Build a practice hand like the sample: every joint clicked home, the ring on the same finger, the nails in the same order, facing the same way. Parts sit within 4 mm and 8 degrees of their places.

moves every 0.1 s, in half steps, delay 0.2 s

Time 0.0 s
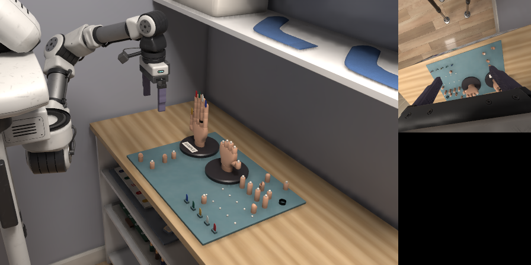C528 R471634537500600499455501589110e395609574

hold
R500496500
R500482500e500482500
R500466500e500464500
R500452500e500454500
R500446500e503454499
R500452500e503456499
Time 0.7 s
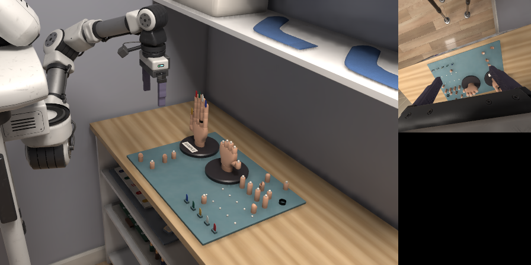C528 R471628538500600499455501589110e395605574

R500458500e500458500
R500460500e500458500
R500464500e497460501
R500476500e497468503
hold
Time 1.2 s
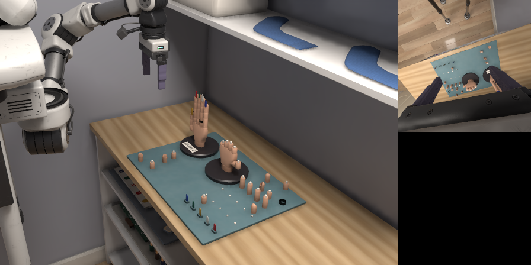C528 R471616537500600499455501589110e396593574

hold
hold
hold
hold
Re505506504
Re518522514
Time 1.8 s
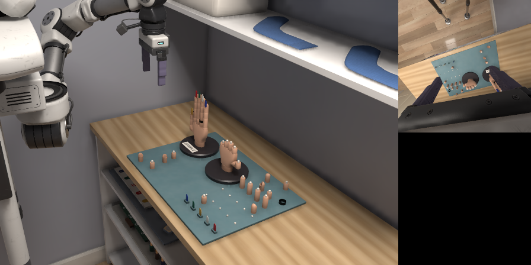C528 R471614538500600499455501589110e395589574

Re530538523
Re530536521
hold
hold
hold
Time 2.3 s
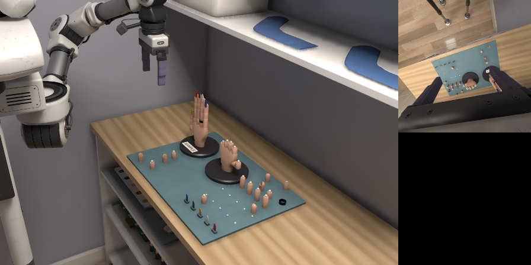C528 R471614538500600499455501589110e400595578

B502498504
B509492515
B519483532
B529474548
B535469558
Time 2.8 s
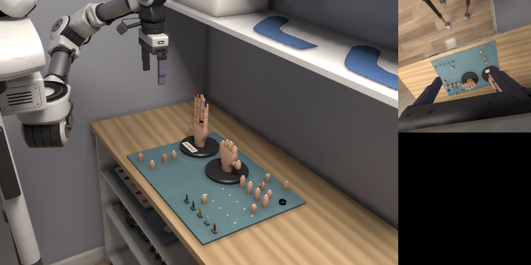C528 R471613539501600499454501589110e401596579

B536468560
B533471555
B527477544
B517485529
hold
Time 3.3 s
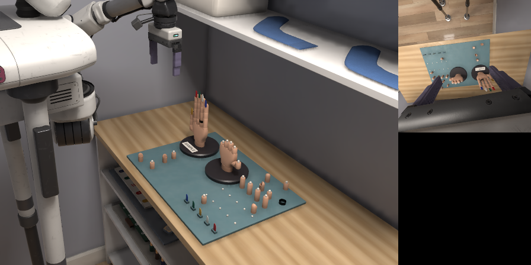C528 R478614557500600499437501577110e401596582

hold
hold
hold
hold
hold
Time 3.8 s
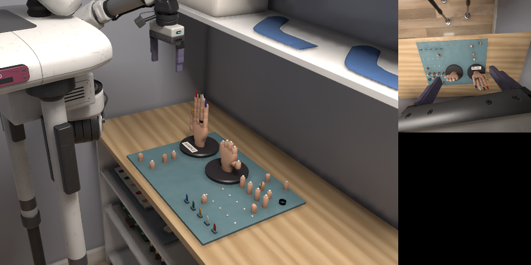C528 R478613562501600499433501574110e400596583

hold
hold
R501502498500500500460
R506514492499500502460
R512530484498502503460
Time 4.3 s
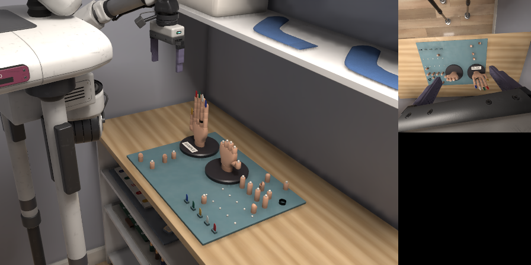C528 R479614562501600499433501574110e400596583

R522554474495504506500
R531574463493504510460
R534584458491504511460e541514516
R534586456490504513460e546514515
R534586456489504511460e555520517
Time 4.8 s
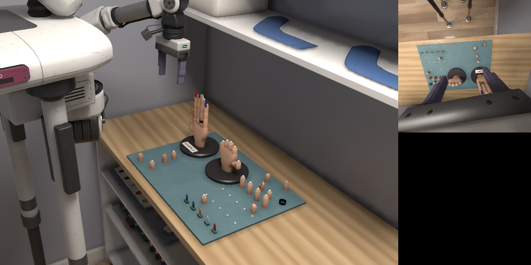C528 R483625557495600496435500576074e406598586

R535588454489506511500e561526519
R534588456487506513500e568530517
R534586456487506513500e570532513
R534586456489506514500
R534586456489506514500
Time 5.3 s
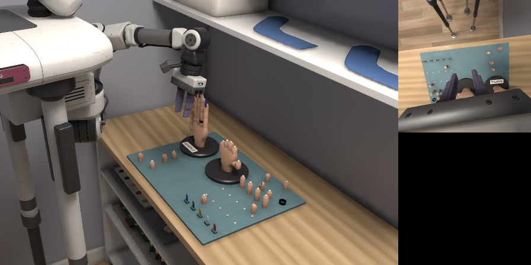C528 R492649544482597486438500579030e421604590

R534586456490506513500
R536586457490506513500
R536586457490504513500
R534584456490504513500
R533582457491504511500e572550485
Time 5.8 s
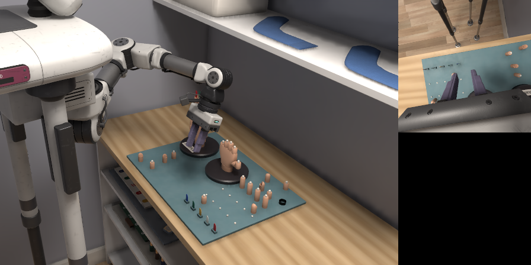C528 R502672532468592478443500582030e443616592

R533578460493504510500e562548485
R526560469495504506500e551538483
R516540479498502503500
R507520490
hold
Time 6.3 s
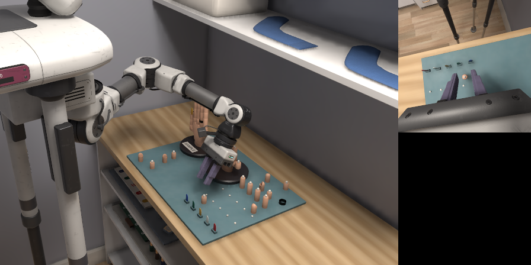C528 R510693521457586473446500584030e461629588

hold
hold
R498520503498500499500
R495542504
R496556502
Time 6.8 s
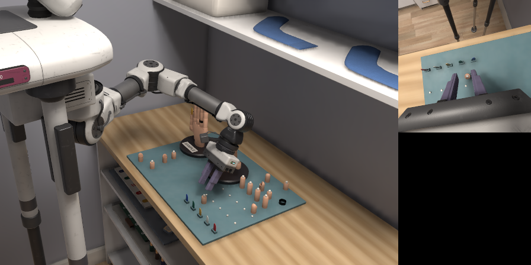C528 R511696520457586473446500584030e462631587

R499556502
R500544500
R500528500
R500512500
R500504500
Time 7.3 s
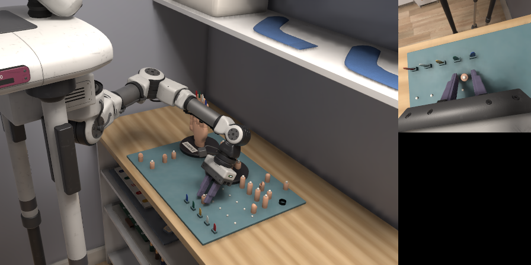C528 R510709520457586472446501584030e462638587

hold
R500500500500500500470
hold
hold
hold
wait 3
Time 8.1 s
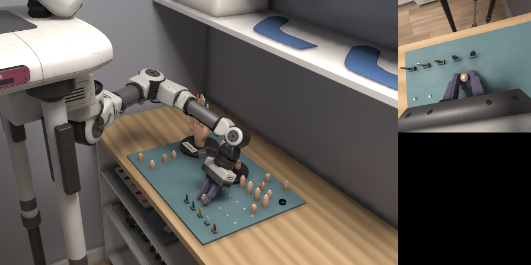C528 R510710520458586472446501584017e463639587

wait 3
R500484500
R502470501500494500500
R509466502500456500500
R519468502500416500500
R528472506500404500500
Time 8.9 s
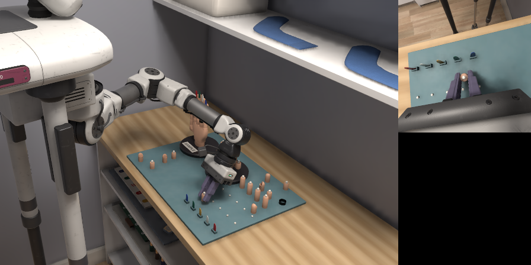C528 R510707520458586472445500583016e462637588

R531476509500408500500e427480523
R533482510500410500500e431470518
R532484514500410500500
R531486516498410499500
R532484517500410497500
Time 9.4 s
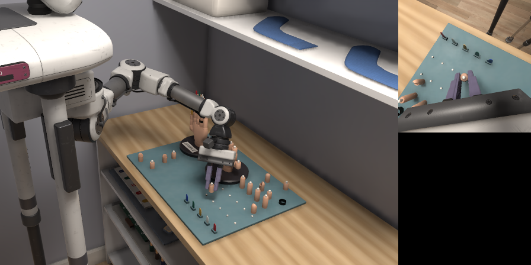C528 R518700522491586450401499517016e444632594

R531488519501410498500
R530488520500410500500
R527490521500416500500
R523492520500424500500e508440483
R521492519500426500500e506504499
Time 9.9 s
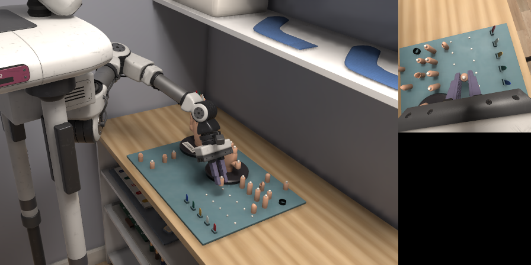C528 R526696527531586460422500438016e433617593

R521492521500420500500e505554514
R523490525498416499500e521548509
R523490525500412497500e547526498
R522490527501410498500
R518490526500408500500
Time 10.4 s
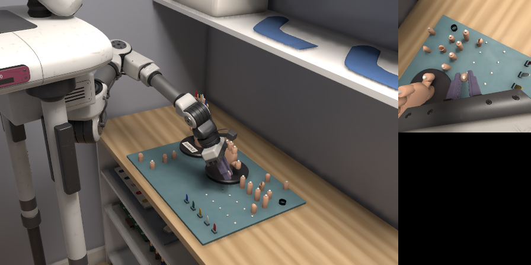C528 R532694532549587490483499402016e436617593

R515490527500408500500
R515490527500408500500e587498471
R515488524502408501500
R511488521502410501500
R510490520500410500500
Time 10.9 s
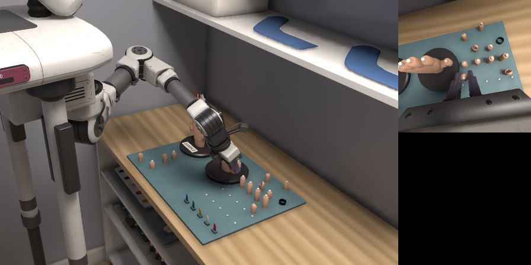C528 R537692540539587530562499422016e455620589

R510492520500410500500e570492458
R511490519500410500500e562472455
R514486518501410498500e556464453
R515486517500414500500e546468457
R515488514500422500500e538472461
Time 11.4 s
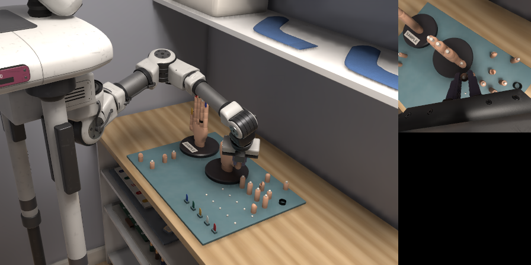C528 R540689545502587549600501495016e475618578

R511490511500438500500e527476468
R508494506501468498500e515482481
hold
hold
hold
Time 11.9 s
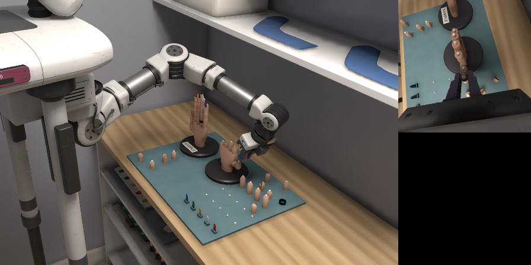C528 R543686549473587542584501554016e484611569

R490500513
R479500524
R478502526498500499500
R485506519
R493510510
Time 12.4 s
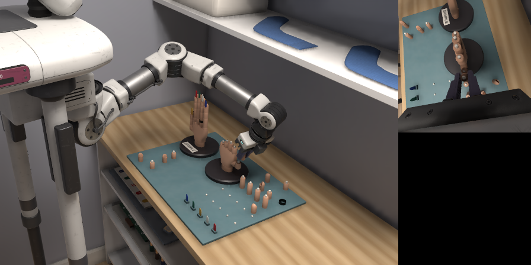C528 R541686551473587542585500553016e481610571

R496514505
R499516502
R500516500
R500516500
R500518500
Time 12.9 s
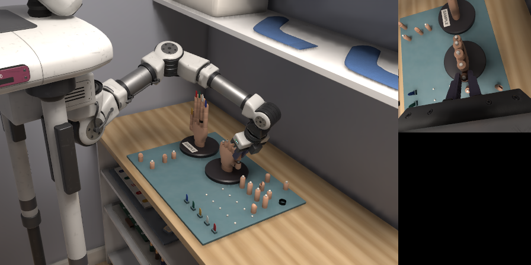C528 R539689554474587541585500553016e479611573

R498516499499500502500
hold
hold
R499516502
R499520502497500500500
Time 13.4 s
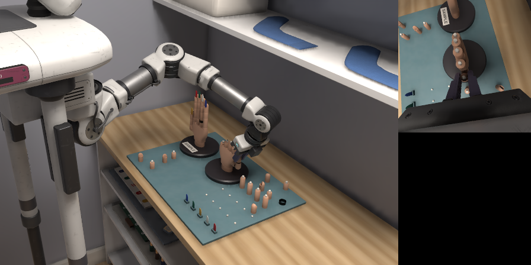C528 R539691554474587542585500553016e480612573

R499526502496500499500
R498524503
R498526503
hold
hold
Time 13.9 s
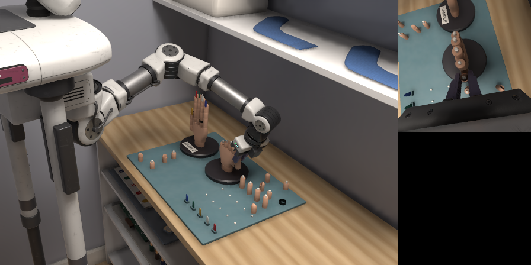C528 R539692554474587541585500553016e480613573

R499512502497500500500
R499498502499500502500
R497496500
hold
hold
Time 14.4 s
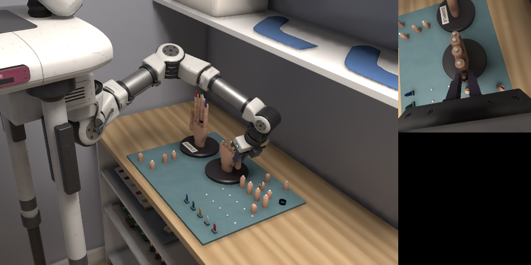C528 R539692554473587541585501553016e480613573

R499496502502500501511
hold
hold
hold
hold
hold
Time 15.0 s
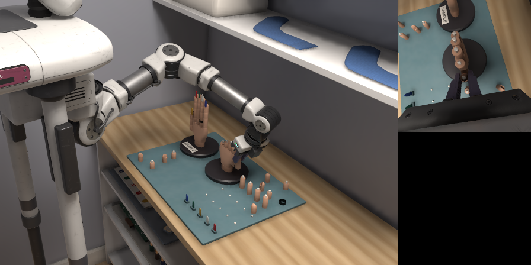C528 R539692554474587541585501553017e480613573

R501492498
R501478498498500499500
R505472484497502498500
R510480457497506498500
R518500431495510496503
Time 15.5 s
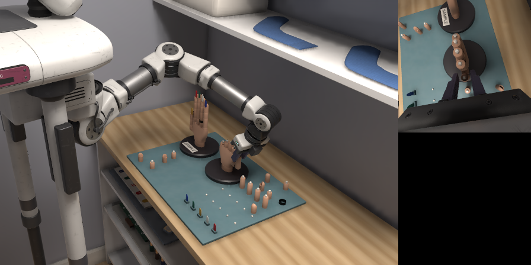C528 R539689554474587541585501553027e479611573

R524522413491512496500
R526538404491512496500
R526544404491514496500
R524544405491514496500
R524542410491512496500
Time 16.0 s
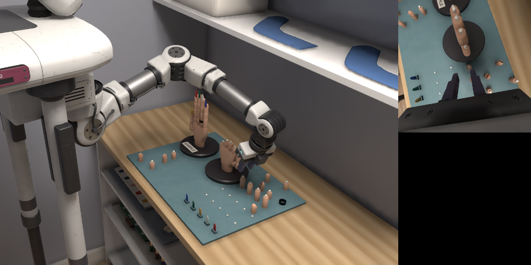C528 R544691535480590538589501546027e487613567

R520536422491510496500
R515526444494506498500
R510516467497504498500
R503508487498502499500
hold
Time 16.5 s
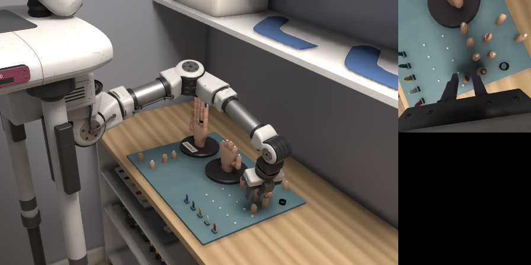C528 R549701513486593533593501536030e497621557

hold
hold
R499512502500504500500
R499524502500508500500
R499534502
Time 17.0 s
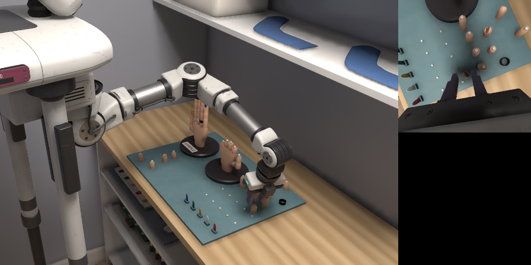C528 R549702512487594532594501535030e498621557

R502534501
R502528501
R500522500
R498512499
hold
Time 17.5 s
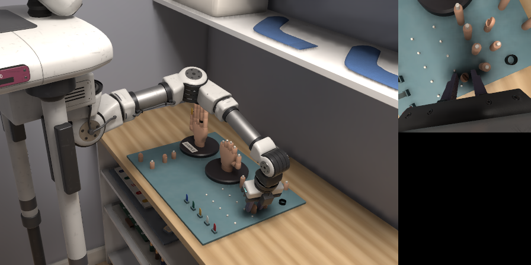C528 R549710512488594533595501532030e498625557

hold
R502500501500500500470
hold
R500500500
hold
hold
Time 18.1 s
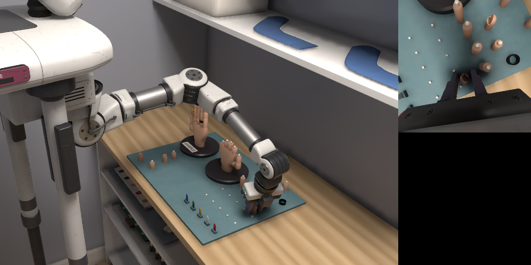C528 R549711512488594533595501532030e499626556

hold
hold
hold
R500484500
R499466504500502500500
R495448524500506500500
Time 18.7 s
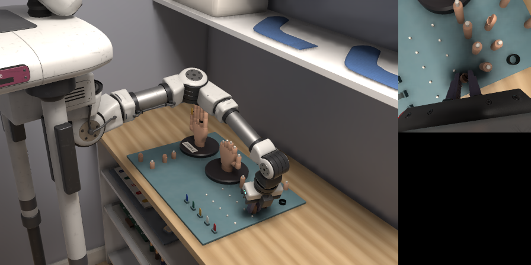C528 R549711512488594533595501532017e499626556

R488436546500512500500
R481434564500518500500e448460551
R477442576500520500500
R477448583499520502500
R477450583500520503500
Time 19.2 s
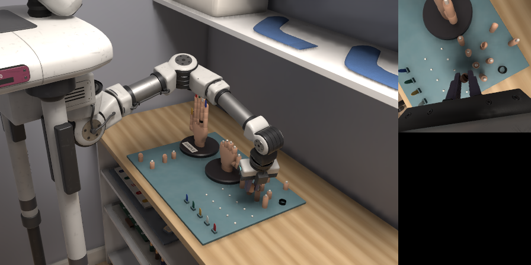C528 R546696523492594534598500522017e491617564

R478454581502518501500
R480456575501516498500
R483466558500510500500
R489478537500506500500
R495490519
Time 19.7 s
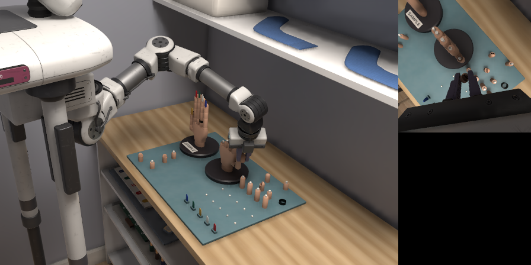C528 R541683544498594534600500505017e473608577

hold
hold
hold
R499500514500504500500
R498500529502506501500
R499502532
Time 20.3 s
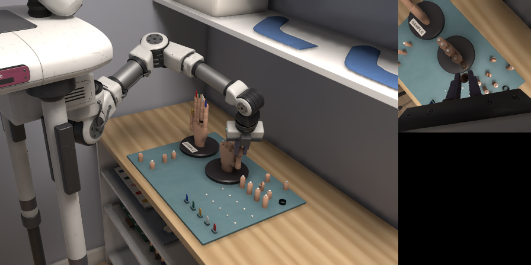C528 R540681548499594534600500504017e468606579

R499506522500502500500
R499514512
R499518504
R502514501
R501510498
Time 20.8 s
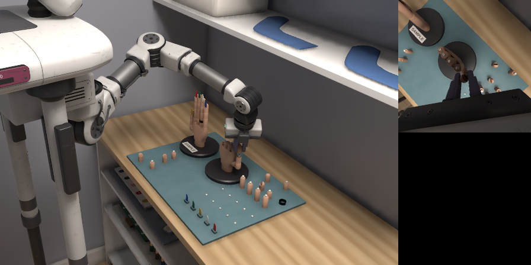C528 R540682554500594535600500501017e465607581

R500512500
R500518500
hold
R499516502
hold
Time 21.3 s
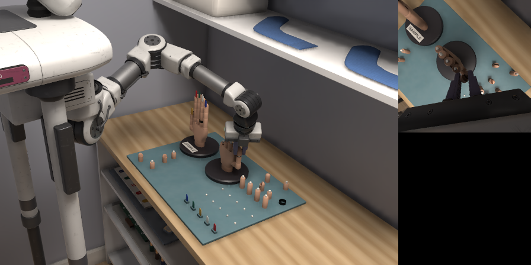C528 R540685554500594535600500500017e466608581

hold
R499516502
R499520502
R499528502496500502500
R500532503
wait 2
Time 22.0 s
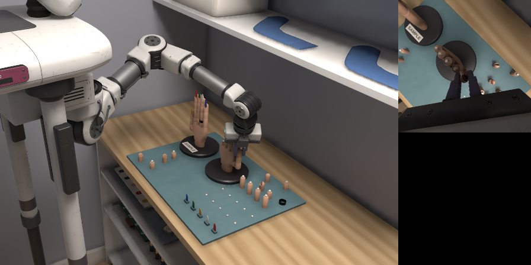C528 R540686554500594535600500500017e466609581

R499512502
R499500502500500500500
R499498502
R499496502
hold
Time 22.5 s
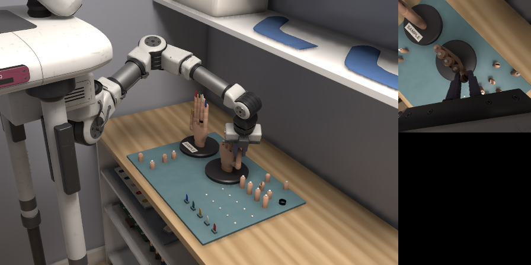C528 R540686554500594535600500500017e466609581

hold
R499496502500500500510
hold
hold
R499498502
R500494503
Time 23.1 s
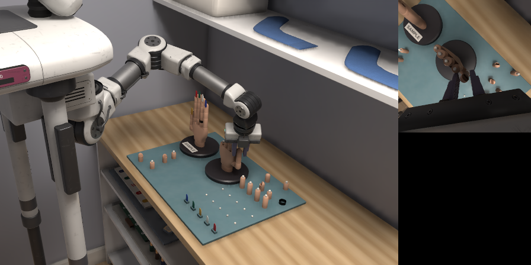C528 R540686554500594534600500500027e466609581

R502480501
R498460496502516501500e485486503
R494444488502544501500e471500515
R486450472501566498487e457506523
R476474456501574498500e454502520
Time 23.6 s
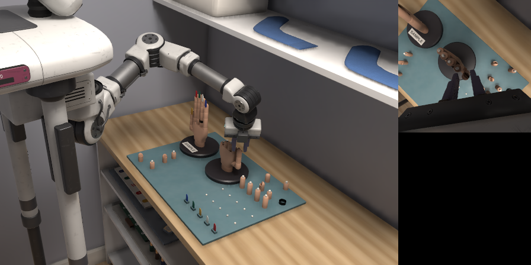C528 R539680553503594535600500491027e464607581

R470502444503578500500e458506518
R468522440503582500500
R469534441501584498500
R468536443500586497500
R468538443500586497500
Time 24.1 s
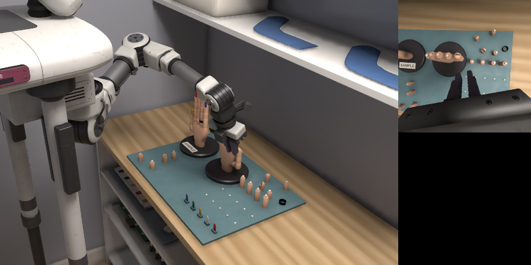C528 R532677540527593525569500427014e453609587

R468538443501586498500
R468538443501586498500
R467538442498586499500
R463538439498586499500
R459540438498586499500
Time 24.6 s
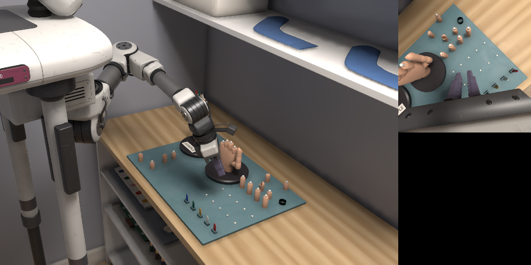C528 R523687524540592497495499400014e441618592

R457540437498586499500
R456542436498584499500
R458538443498570499500
R469528459498550499500
R481516475498528499500
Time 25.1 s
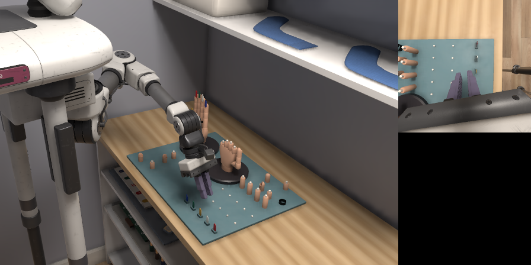C528 R512698508528591468426499433014e438626594

R492508491500512500500
hold
R500500500
hold
R500506500
R500518500
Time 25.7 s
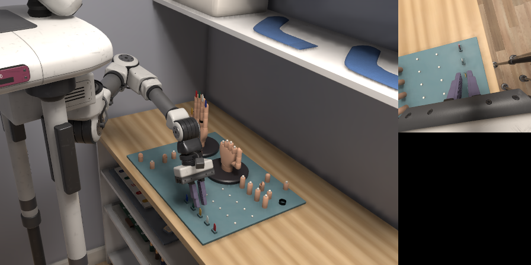C528 R508701503522590463415499447014e440629594

R500526500
R500524500
R500516500
hold
hold
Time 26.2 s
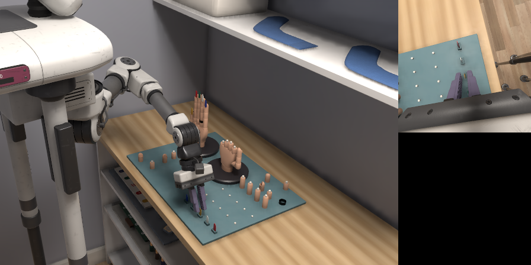C528 R508706503522590463415499447014e441632594

R500500500500500500486
hold
hold
hold
hold
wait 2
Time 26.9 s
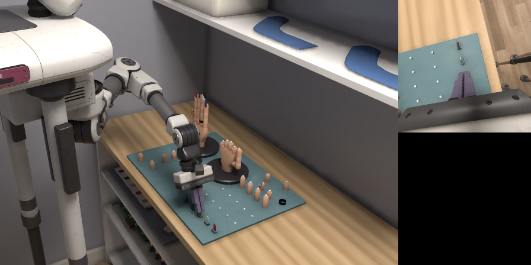C528 R508706503522590463415499447002e441632594

hold
R500484500
R503466502500494500500
R517454518500460500500
R532450534500424500500
R540454543500410500500
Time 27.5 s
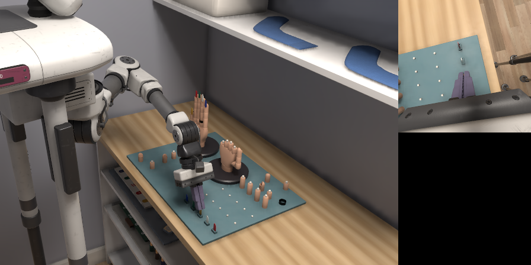C528 R509703503523590463416499446001e440630594

R543462546500410500500
R542468547500412500500
R539472548500412500500
R535474547500410500500
R533476546500410500500
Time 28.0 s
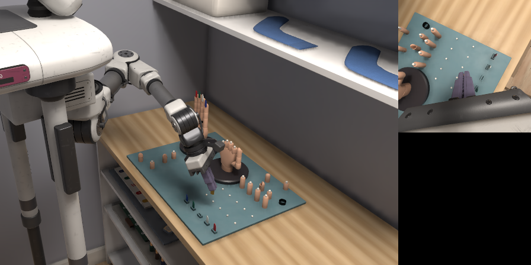C528 R519692514540591489477499403001e442625593

R532478544501412498500
R532478544501412498500
R530476543500412500500
R527476543500412500500
R526478542500412500500
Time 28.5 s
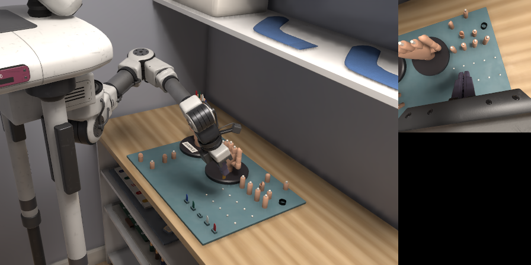C528 R528686527535591523556499417001e457621588

R527478541500412500500e544460468
R528476542500414500500e541448463
R528472542502414501500e540470468
R531472541502412501500e537466465
R533474543500416500500e532462464
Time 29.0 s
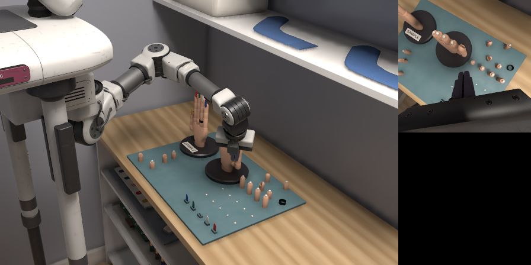C528 R535679538506591540599500485001e470614580

R529476535501434498500e524482475
R521482526501454498500
R512490514500476500500
R504496505500492500500
hold
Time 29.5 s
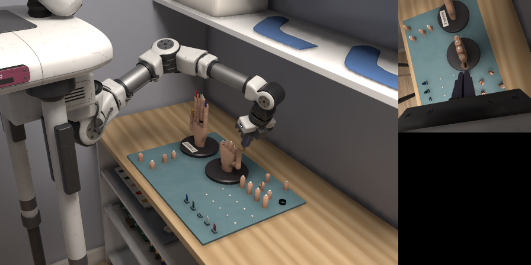C528 R543673548479591535587501550001e478609573

hold
R493502512501504498500
R485502526501506498500
R484502528500504500500
R487504520
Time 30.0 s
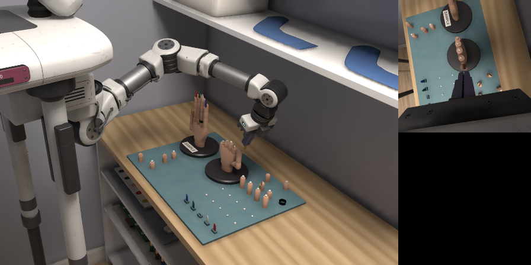C528 R543673549478591535585500552001e477608573

R494512511
R498520503
R500518500
R500512500
R500510500
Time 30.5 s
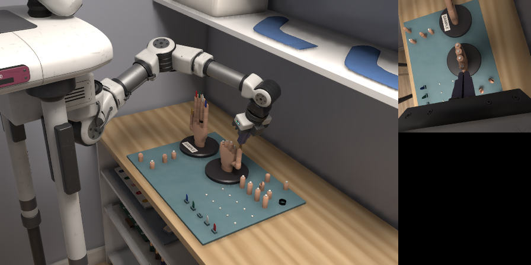C528 R540675554479591535586500551001e474609576

R500510500
R500508500
hold
hold
hold
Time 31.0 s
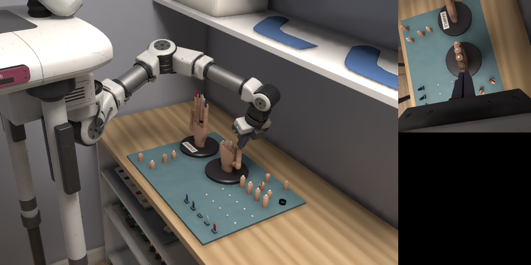C528 R540678554479591535586501551001e474610577

R500506500
R499514502
R499520502498500499500
R499524502
R497524500
hold
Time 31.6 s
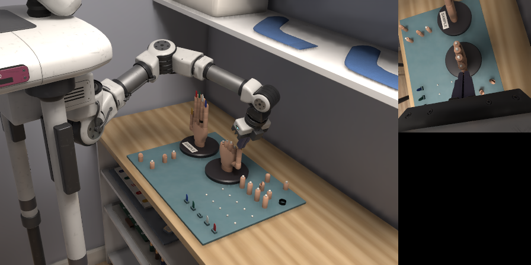C528 R540678554479591536586500551001e474611577

R499524502496500502500
hold
hold
R497510500499500502500
R498498499
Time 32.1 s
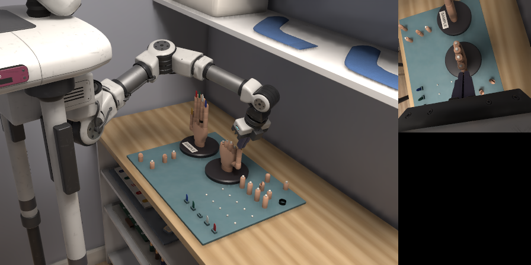C528 R540678554480591535586500551001e474611577

R498496499
hold
hold
hold
R500498500502500501513
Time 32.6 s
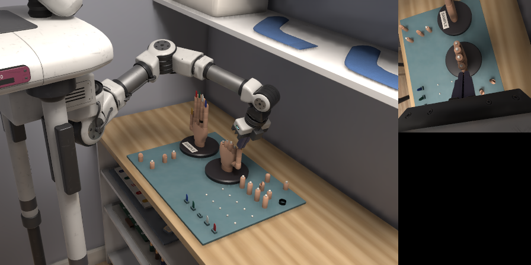C528 R540678554479591535586500551001e474610577

hold
hold
R500498500499500502500
hold
R498500499
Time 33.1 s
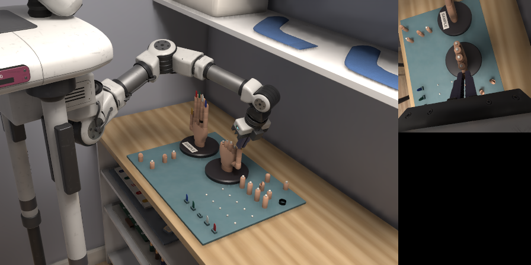C528 R540678554479591536586500551012e474610577

R500498500
R500486500
R501476498
R504482488
R507502475502498501515
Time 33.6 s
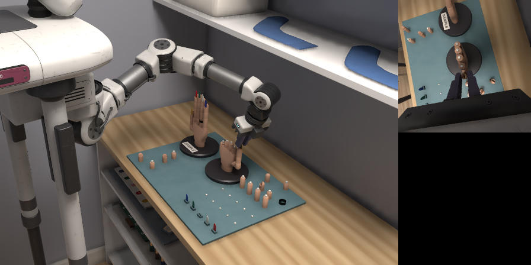C528 R540676554478591535586501551014e474610576

R511538466505498504500
R512570464508498503500e546522472
R510588470508498503500e546520470
R505586481508498503500e539528475
R502568491505498504500
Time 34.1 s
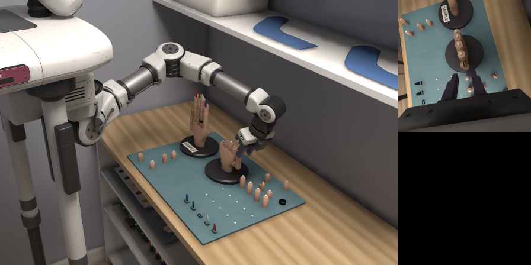C528 R543685546476589539585501552029e481611572

R501546496
R500524500
hold
hold
hold
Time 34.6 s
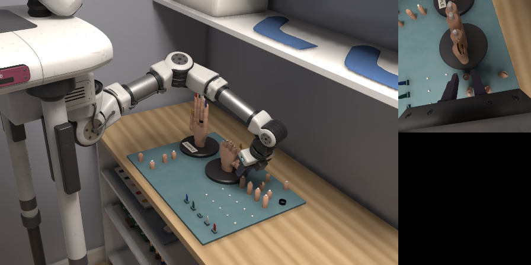C528 R543698545473587541585501553029e487618568

R501512498502500501500
R501526498
R500538500
R500540500
R500532500
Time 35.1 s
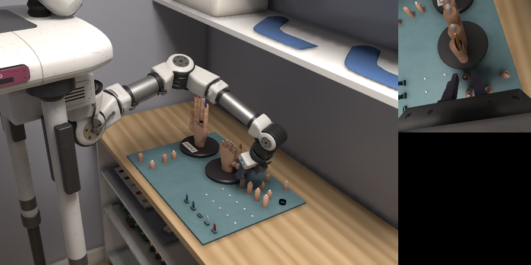C528 R543702545473587541585501553029e488619568

R500522500
R500512500
hold
hold
R500500500500500500471
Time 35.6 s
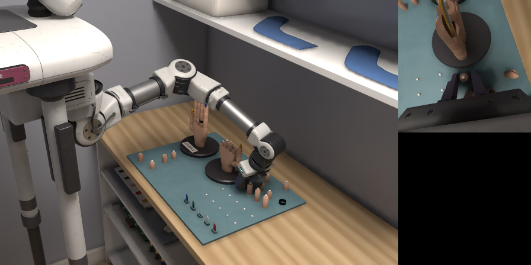C528 R543708544473587541585501553029e489623568

hold
hold
hold
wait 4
R500484500
R500462500
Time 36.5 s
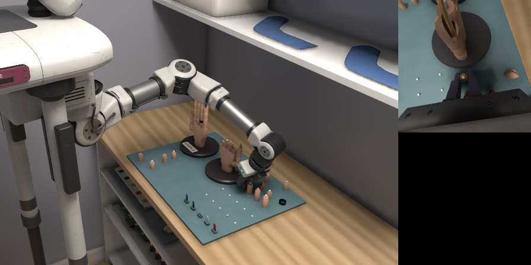C528 R543708544473587541585501553016e489623568

R500434500
R500412500
R500398500
R498396503
R496396509
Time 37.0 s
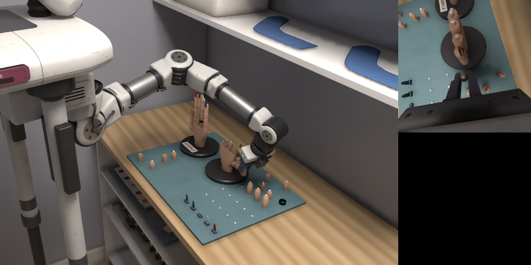C528 R543692545473587541585501553016e487616568

R492402517500500500500
R484424533
R479454547
R484492538
R491518521
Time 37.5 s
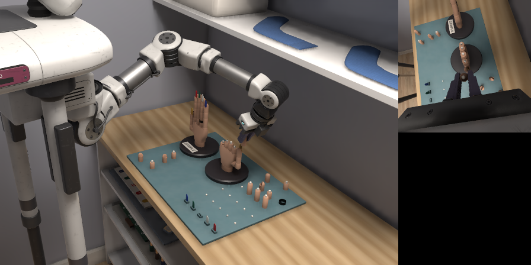C528 R541668550474587541585501553016e479602569

R497520508
hold
hold
hold
R493500512
R485502523
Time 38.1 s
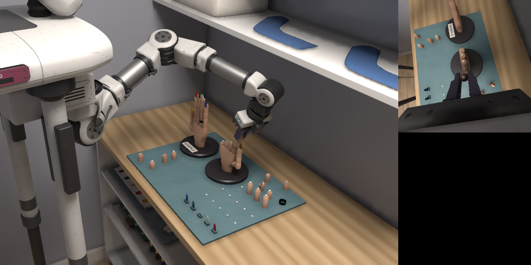C528 R539670554473587541585501553016e476601572

R483504525
R488508519
R494520511
R499532504
R499532502
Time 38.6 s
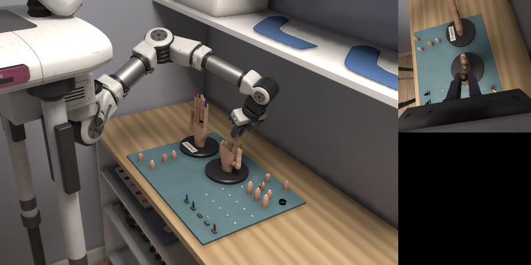C528 R536671559473587541585501553016e472601574

R500528500
R500530500498500499500
R499538502
R499536502
R499524502497500500500
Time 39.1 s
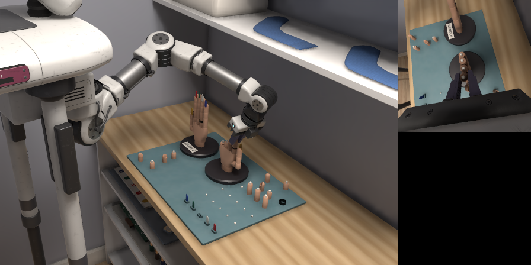C528 R536678559474587542585500553016e473604575

R500512500
R500500500499500502500
R500498500
hold
hold
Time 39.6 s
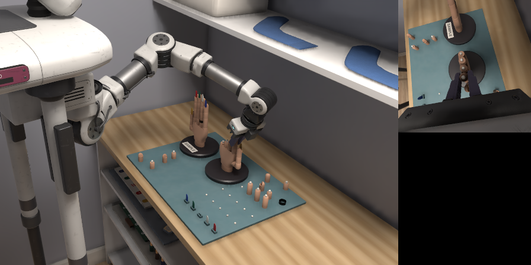C528 R536679560473587542585500553016e473605575

hold
R498498499500500500511
hold
hold
R500498500
R500496500
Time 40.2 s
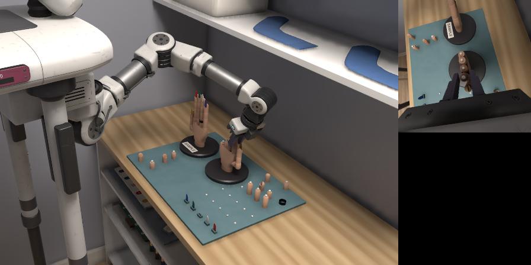C528 R536679559474587541585501553027e473605575

R502484501
R504472495
R515468474e515494487
R529472449500500500503
R540494428
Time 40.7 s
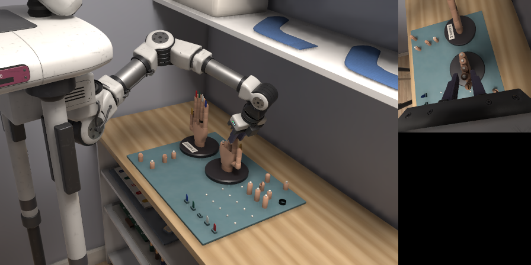C528 R536674559473587541585501553027e473603575

R544520420
R537550428
R531572443
R521586463
R512590481
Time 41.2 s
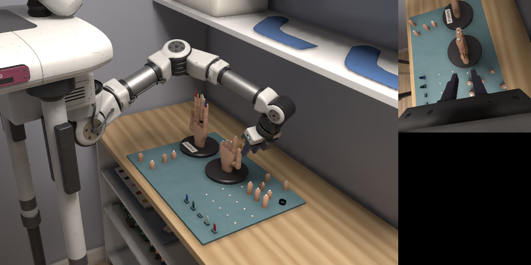C528 R546679540473587542585501553030e486607565

R504574491
R501550498
R500524500
hold
hold
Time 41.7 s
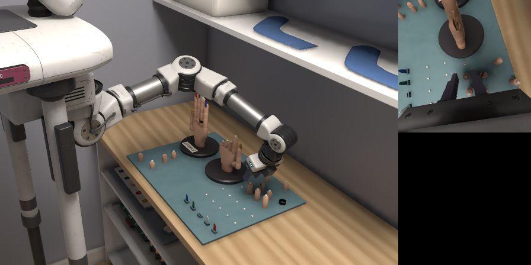C528 R548698536473587542585501553030e493618561

R500500500
R500502500
R500514500
R500526500
R500536500
R500538500
R500532500
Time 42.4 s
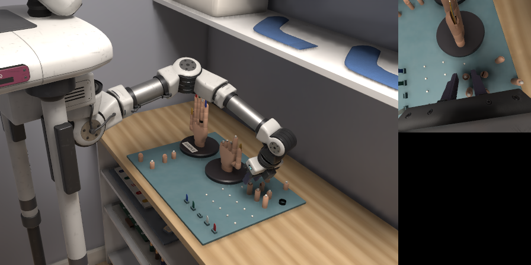C528 R548701536473587541585501553030e494620561

R500524500
R499512502
R500504500
R500500500
R500500500500500500470
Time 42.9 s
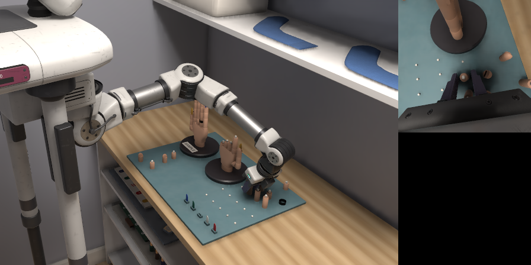C528 R548708536473587541585501553030e495624561

hold
hold
hold
hold
hold
hold
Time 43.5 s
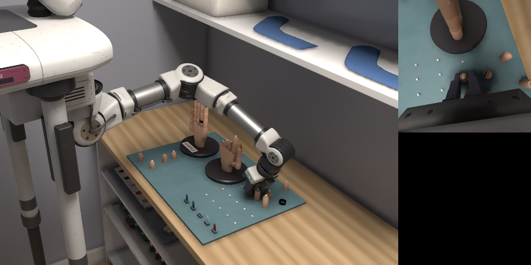C528 R548708536473587541585501553016e495624561

hold
R500484500
R500466500
R500440500
R499420502
R497406508
R493404512
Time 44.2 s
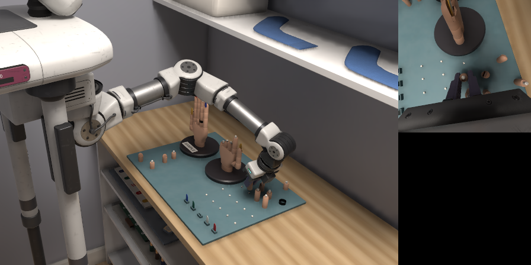C528 R548701536473587541585501553016e494620561

R486408525e468452516
R479412537e460456522
R471422551
R465432559
R465444566
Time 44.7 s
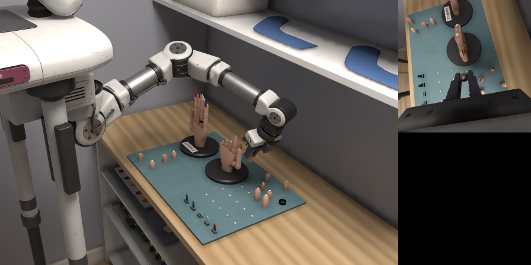C528 R546676541474587541585501553016e486607565

R465460566
R472486549
R484510528
R494514511
hold
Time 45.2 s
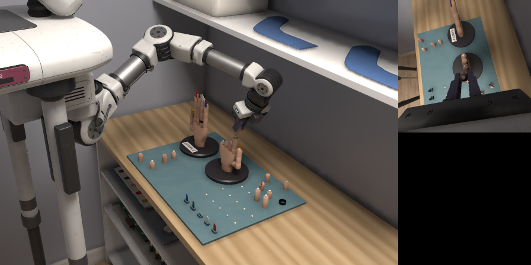C528 R537664557474587541585501553016e472598573

hold
hold
R492500514
R485502526
R484504528
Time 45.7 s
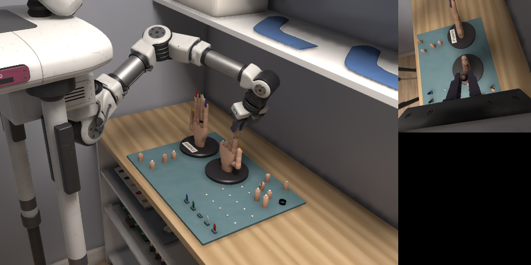C528 R536665559473587541585501553016e471599574

R488508519
R494520511
R498532503
R499534502
R500530500
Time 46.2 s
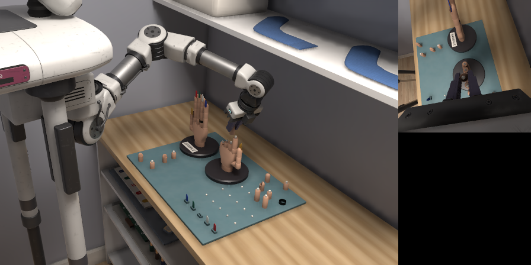C528 R533669564473587541585501553016e467599576

R500526500
R501524498
R500530500498500499500
R499538502497500498500
R499534502
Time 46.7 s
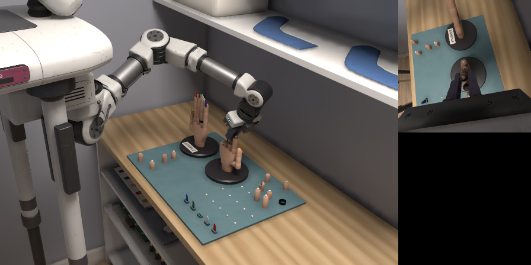C528 R533676564473587542585500553016e468603577

R499524502
R499512502497500500500
R500500500499500502500
R500498500
hold
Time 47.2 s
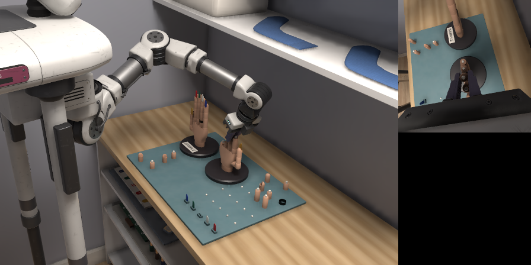C528 R533677564474587541585500553016e469604578

hold
R500498500500500500511
hold
hold
hold
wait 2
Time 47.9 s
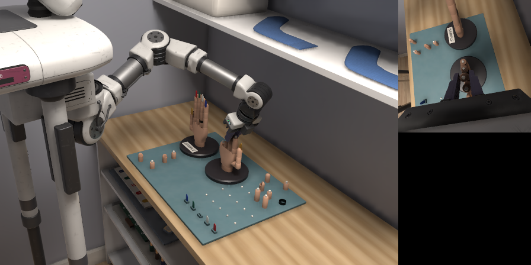C528 R533677564474587541585501553027e469604578

R500492500
R500476500
R509466484
R527466455497500498500
R543480427495500496503
R551498413494500495500
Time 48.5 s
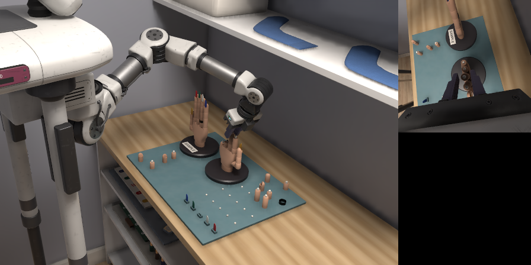C528 R533672563474587541585500553027e469601577

R553514407492500497500
R553524407492500497500e564532459
R548540414492500494500e559540462
R541562426492500494500
R531580446494500495500
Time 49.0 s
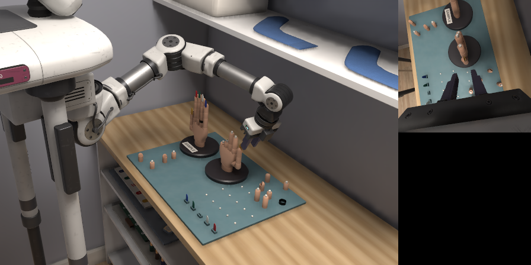C528 R546672540476590536585501553030e484605566

R520594467494500495500
R509586484494500495500
R504564495
R501538498
R500516500498500499500
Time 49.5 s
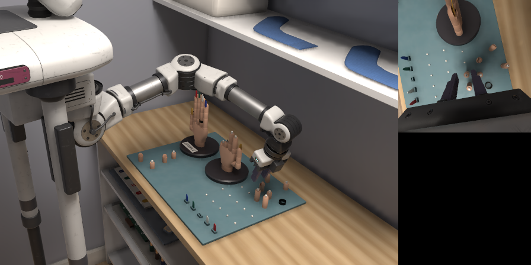C528 R553693527480593530585501553030e493618561

hold
hold
hold
R501514498
R500528500
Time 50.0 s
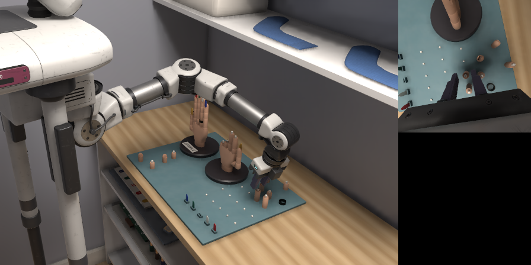C528 R554698527481594529585501553030e494620562

R500536500500502500500
R500538500
R500532500
R500524500
R500512500
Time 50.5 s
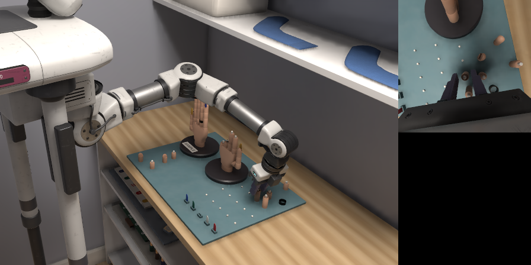C528 R554705527481594530585501553030e495624561

R500504500
hold
R500500500500500500470
hold
hold
hold
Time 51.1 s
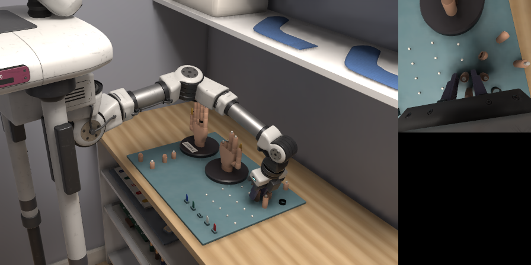C528 R554708527481594529585501553030e495626561

hold
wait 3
R500484500
R498462503
R491438518
R480420535
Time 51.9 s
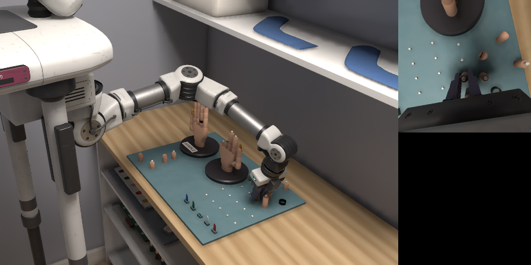C528 R554707527481594529585501553016e495625561

R471410548498502499500
R466410552
R463408552
R464408550
R464410553500498503500e446456524
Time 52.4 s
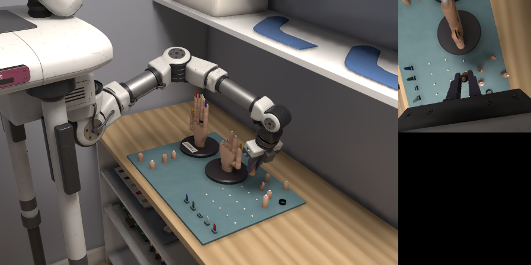C528 R548686537483594529586500551016e484612569

R461418561503496502500
R458440571
R459466577
R469490564499500502500
R482506544
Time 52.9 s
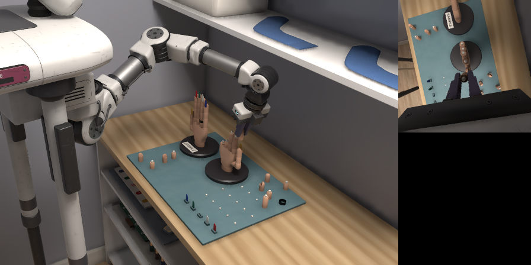C528 R538664553482594530585500553016e468600576

R494508521
R500504507
hold
hold
R491500511
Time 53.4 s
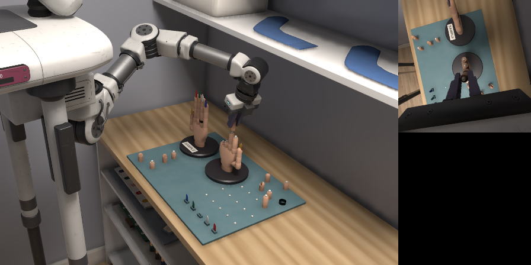C528 R533664563481594529585501553016e461599580

R485500523
R482502527
R487510520
R493528510
R498544503
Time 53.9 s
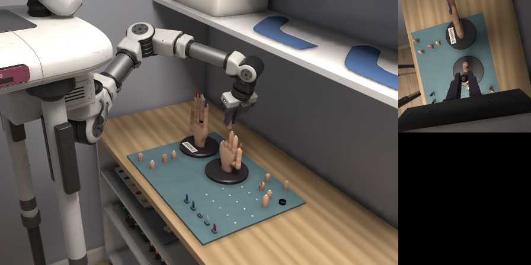C528 R530664568481594529585500553016e457599581

R500548500
R501544498
R501534498
R500526500
R499530502498500499500
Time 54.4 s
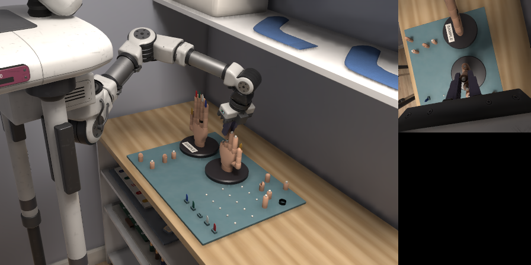C528 R530675568481594529585501553016e458604583

R497536500
R497532500
R497524500497500500500
R498512499
R498502499499500502500e498506503
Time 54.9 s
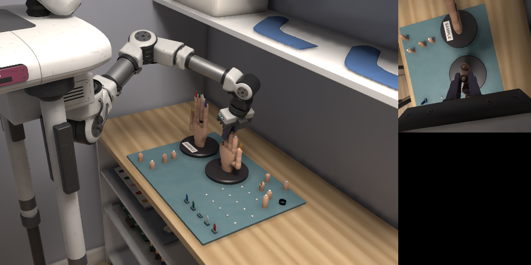C528 R530679568482594530585500553016e458606584

R498498499
hold
hold
R498498499500500500511
hold
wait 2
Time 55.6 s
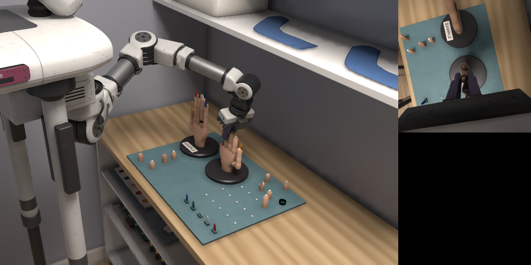C528 R530679568482594530585500553016e458606584

hold
hold
R502490501
R502474501
R505454494500510500500
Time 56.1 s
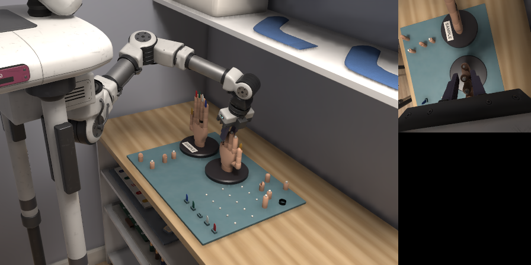C528 R530678568481594530585500553027e458606584

R515440481500530500500
R528452461500546500503
R540486438500556500500
R548520424500562500500
R553542417500570500500
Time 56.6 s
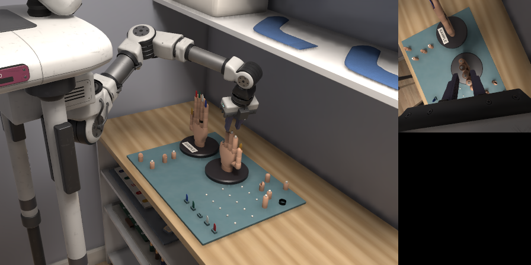C528 R534667562490594533595500530027e458601582

R554552416500574500500
R553556414500576500500
R554556413500578500500
R554556413500576500500
R550560415498570499500
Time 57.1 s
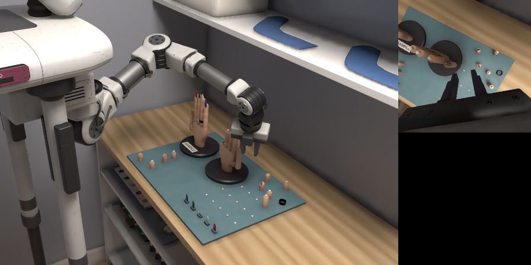C528 R548679539513594532593500464030e470606578

R545564421498564499500
R536562440500552497500
R521552463501536498500
R509534484500520500500
R502514497
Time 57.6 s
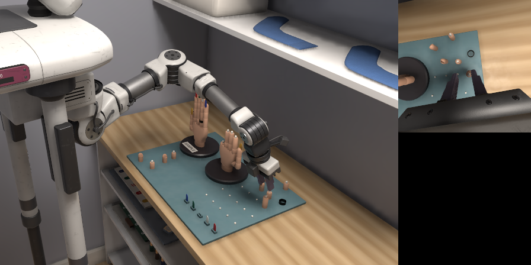C528 R560695520529593520558499418030e482617573

hold
hold
hold
R500514500
R500528500
R500538500
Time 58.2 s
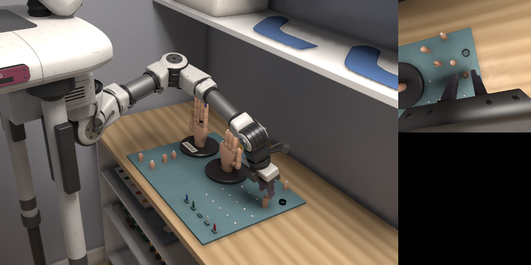C528 R560698518530594518553499415030e483620572

R500538500
R500532500
R500524500
R500512500
hold
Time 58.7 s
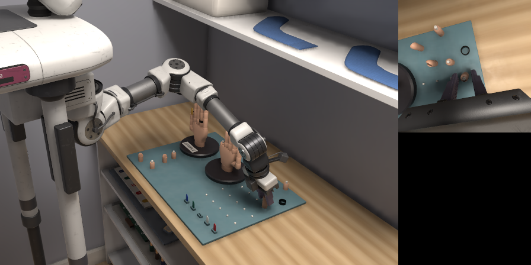C528 R560707518530594518553499415030e484625572

hold
R500500500500500500470
hold
hold
hold
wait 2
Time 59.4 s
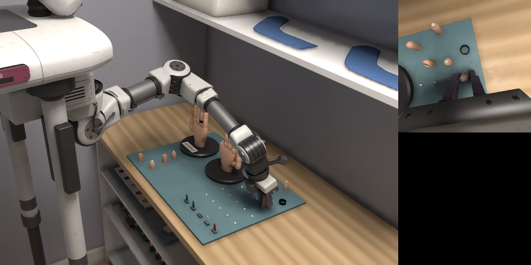C528 R560708518530594518553499415019e485626572

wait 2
R500486500
R498472503500502500500
R482458514500512500500
R462452526499526502500
R444458543499540502500
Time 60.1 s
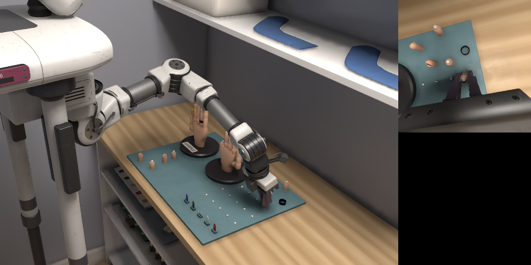C528 R560705519530594518553499415016e484624573

R433466555499548502500
R432466559499552502500
R434462560499552502500
R435460561500552503500
R436462564500554503500
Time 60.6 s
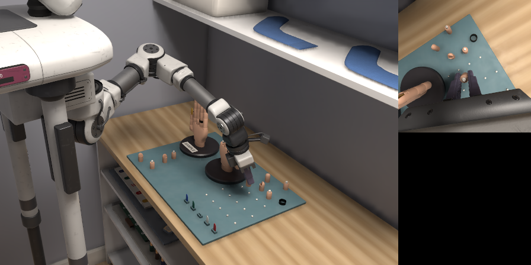C528 R546694530535594505518499402016e460616586

R439466567500554503500
R439470569500554503500e396516514
R441472573502554504500e407526510
R446474577502556504500e422532506
R461474584500556503500
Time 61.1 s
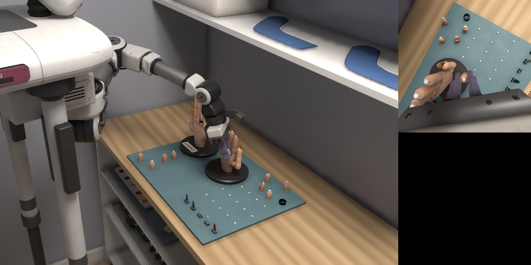C528 R529684548532594489470499405016e429615593

R479476587500556500500
R499482580498554499500
R517490566498548496500
R523496545498536496500
R521498526497522498500
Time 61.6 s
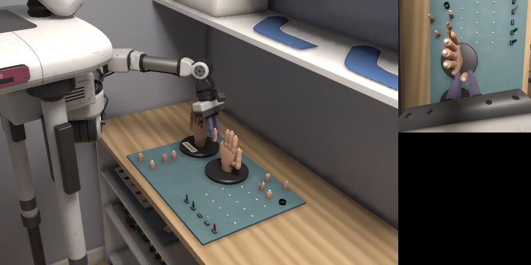C528 R521677570523594474427499432016e417623595

R511500511498510499500
R503500502
hold
hold
R510500487
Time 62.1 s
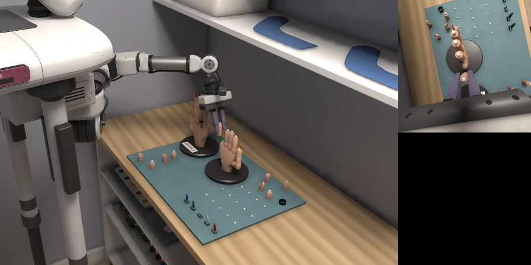C528 R525677577520593468416500447016e422627595

R517500475
R518504473
R512506481
R509510489
R504514495
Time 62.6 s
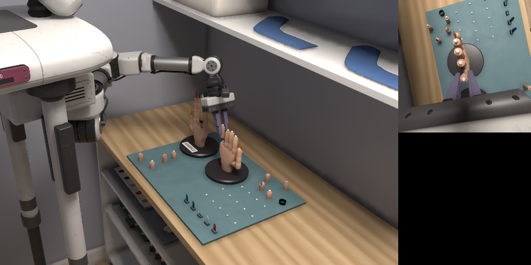C528 R527677573520593469416500446016e425627595

R501514498
R500514500
R501524498503500500500
R501534498
R501532498
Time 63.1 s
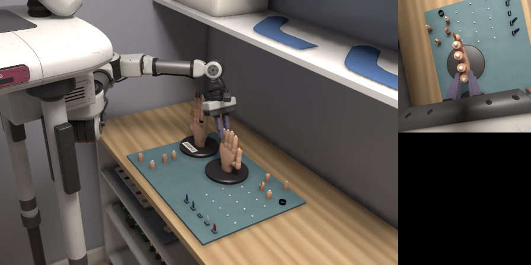C528 R528680572520593468416500446016e426628595

R501524498
R500512500
R500500500499502502500
R500498500
R500498500500500500500
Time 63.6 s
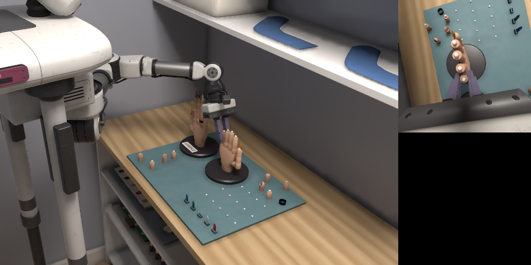C528 R528681572520593469416501446016e426629595

hold
hold
R500498500500500500511
hold
hold
hold
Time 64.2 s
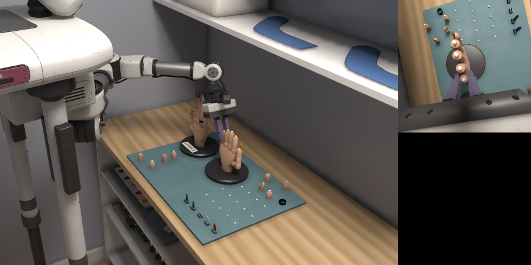C528 R528681572520593469415500447016e426629595

hold
hold
R500492500
R500476500
R506456489497498498500
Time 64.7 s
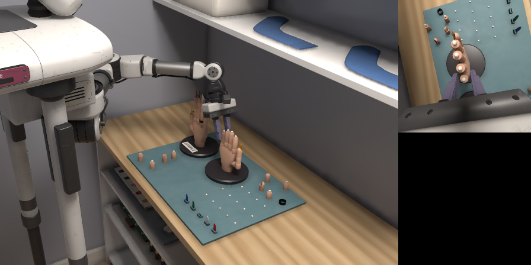C528 R528681572520593469415500447027e426629595

R517434471490496493500
R534436448486494492508
R550458428488496493500
R562492419
R565526421502504501500
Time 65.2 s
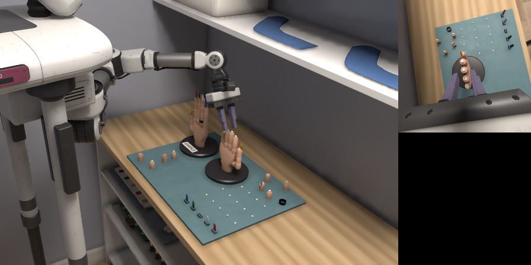C528 R533667564525590463417500444027e428625595

R565550429505506504500
R567558433502504501500
R567562435500502497500
R566564437
R565568441502500501500
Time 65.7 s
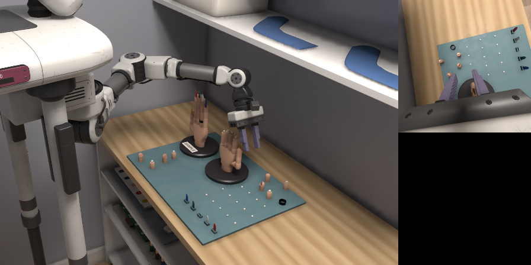C528 R551677543523590462415499447035e448626592

R564570443505502504500
R563570447508502503500
R564568453509500504500
R555556461508498503500
R541538473504496501500
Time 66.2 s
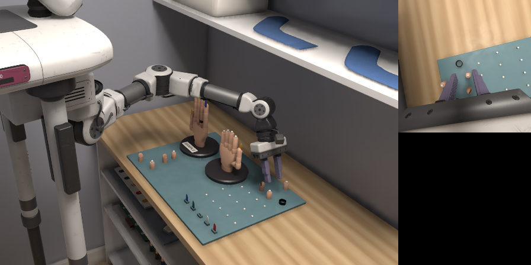C528 R568696528520592465415499448035e470634583

R523520487
R508508496
hold
R500500500
hold
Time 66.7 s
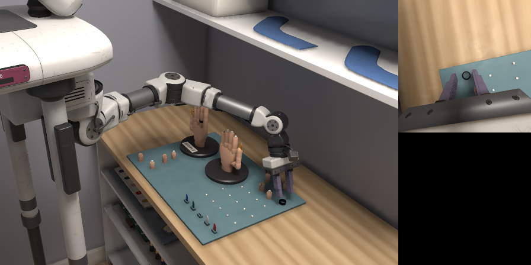C528 R576703522520593468416500446035e481637576

R500504500
R498514503
R498524503
R499530502
R500528500
R500522500
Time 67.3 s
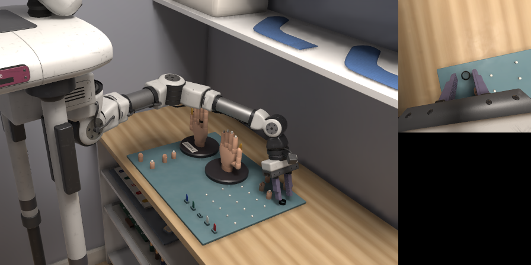C528 R575707523520593468416499446035e481638576

R500514500
hold
hold
R500500500502500501465
hold
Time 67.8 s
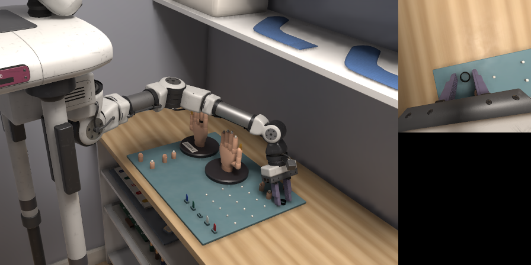C528 R575711523520593468416500446035e481641576

hold
hold
hold
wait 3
R500482500
R498464503
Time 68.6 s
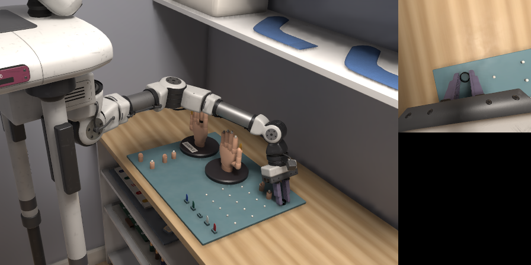C528 R575711523519593469416499446022e481641575

R482442517495498496500
R464428530490496493500
R449424547489494494500
R441428553491496496500
R442428556
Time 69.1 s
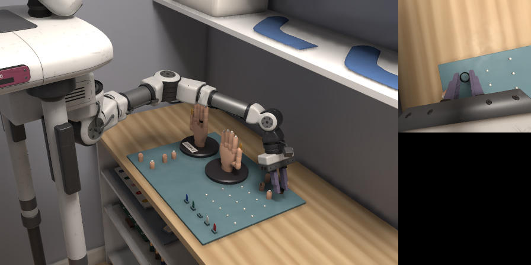C528 R572700526522592466416500445022e475636580

R443426557
R444424560
R444426563
R445432566
R442438569
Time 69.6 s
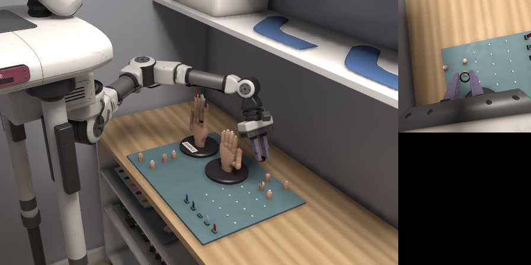C528 R556679542525590463418500443022e455628590

R435446571502502501500
R430460572505502504500
R428488571508502506500
R432512566508504506500
R450522550505504506500
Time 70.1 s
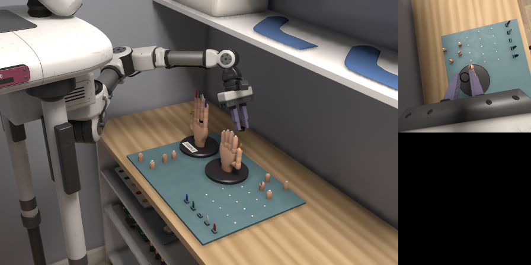C528 R539664561524590465417501444022e436622594

R470520530504504505500
R486514512503502502500
hold
R500500500
hold
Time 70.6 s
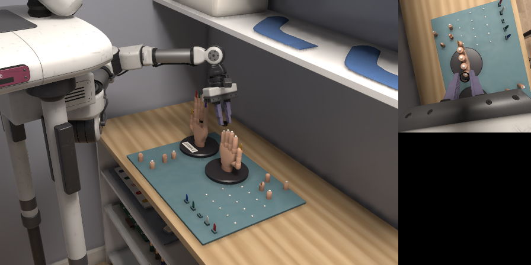C528 R528667572520593468415500447022e426623595

R502500497
R510500487
R515500477
R517502475
R513504480
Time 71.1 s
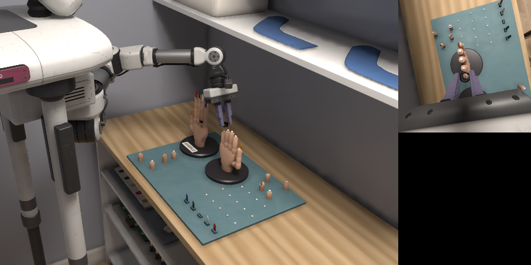C528 R529667570520593469415500447022e427623595

R507508488
R502514497
R500514500
R500512500
R500512500
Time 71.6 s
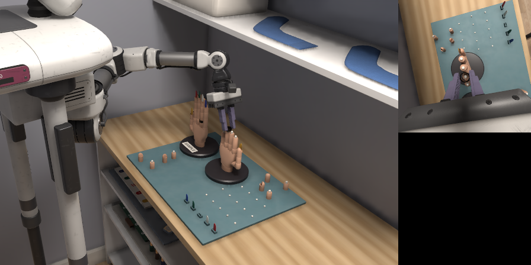C528 R531670567520593469415500447022e430623595

R500512500
R500508500
hold
hold
hold
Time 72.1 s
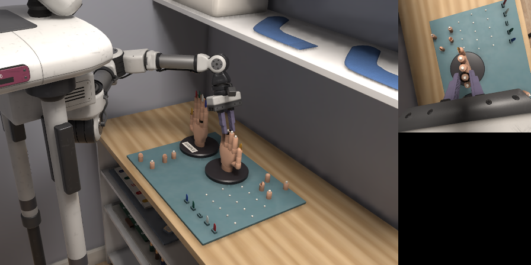C528 R531672567520593469415500447022e430624595

R500520500
R500538500
R500542500
R500532500
R500518500
R500508500
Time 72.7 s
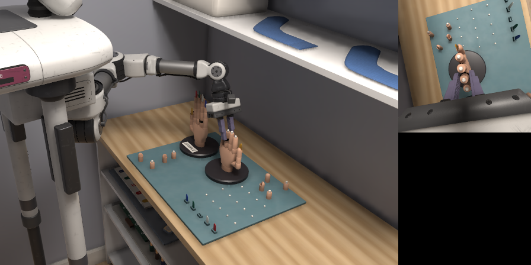C528 R531679567520593469415500447022e430627595

hold
hold
R501500498500500500510
hold
hold
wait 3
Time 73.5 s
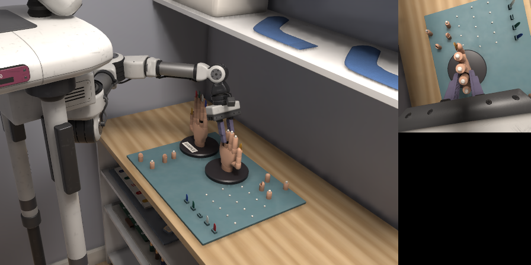C528 R531681567520593469416500447025e430629595

R499498502
R499484502
R501466498
R509444484498502499500
R521432466497504498497
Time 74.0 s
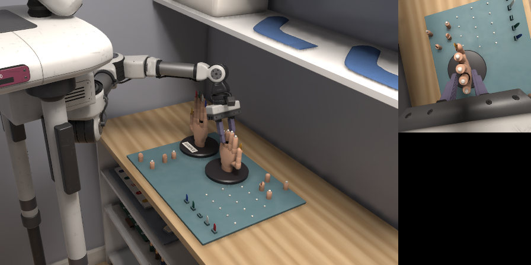C528 R531680567520593469415500447032e429628595

R537452445494502495500
R549488429491500496500
R556528427491498496500
R558554434494496495500
R557566438494496495500e554530491
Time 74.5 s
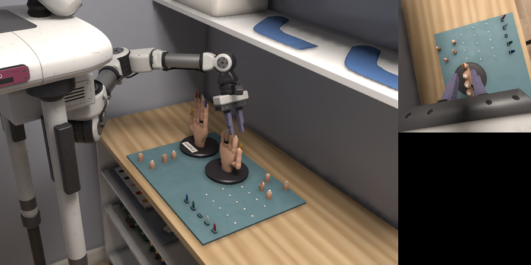C528 R538668556522591465415500448029e437624594

R558568441494498495500
R558570444495500496500
R557572445497502498500
R555572451495504496500
R550568458495502496500
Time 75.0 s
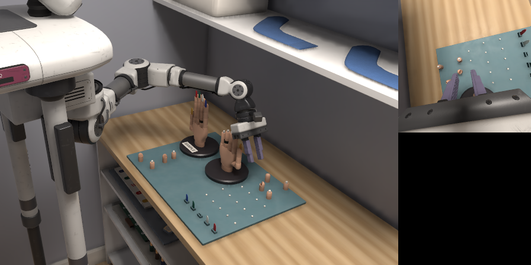C528 R554685539525588460416499446029e453632591

R536552472
R523534483500498497500
R510516493500498497500
hold
hold
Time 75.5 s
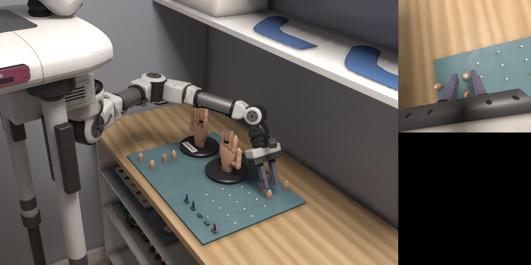C528 R565700529526586457415500447029e465642586

hold
R499512502
R499524502
R499532502
R500534500
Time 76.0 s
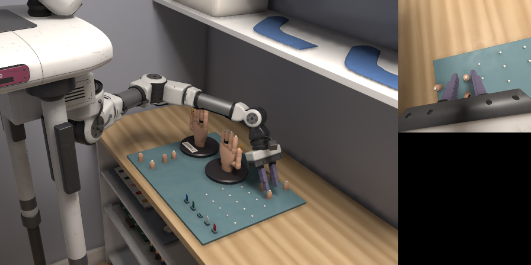C528 R566702529527586457415500447029e465643586

R498530499
R500520500
R500510500
R500504500
hold
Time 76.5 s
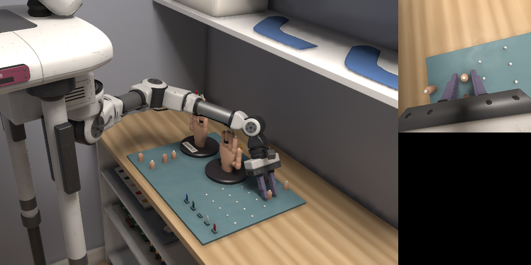C528 R565710529527586457415500447029e465647585

R500500500500500500471
hold
hold
hold
hold
hold
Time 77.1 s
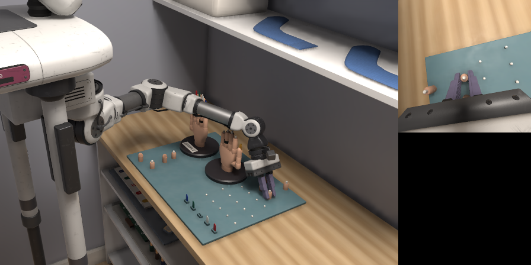C528 R565710529527586457415500447017e465647585

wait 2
R500482500
R500460500
R500430500
R498410503
R489400511
R480400520
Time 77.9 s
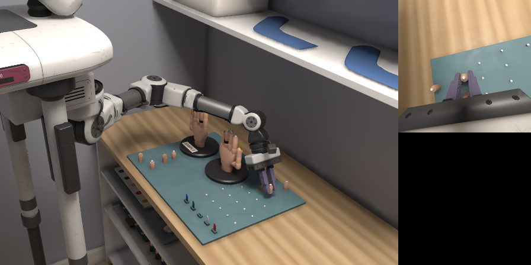C528 R565702529527586457415500447016e465643586

R466408534
R455422549
R444436560
R436448567
R434454570
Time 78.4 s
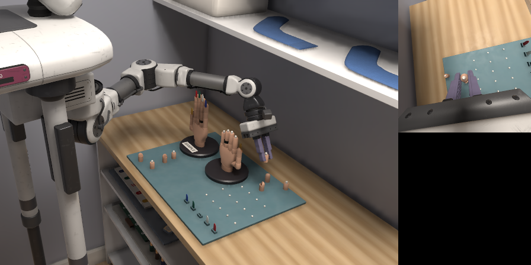C528 R558677536527586457415500447016e456630590

R433460572
R433468572
R436476567
R455496549
R474516528
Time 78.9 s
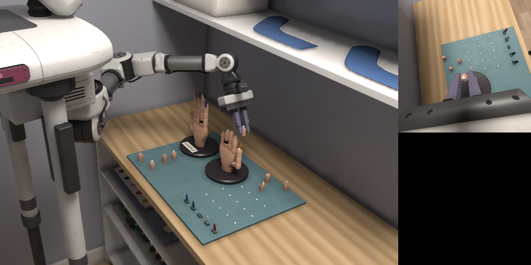C528 R541664555528586457415501447016e436627595

R489518511
hold
hold
hold
R510500487
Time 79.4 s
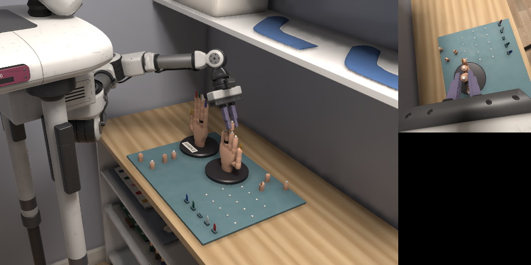C528 R534666563527586457415500447016e428629595

R517500475
R517502475
R512506481500498500500
R509512489
R504516495
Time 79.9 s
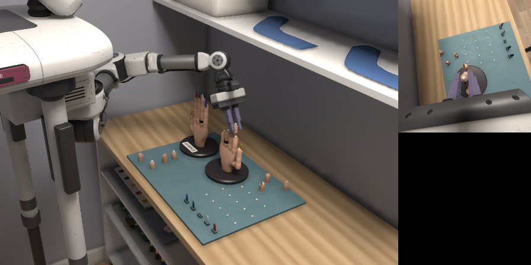C528 R537666558527586457415500447016e431628595

R501514498
R500512500
R500522500502500501500
R501534498
R501532498
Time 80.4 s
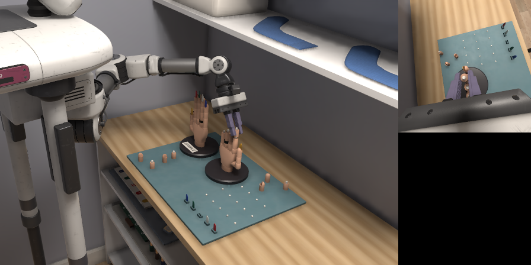C528 R537669557528586457416500446016e432630595

R500522500
R500510500
R500498500499500502500
R500496500
hold
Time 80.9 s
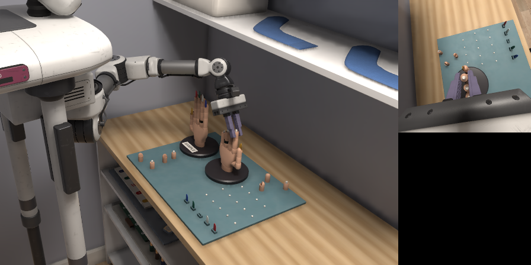C528 R537671557528586457416500446016e432631595

R500496500
hold
hold
R500496500500500500511
hold
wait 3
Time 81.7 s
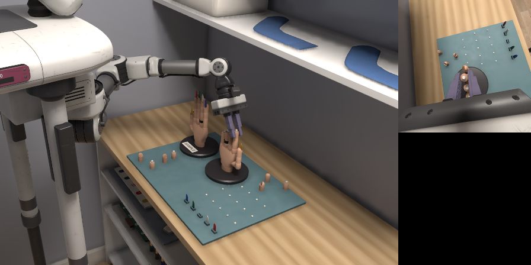C528 R537670557527586457416500446020e432631595

hold
R500492500
R500476500
R493458502
R481444508
R463456519500500500503
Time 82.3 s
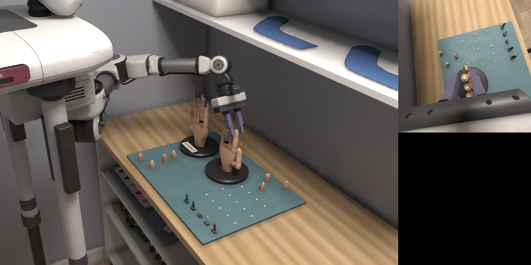C528 R537668557528586457416500446027e432629595

R441492531
R427528540
R421550540
R421560540
R422562539
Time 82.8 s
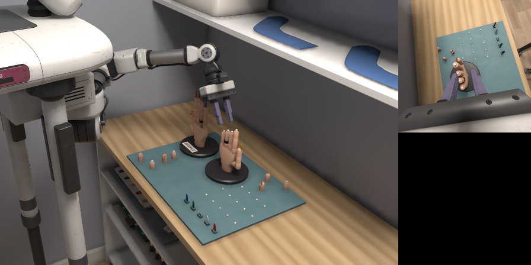C528 R525662564528586457416500446030e420628595

R421564540
R421564540
R424564540
R424564540
R426566537
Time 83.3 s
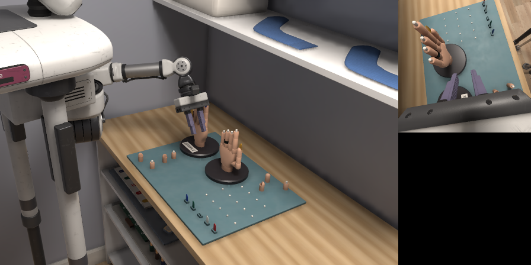C528 R504679575528586457416501446030e398640592

R433570535
R449564527
R471552515
R487534507
hold
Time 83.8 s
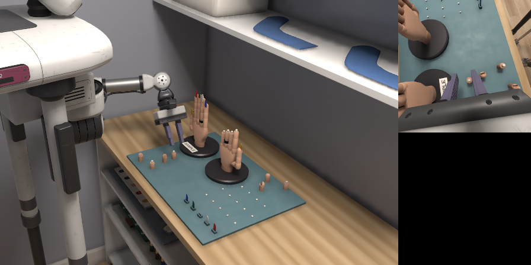C528 R487697584528586457416501446030e383650584

R499502502
hold
hold
R503512500
R503524500
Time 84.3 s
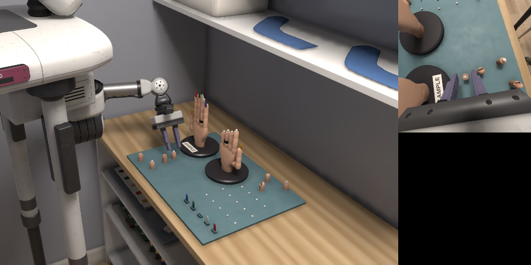C528 R485701585528586457416501446030e382652583

R501532498
R500534500
R500530500
R500520500
R500510500
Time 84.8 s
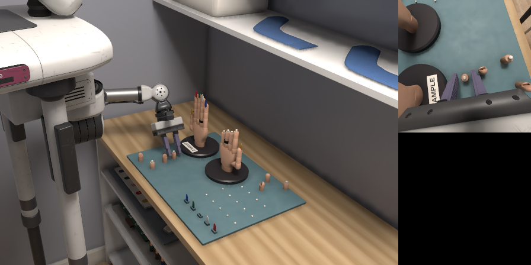C528 R485708585528586457416501446030e382655583

hold
hold
R500500500500500500470
hold
hold
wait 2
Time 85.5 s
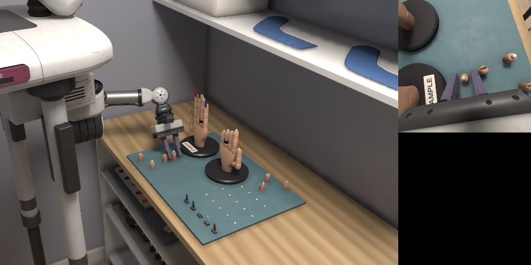C528 R485710585528586457416501446030e382656582

hold
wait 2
R500482500
R504462495
R513440480
R526426462
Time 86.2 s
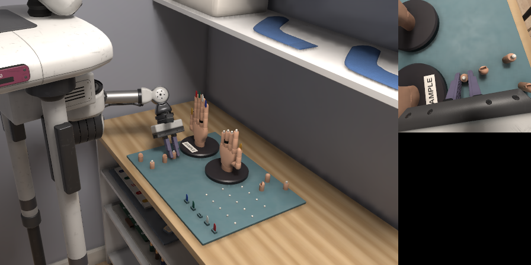C528 R485709585528586457416501446016e382655583

R534422448
R541424440
R547428438
R555432441
R565434451
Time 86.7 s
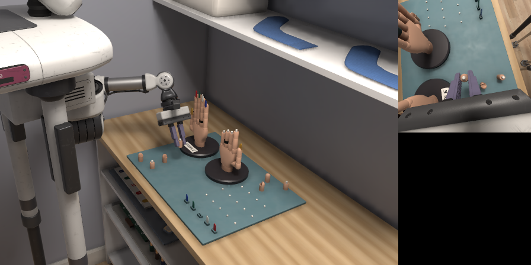C528 R492690574528586458416501446016e386646586

R574436466
R584444486
R590450501
R593458513
R588464520
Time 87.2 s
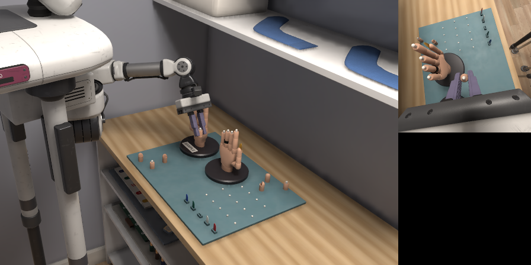C528 R510673564527586457416500446016e405636593

R567474518
R543484513
R522492507
hold
hold
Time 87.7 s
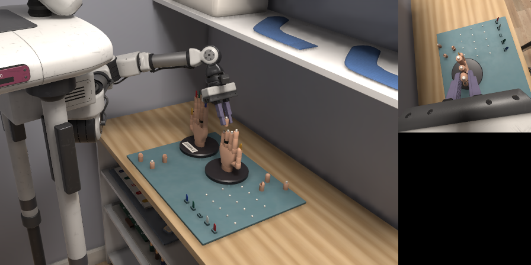C528 R530664567527586457416500446016e425630596

hold
hold
R508500486
R517500475
R517502475
R512506481
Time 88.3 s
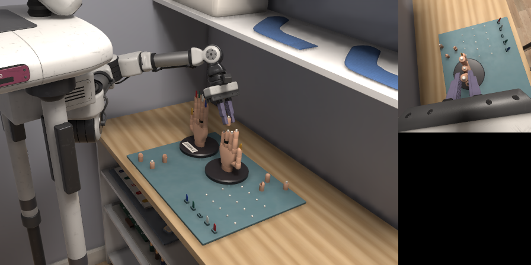C528 R532664566528586457416500446016e426630596

R509512489e503498500
R504516495
R501514498
R500514500
R500524500502500501500
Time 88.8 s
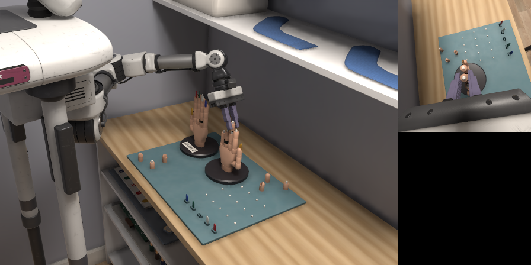C528 R534666562527586457416500446016e429630595

R501534498
R501532498
hold
R500510500
R500498500
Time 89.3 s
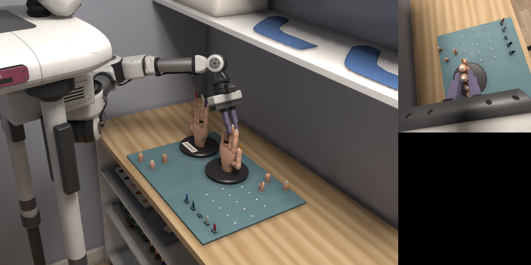C528 R534669562528586457416500446016e429631595

R500496500500500500500
hold
hold
R500496500500500500511
hold
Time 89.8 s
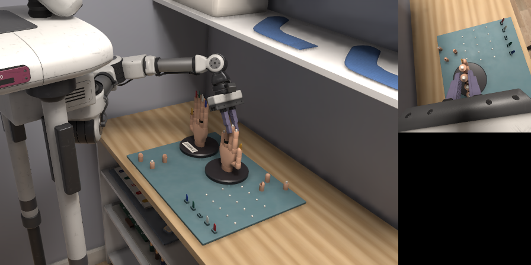C528 R534669562528586457416500446016e429631595

hold
hold
R499492502
R500480500
R487470507502500501500
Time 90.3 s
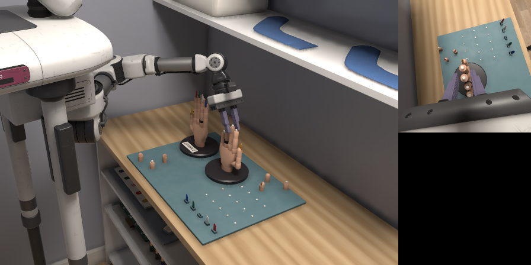C528 R534668562528586457416500446027e429631595

R463466522502498501500
R439484531502498501503
R418516528
R411542515497500500500
R410558502
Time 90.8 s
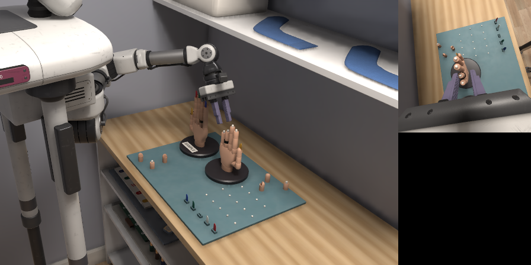C528 R525663567527587459416501445027e422628595

R411564495498502499500
R411562495
R408558498
R406558501
R408560502
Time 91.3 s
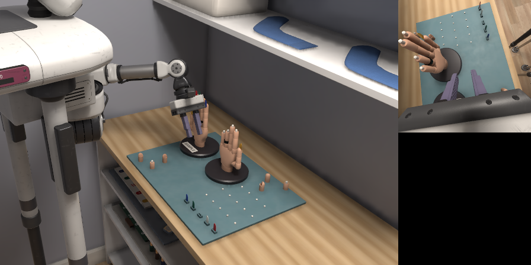C528 R501678567528586458416501446030e396639591

R409560501499502502500
R411560498
R414558497
R428550498
R450534500
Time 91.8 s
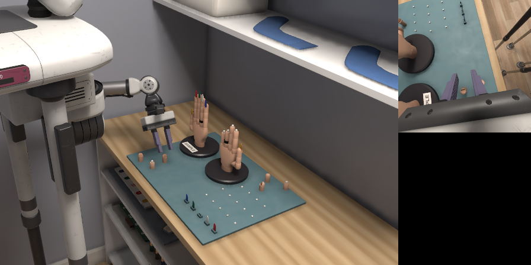C528 R476694567528586457416501446030e372649578

R472520501
hold
hold
hold
R502512501
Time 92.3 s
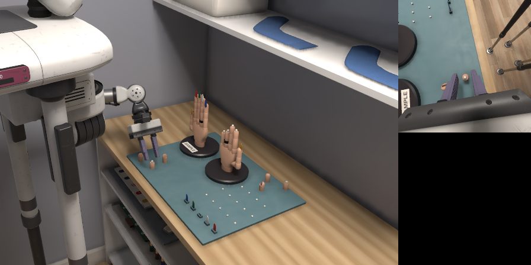C528 R467701567528586457416501446030e362653569

R502524501
R503532500
R501534498
R500528500
R499520502
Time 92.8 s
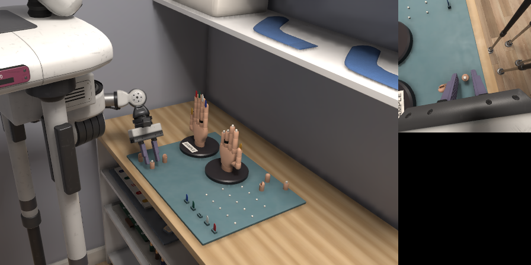C528 R467706567528586457416500446030e363654569

R500512500
hold
hold
R500498500500500500470
hold
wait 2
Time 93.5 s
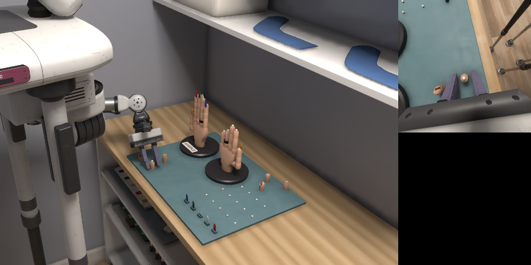C528 R467710567528586457416500446030e363656568

hold
hold
hold
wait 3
R500482500
R506462499
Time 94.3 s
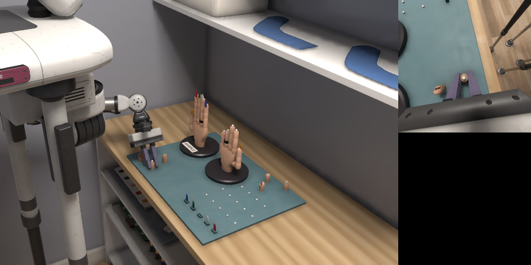C528 R467710567528586457416500446016e363656568

R529444502
R556432505
R578432507
R587438508
R592442508
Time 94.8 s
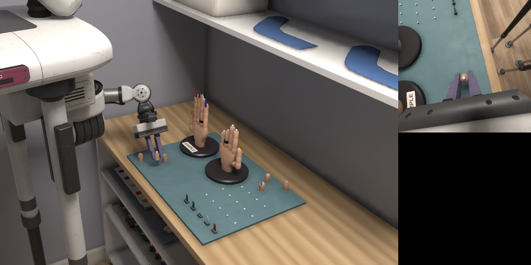C528 R473699568527586457416500446016e368651574

R594444509
R594446509
R592446508
R592446508
R592446508
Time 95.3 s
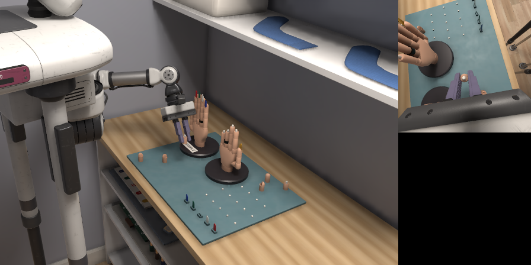C528 R497683570527586457416499446016e392643589

R592448508
R585450507
R566460505
R545474504
R520488503
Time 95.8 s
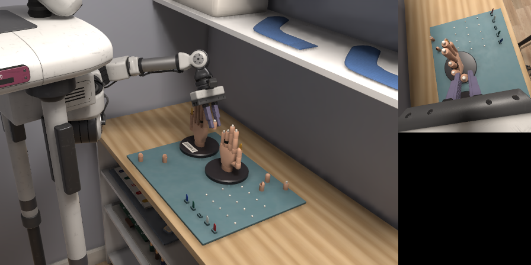C528 R522668572527586457415499447016e417633595

R506496502
R500500500
hold
hold
hold
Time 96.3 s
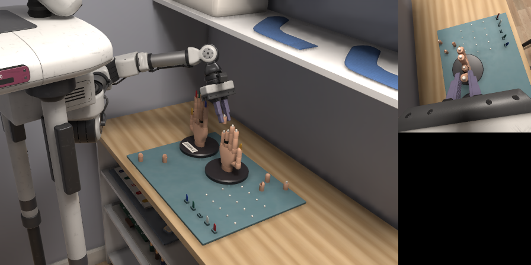C528 R528665572527586457416500446016e423631596

R510500487
R517500475
R518502473
R513506480
R507512488
R502518497
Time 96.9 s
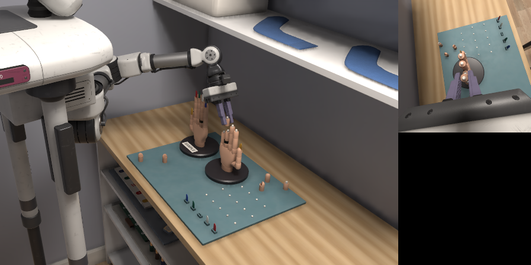C528 R531665568527586457416500446016e425631596

R500516500
R500514500
R501522498502500501500
R501534498503500502500
R501532498
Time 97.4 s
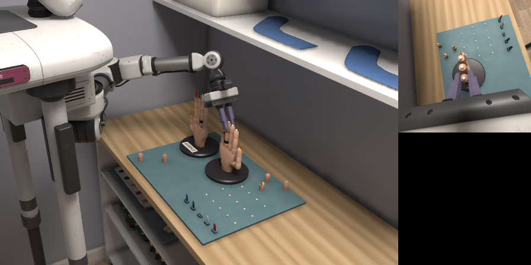C528 R532668567527586457416500446016e426633596

hold
R500510500
R499498502499500502500
R499496502
hold
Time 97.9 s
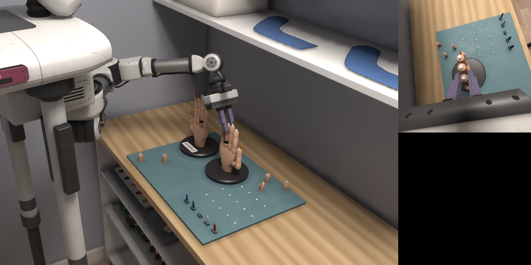C528 R532670566527586458416500446016e426633596

hold
R500496500500500500511
hold
hold
hold
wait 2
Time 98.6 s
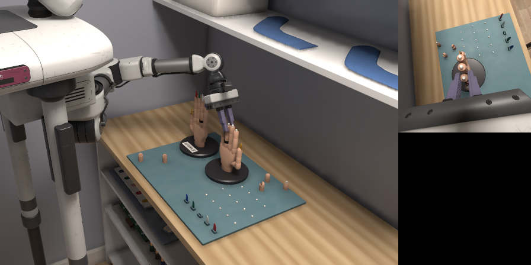C528 R532670566527586457416500446021e426633596

R500494500
R500482500
R509466489
R521454469
R536462450502498501503
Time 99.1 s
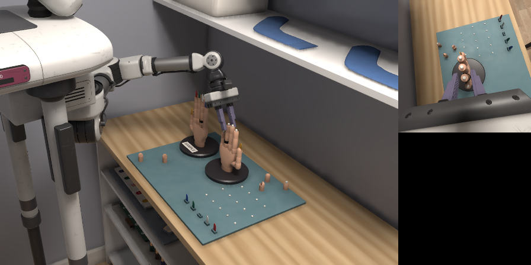C528 R532668567527586457416500446027e426632596

R554486436504498501500
R565518439508498503500
R568548454510496507500
R569566469508496506500
R569572479
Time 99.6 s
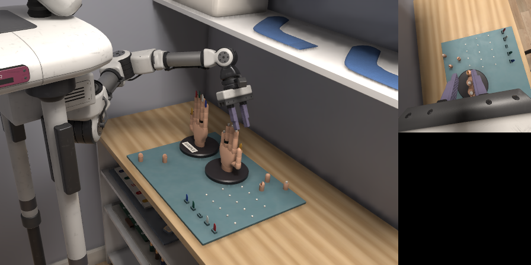C528 R543662553526588460416500445030e439626594

R571574483
R571572483501502498500
R571572483501504498500
R569574482503506502500
R567572485505506504500
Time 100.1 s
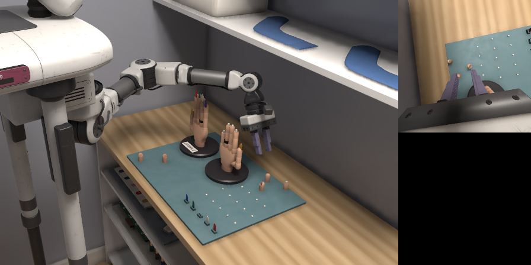C528 R561681547524590464417499444030e459632589

R565564487508502503500
R554552491508500503500
R539534495506498502500
R523520500504498501500
hold
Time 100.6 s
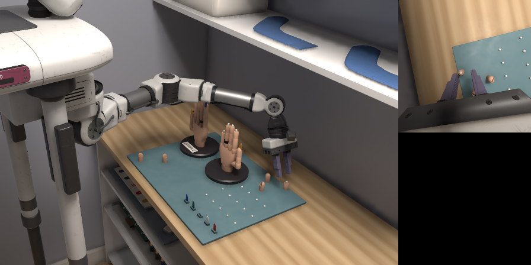C528 R579699543519592467415499447030e478639578

hold
hold
hold
R498510499
R497522500
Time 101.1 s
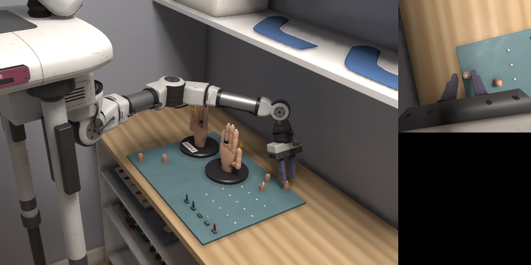C528 R582702543519593469415500447030e481640576

R497532500
R500534500
R501530498
R500522500
hold
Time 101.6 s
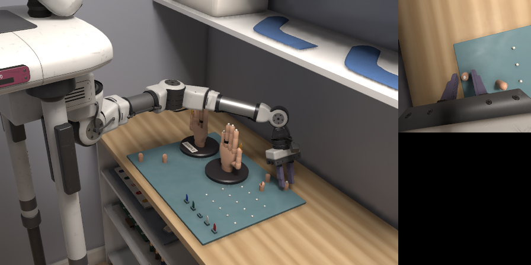C528 R581708542519593469415499447030e481643576

hold
R500500500500500500470
hold
hold
hold
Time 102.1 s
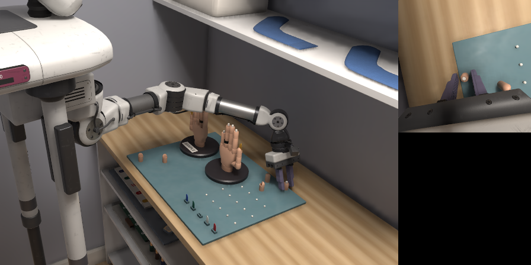C528 R581710543519593469416500447029e481644575

hold
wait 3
R500484500
R498468503
R481450518502500501500
R460440532503500502500
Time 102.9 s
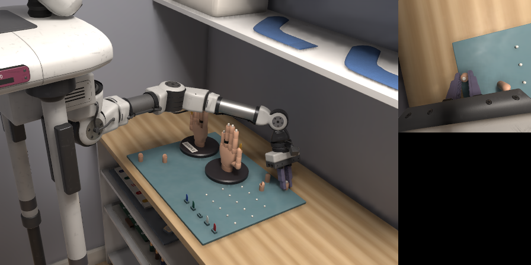C528 R581709542519593469415500447016e481644575

R442442549505502504500
R433448557503504502500
R433450562502504501500
R434448560500504500500
R433446557497504500500
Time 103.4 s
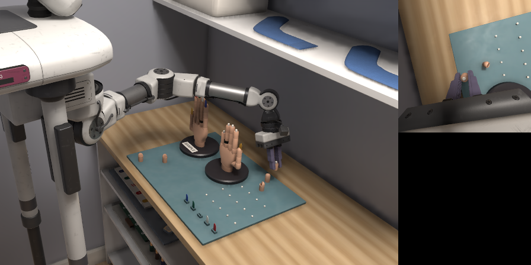C528 R570695553518594471415500447016e470635583

R432446556
R430446555
R430446552498498499500
R425448548
R420454545499498502500
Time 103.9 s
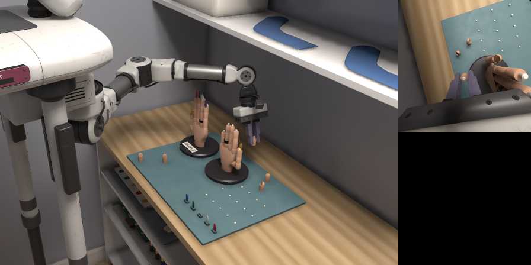C528 R552680568518594470414500449016e451629591

R417466530499496502500
R417476512497496500500
R434488500
R458496496498500499500
R481502495
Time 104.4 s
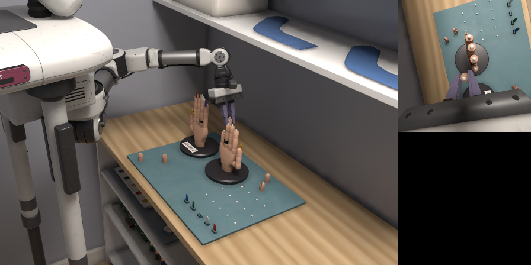C528 R530669578519593470415500447016e429624595

hold
R501500498
hold
R502500497
R510500487
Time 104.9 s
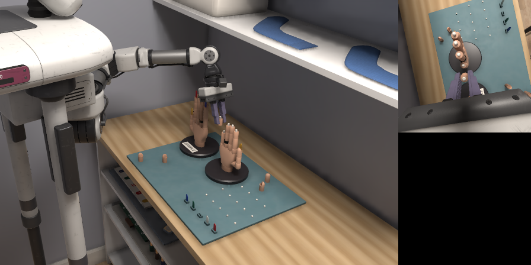C528 R525669577520593469415500447016e423625595

R515500477e516492499
R517504475e516492499
R513506480
R509512489
R502516497
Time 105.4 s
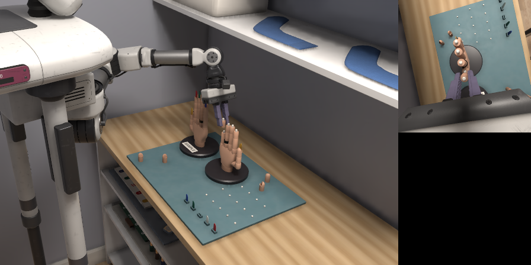C528 R527669573520593469415500447016e426623595

R500514500
R500512500
R500524500
R501536498502500501500
R501534498
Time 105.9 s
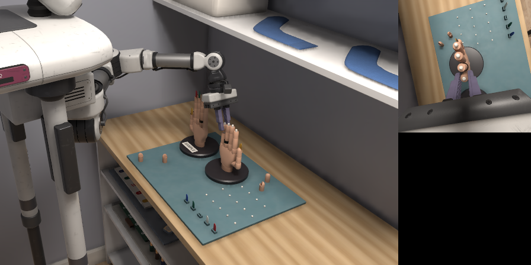C528 R528672572520593469415500447016e426625595

hold
R500512500
R500500500499500502500
R500498500
hold
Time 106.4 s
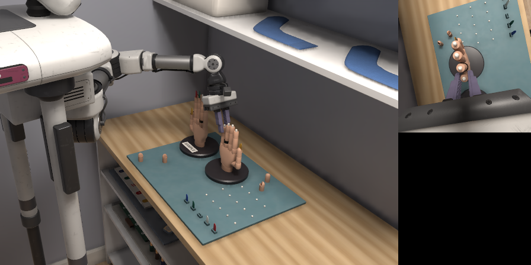C528 R528674572520593470415501447016e426626595

hold
R500498500500500500511
hold
hold
hold
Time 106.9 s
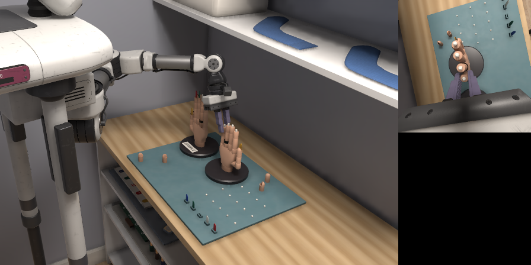C528 R528674572520593469415500447016e426626595

R500492500
R500476500
R494458501500508500500
R482442501498522499500
R460452502496532499503
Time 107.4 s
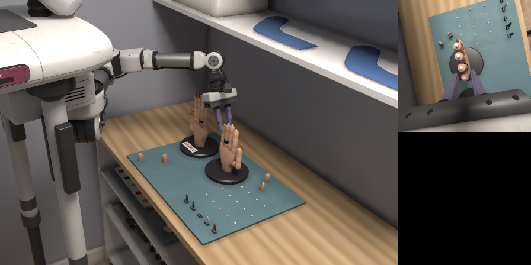C528 R528670572519593469415500447027e426624595

R438482503496536499500
R419514504496542499500
R411538505496550499500
R408550505494556501500
R407556507494558501500
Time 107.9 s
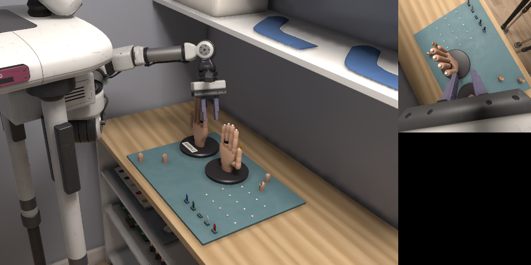C528 R513665573509592461402501478030e420625595

R407558507494560501500e452520494
R407556507493560502500e456494492
R406554508495560504500e457476490
R407554510495560504500e463466489
R407556510495558504500e469466489
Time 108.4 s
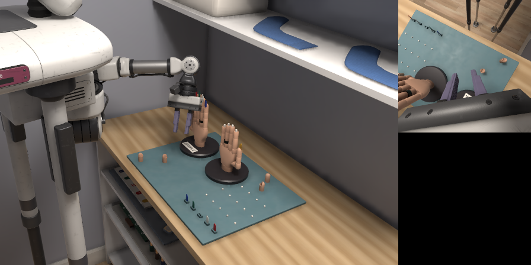C528 R488680574487590458405501532030e406633594

R409556511496556505500e467462487
R410554512498552503500e467478487
R413552512498546503500e460502487
R426544509498538503500e464508488
R447532507498526503500e474504491
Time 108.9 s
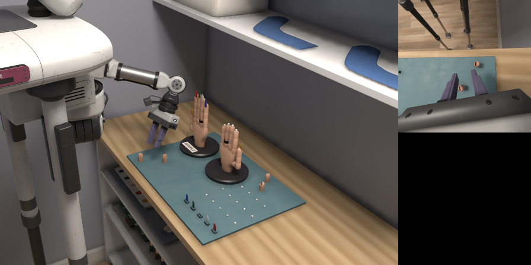C528 R463695577465588467433501575030e396625590

R469518504499514502500e486506495
hold
hold
R502500501502500501500
hold
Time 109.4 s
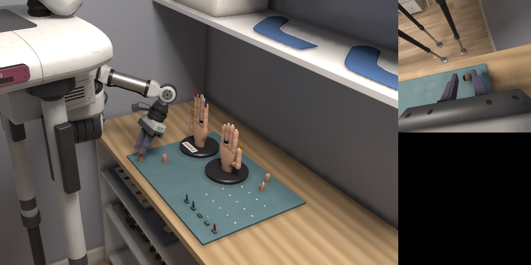C528 R453701579459587473447501585030e390627588

R500500500
R500506500
R501518498
R503528500
R502534501
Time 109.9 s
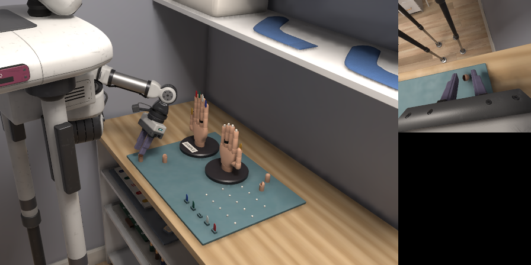C528 R453702579458587473447501585030e390627588

R500532500
R501526498
R500516500
R500506500
hold
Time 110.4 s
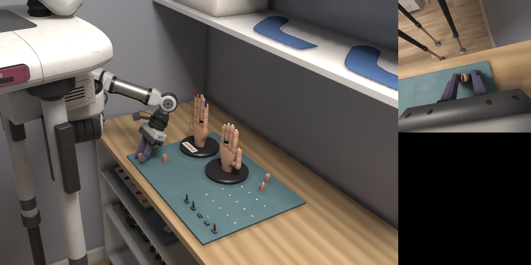C528 R453710578458587473447501585030e392631589

R500500500500500500470
hold
hold
hold
hold
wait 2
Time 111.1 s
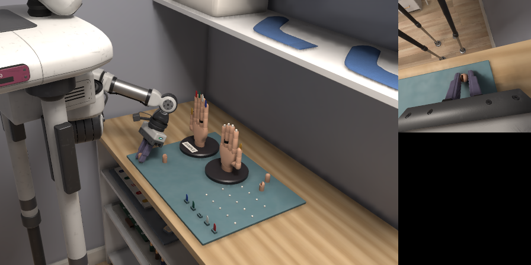C528 R453710578458587473447501585017e392632589

hold
R500482500
R503462500500498500500
R514434495500482500500
R529416489500466500500
R551414486498456499500
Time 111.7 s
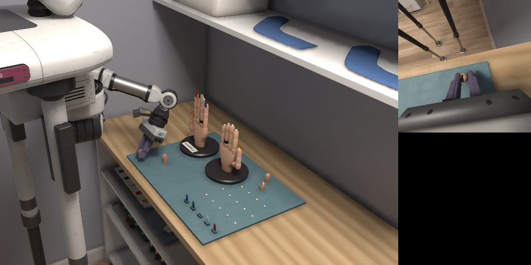C528 R454705578459587472445501584017e391629589

R571422483498452499500
R587434481499448502500
R596444480499446502500
R600448478498444499500e548476509
R601450479500444497500e539470505
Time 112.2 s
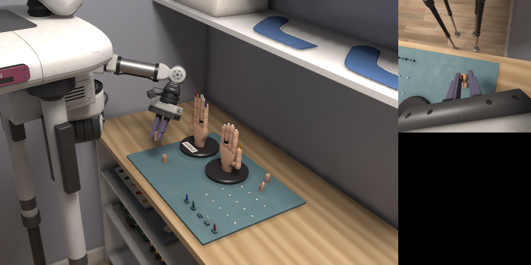C528 R471684574474586457415500553017e396621590

R603452481501444498500
R602452482500444500500
R602454482498444499500
R602452482500444497500
R602452485501446498500e542460494
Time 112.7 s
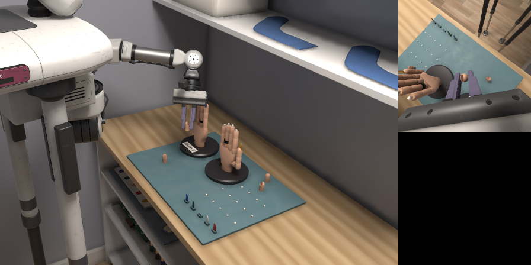C528 R499670569498586449400500503017e408614592

R602454485501450498500e546460492
R602460485501454498500e551486499
R595472487500458500500e553496500
R570494491498470499500
R540512493501480498500
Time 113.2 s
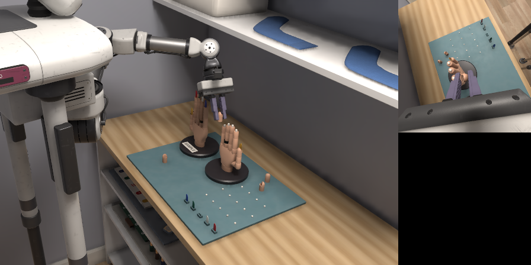C528 R526658564521586454409500458017e421606591

R517514498501490498500
hold
hold
hold
R507500488500500500500
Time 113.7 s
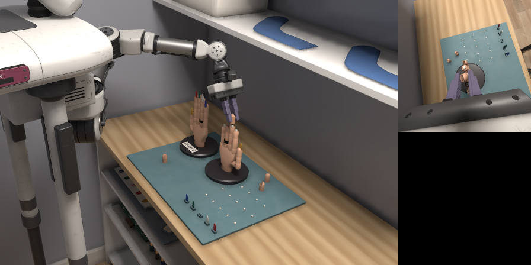C528 R534660563527586457415500447017e427606591

R517500475500498500500
R518502473
R513506480
R506512489
R502518497
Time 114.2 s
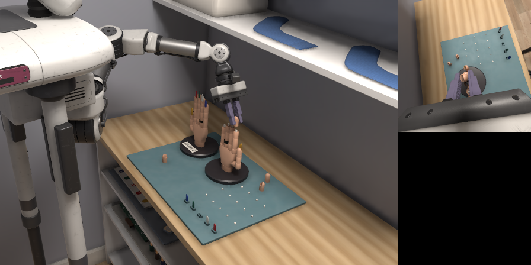C528 R537660558527586457416500446017e430605590

R501516498
R501514498
R501522498502500501500
R501534498
R501532498
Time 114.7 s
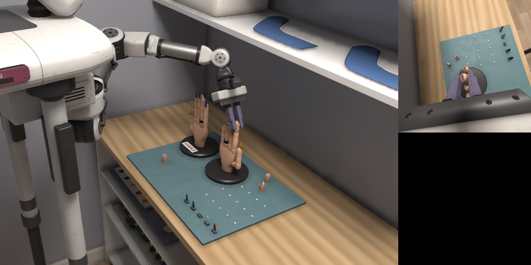C528 R537663557528586457416500446017e431606591

R500522500
R499510502
R499498502499500502500
R499496502
hold
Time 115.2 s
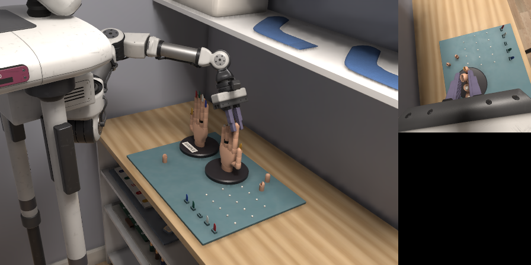C528 R537665557528586457416500446017e431607591

hold
R500496500501500498510
hold
hold
hold
hold
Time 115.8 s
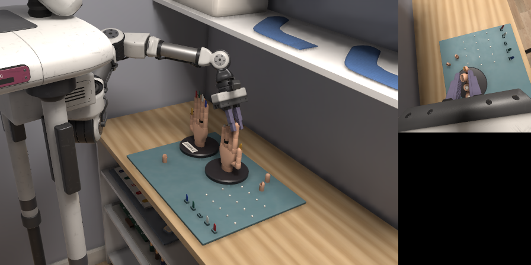C528 R537665557528586457416500446017e431607591

hold
R500494500
R500478500
R505464496499490502500
R516454489499470502500e494484495
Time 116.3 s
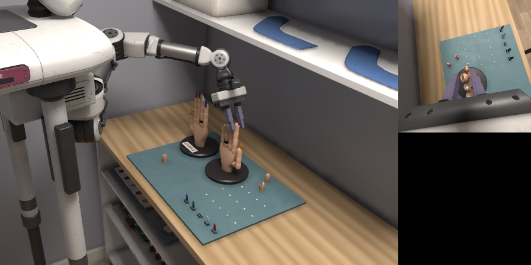C528 R537663557528586457416500446027e431607591

R527460481498444499503e487472490
R537480478500422497500
R537500481500414497500
R533510487500420500500e519412449
R529516495500426500500e530456470
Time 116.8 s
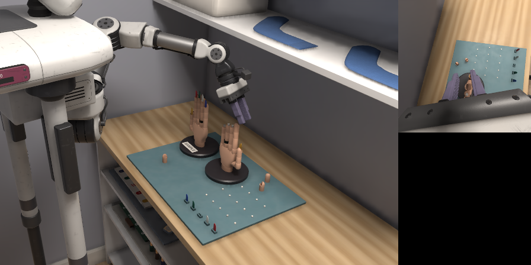C528 R544655554544586474449500414030e429597587

R528522503500426500500e540488488
R526526509499422502500e552504494
R524530511499416502500e568526504
R526536515499408502500e586560516
R525542517498404503500e598590520
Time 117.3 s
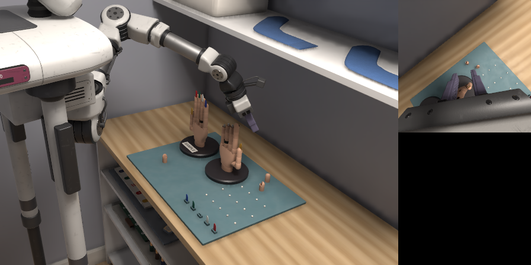C528 R551661553549587508518499402030e438586580

R520546513498402503500e607604509
R518548506498402503500e604576486
R518546503499404502500
R516546502500404500500
R516548499500402500500
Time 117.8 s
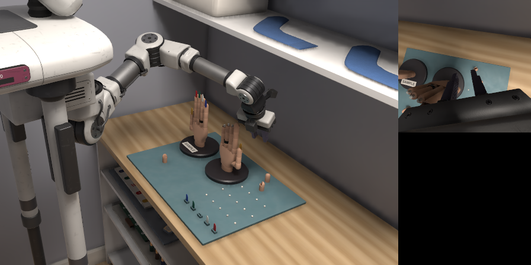C528 R557673556523589539587499452030e464606581

R516552499503404500500e588536441
R516552499506404502500e580540438
R516554499506404502500e574548436
R514558498506406502500e571546431
R514556495506408502500e563542427
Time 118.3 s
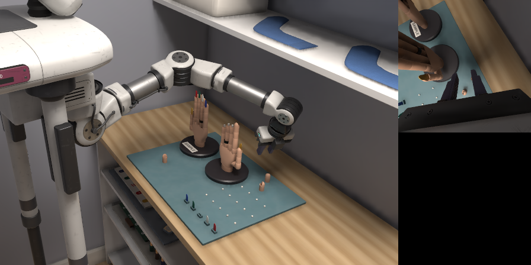C528 R561686556480588544592501539030e488616566

R516550492503412500500e550548435
R513544493500426497500
R508534496498448496500
R504518498500470497500
R503506500501488498500
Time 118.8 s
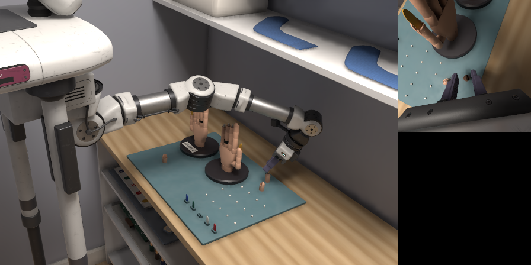C528 R565700555453586518538501593030e503629549

hold
hold
R500512500498500499500
R501526498
R501534498
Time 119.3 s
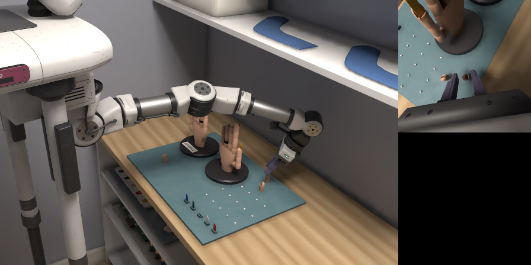C528 R566702554453587514529500596030e505633547

R501534498
R500528500
R500522500
R500512500
hold
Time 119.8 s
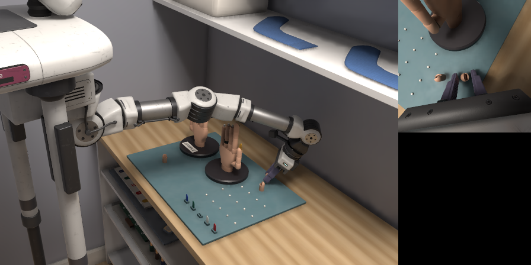C528 R566710554453587514529501596030e505637546

hold
R500500500500500500470
hold
R500500500
hold
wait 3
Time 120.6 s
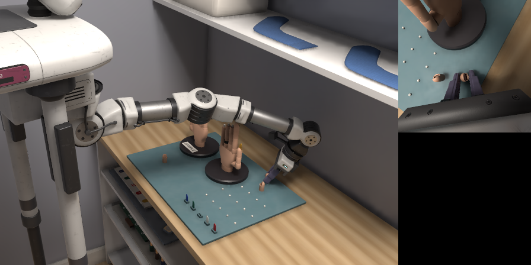C528 R566711554453587514529501596017e505638546

hold
R500482500
R498462499500502500500
R490436490500510500500
R480418480500520500500e476426535
R471408473500528500500e470406533
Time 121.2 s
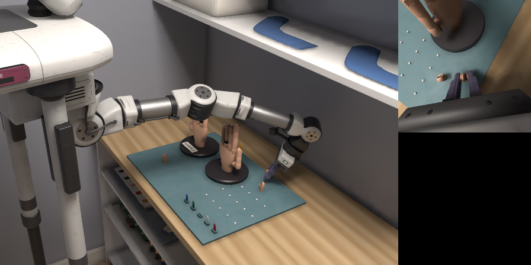C528 R565706554453587515531501595017e505636547

R463410469499530502500e468408526
R460410467499532502500
R459410468499532502500
R455408476499534502500
R453410489499534502500
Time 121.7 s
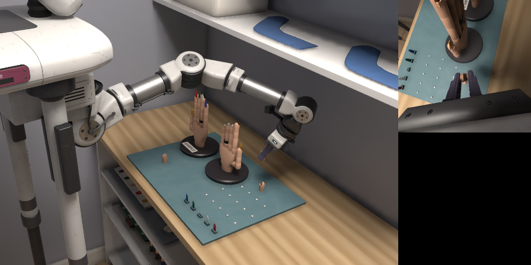C528 R556681546459587527555500583017e496613555

R450416512502532501500e441442531
R448424536502530501500e435452539
R447436556499528502500
R453452562499524502500
R464480550500518500500
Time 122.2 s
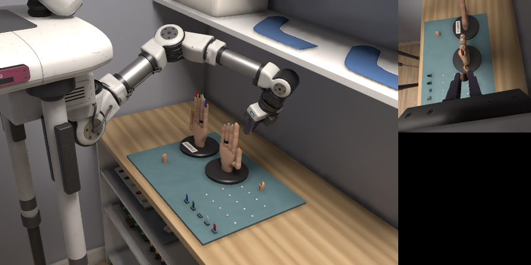C528 R543659549469587538578500563017e482595563

R479504531500512500500
R491508516
hold
hold
hold
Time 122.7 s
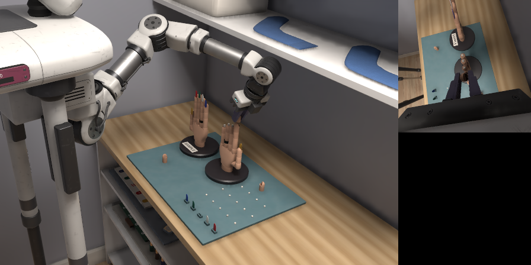C528 R536656559474587541585500553017e469590569

R493502512502496501500e495516514
R483502525502494501500e488528526
R482504527
R488506519500498500500
R494518508
R498530503
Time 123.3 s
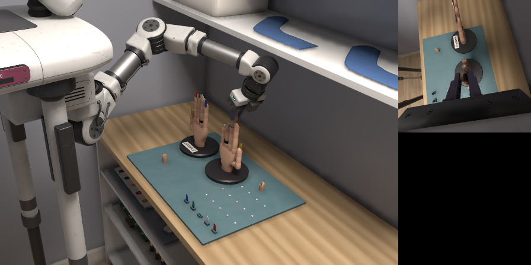C528 R534656563473587541583500555017e467593573

R500530503
R502526501
R500530500498500499500
R497536500
R499534502496500499500
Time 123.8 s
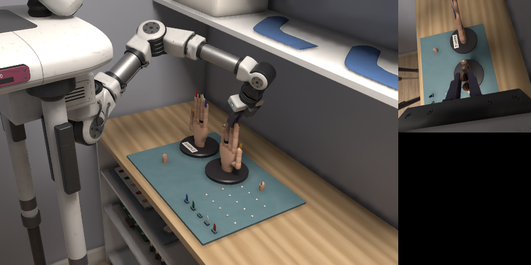C528 R533662564472587541583500556017e467596575

R500524500
R500512500497500500500
R500502500499500502500
R500498500
hold
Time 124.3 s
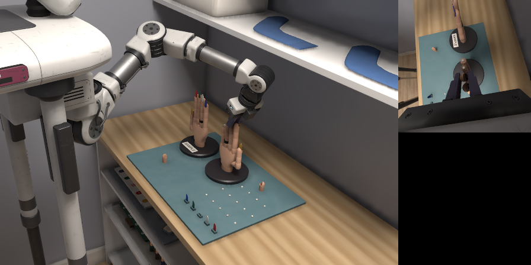C528 R533664564473587541583500556017e467596575

hold
R500498500500500500510
hold
hold
hold
hold
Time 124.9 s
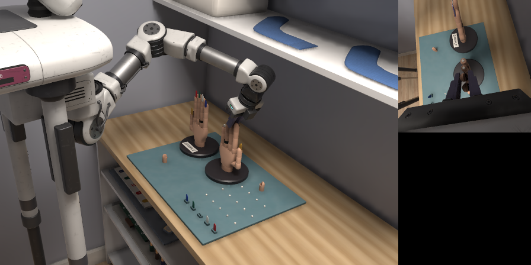C528 R533664564472587541583500556017e467596575

hold
R500492500
R500478500
R506464489502504501500
R519454469506510505500
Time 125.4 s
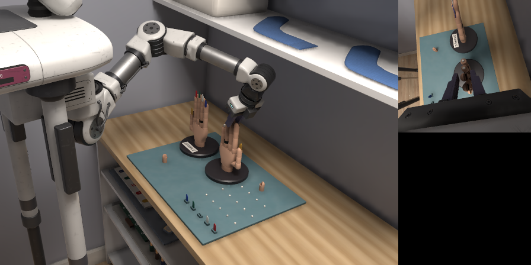C528 R533662564472587540583500556027e467596575

R534472453508516506503
R543510444505520504500
R548552451500524500500
R548580464497528498500
R548592474495532496500
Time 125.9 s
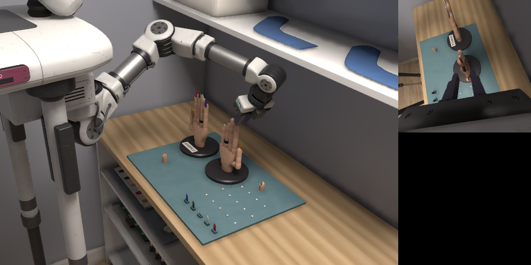C528 R540658554476585547590501545027e474593568

R545594477494536498500
R545594477496534499500
R544596476501532498500
R540594478501528498500
R533586480498526499500
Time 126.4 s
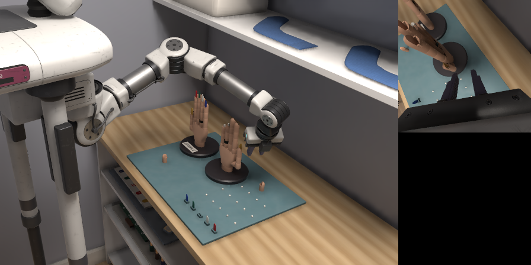C528 R553683546491587549599501516030e484606567

R524568485498520499500
R516544489498514499500
R509522494497508500500
R504508498
R500502500
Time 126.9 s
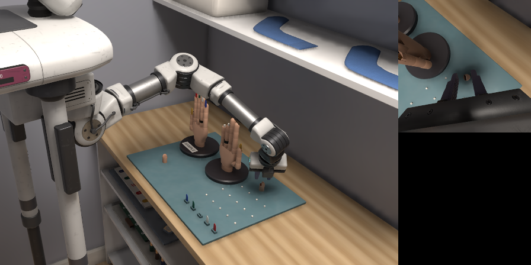C528 R560701542501587550600500497030e491617564

hold
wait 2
R500512500
R500524500
R500532500
R500534500
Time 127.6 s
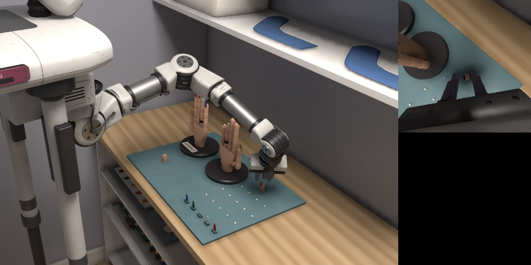C528 R560703542501587549600501497030e491618564

R500530500
R500522500
R500512500
hold
hold
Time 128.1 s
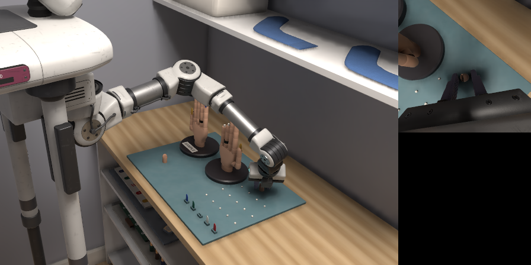C528 R560710542501587549600501497030e493623563

R500500500498500499470
hold
hold
hold
hold
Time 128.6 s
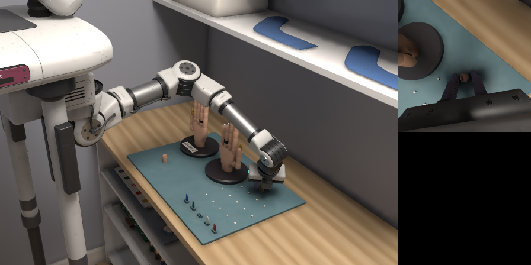C528 R560711542502587548600500497030e493623564

hold
hold
hold
R500482500
R502462504500504500500
R511440526500530500500
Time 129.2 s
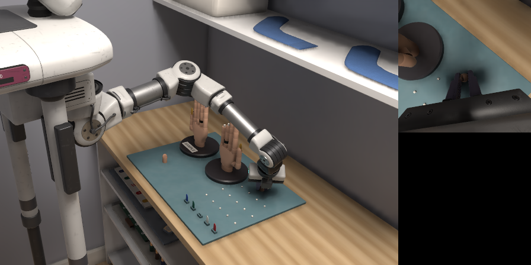C528 R560711542501587548600500497017e493623564

R520428553500560500500
R525428572500574500500
R528434579500580500500
R529438580500586500500
R529440580500588500500
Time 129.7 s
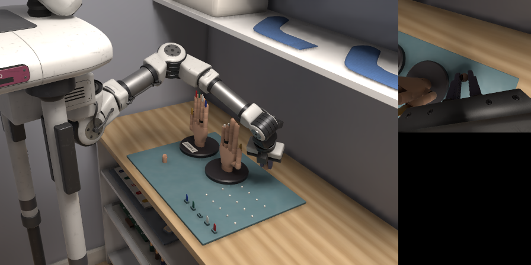C528 R564694554523587543589500454017e481612572

R523444573500584500500
R516450565501578498500
R499450557501578498500
R475446549500578500500
R449450531500580500500e420544535
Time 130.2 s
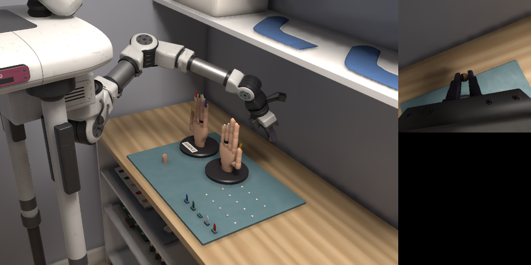C528 R571678573547587515532499405017e458609585

R424458507500584500500
R407464490500586500500
R396468478500586500500
R392474473502584501500
R392476473500578503500
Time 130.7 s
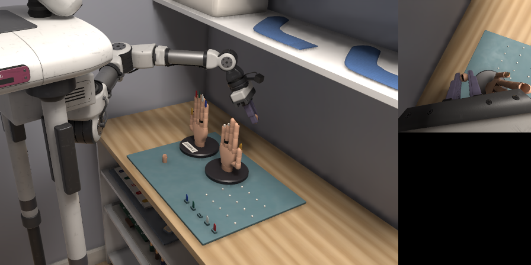C528 R553665578546586478458500409017e437619593

R407478477500562503500
R432486483500542503500
R459494491500526503500
R484498495
R497500498
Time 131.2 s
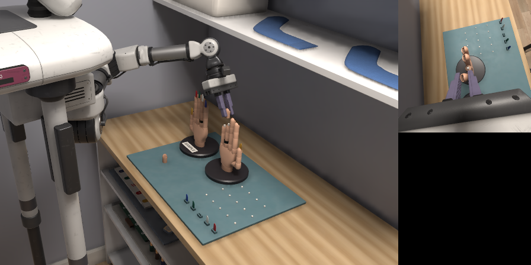C528 R529659573529586458417501444017e423625595

hold
hold
R500502500
hold
R500502500
R500502500
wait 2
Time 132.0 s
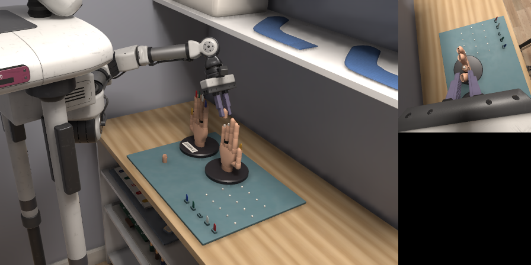C528 R528659572527586457415500447017e423626595

R508502486
R517502475500498500500
R517504475
R512506481
R506510489
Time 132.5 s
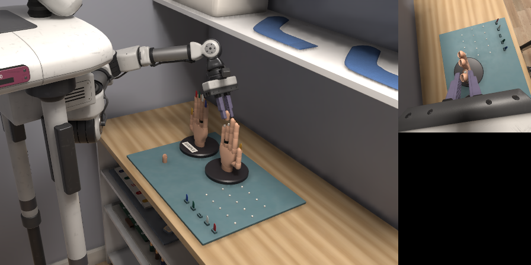C528 R530660569527586457416500446017e425626595

R504514495
R501512498
R500512500
R500524500
R501538498502500501500
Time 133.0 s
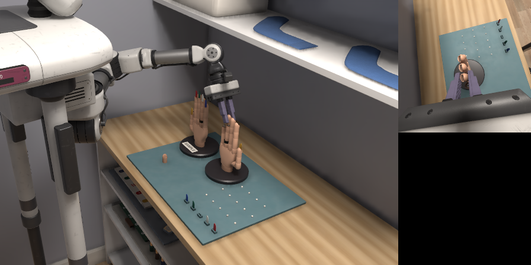C528 R532662567528586457416500446017e426627595

R501536498
R501524498
R500512500
R499502502
R500498500499500502500
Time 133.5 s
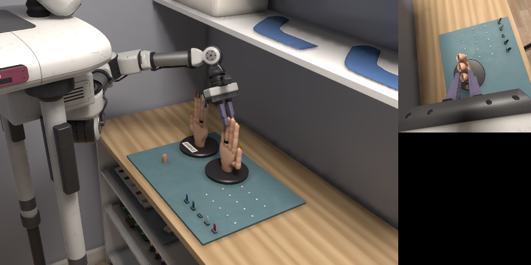C528 R531664567528586457416501446017e425628595

hold
hold
R500498500500500500510
hold
hold
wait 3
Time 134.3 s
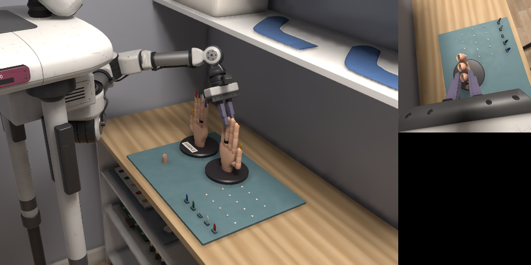C528 R531664567527586457416500446017e426628595

R500494500
R500482500
R491470508502504501500
R477462527505508504500
R455478536508520503503
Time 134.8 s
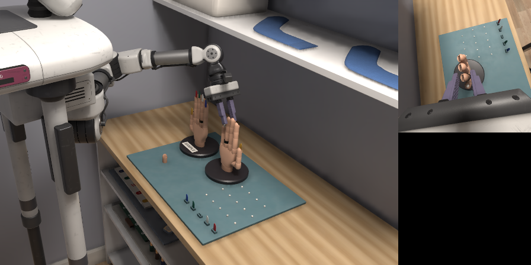C528 R531662567528586457416500446027e426627595

R432512533508538503500
R415542518503552502500
R412556500502560501500
R412564493502562501500
R415570496504562501500
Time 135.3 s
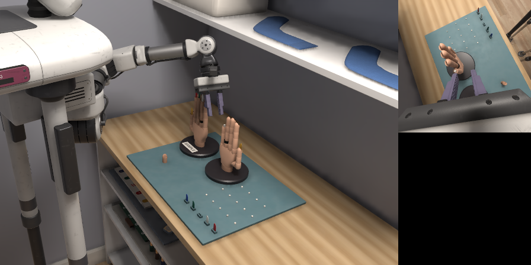C528 R517661574514589456405501470030e420628595

R419574504507560500500e467526497
R422576513510558500500e464498495
R424576517511560499500e462488494
R425576516507566498500e465484493
R431574515503566500500
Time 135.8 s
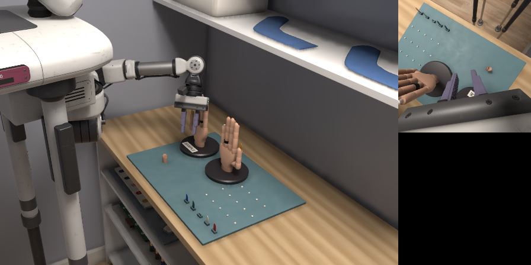C528 R495680574490591460403501526030e410635594

R440566512503560500500e478510496
R454554508503548500500e482510497
R470536507501532498500
R485520503501516498500
R494508501501506498500
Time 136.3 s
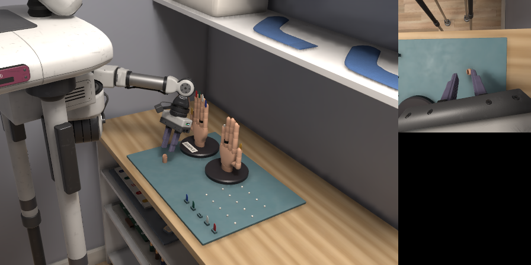C528 R478699578474593474431501573030e403636593

hold
hold
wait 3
R500498500
hold
hold
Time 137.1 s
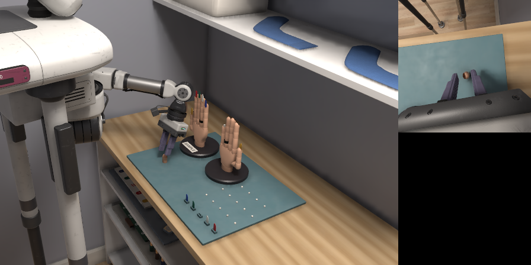C528 R476702578473593476437501578030e401637593

hold
R500512500500490500500
R500524500500482500500
R500532500500488500500
R500534500500496500500
R500530500
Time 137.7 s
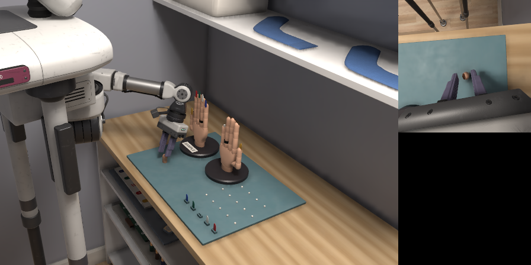C528 R476704578475593475432501573030e400638592

R501522498
R501512498
hold
hold
R499500502500500500470
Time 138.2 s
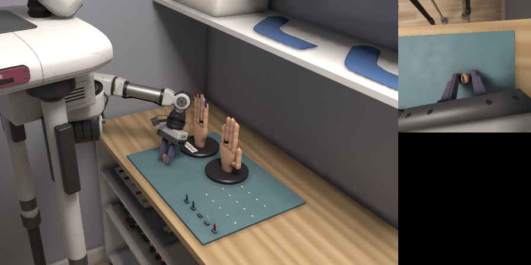C528 R476711578475593474431501572030e401641592

hold
hold
hold
hold
hold
hold
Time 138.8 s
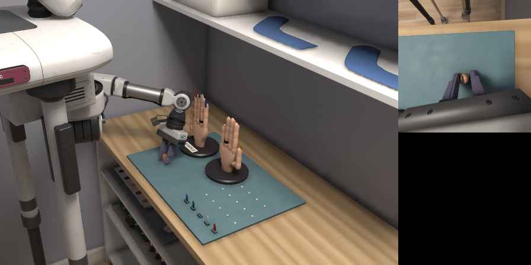C528 R476711578475593474431501572018e401641592

hold
R500484500
R503464500500496500500
R510438497500480500500
R521420496500460500500
R538412496500448500500
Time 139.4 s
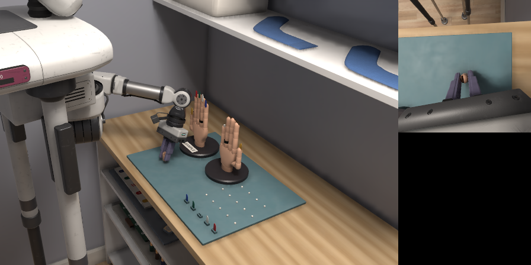C528 R476707578475593474430501571017e400639592

R555414497499444502500
R571422496499440502500
R581430496498436499500
R585434497500434497500
R587436498501434498500
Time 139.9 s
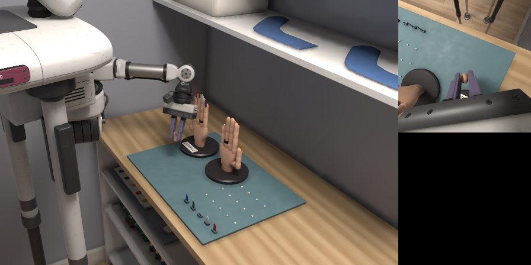C528 R488685577488593465405500532017e404630593

R588438500500436500500
R587440501500440500500
R587446501500444500500
R583456500501450498500
R563482500500464497500
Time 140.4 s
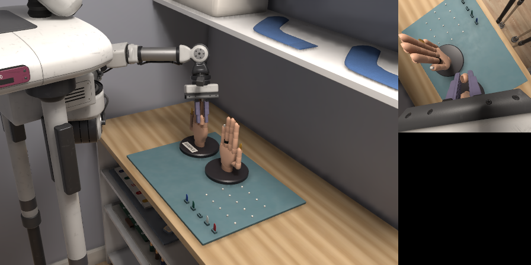C528 R511667577510593465404500473017e415619594

R537506501500478497500
R516512502500490500500
hold
hold
R497500500
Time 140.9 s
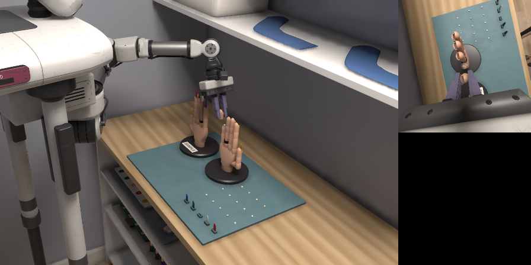C528 R525663577520593469415500447017e423615593

hold
hold
R508500486500496500500
R517500475500494500500
R517502475500496500500
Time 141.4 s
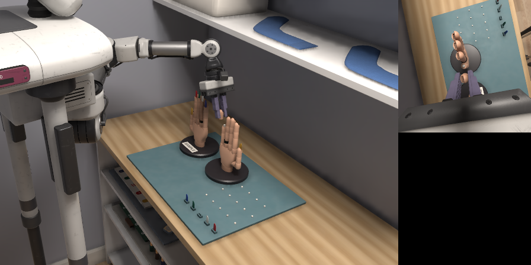C528 R525663577520593469415500447017e423615593

R512506481
R506512489
R502516494e500498500
R501514498
R500512500
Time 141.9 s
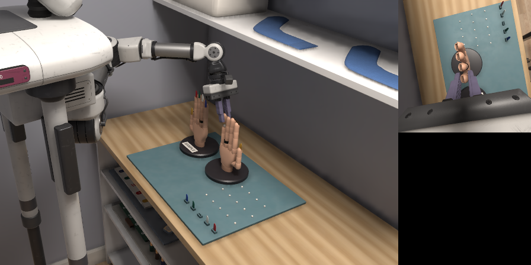C528 R528665572520593469417500444017e426615593

R500524500
R501536498502498501500
R501534498
hold
R500510500
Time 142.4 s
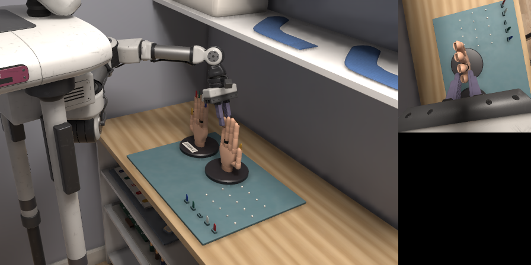C528 R528668571521593470417501444017e426615593

R499498502499502502500
R499496502
hold
hold
R500496500500500500510
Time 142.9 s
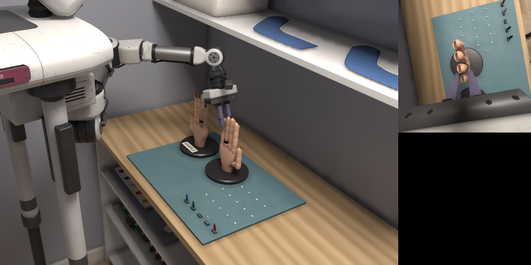C528 R528668571520593469417500444017e426615593

hold
hold
hold
hold
hold
R500492500
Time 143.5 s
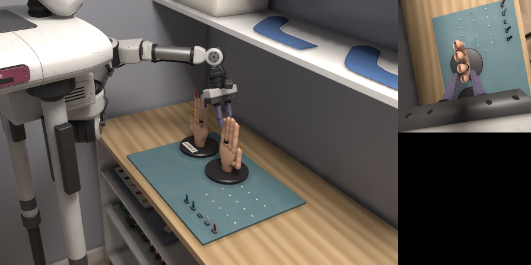C528 R528668571520593469417500444027e426615593

R500476500
R500448500
R500418497498500499500
R500408487497502498487
R498416473497502498500
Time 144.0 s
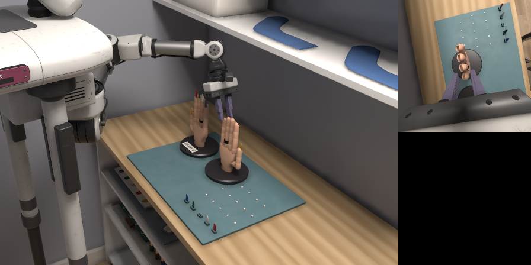C528 R529660572521593469417500444027e426613593

R500500500500500500500
hold
hold
hold
hold
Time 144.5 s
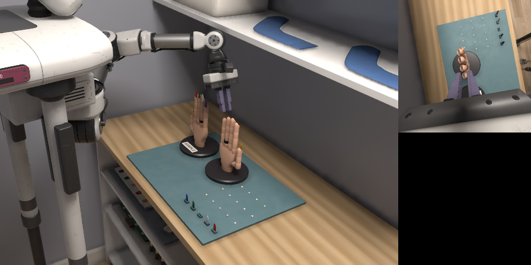C528 R528654571520593468417499444014e426609592

R490504487500510497500
R475508471500522497500
R453518449497538498500
R437522434494554498500
R427526424491568498500
R422526420492574501500
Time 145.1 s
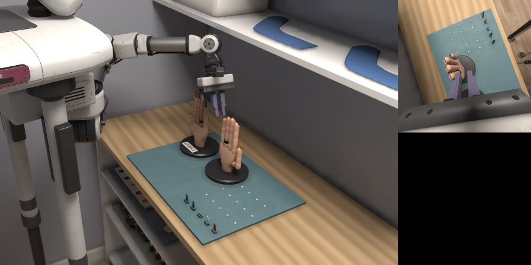C528 R521656563515592463407501463014e423612593

R420524421492580501500
R420524424490584503500e515536507
R423528423489586504500e532532504
R428530420491588506500e550532503
R445536417492590507500e575502497
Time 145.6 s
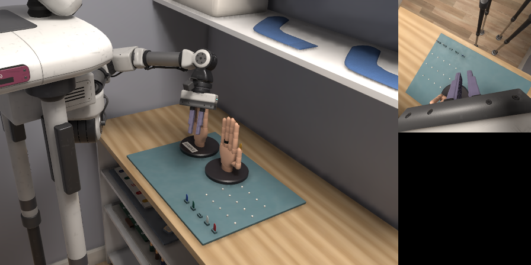C528 R499663542485589456406501534014e422624595

R466542419494590508500e605478487
R494546422494588511500e636468473
R516548427494588511500e658470455
R537550432497588510500e668468432
R549550436498588509500e666464408
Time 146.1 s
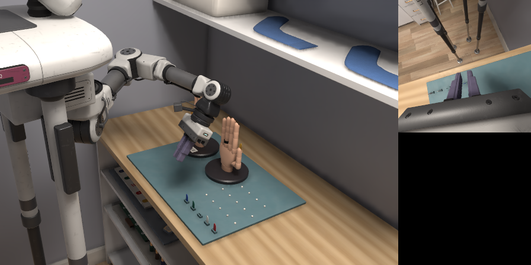C528 R490674521450584479462501592014e445623592

R555550439501586508500e655468389
R557550438502584507500e637498386
R559552437502580507500e620502376
R559552437504576508500e602504369
R560548438504570505500e582516376
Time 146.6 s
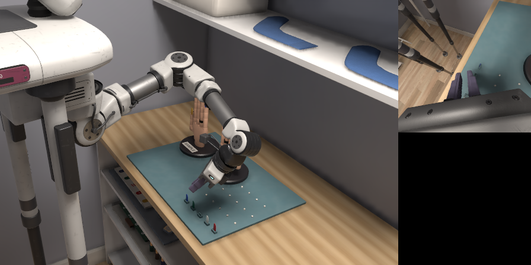C528 R503688504443578525541501591014e488617567

R556546440505562504500e563508382
R545536451504546501500e542500406
R530524467501530498500e523504440
R515512484500514500500
hold
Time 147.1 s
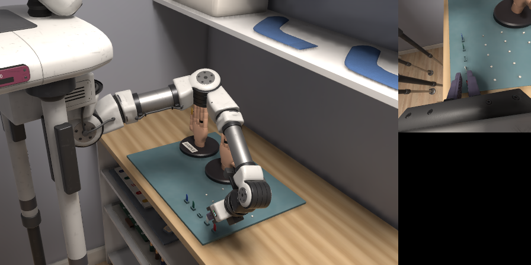C528 R517700489462574555583500556014e508619535

hold
R499500502498500499500
hold
R500502500
R500514500
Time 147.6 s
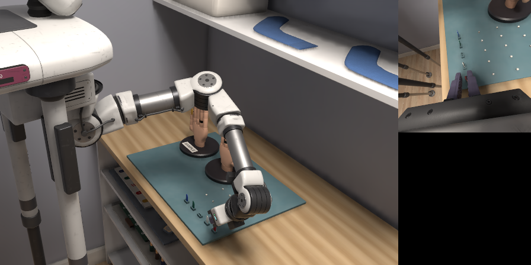C528 R518701488464575556585501553014e510619532

R499526502
R499526502
R500520500
R500512500
hold
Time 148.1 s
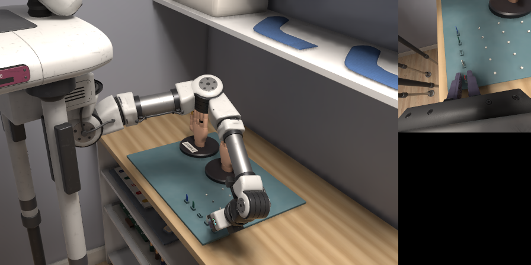C528 R518705488464575556585501553014e510622532

R500500500
R500500500500500500486
hold
hold
hold
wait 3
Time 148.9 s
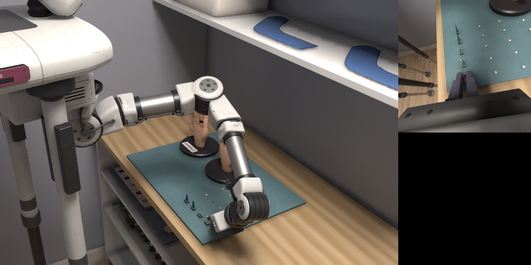C528 R518707488464575556585501553002e510623532

hold
R500482500
R499462502500492500500
R495442504498454499500
R491430508498414499500e472472559
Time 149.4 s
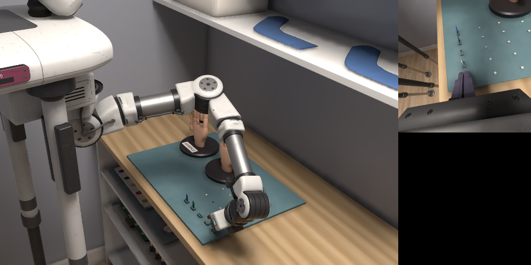C528 R518704488464575556584501554001e510622532

R493432515500398500500e460468575
R496440522499400502500e452470582
R499448527499404502500e443474587
R503456532499406502500e432472589
R506464535499406502500e423474587
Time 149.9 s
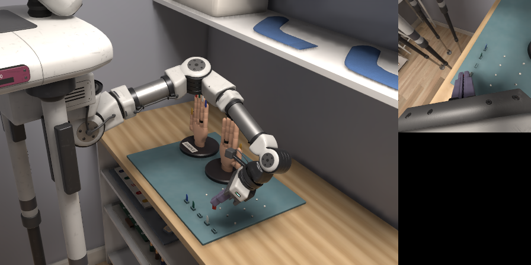C528 R516687492435575513521501598001e502614548

R508468536499406502500e412480589
R511472539500406500500e401500593
R514472541500406500500e391492583
R517472543499404502500e383494574
R519470545499404502500e377494565
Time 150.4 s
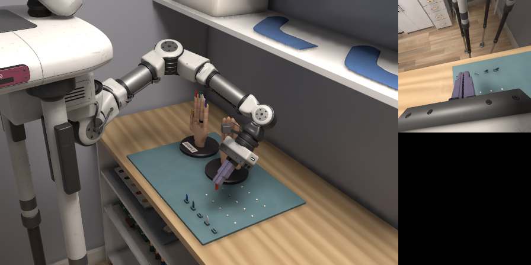C528 R519677501448574458437501578001e479609572

R518470549499406502500e372498556
R521470554500406500500e369496543
R522470560500406500500e371494530
R521466569500408500500e377490516
R519462577498420499500e391492507
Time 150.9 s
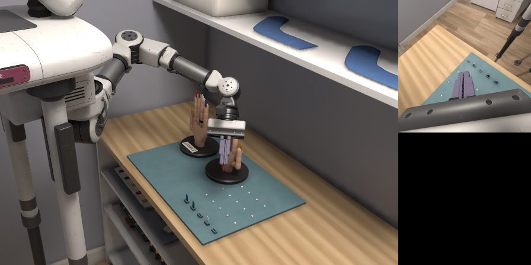C528 R525669515500574433400500500001e446607588

R517458586498436499500e416492498
R515454592499462502500
R511452597
R510450598
R509452597
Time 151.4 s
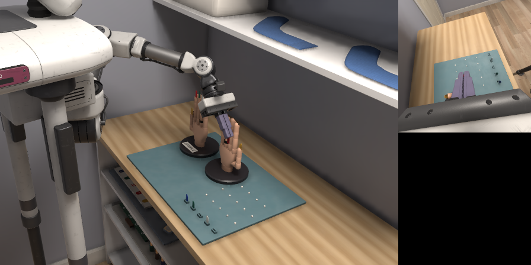C528 R529658537536573443416500446001e420605590

R509458597
R510468593
R508492569
R504512541
R502514517
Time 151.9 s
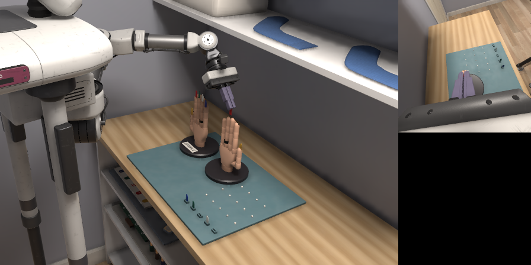C528 R532647563536573442416500446001e420608591

R502506504501500498500
hold
hold
R513500480500502500500
R525500461499504502500e527490498
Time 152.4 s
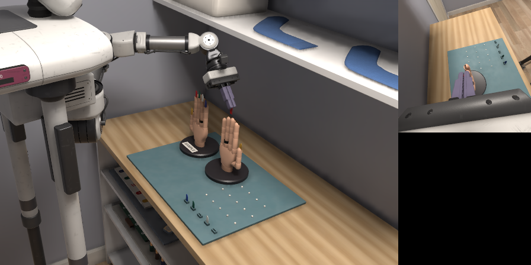C528 R533649567537573443416500446001e421610592

R526502459e528486496
R520508470e520492497
R511518483e509506502
R505524494
R501522498
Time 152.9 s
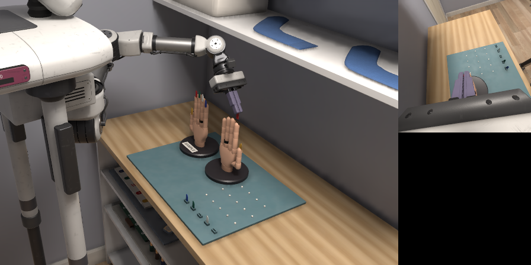C528 R538650559535573442415499448001e426608592

R500516500
R500514500
R500512500
hold
R499502502
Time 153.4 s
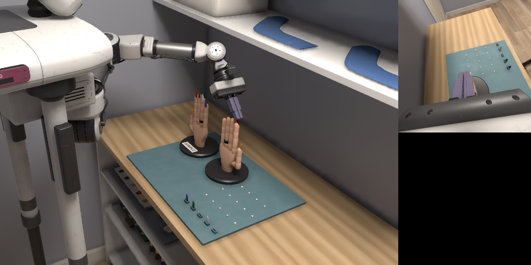C528 R538655558535573442415499448001e427611592

hold
R500500500
hold
R500508500502500501500
R500514500
R500518497502500501500
R500524497503500502500
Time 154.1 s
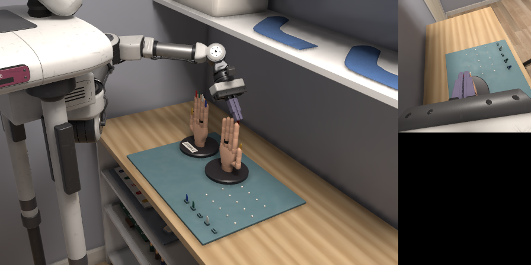C528 R538656558535573442415500448001e427612592

R500524500
hold
hold
R500510500500502503500
R499498502499502502500
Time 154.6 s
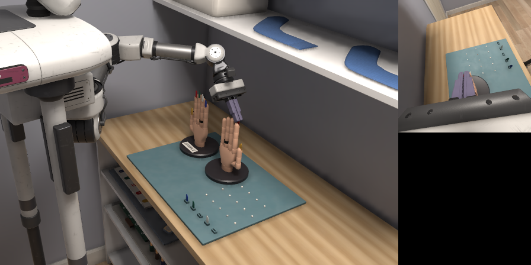C528 R538657558536574443415501448001e427612593

R499496502
hold
hold
hold
R500496500500500500513
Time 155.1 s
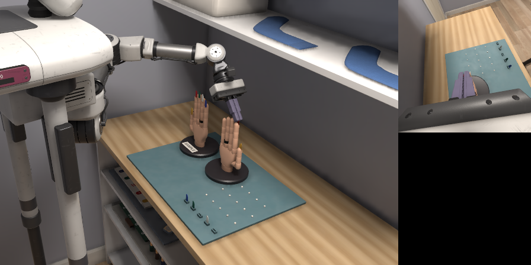C528 R538657558535573442414500448001e426612593

hold
hold
hold
hold
hold
R500494500
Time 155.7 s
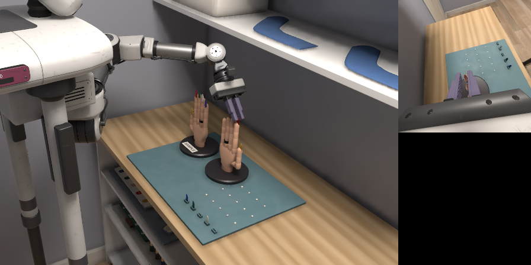C528 R538656558535574442414500448014e427612592

R500478500
R498470483498516499500
R493476450500544500500e548506499
R491494423500568500500e581514496
R488514407500584500500
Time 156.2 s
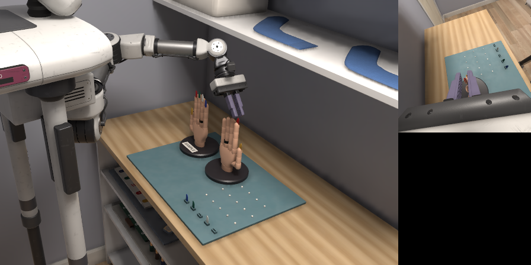C528 R537651556530573439410500456014e428611592

R485528408500590500500
R480532414500592500500
R473536427502592501500e608528467
R467540434502592501500e598520461
R460544444500592500500e584510459
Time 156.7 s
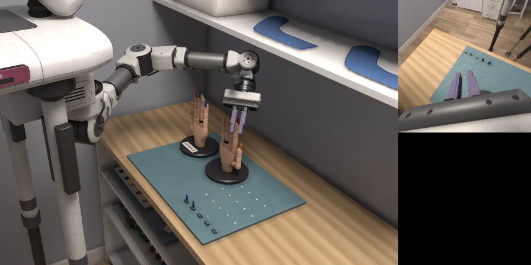C528 R533656532477573436406501534014e454618589

R454546455500592500500e571478453
R450548464500592500500e560458451
R446548471500592500500e552458452
R444552477500592500500e545462454
R443554482501592498500e540474458
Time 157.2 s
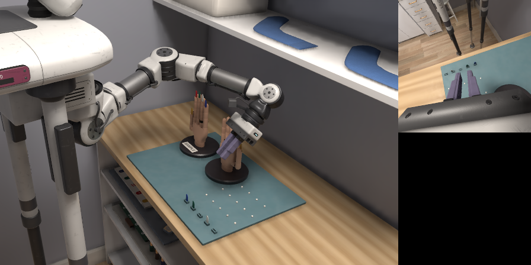C528 R520669520437574476465501594014e476617577

R446558481501592498500e537496465
R451564482500592500500e540518468
R459572484500590500500e543506457
R468582486500586500500e544502453
R480574490500572500500e539512459
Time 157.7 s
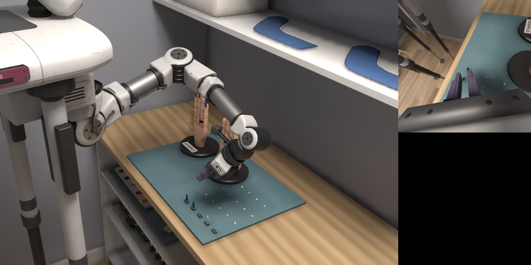C528 R505685515441574532549501587014e488613566

R491558496498550499500e526520472
R500536500498528499500
R502514501
hold
hold
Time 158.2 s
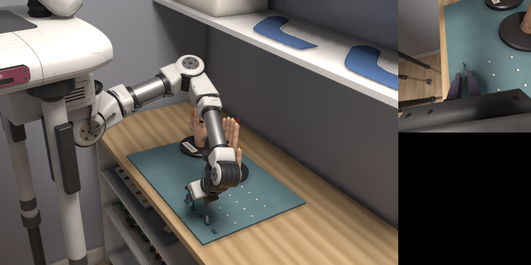C528 R502701513464575556585501553014e496616557

R500514500
R501526498
R500526497
R500520500
hold
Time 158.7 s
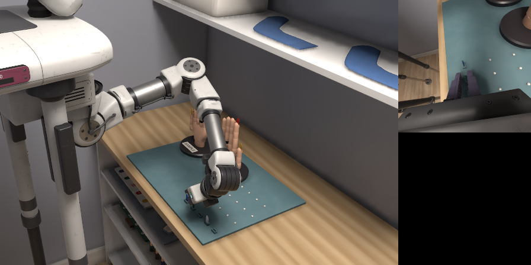C528 R502704513464575556585501553014e497618557

R500504500
R500500500500500500486
R500500500
hold
hold
hold
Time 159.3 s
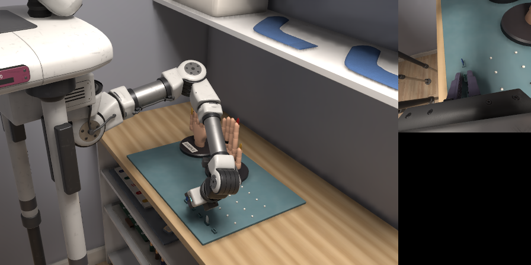C528 R502706513464575556585501553010e497620557

hold
R500484500
R498462503500494500500
R490440520500464500500
R484426538500430500500
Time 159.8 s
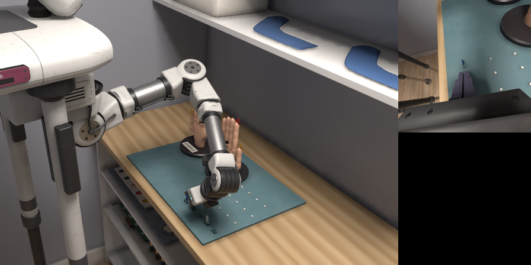C528 R502704513464575556584501554001e497619557

R481424551500414500500
R480428555499410502500e405456571
R483434555499408502500e399456563
R487440553500408500500e395462555
R490444550502408501500e395470548
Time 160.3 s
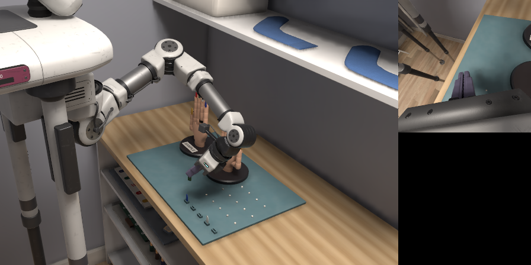C528 R498685524437575520532501595001e479609572

R495446549500408503500e391494550
R501446551499410502500e392500543
R511450554500410500500e393504534
R524452554500410500500e402508526
R534454554500410500500e410518522
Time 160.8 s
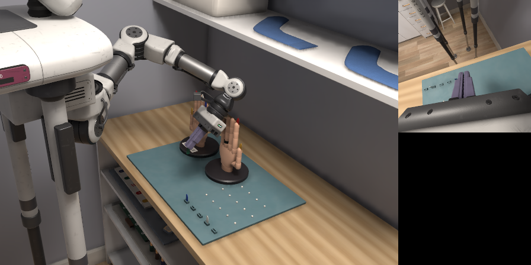C528 R497669538443574465448501586001e450603586

R547458556500410500500e422520516
R558462559499410502500e432526513
R567464561499408502500e445514506
R574466564500410500500e452490496
R579466568500414500500e464496498
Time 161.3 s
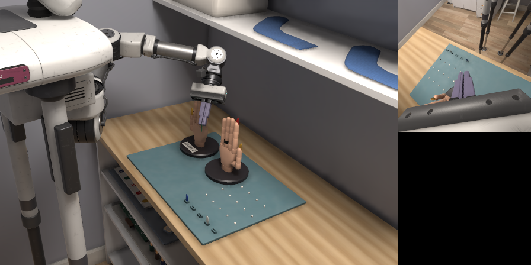C528 R510657554489574433401500517001e427607591

R576468566500420500500e474496498
R560476553500440500500
R540484536501462498500e492494497
R519492517501482498500e497502500
Re499504502
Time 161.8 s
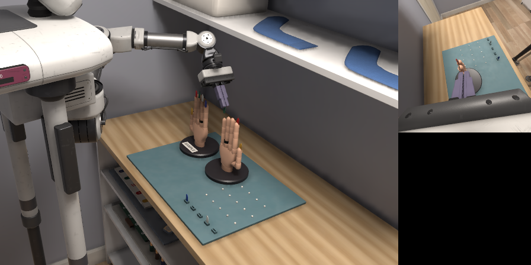C528 R528649570533573441413499451001e419605590

hold
hold
hold
R513500480
R525500461500504500500
R527502458
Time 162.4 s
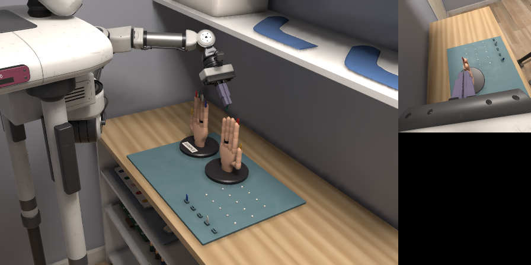C528 R530649572536573442415500447001e419606591

R521506469
R512514484
R505520494
R501516498
R500510500
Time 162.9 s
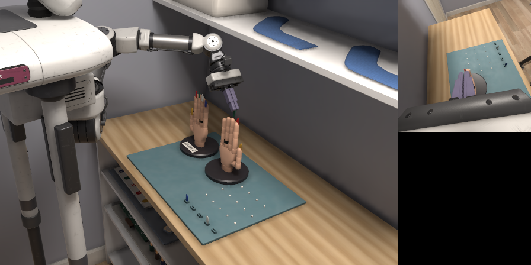C528 R535650563535573442414500448001e424606591

R500510500
R500512500
hold
hold
hold
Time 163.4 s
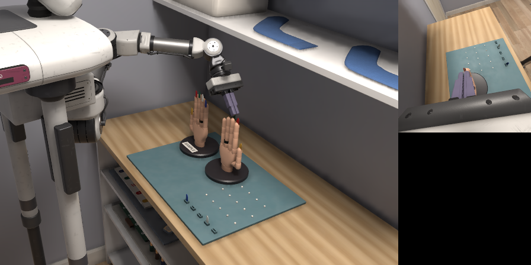C528 R535654563535573442415500448001e424608591

R500508500502500501500
R500516500
R498518499502500501500
R498524499
R501524498503500502500
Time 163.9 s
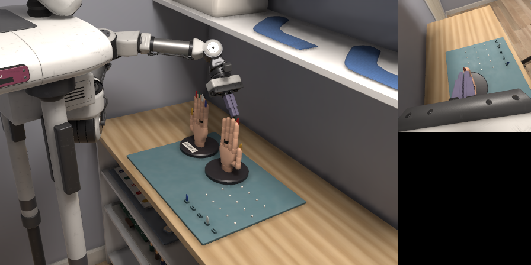C528 R535655563535574442415500448001e424608591

hold
hold
hold
R500510500500500503500e501494498
R499498502499500502500e500492497
R499496502
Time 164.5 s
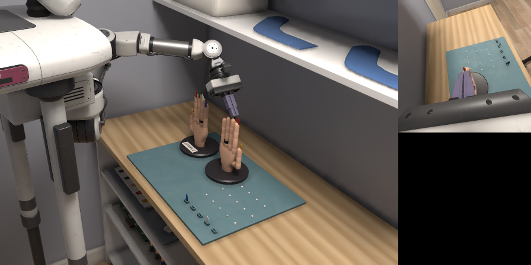C528 R535655563536574443415501448001e424608591

hold
R501496498500500500500
hold
R500496500
hold
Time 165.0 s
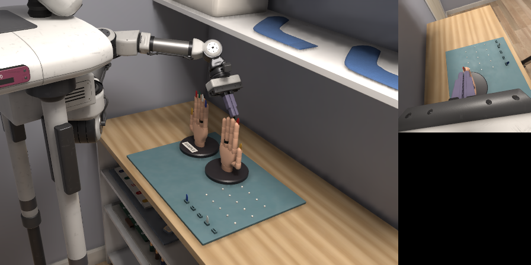C528 R535655563535574442415500448001e424607591

R500496500500500500513
hold
hold
R497498500498500499500
R497502500
hold
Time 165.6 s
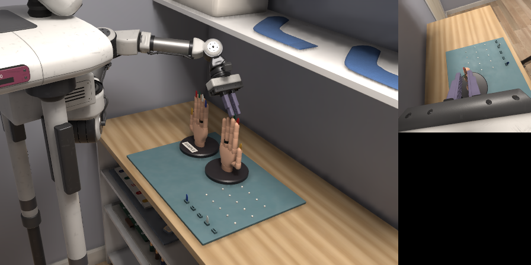C528 R535654563535574442415500448014e424607591

R500498500
R500484500
R499472494
R493478470
R488494440e486506502
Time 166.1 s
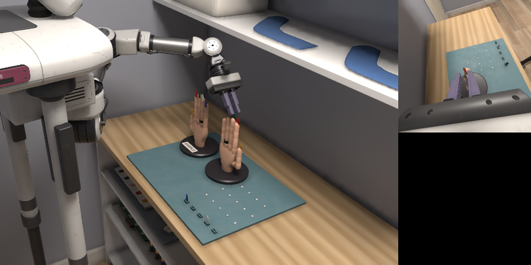C528 R535652563535573442415500448014e424607591

R484518419e485512503
R482540411e489504501
R480550407
R480550407500502500500
R478550413500518500500
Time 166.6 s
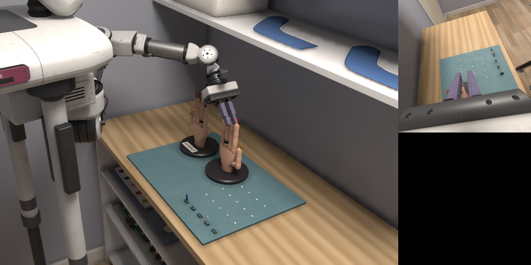C528 R531655544535574442415500448014e421606591

R478546417500536500500
R476542426500562500500
R473536437500582500500e594562509
R473532444500592500500e611554497
R473528449500594500500e618542484
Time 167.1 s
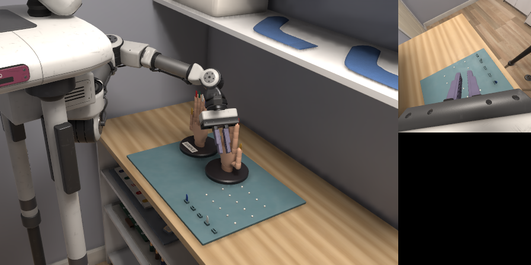C528 R524668522514574434402500480014e429613593

R474526455502592501500
R476526459502592501500
R478528463500592500500e616510450
R480528467500592500500e612498439
R481526468500592500500
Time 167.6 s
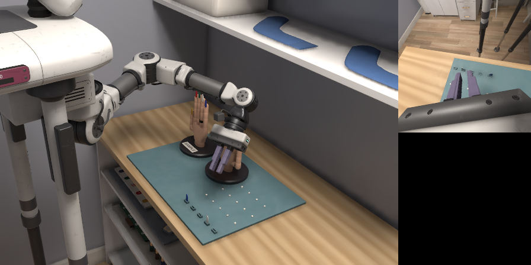C528 R517675509459574447422501562014e460624588

R483526469500592500500e597510429
R486530472501592498500e588470418
R489532474501592498500e583442405
R493536477500592500500e572458406
R497542478500592500500e563470405
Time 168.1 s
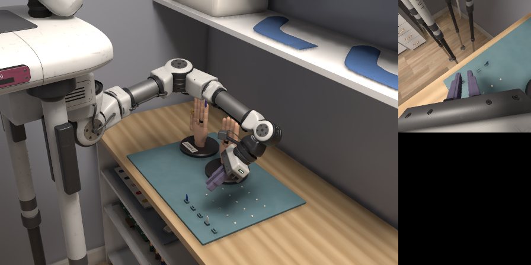C528 R513684501433574497497501600014e487623569

R500550480500592500500e553490414
R504552485501590498500e542508432
R504552491500574500500e530518450
R505544496500556500500
R503524500498530499500
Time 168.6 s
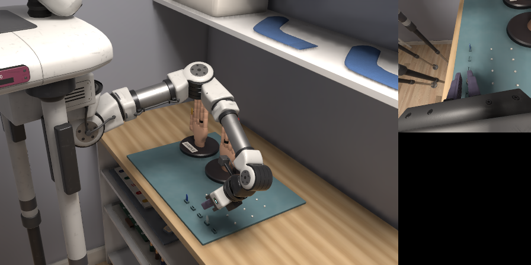C528 R512696496454574549573501568014e503617546

R502508501498510499500
hold
R500500500
R500502500
R500512500
R500524500
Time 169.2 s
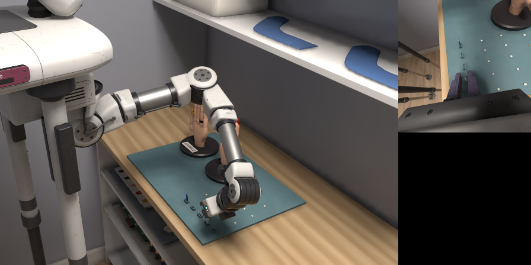C528 R513701496464575556585501553014e506619541

R498526499
R498520499
R500512500
hold
hold
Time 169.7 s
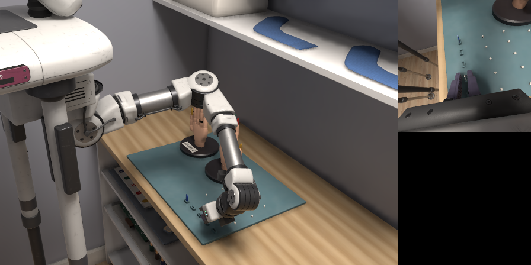C528 R512706496464575556585501553014e507623541

R500498500500500500486
hold
R500500500
hold
hold
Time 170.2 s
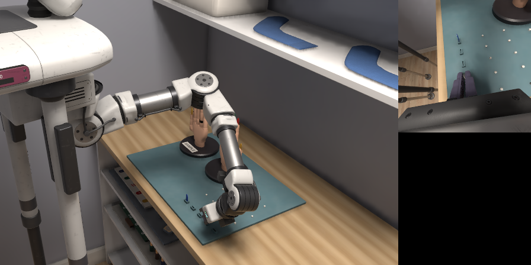C528 R512706496464575556585501553002e507623541

hold
R500482500
R499462504500494500500
R488440526500466500500
R475426546500434500500
R469424564500418500500e429452597
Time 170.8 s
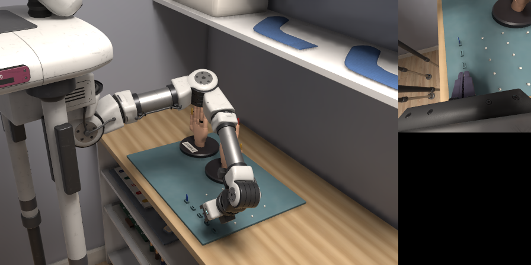C528 R512702497463575556584501554001e506621542

R467430570500412500500e411448600
R468436571500408500500e397454598
R471438568499406502500e385456591
R475440569499406502500
R479442567500406500500e369486579
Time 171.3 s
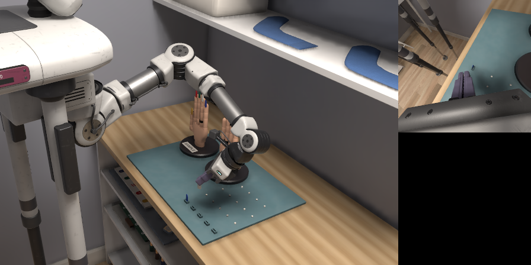C528 R505683513436575516526501597001e485608566

R489446567502406501500e365502571
R500448573499406502500e367514559
R513452575499406502500e374512542
R525456579499406502500e386518531
R540462583500406500500
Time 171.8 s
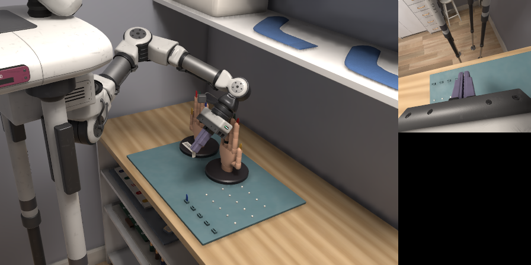C528 R502668531447574460441501581001e450604586

R552466587500406500500e415516513
R558468589500406500500e430512507
R561470595500410500500e441494498
R560470596500416500500
R556472591500426500500e467498497
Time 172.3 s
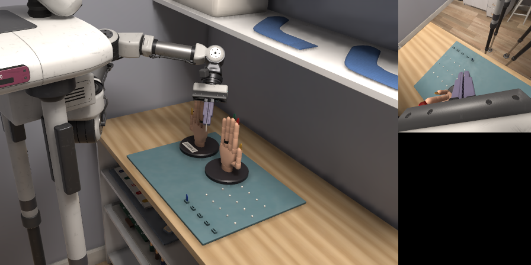C528 R513657554497574433400501505001e424608591

R544478571500446500500e480506500
R528486549500466500500
R515494524500482500500
R505498506
hold
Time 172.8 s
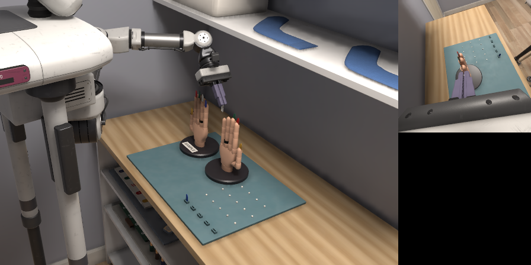C528 R526650575535573442414499448001e417606590

hold
hold
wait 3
R513500477500502500500
R524500458501504498500
R526502459501504498500
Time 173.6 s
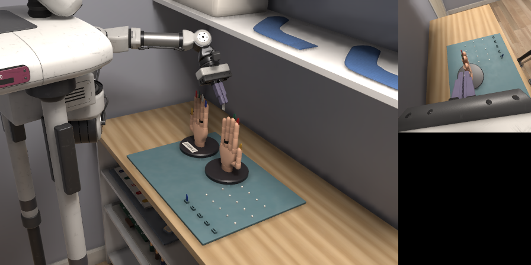C528 R527650576536573443416500446001e417606590

R520506470500502500500
R512512484
R505518494
R501518498
R500512500
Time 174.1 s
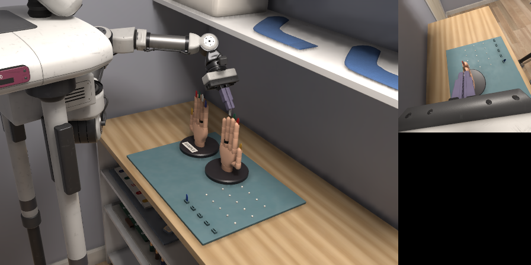C528 R532651568535574442415500448001e421606591

R500510500
R500510500
hold
R500502500
hold
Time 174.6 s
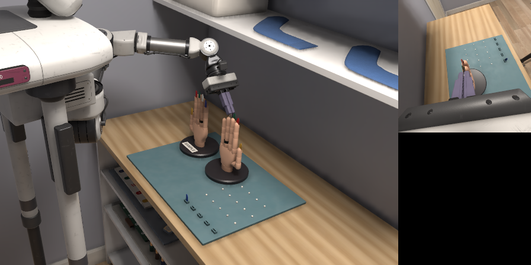C528 R532655568535574442415500448001e421608591

hold
R500508500
R501516498502500501500e503496500
R501520498
R500524497503500502500
hold
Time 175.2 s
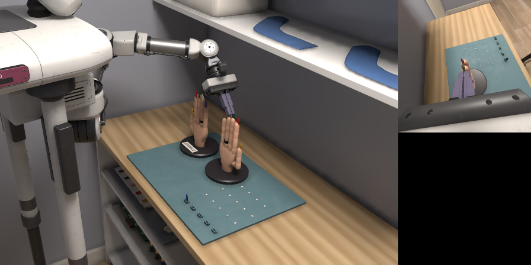C528 R532656567536574443415501448001e421608591

R500524500
hold
hold
R500510500500500503500
R499500502499500502500
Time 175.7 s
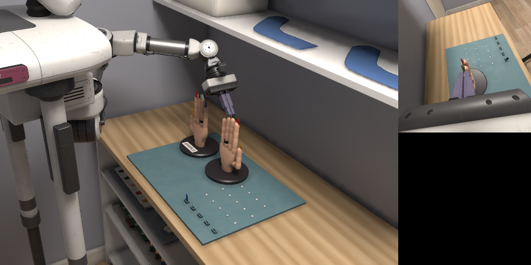C528 R532656567536574443415501448001e421607591

R499498502499500502500
hold
hold
hold
R500498500500500500513
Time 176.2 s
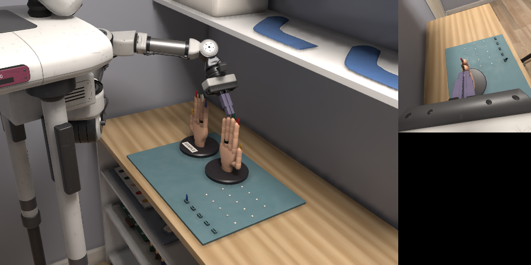C528 R532656568535574442415500448001e421608591

hold
hold
hold
R500500500
hold
R500492500
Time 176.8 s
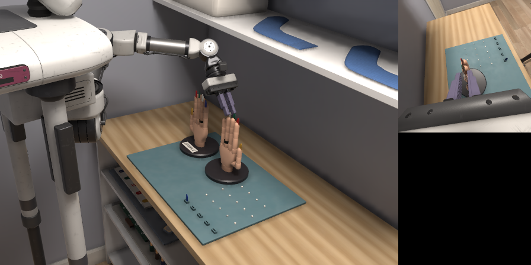C528 R532655568535574442415500448014e421607591

R498476499
R481470488500516500500
R453476472502544501500
R429494458504570501500e515510504
R412514450504584501500e519514505
R408528450504592501500e528520506
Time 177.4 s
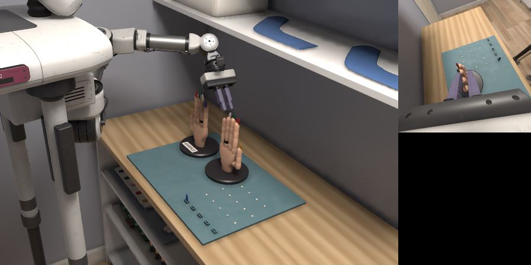C528 R527650565526574438408500461014e421607591

R414534452504594501500
R425538453506594499500
R436544451506594499500e553520503
R450546450506594499500e564516499
R463548449505594496500e571494489
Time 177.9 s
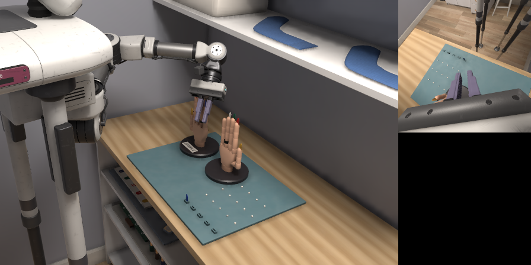C528 R505657552475577442409502541014e429612593

R473550449504594495500e576486483
R485550451502592497500e586474473
R495554451501592496500e591484469
R500554450501592496500e590506471
R504558448499590494500e589524470
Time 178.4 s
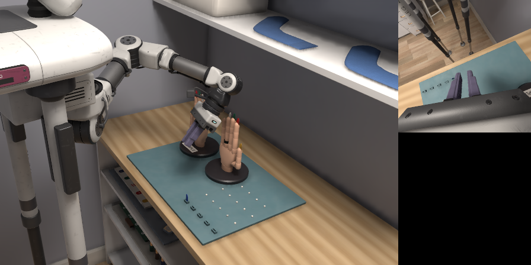C528 R495671538443581483473501596014e448611589

R507564448499590494500e587502458
R508574453499590494500e584502453
R509582462496588495500e573526460
R508578473495572496500e553538473
R505558486497550498500e532528484
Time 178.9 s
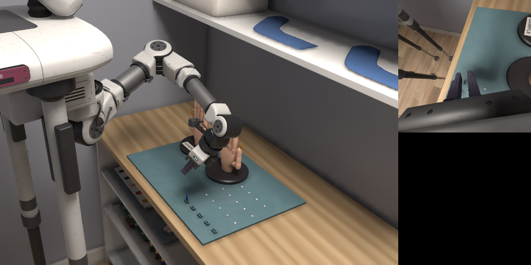C528 R496688525454583531556500583014e473613578

R504536495498528499500e516516492
hold
hold
hold
R500500500500500500500
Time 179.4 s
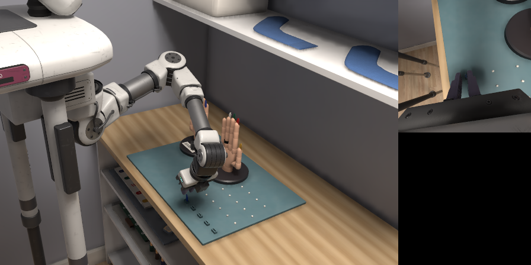C528 R497701521471585544585501553014e481619574

R500502500
R500512500
R500524500
R501526498
R501522498
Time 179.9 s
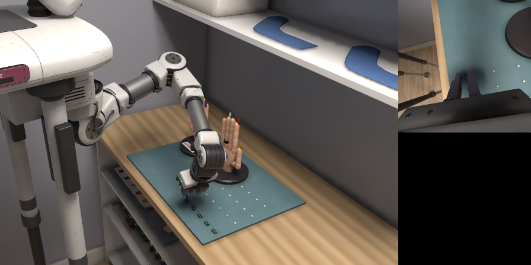C528 R497703521471585544585501553014e482620574

hold
hold
R500500500500500500486
hold
hold
hold
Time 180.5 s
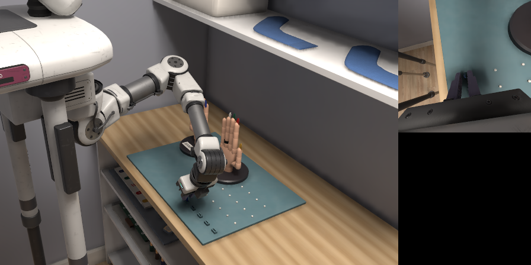C528 R497707521471585544585501553014e483622573

hold
hold
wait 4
R500500503
hold
hold
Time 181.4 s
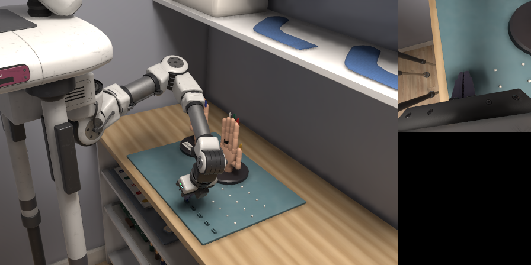C528 R497707521471585544585501553001e483622573

hold
R500482500
R500464503500494500500
R493442520500462500500
R486428537500428500500
R484428553500412500500
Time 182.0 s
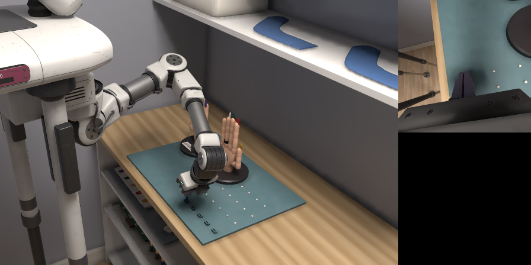C528 R497703522470585544584501555001e481620574

R483434558500410500500
R486442557500410500500
R489446554500410500500e403470529
R493448552500408500500e404468520
R496450552500410500500e406470514
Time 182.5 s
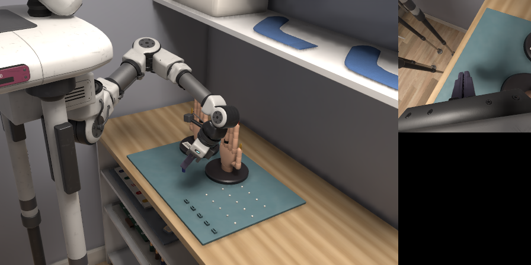C528 R494685535449585511523501597001e458611586

R503452552499410502500e413476509
R513454553499410502500e421484505
R526458552500410500500e430510509
R536460555500410500500
R546462555500410500500e450506502
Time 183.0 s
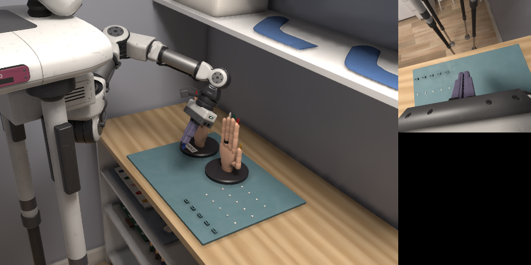C528 R494671549457585468441501581001e433604590

R556466555500410500500e459512504
R565470557500410500500
R571470559500412500500e477504500
R574470561500414500500e486502499
R574472561500420500500e494490495
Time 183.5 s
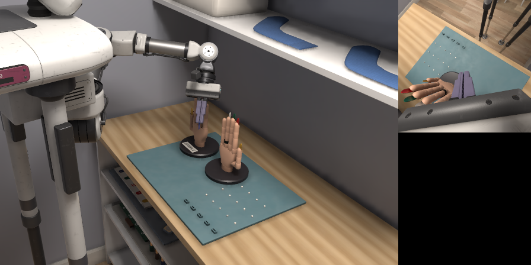C528 R508661564496584446400501509001e420606591

R560476551500438500500e502482494
R540484533501460498500e501494498
R519494517501482498500e502504501
Re502504501
hold
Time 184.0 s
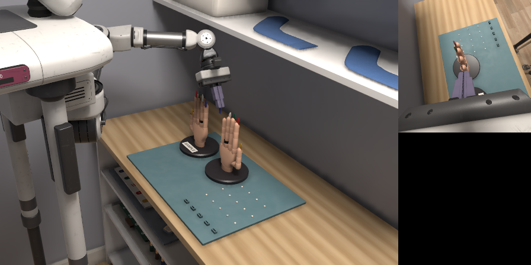C528 R525654578528584454414500448001e419605590

hold
hold
R509500484
R517500471500504500500
R519502469
R514506478
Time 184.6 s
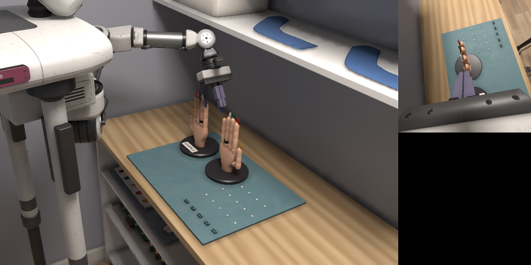C528 R526654578529584454415500447001e419605590

R509512489
R504518495
R501518498
R500512500
R500510500
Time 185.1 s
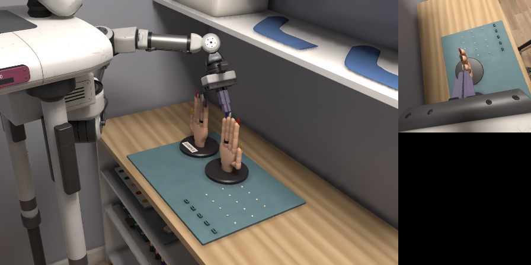C528 R529656572528584454414500448001e422606591

R500510500
R500508500
hold
hold
hold
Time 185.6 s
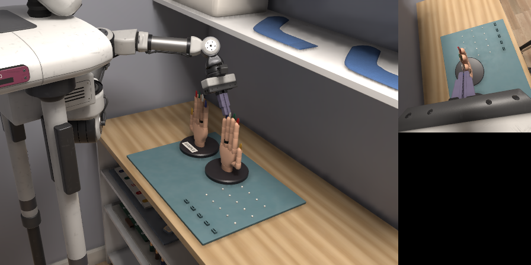C528 R529658572529584453414500448001e422607591

R497500500
R497494500
R501492498
R502496497
hold
R500504500
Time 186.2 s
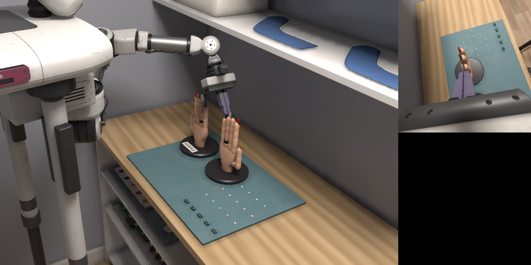C528 R529658572528584454414500448001e422607591

R500508500
R500510500
R500510500
hold
hold
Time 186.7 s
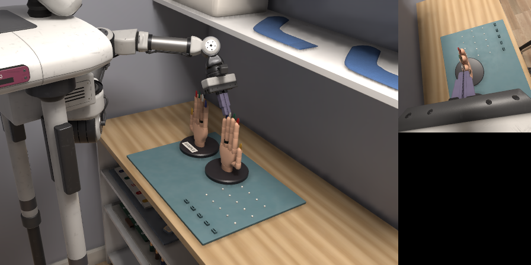C528 R529658572529584454414500448001e422607591

hold
R499502502
R499496502
R498494503
R496496505
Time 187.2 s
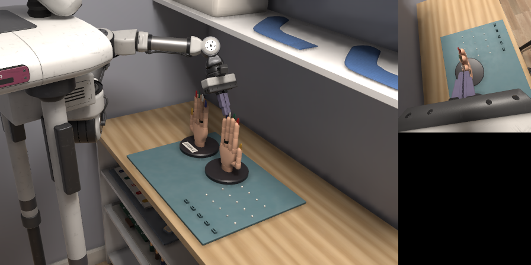C528 R529658572528584453414500448001e422607591

R496500505
R499504502
R500508500
R500510500
R500508500
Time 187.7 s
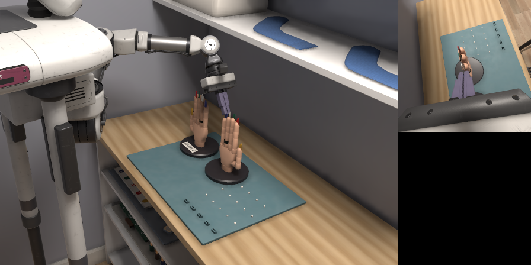C528 R529658573528584454414500448001e422607591

hold
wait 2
R500508500502500501500
R500514500
R500520500502500501500
R501526498
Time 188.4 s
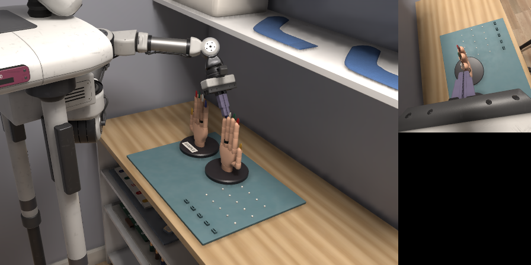C528 R529659573528584454414500448001e422608591

hold
R500526500502500504500
hold
hold
R499512502500500503500
R499500502499500502500
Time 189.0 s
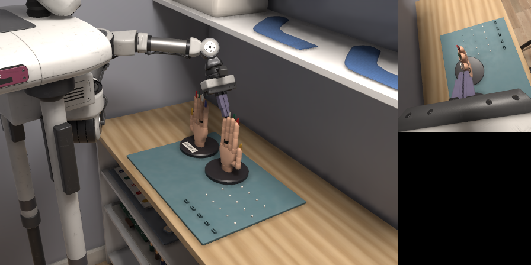C528 R529660573529584454415501448001e422608591

R499496502
hold
hold
hold
R500498500500500500513
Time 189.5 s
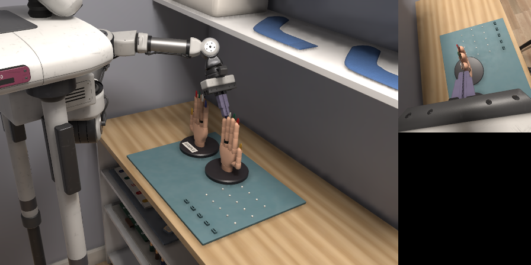C528 R529660573528584454415500448001e422608591

hold
hold
hold
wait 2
R500498500
R500488500e501486496
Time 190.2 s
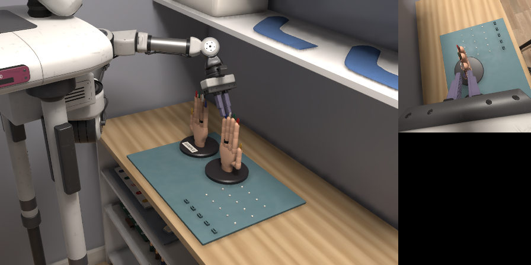C528 R529659573528584454415500448014e422608591

R496474499
R474466498
R451464498500500500516e449494494
R427476497e429504494
R412490496e414504487
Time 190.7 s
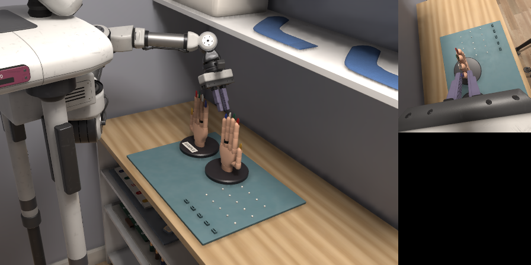C528 R525654573528584454415500448014e420605590

R408500495e411504482
R414504497e419502478
R434506497e439504481
R457504497
R480502500
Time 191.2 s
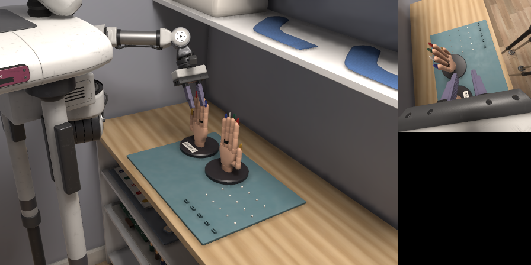C528 R503652572529584454415501448030e398605586

hold
hold
R500500500
hold
hold
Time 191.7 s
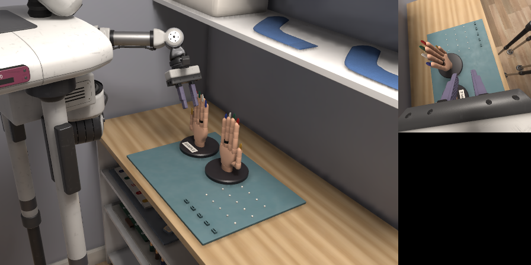C528 R499652572528584454415500448030e392606584

hold
hold
hold
hold
hold
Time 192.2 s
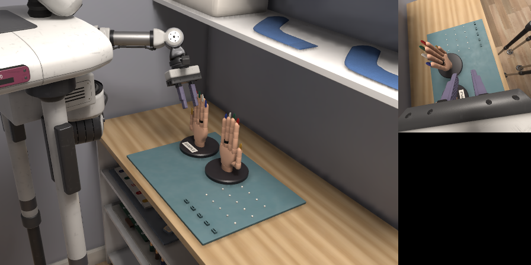C528 R499652572528584454415500448030e392606584

hold
hold
hold
hold
hold
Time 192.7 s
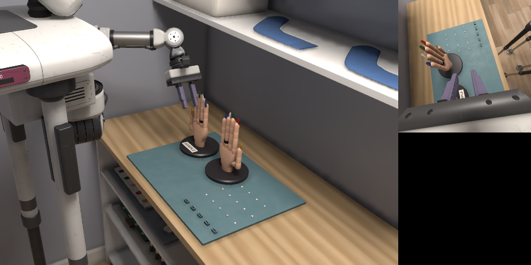C528 R499652572528584454415500448030e392606584

done
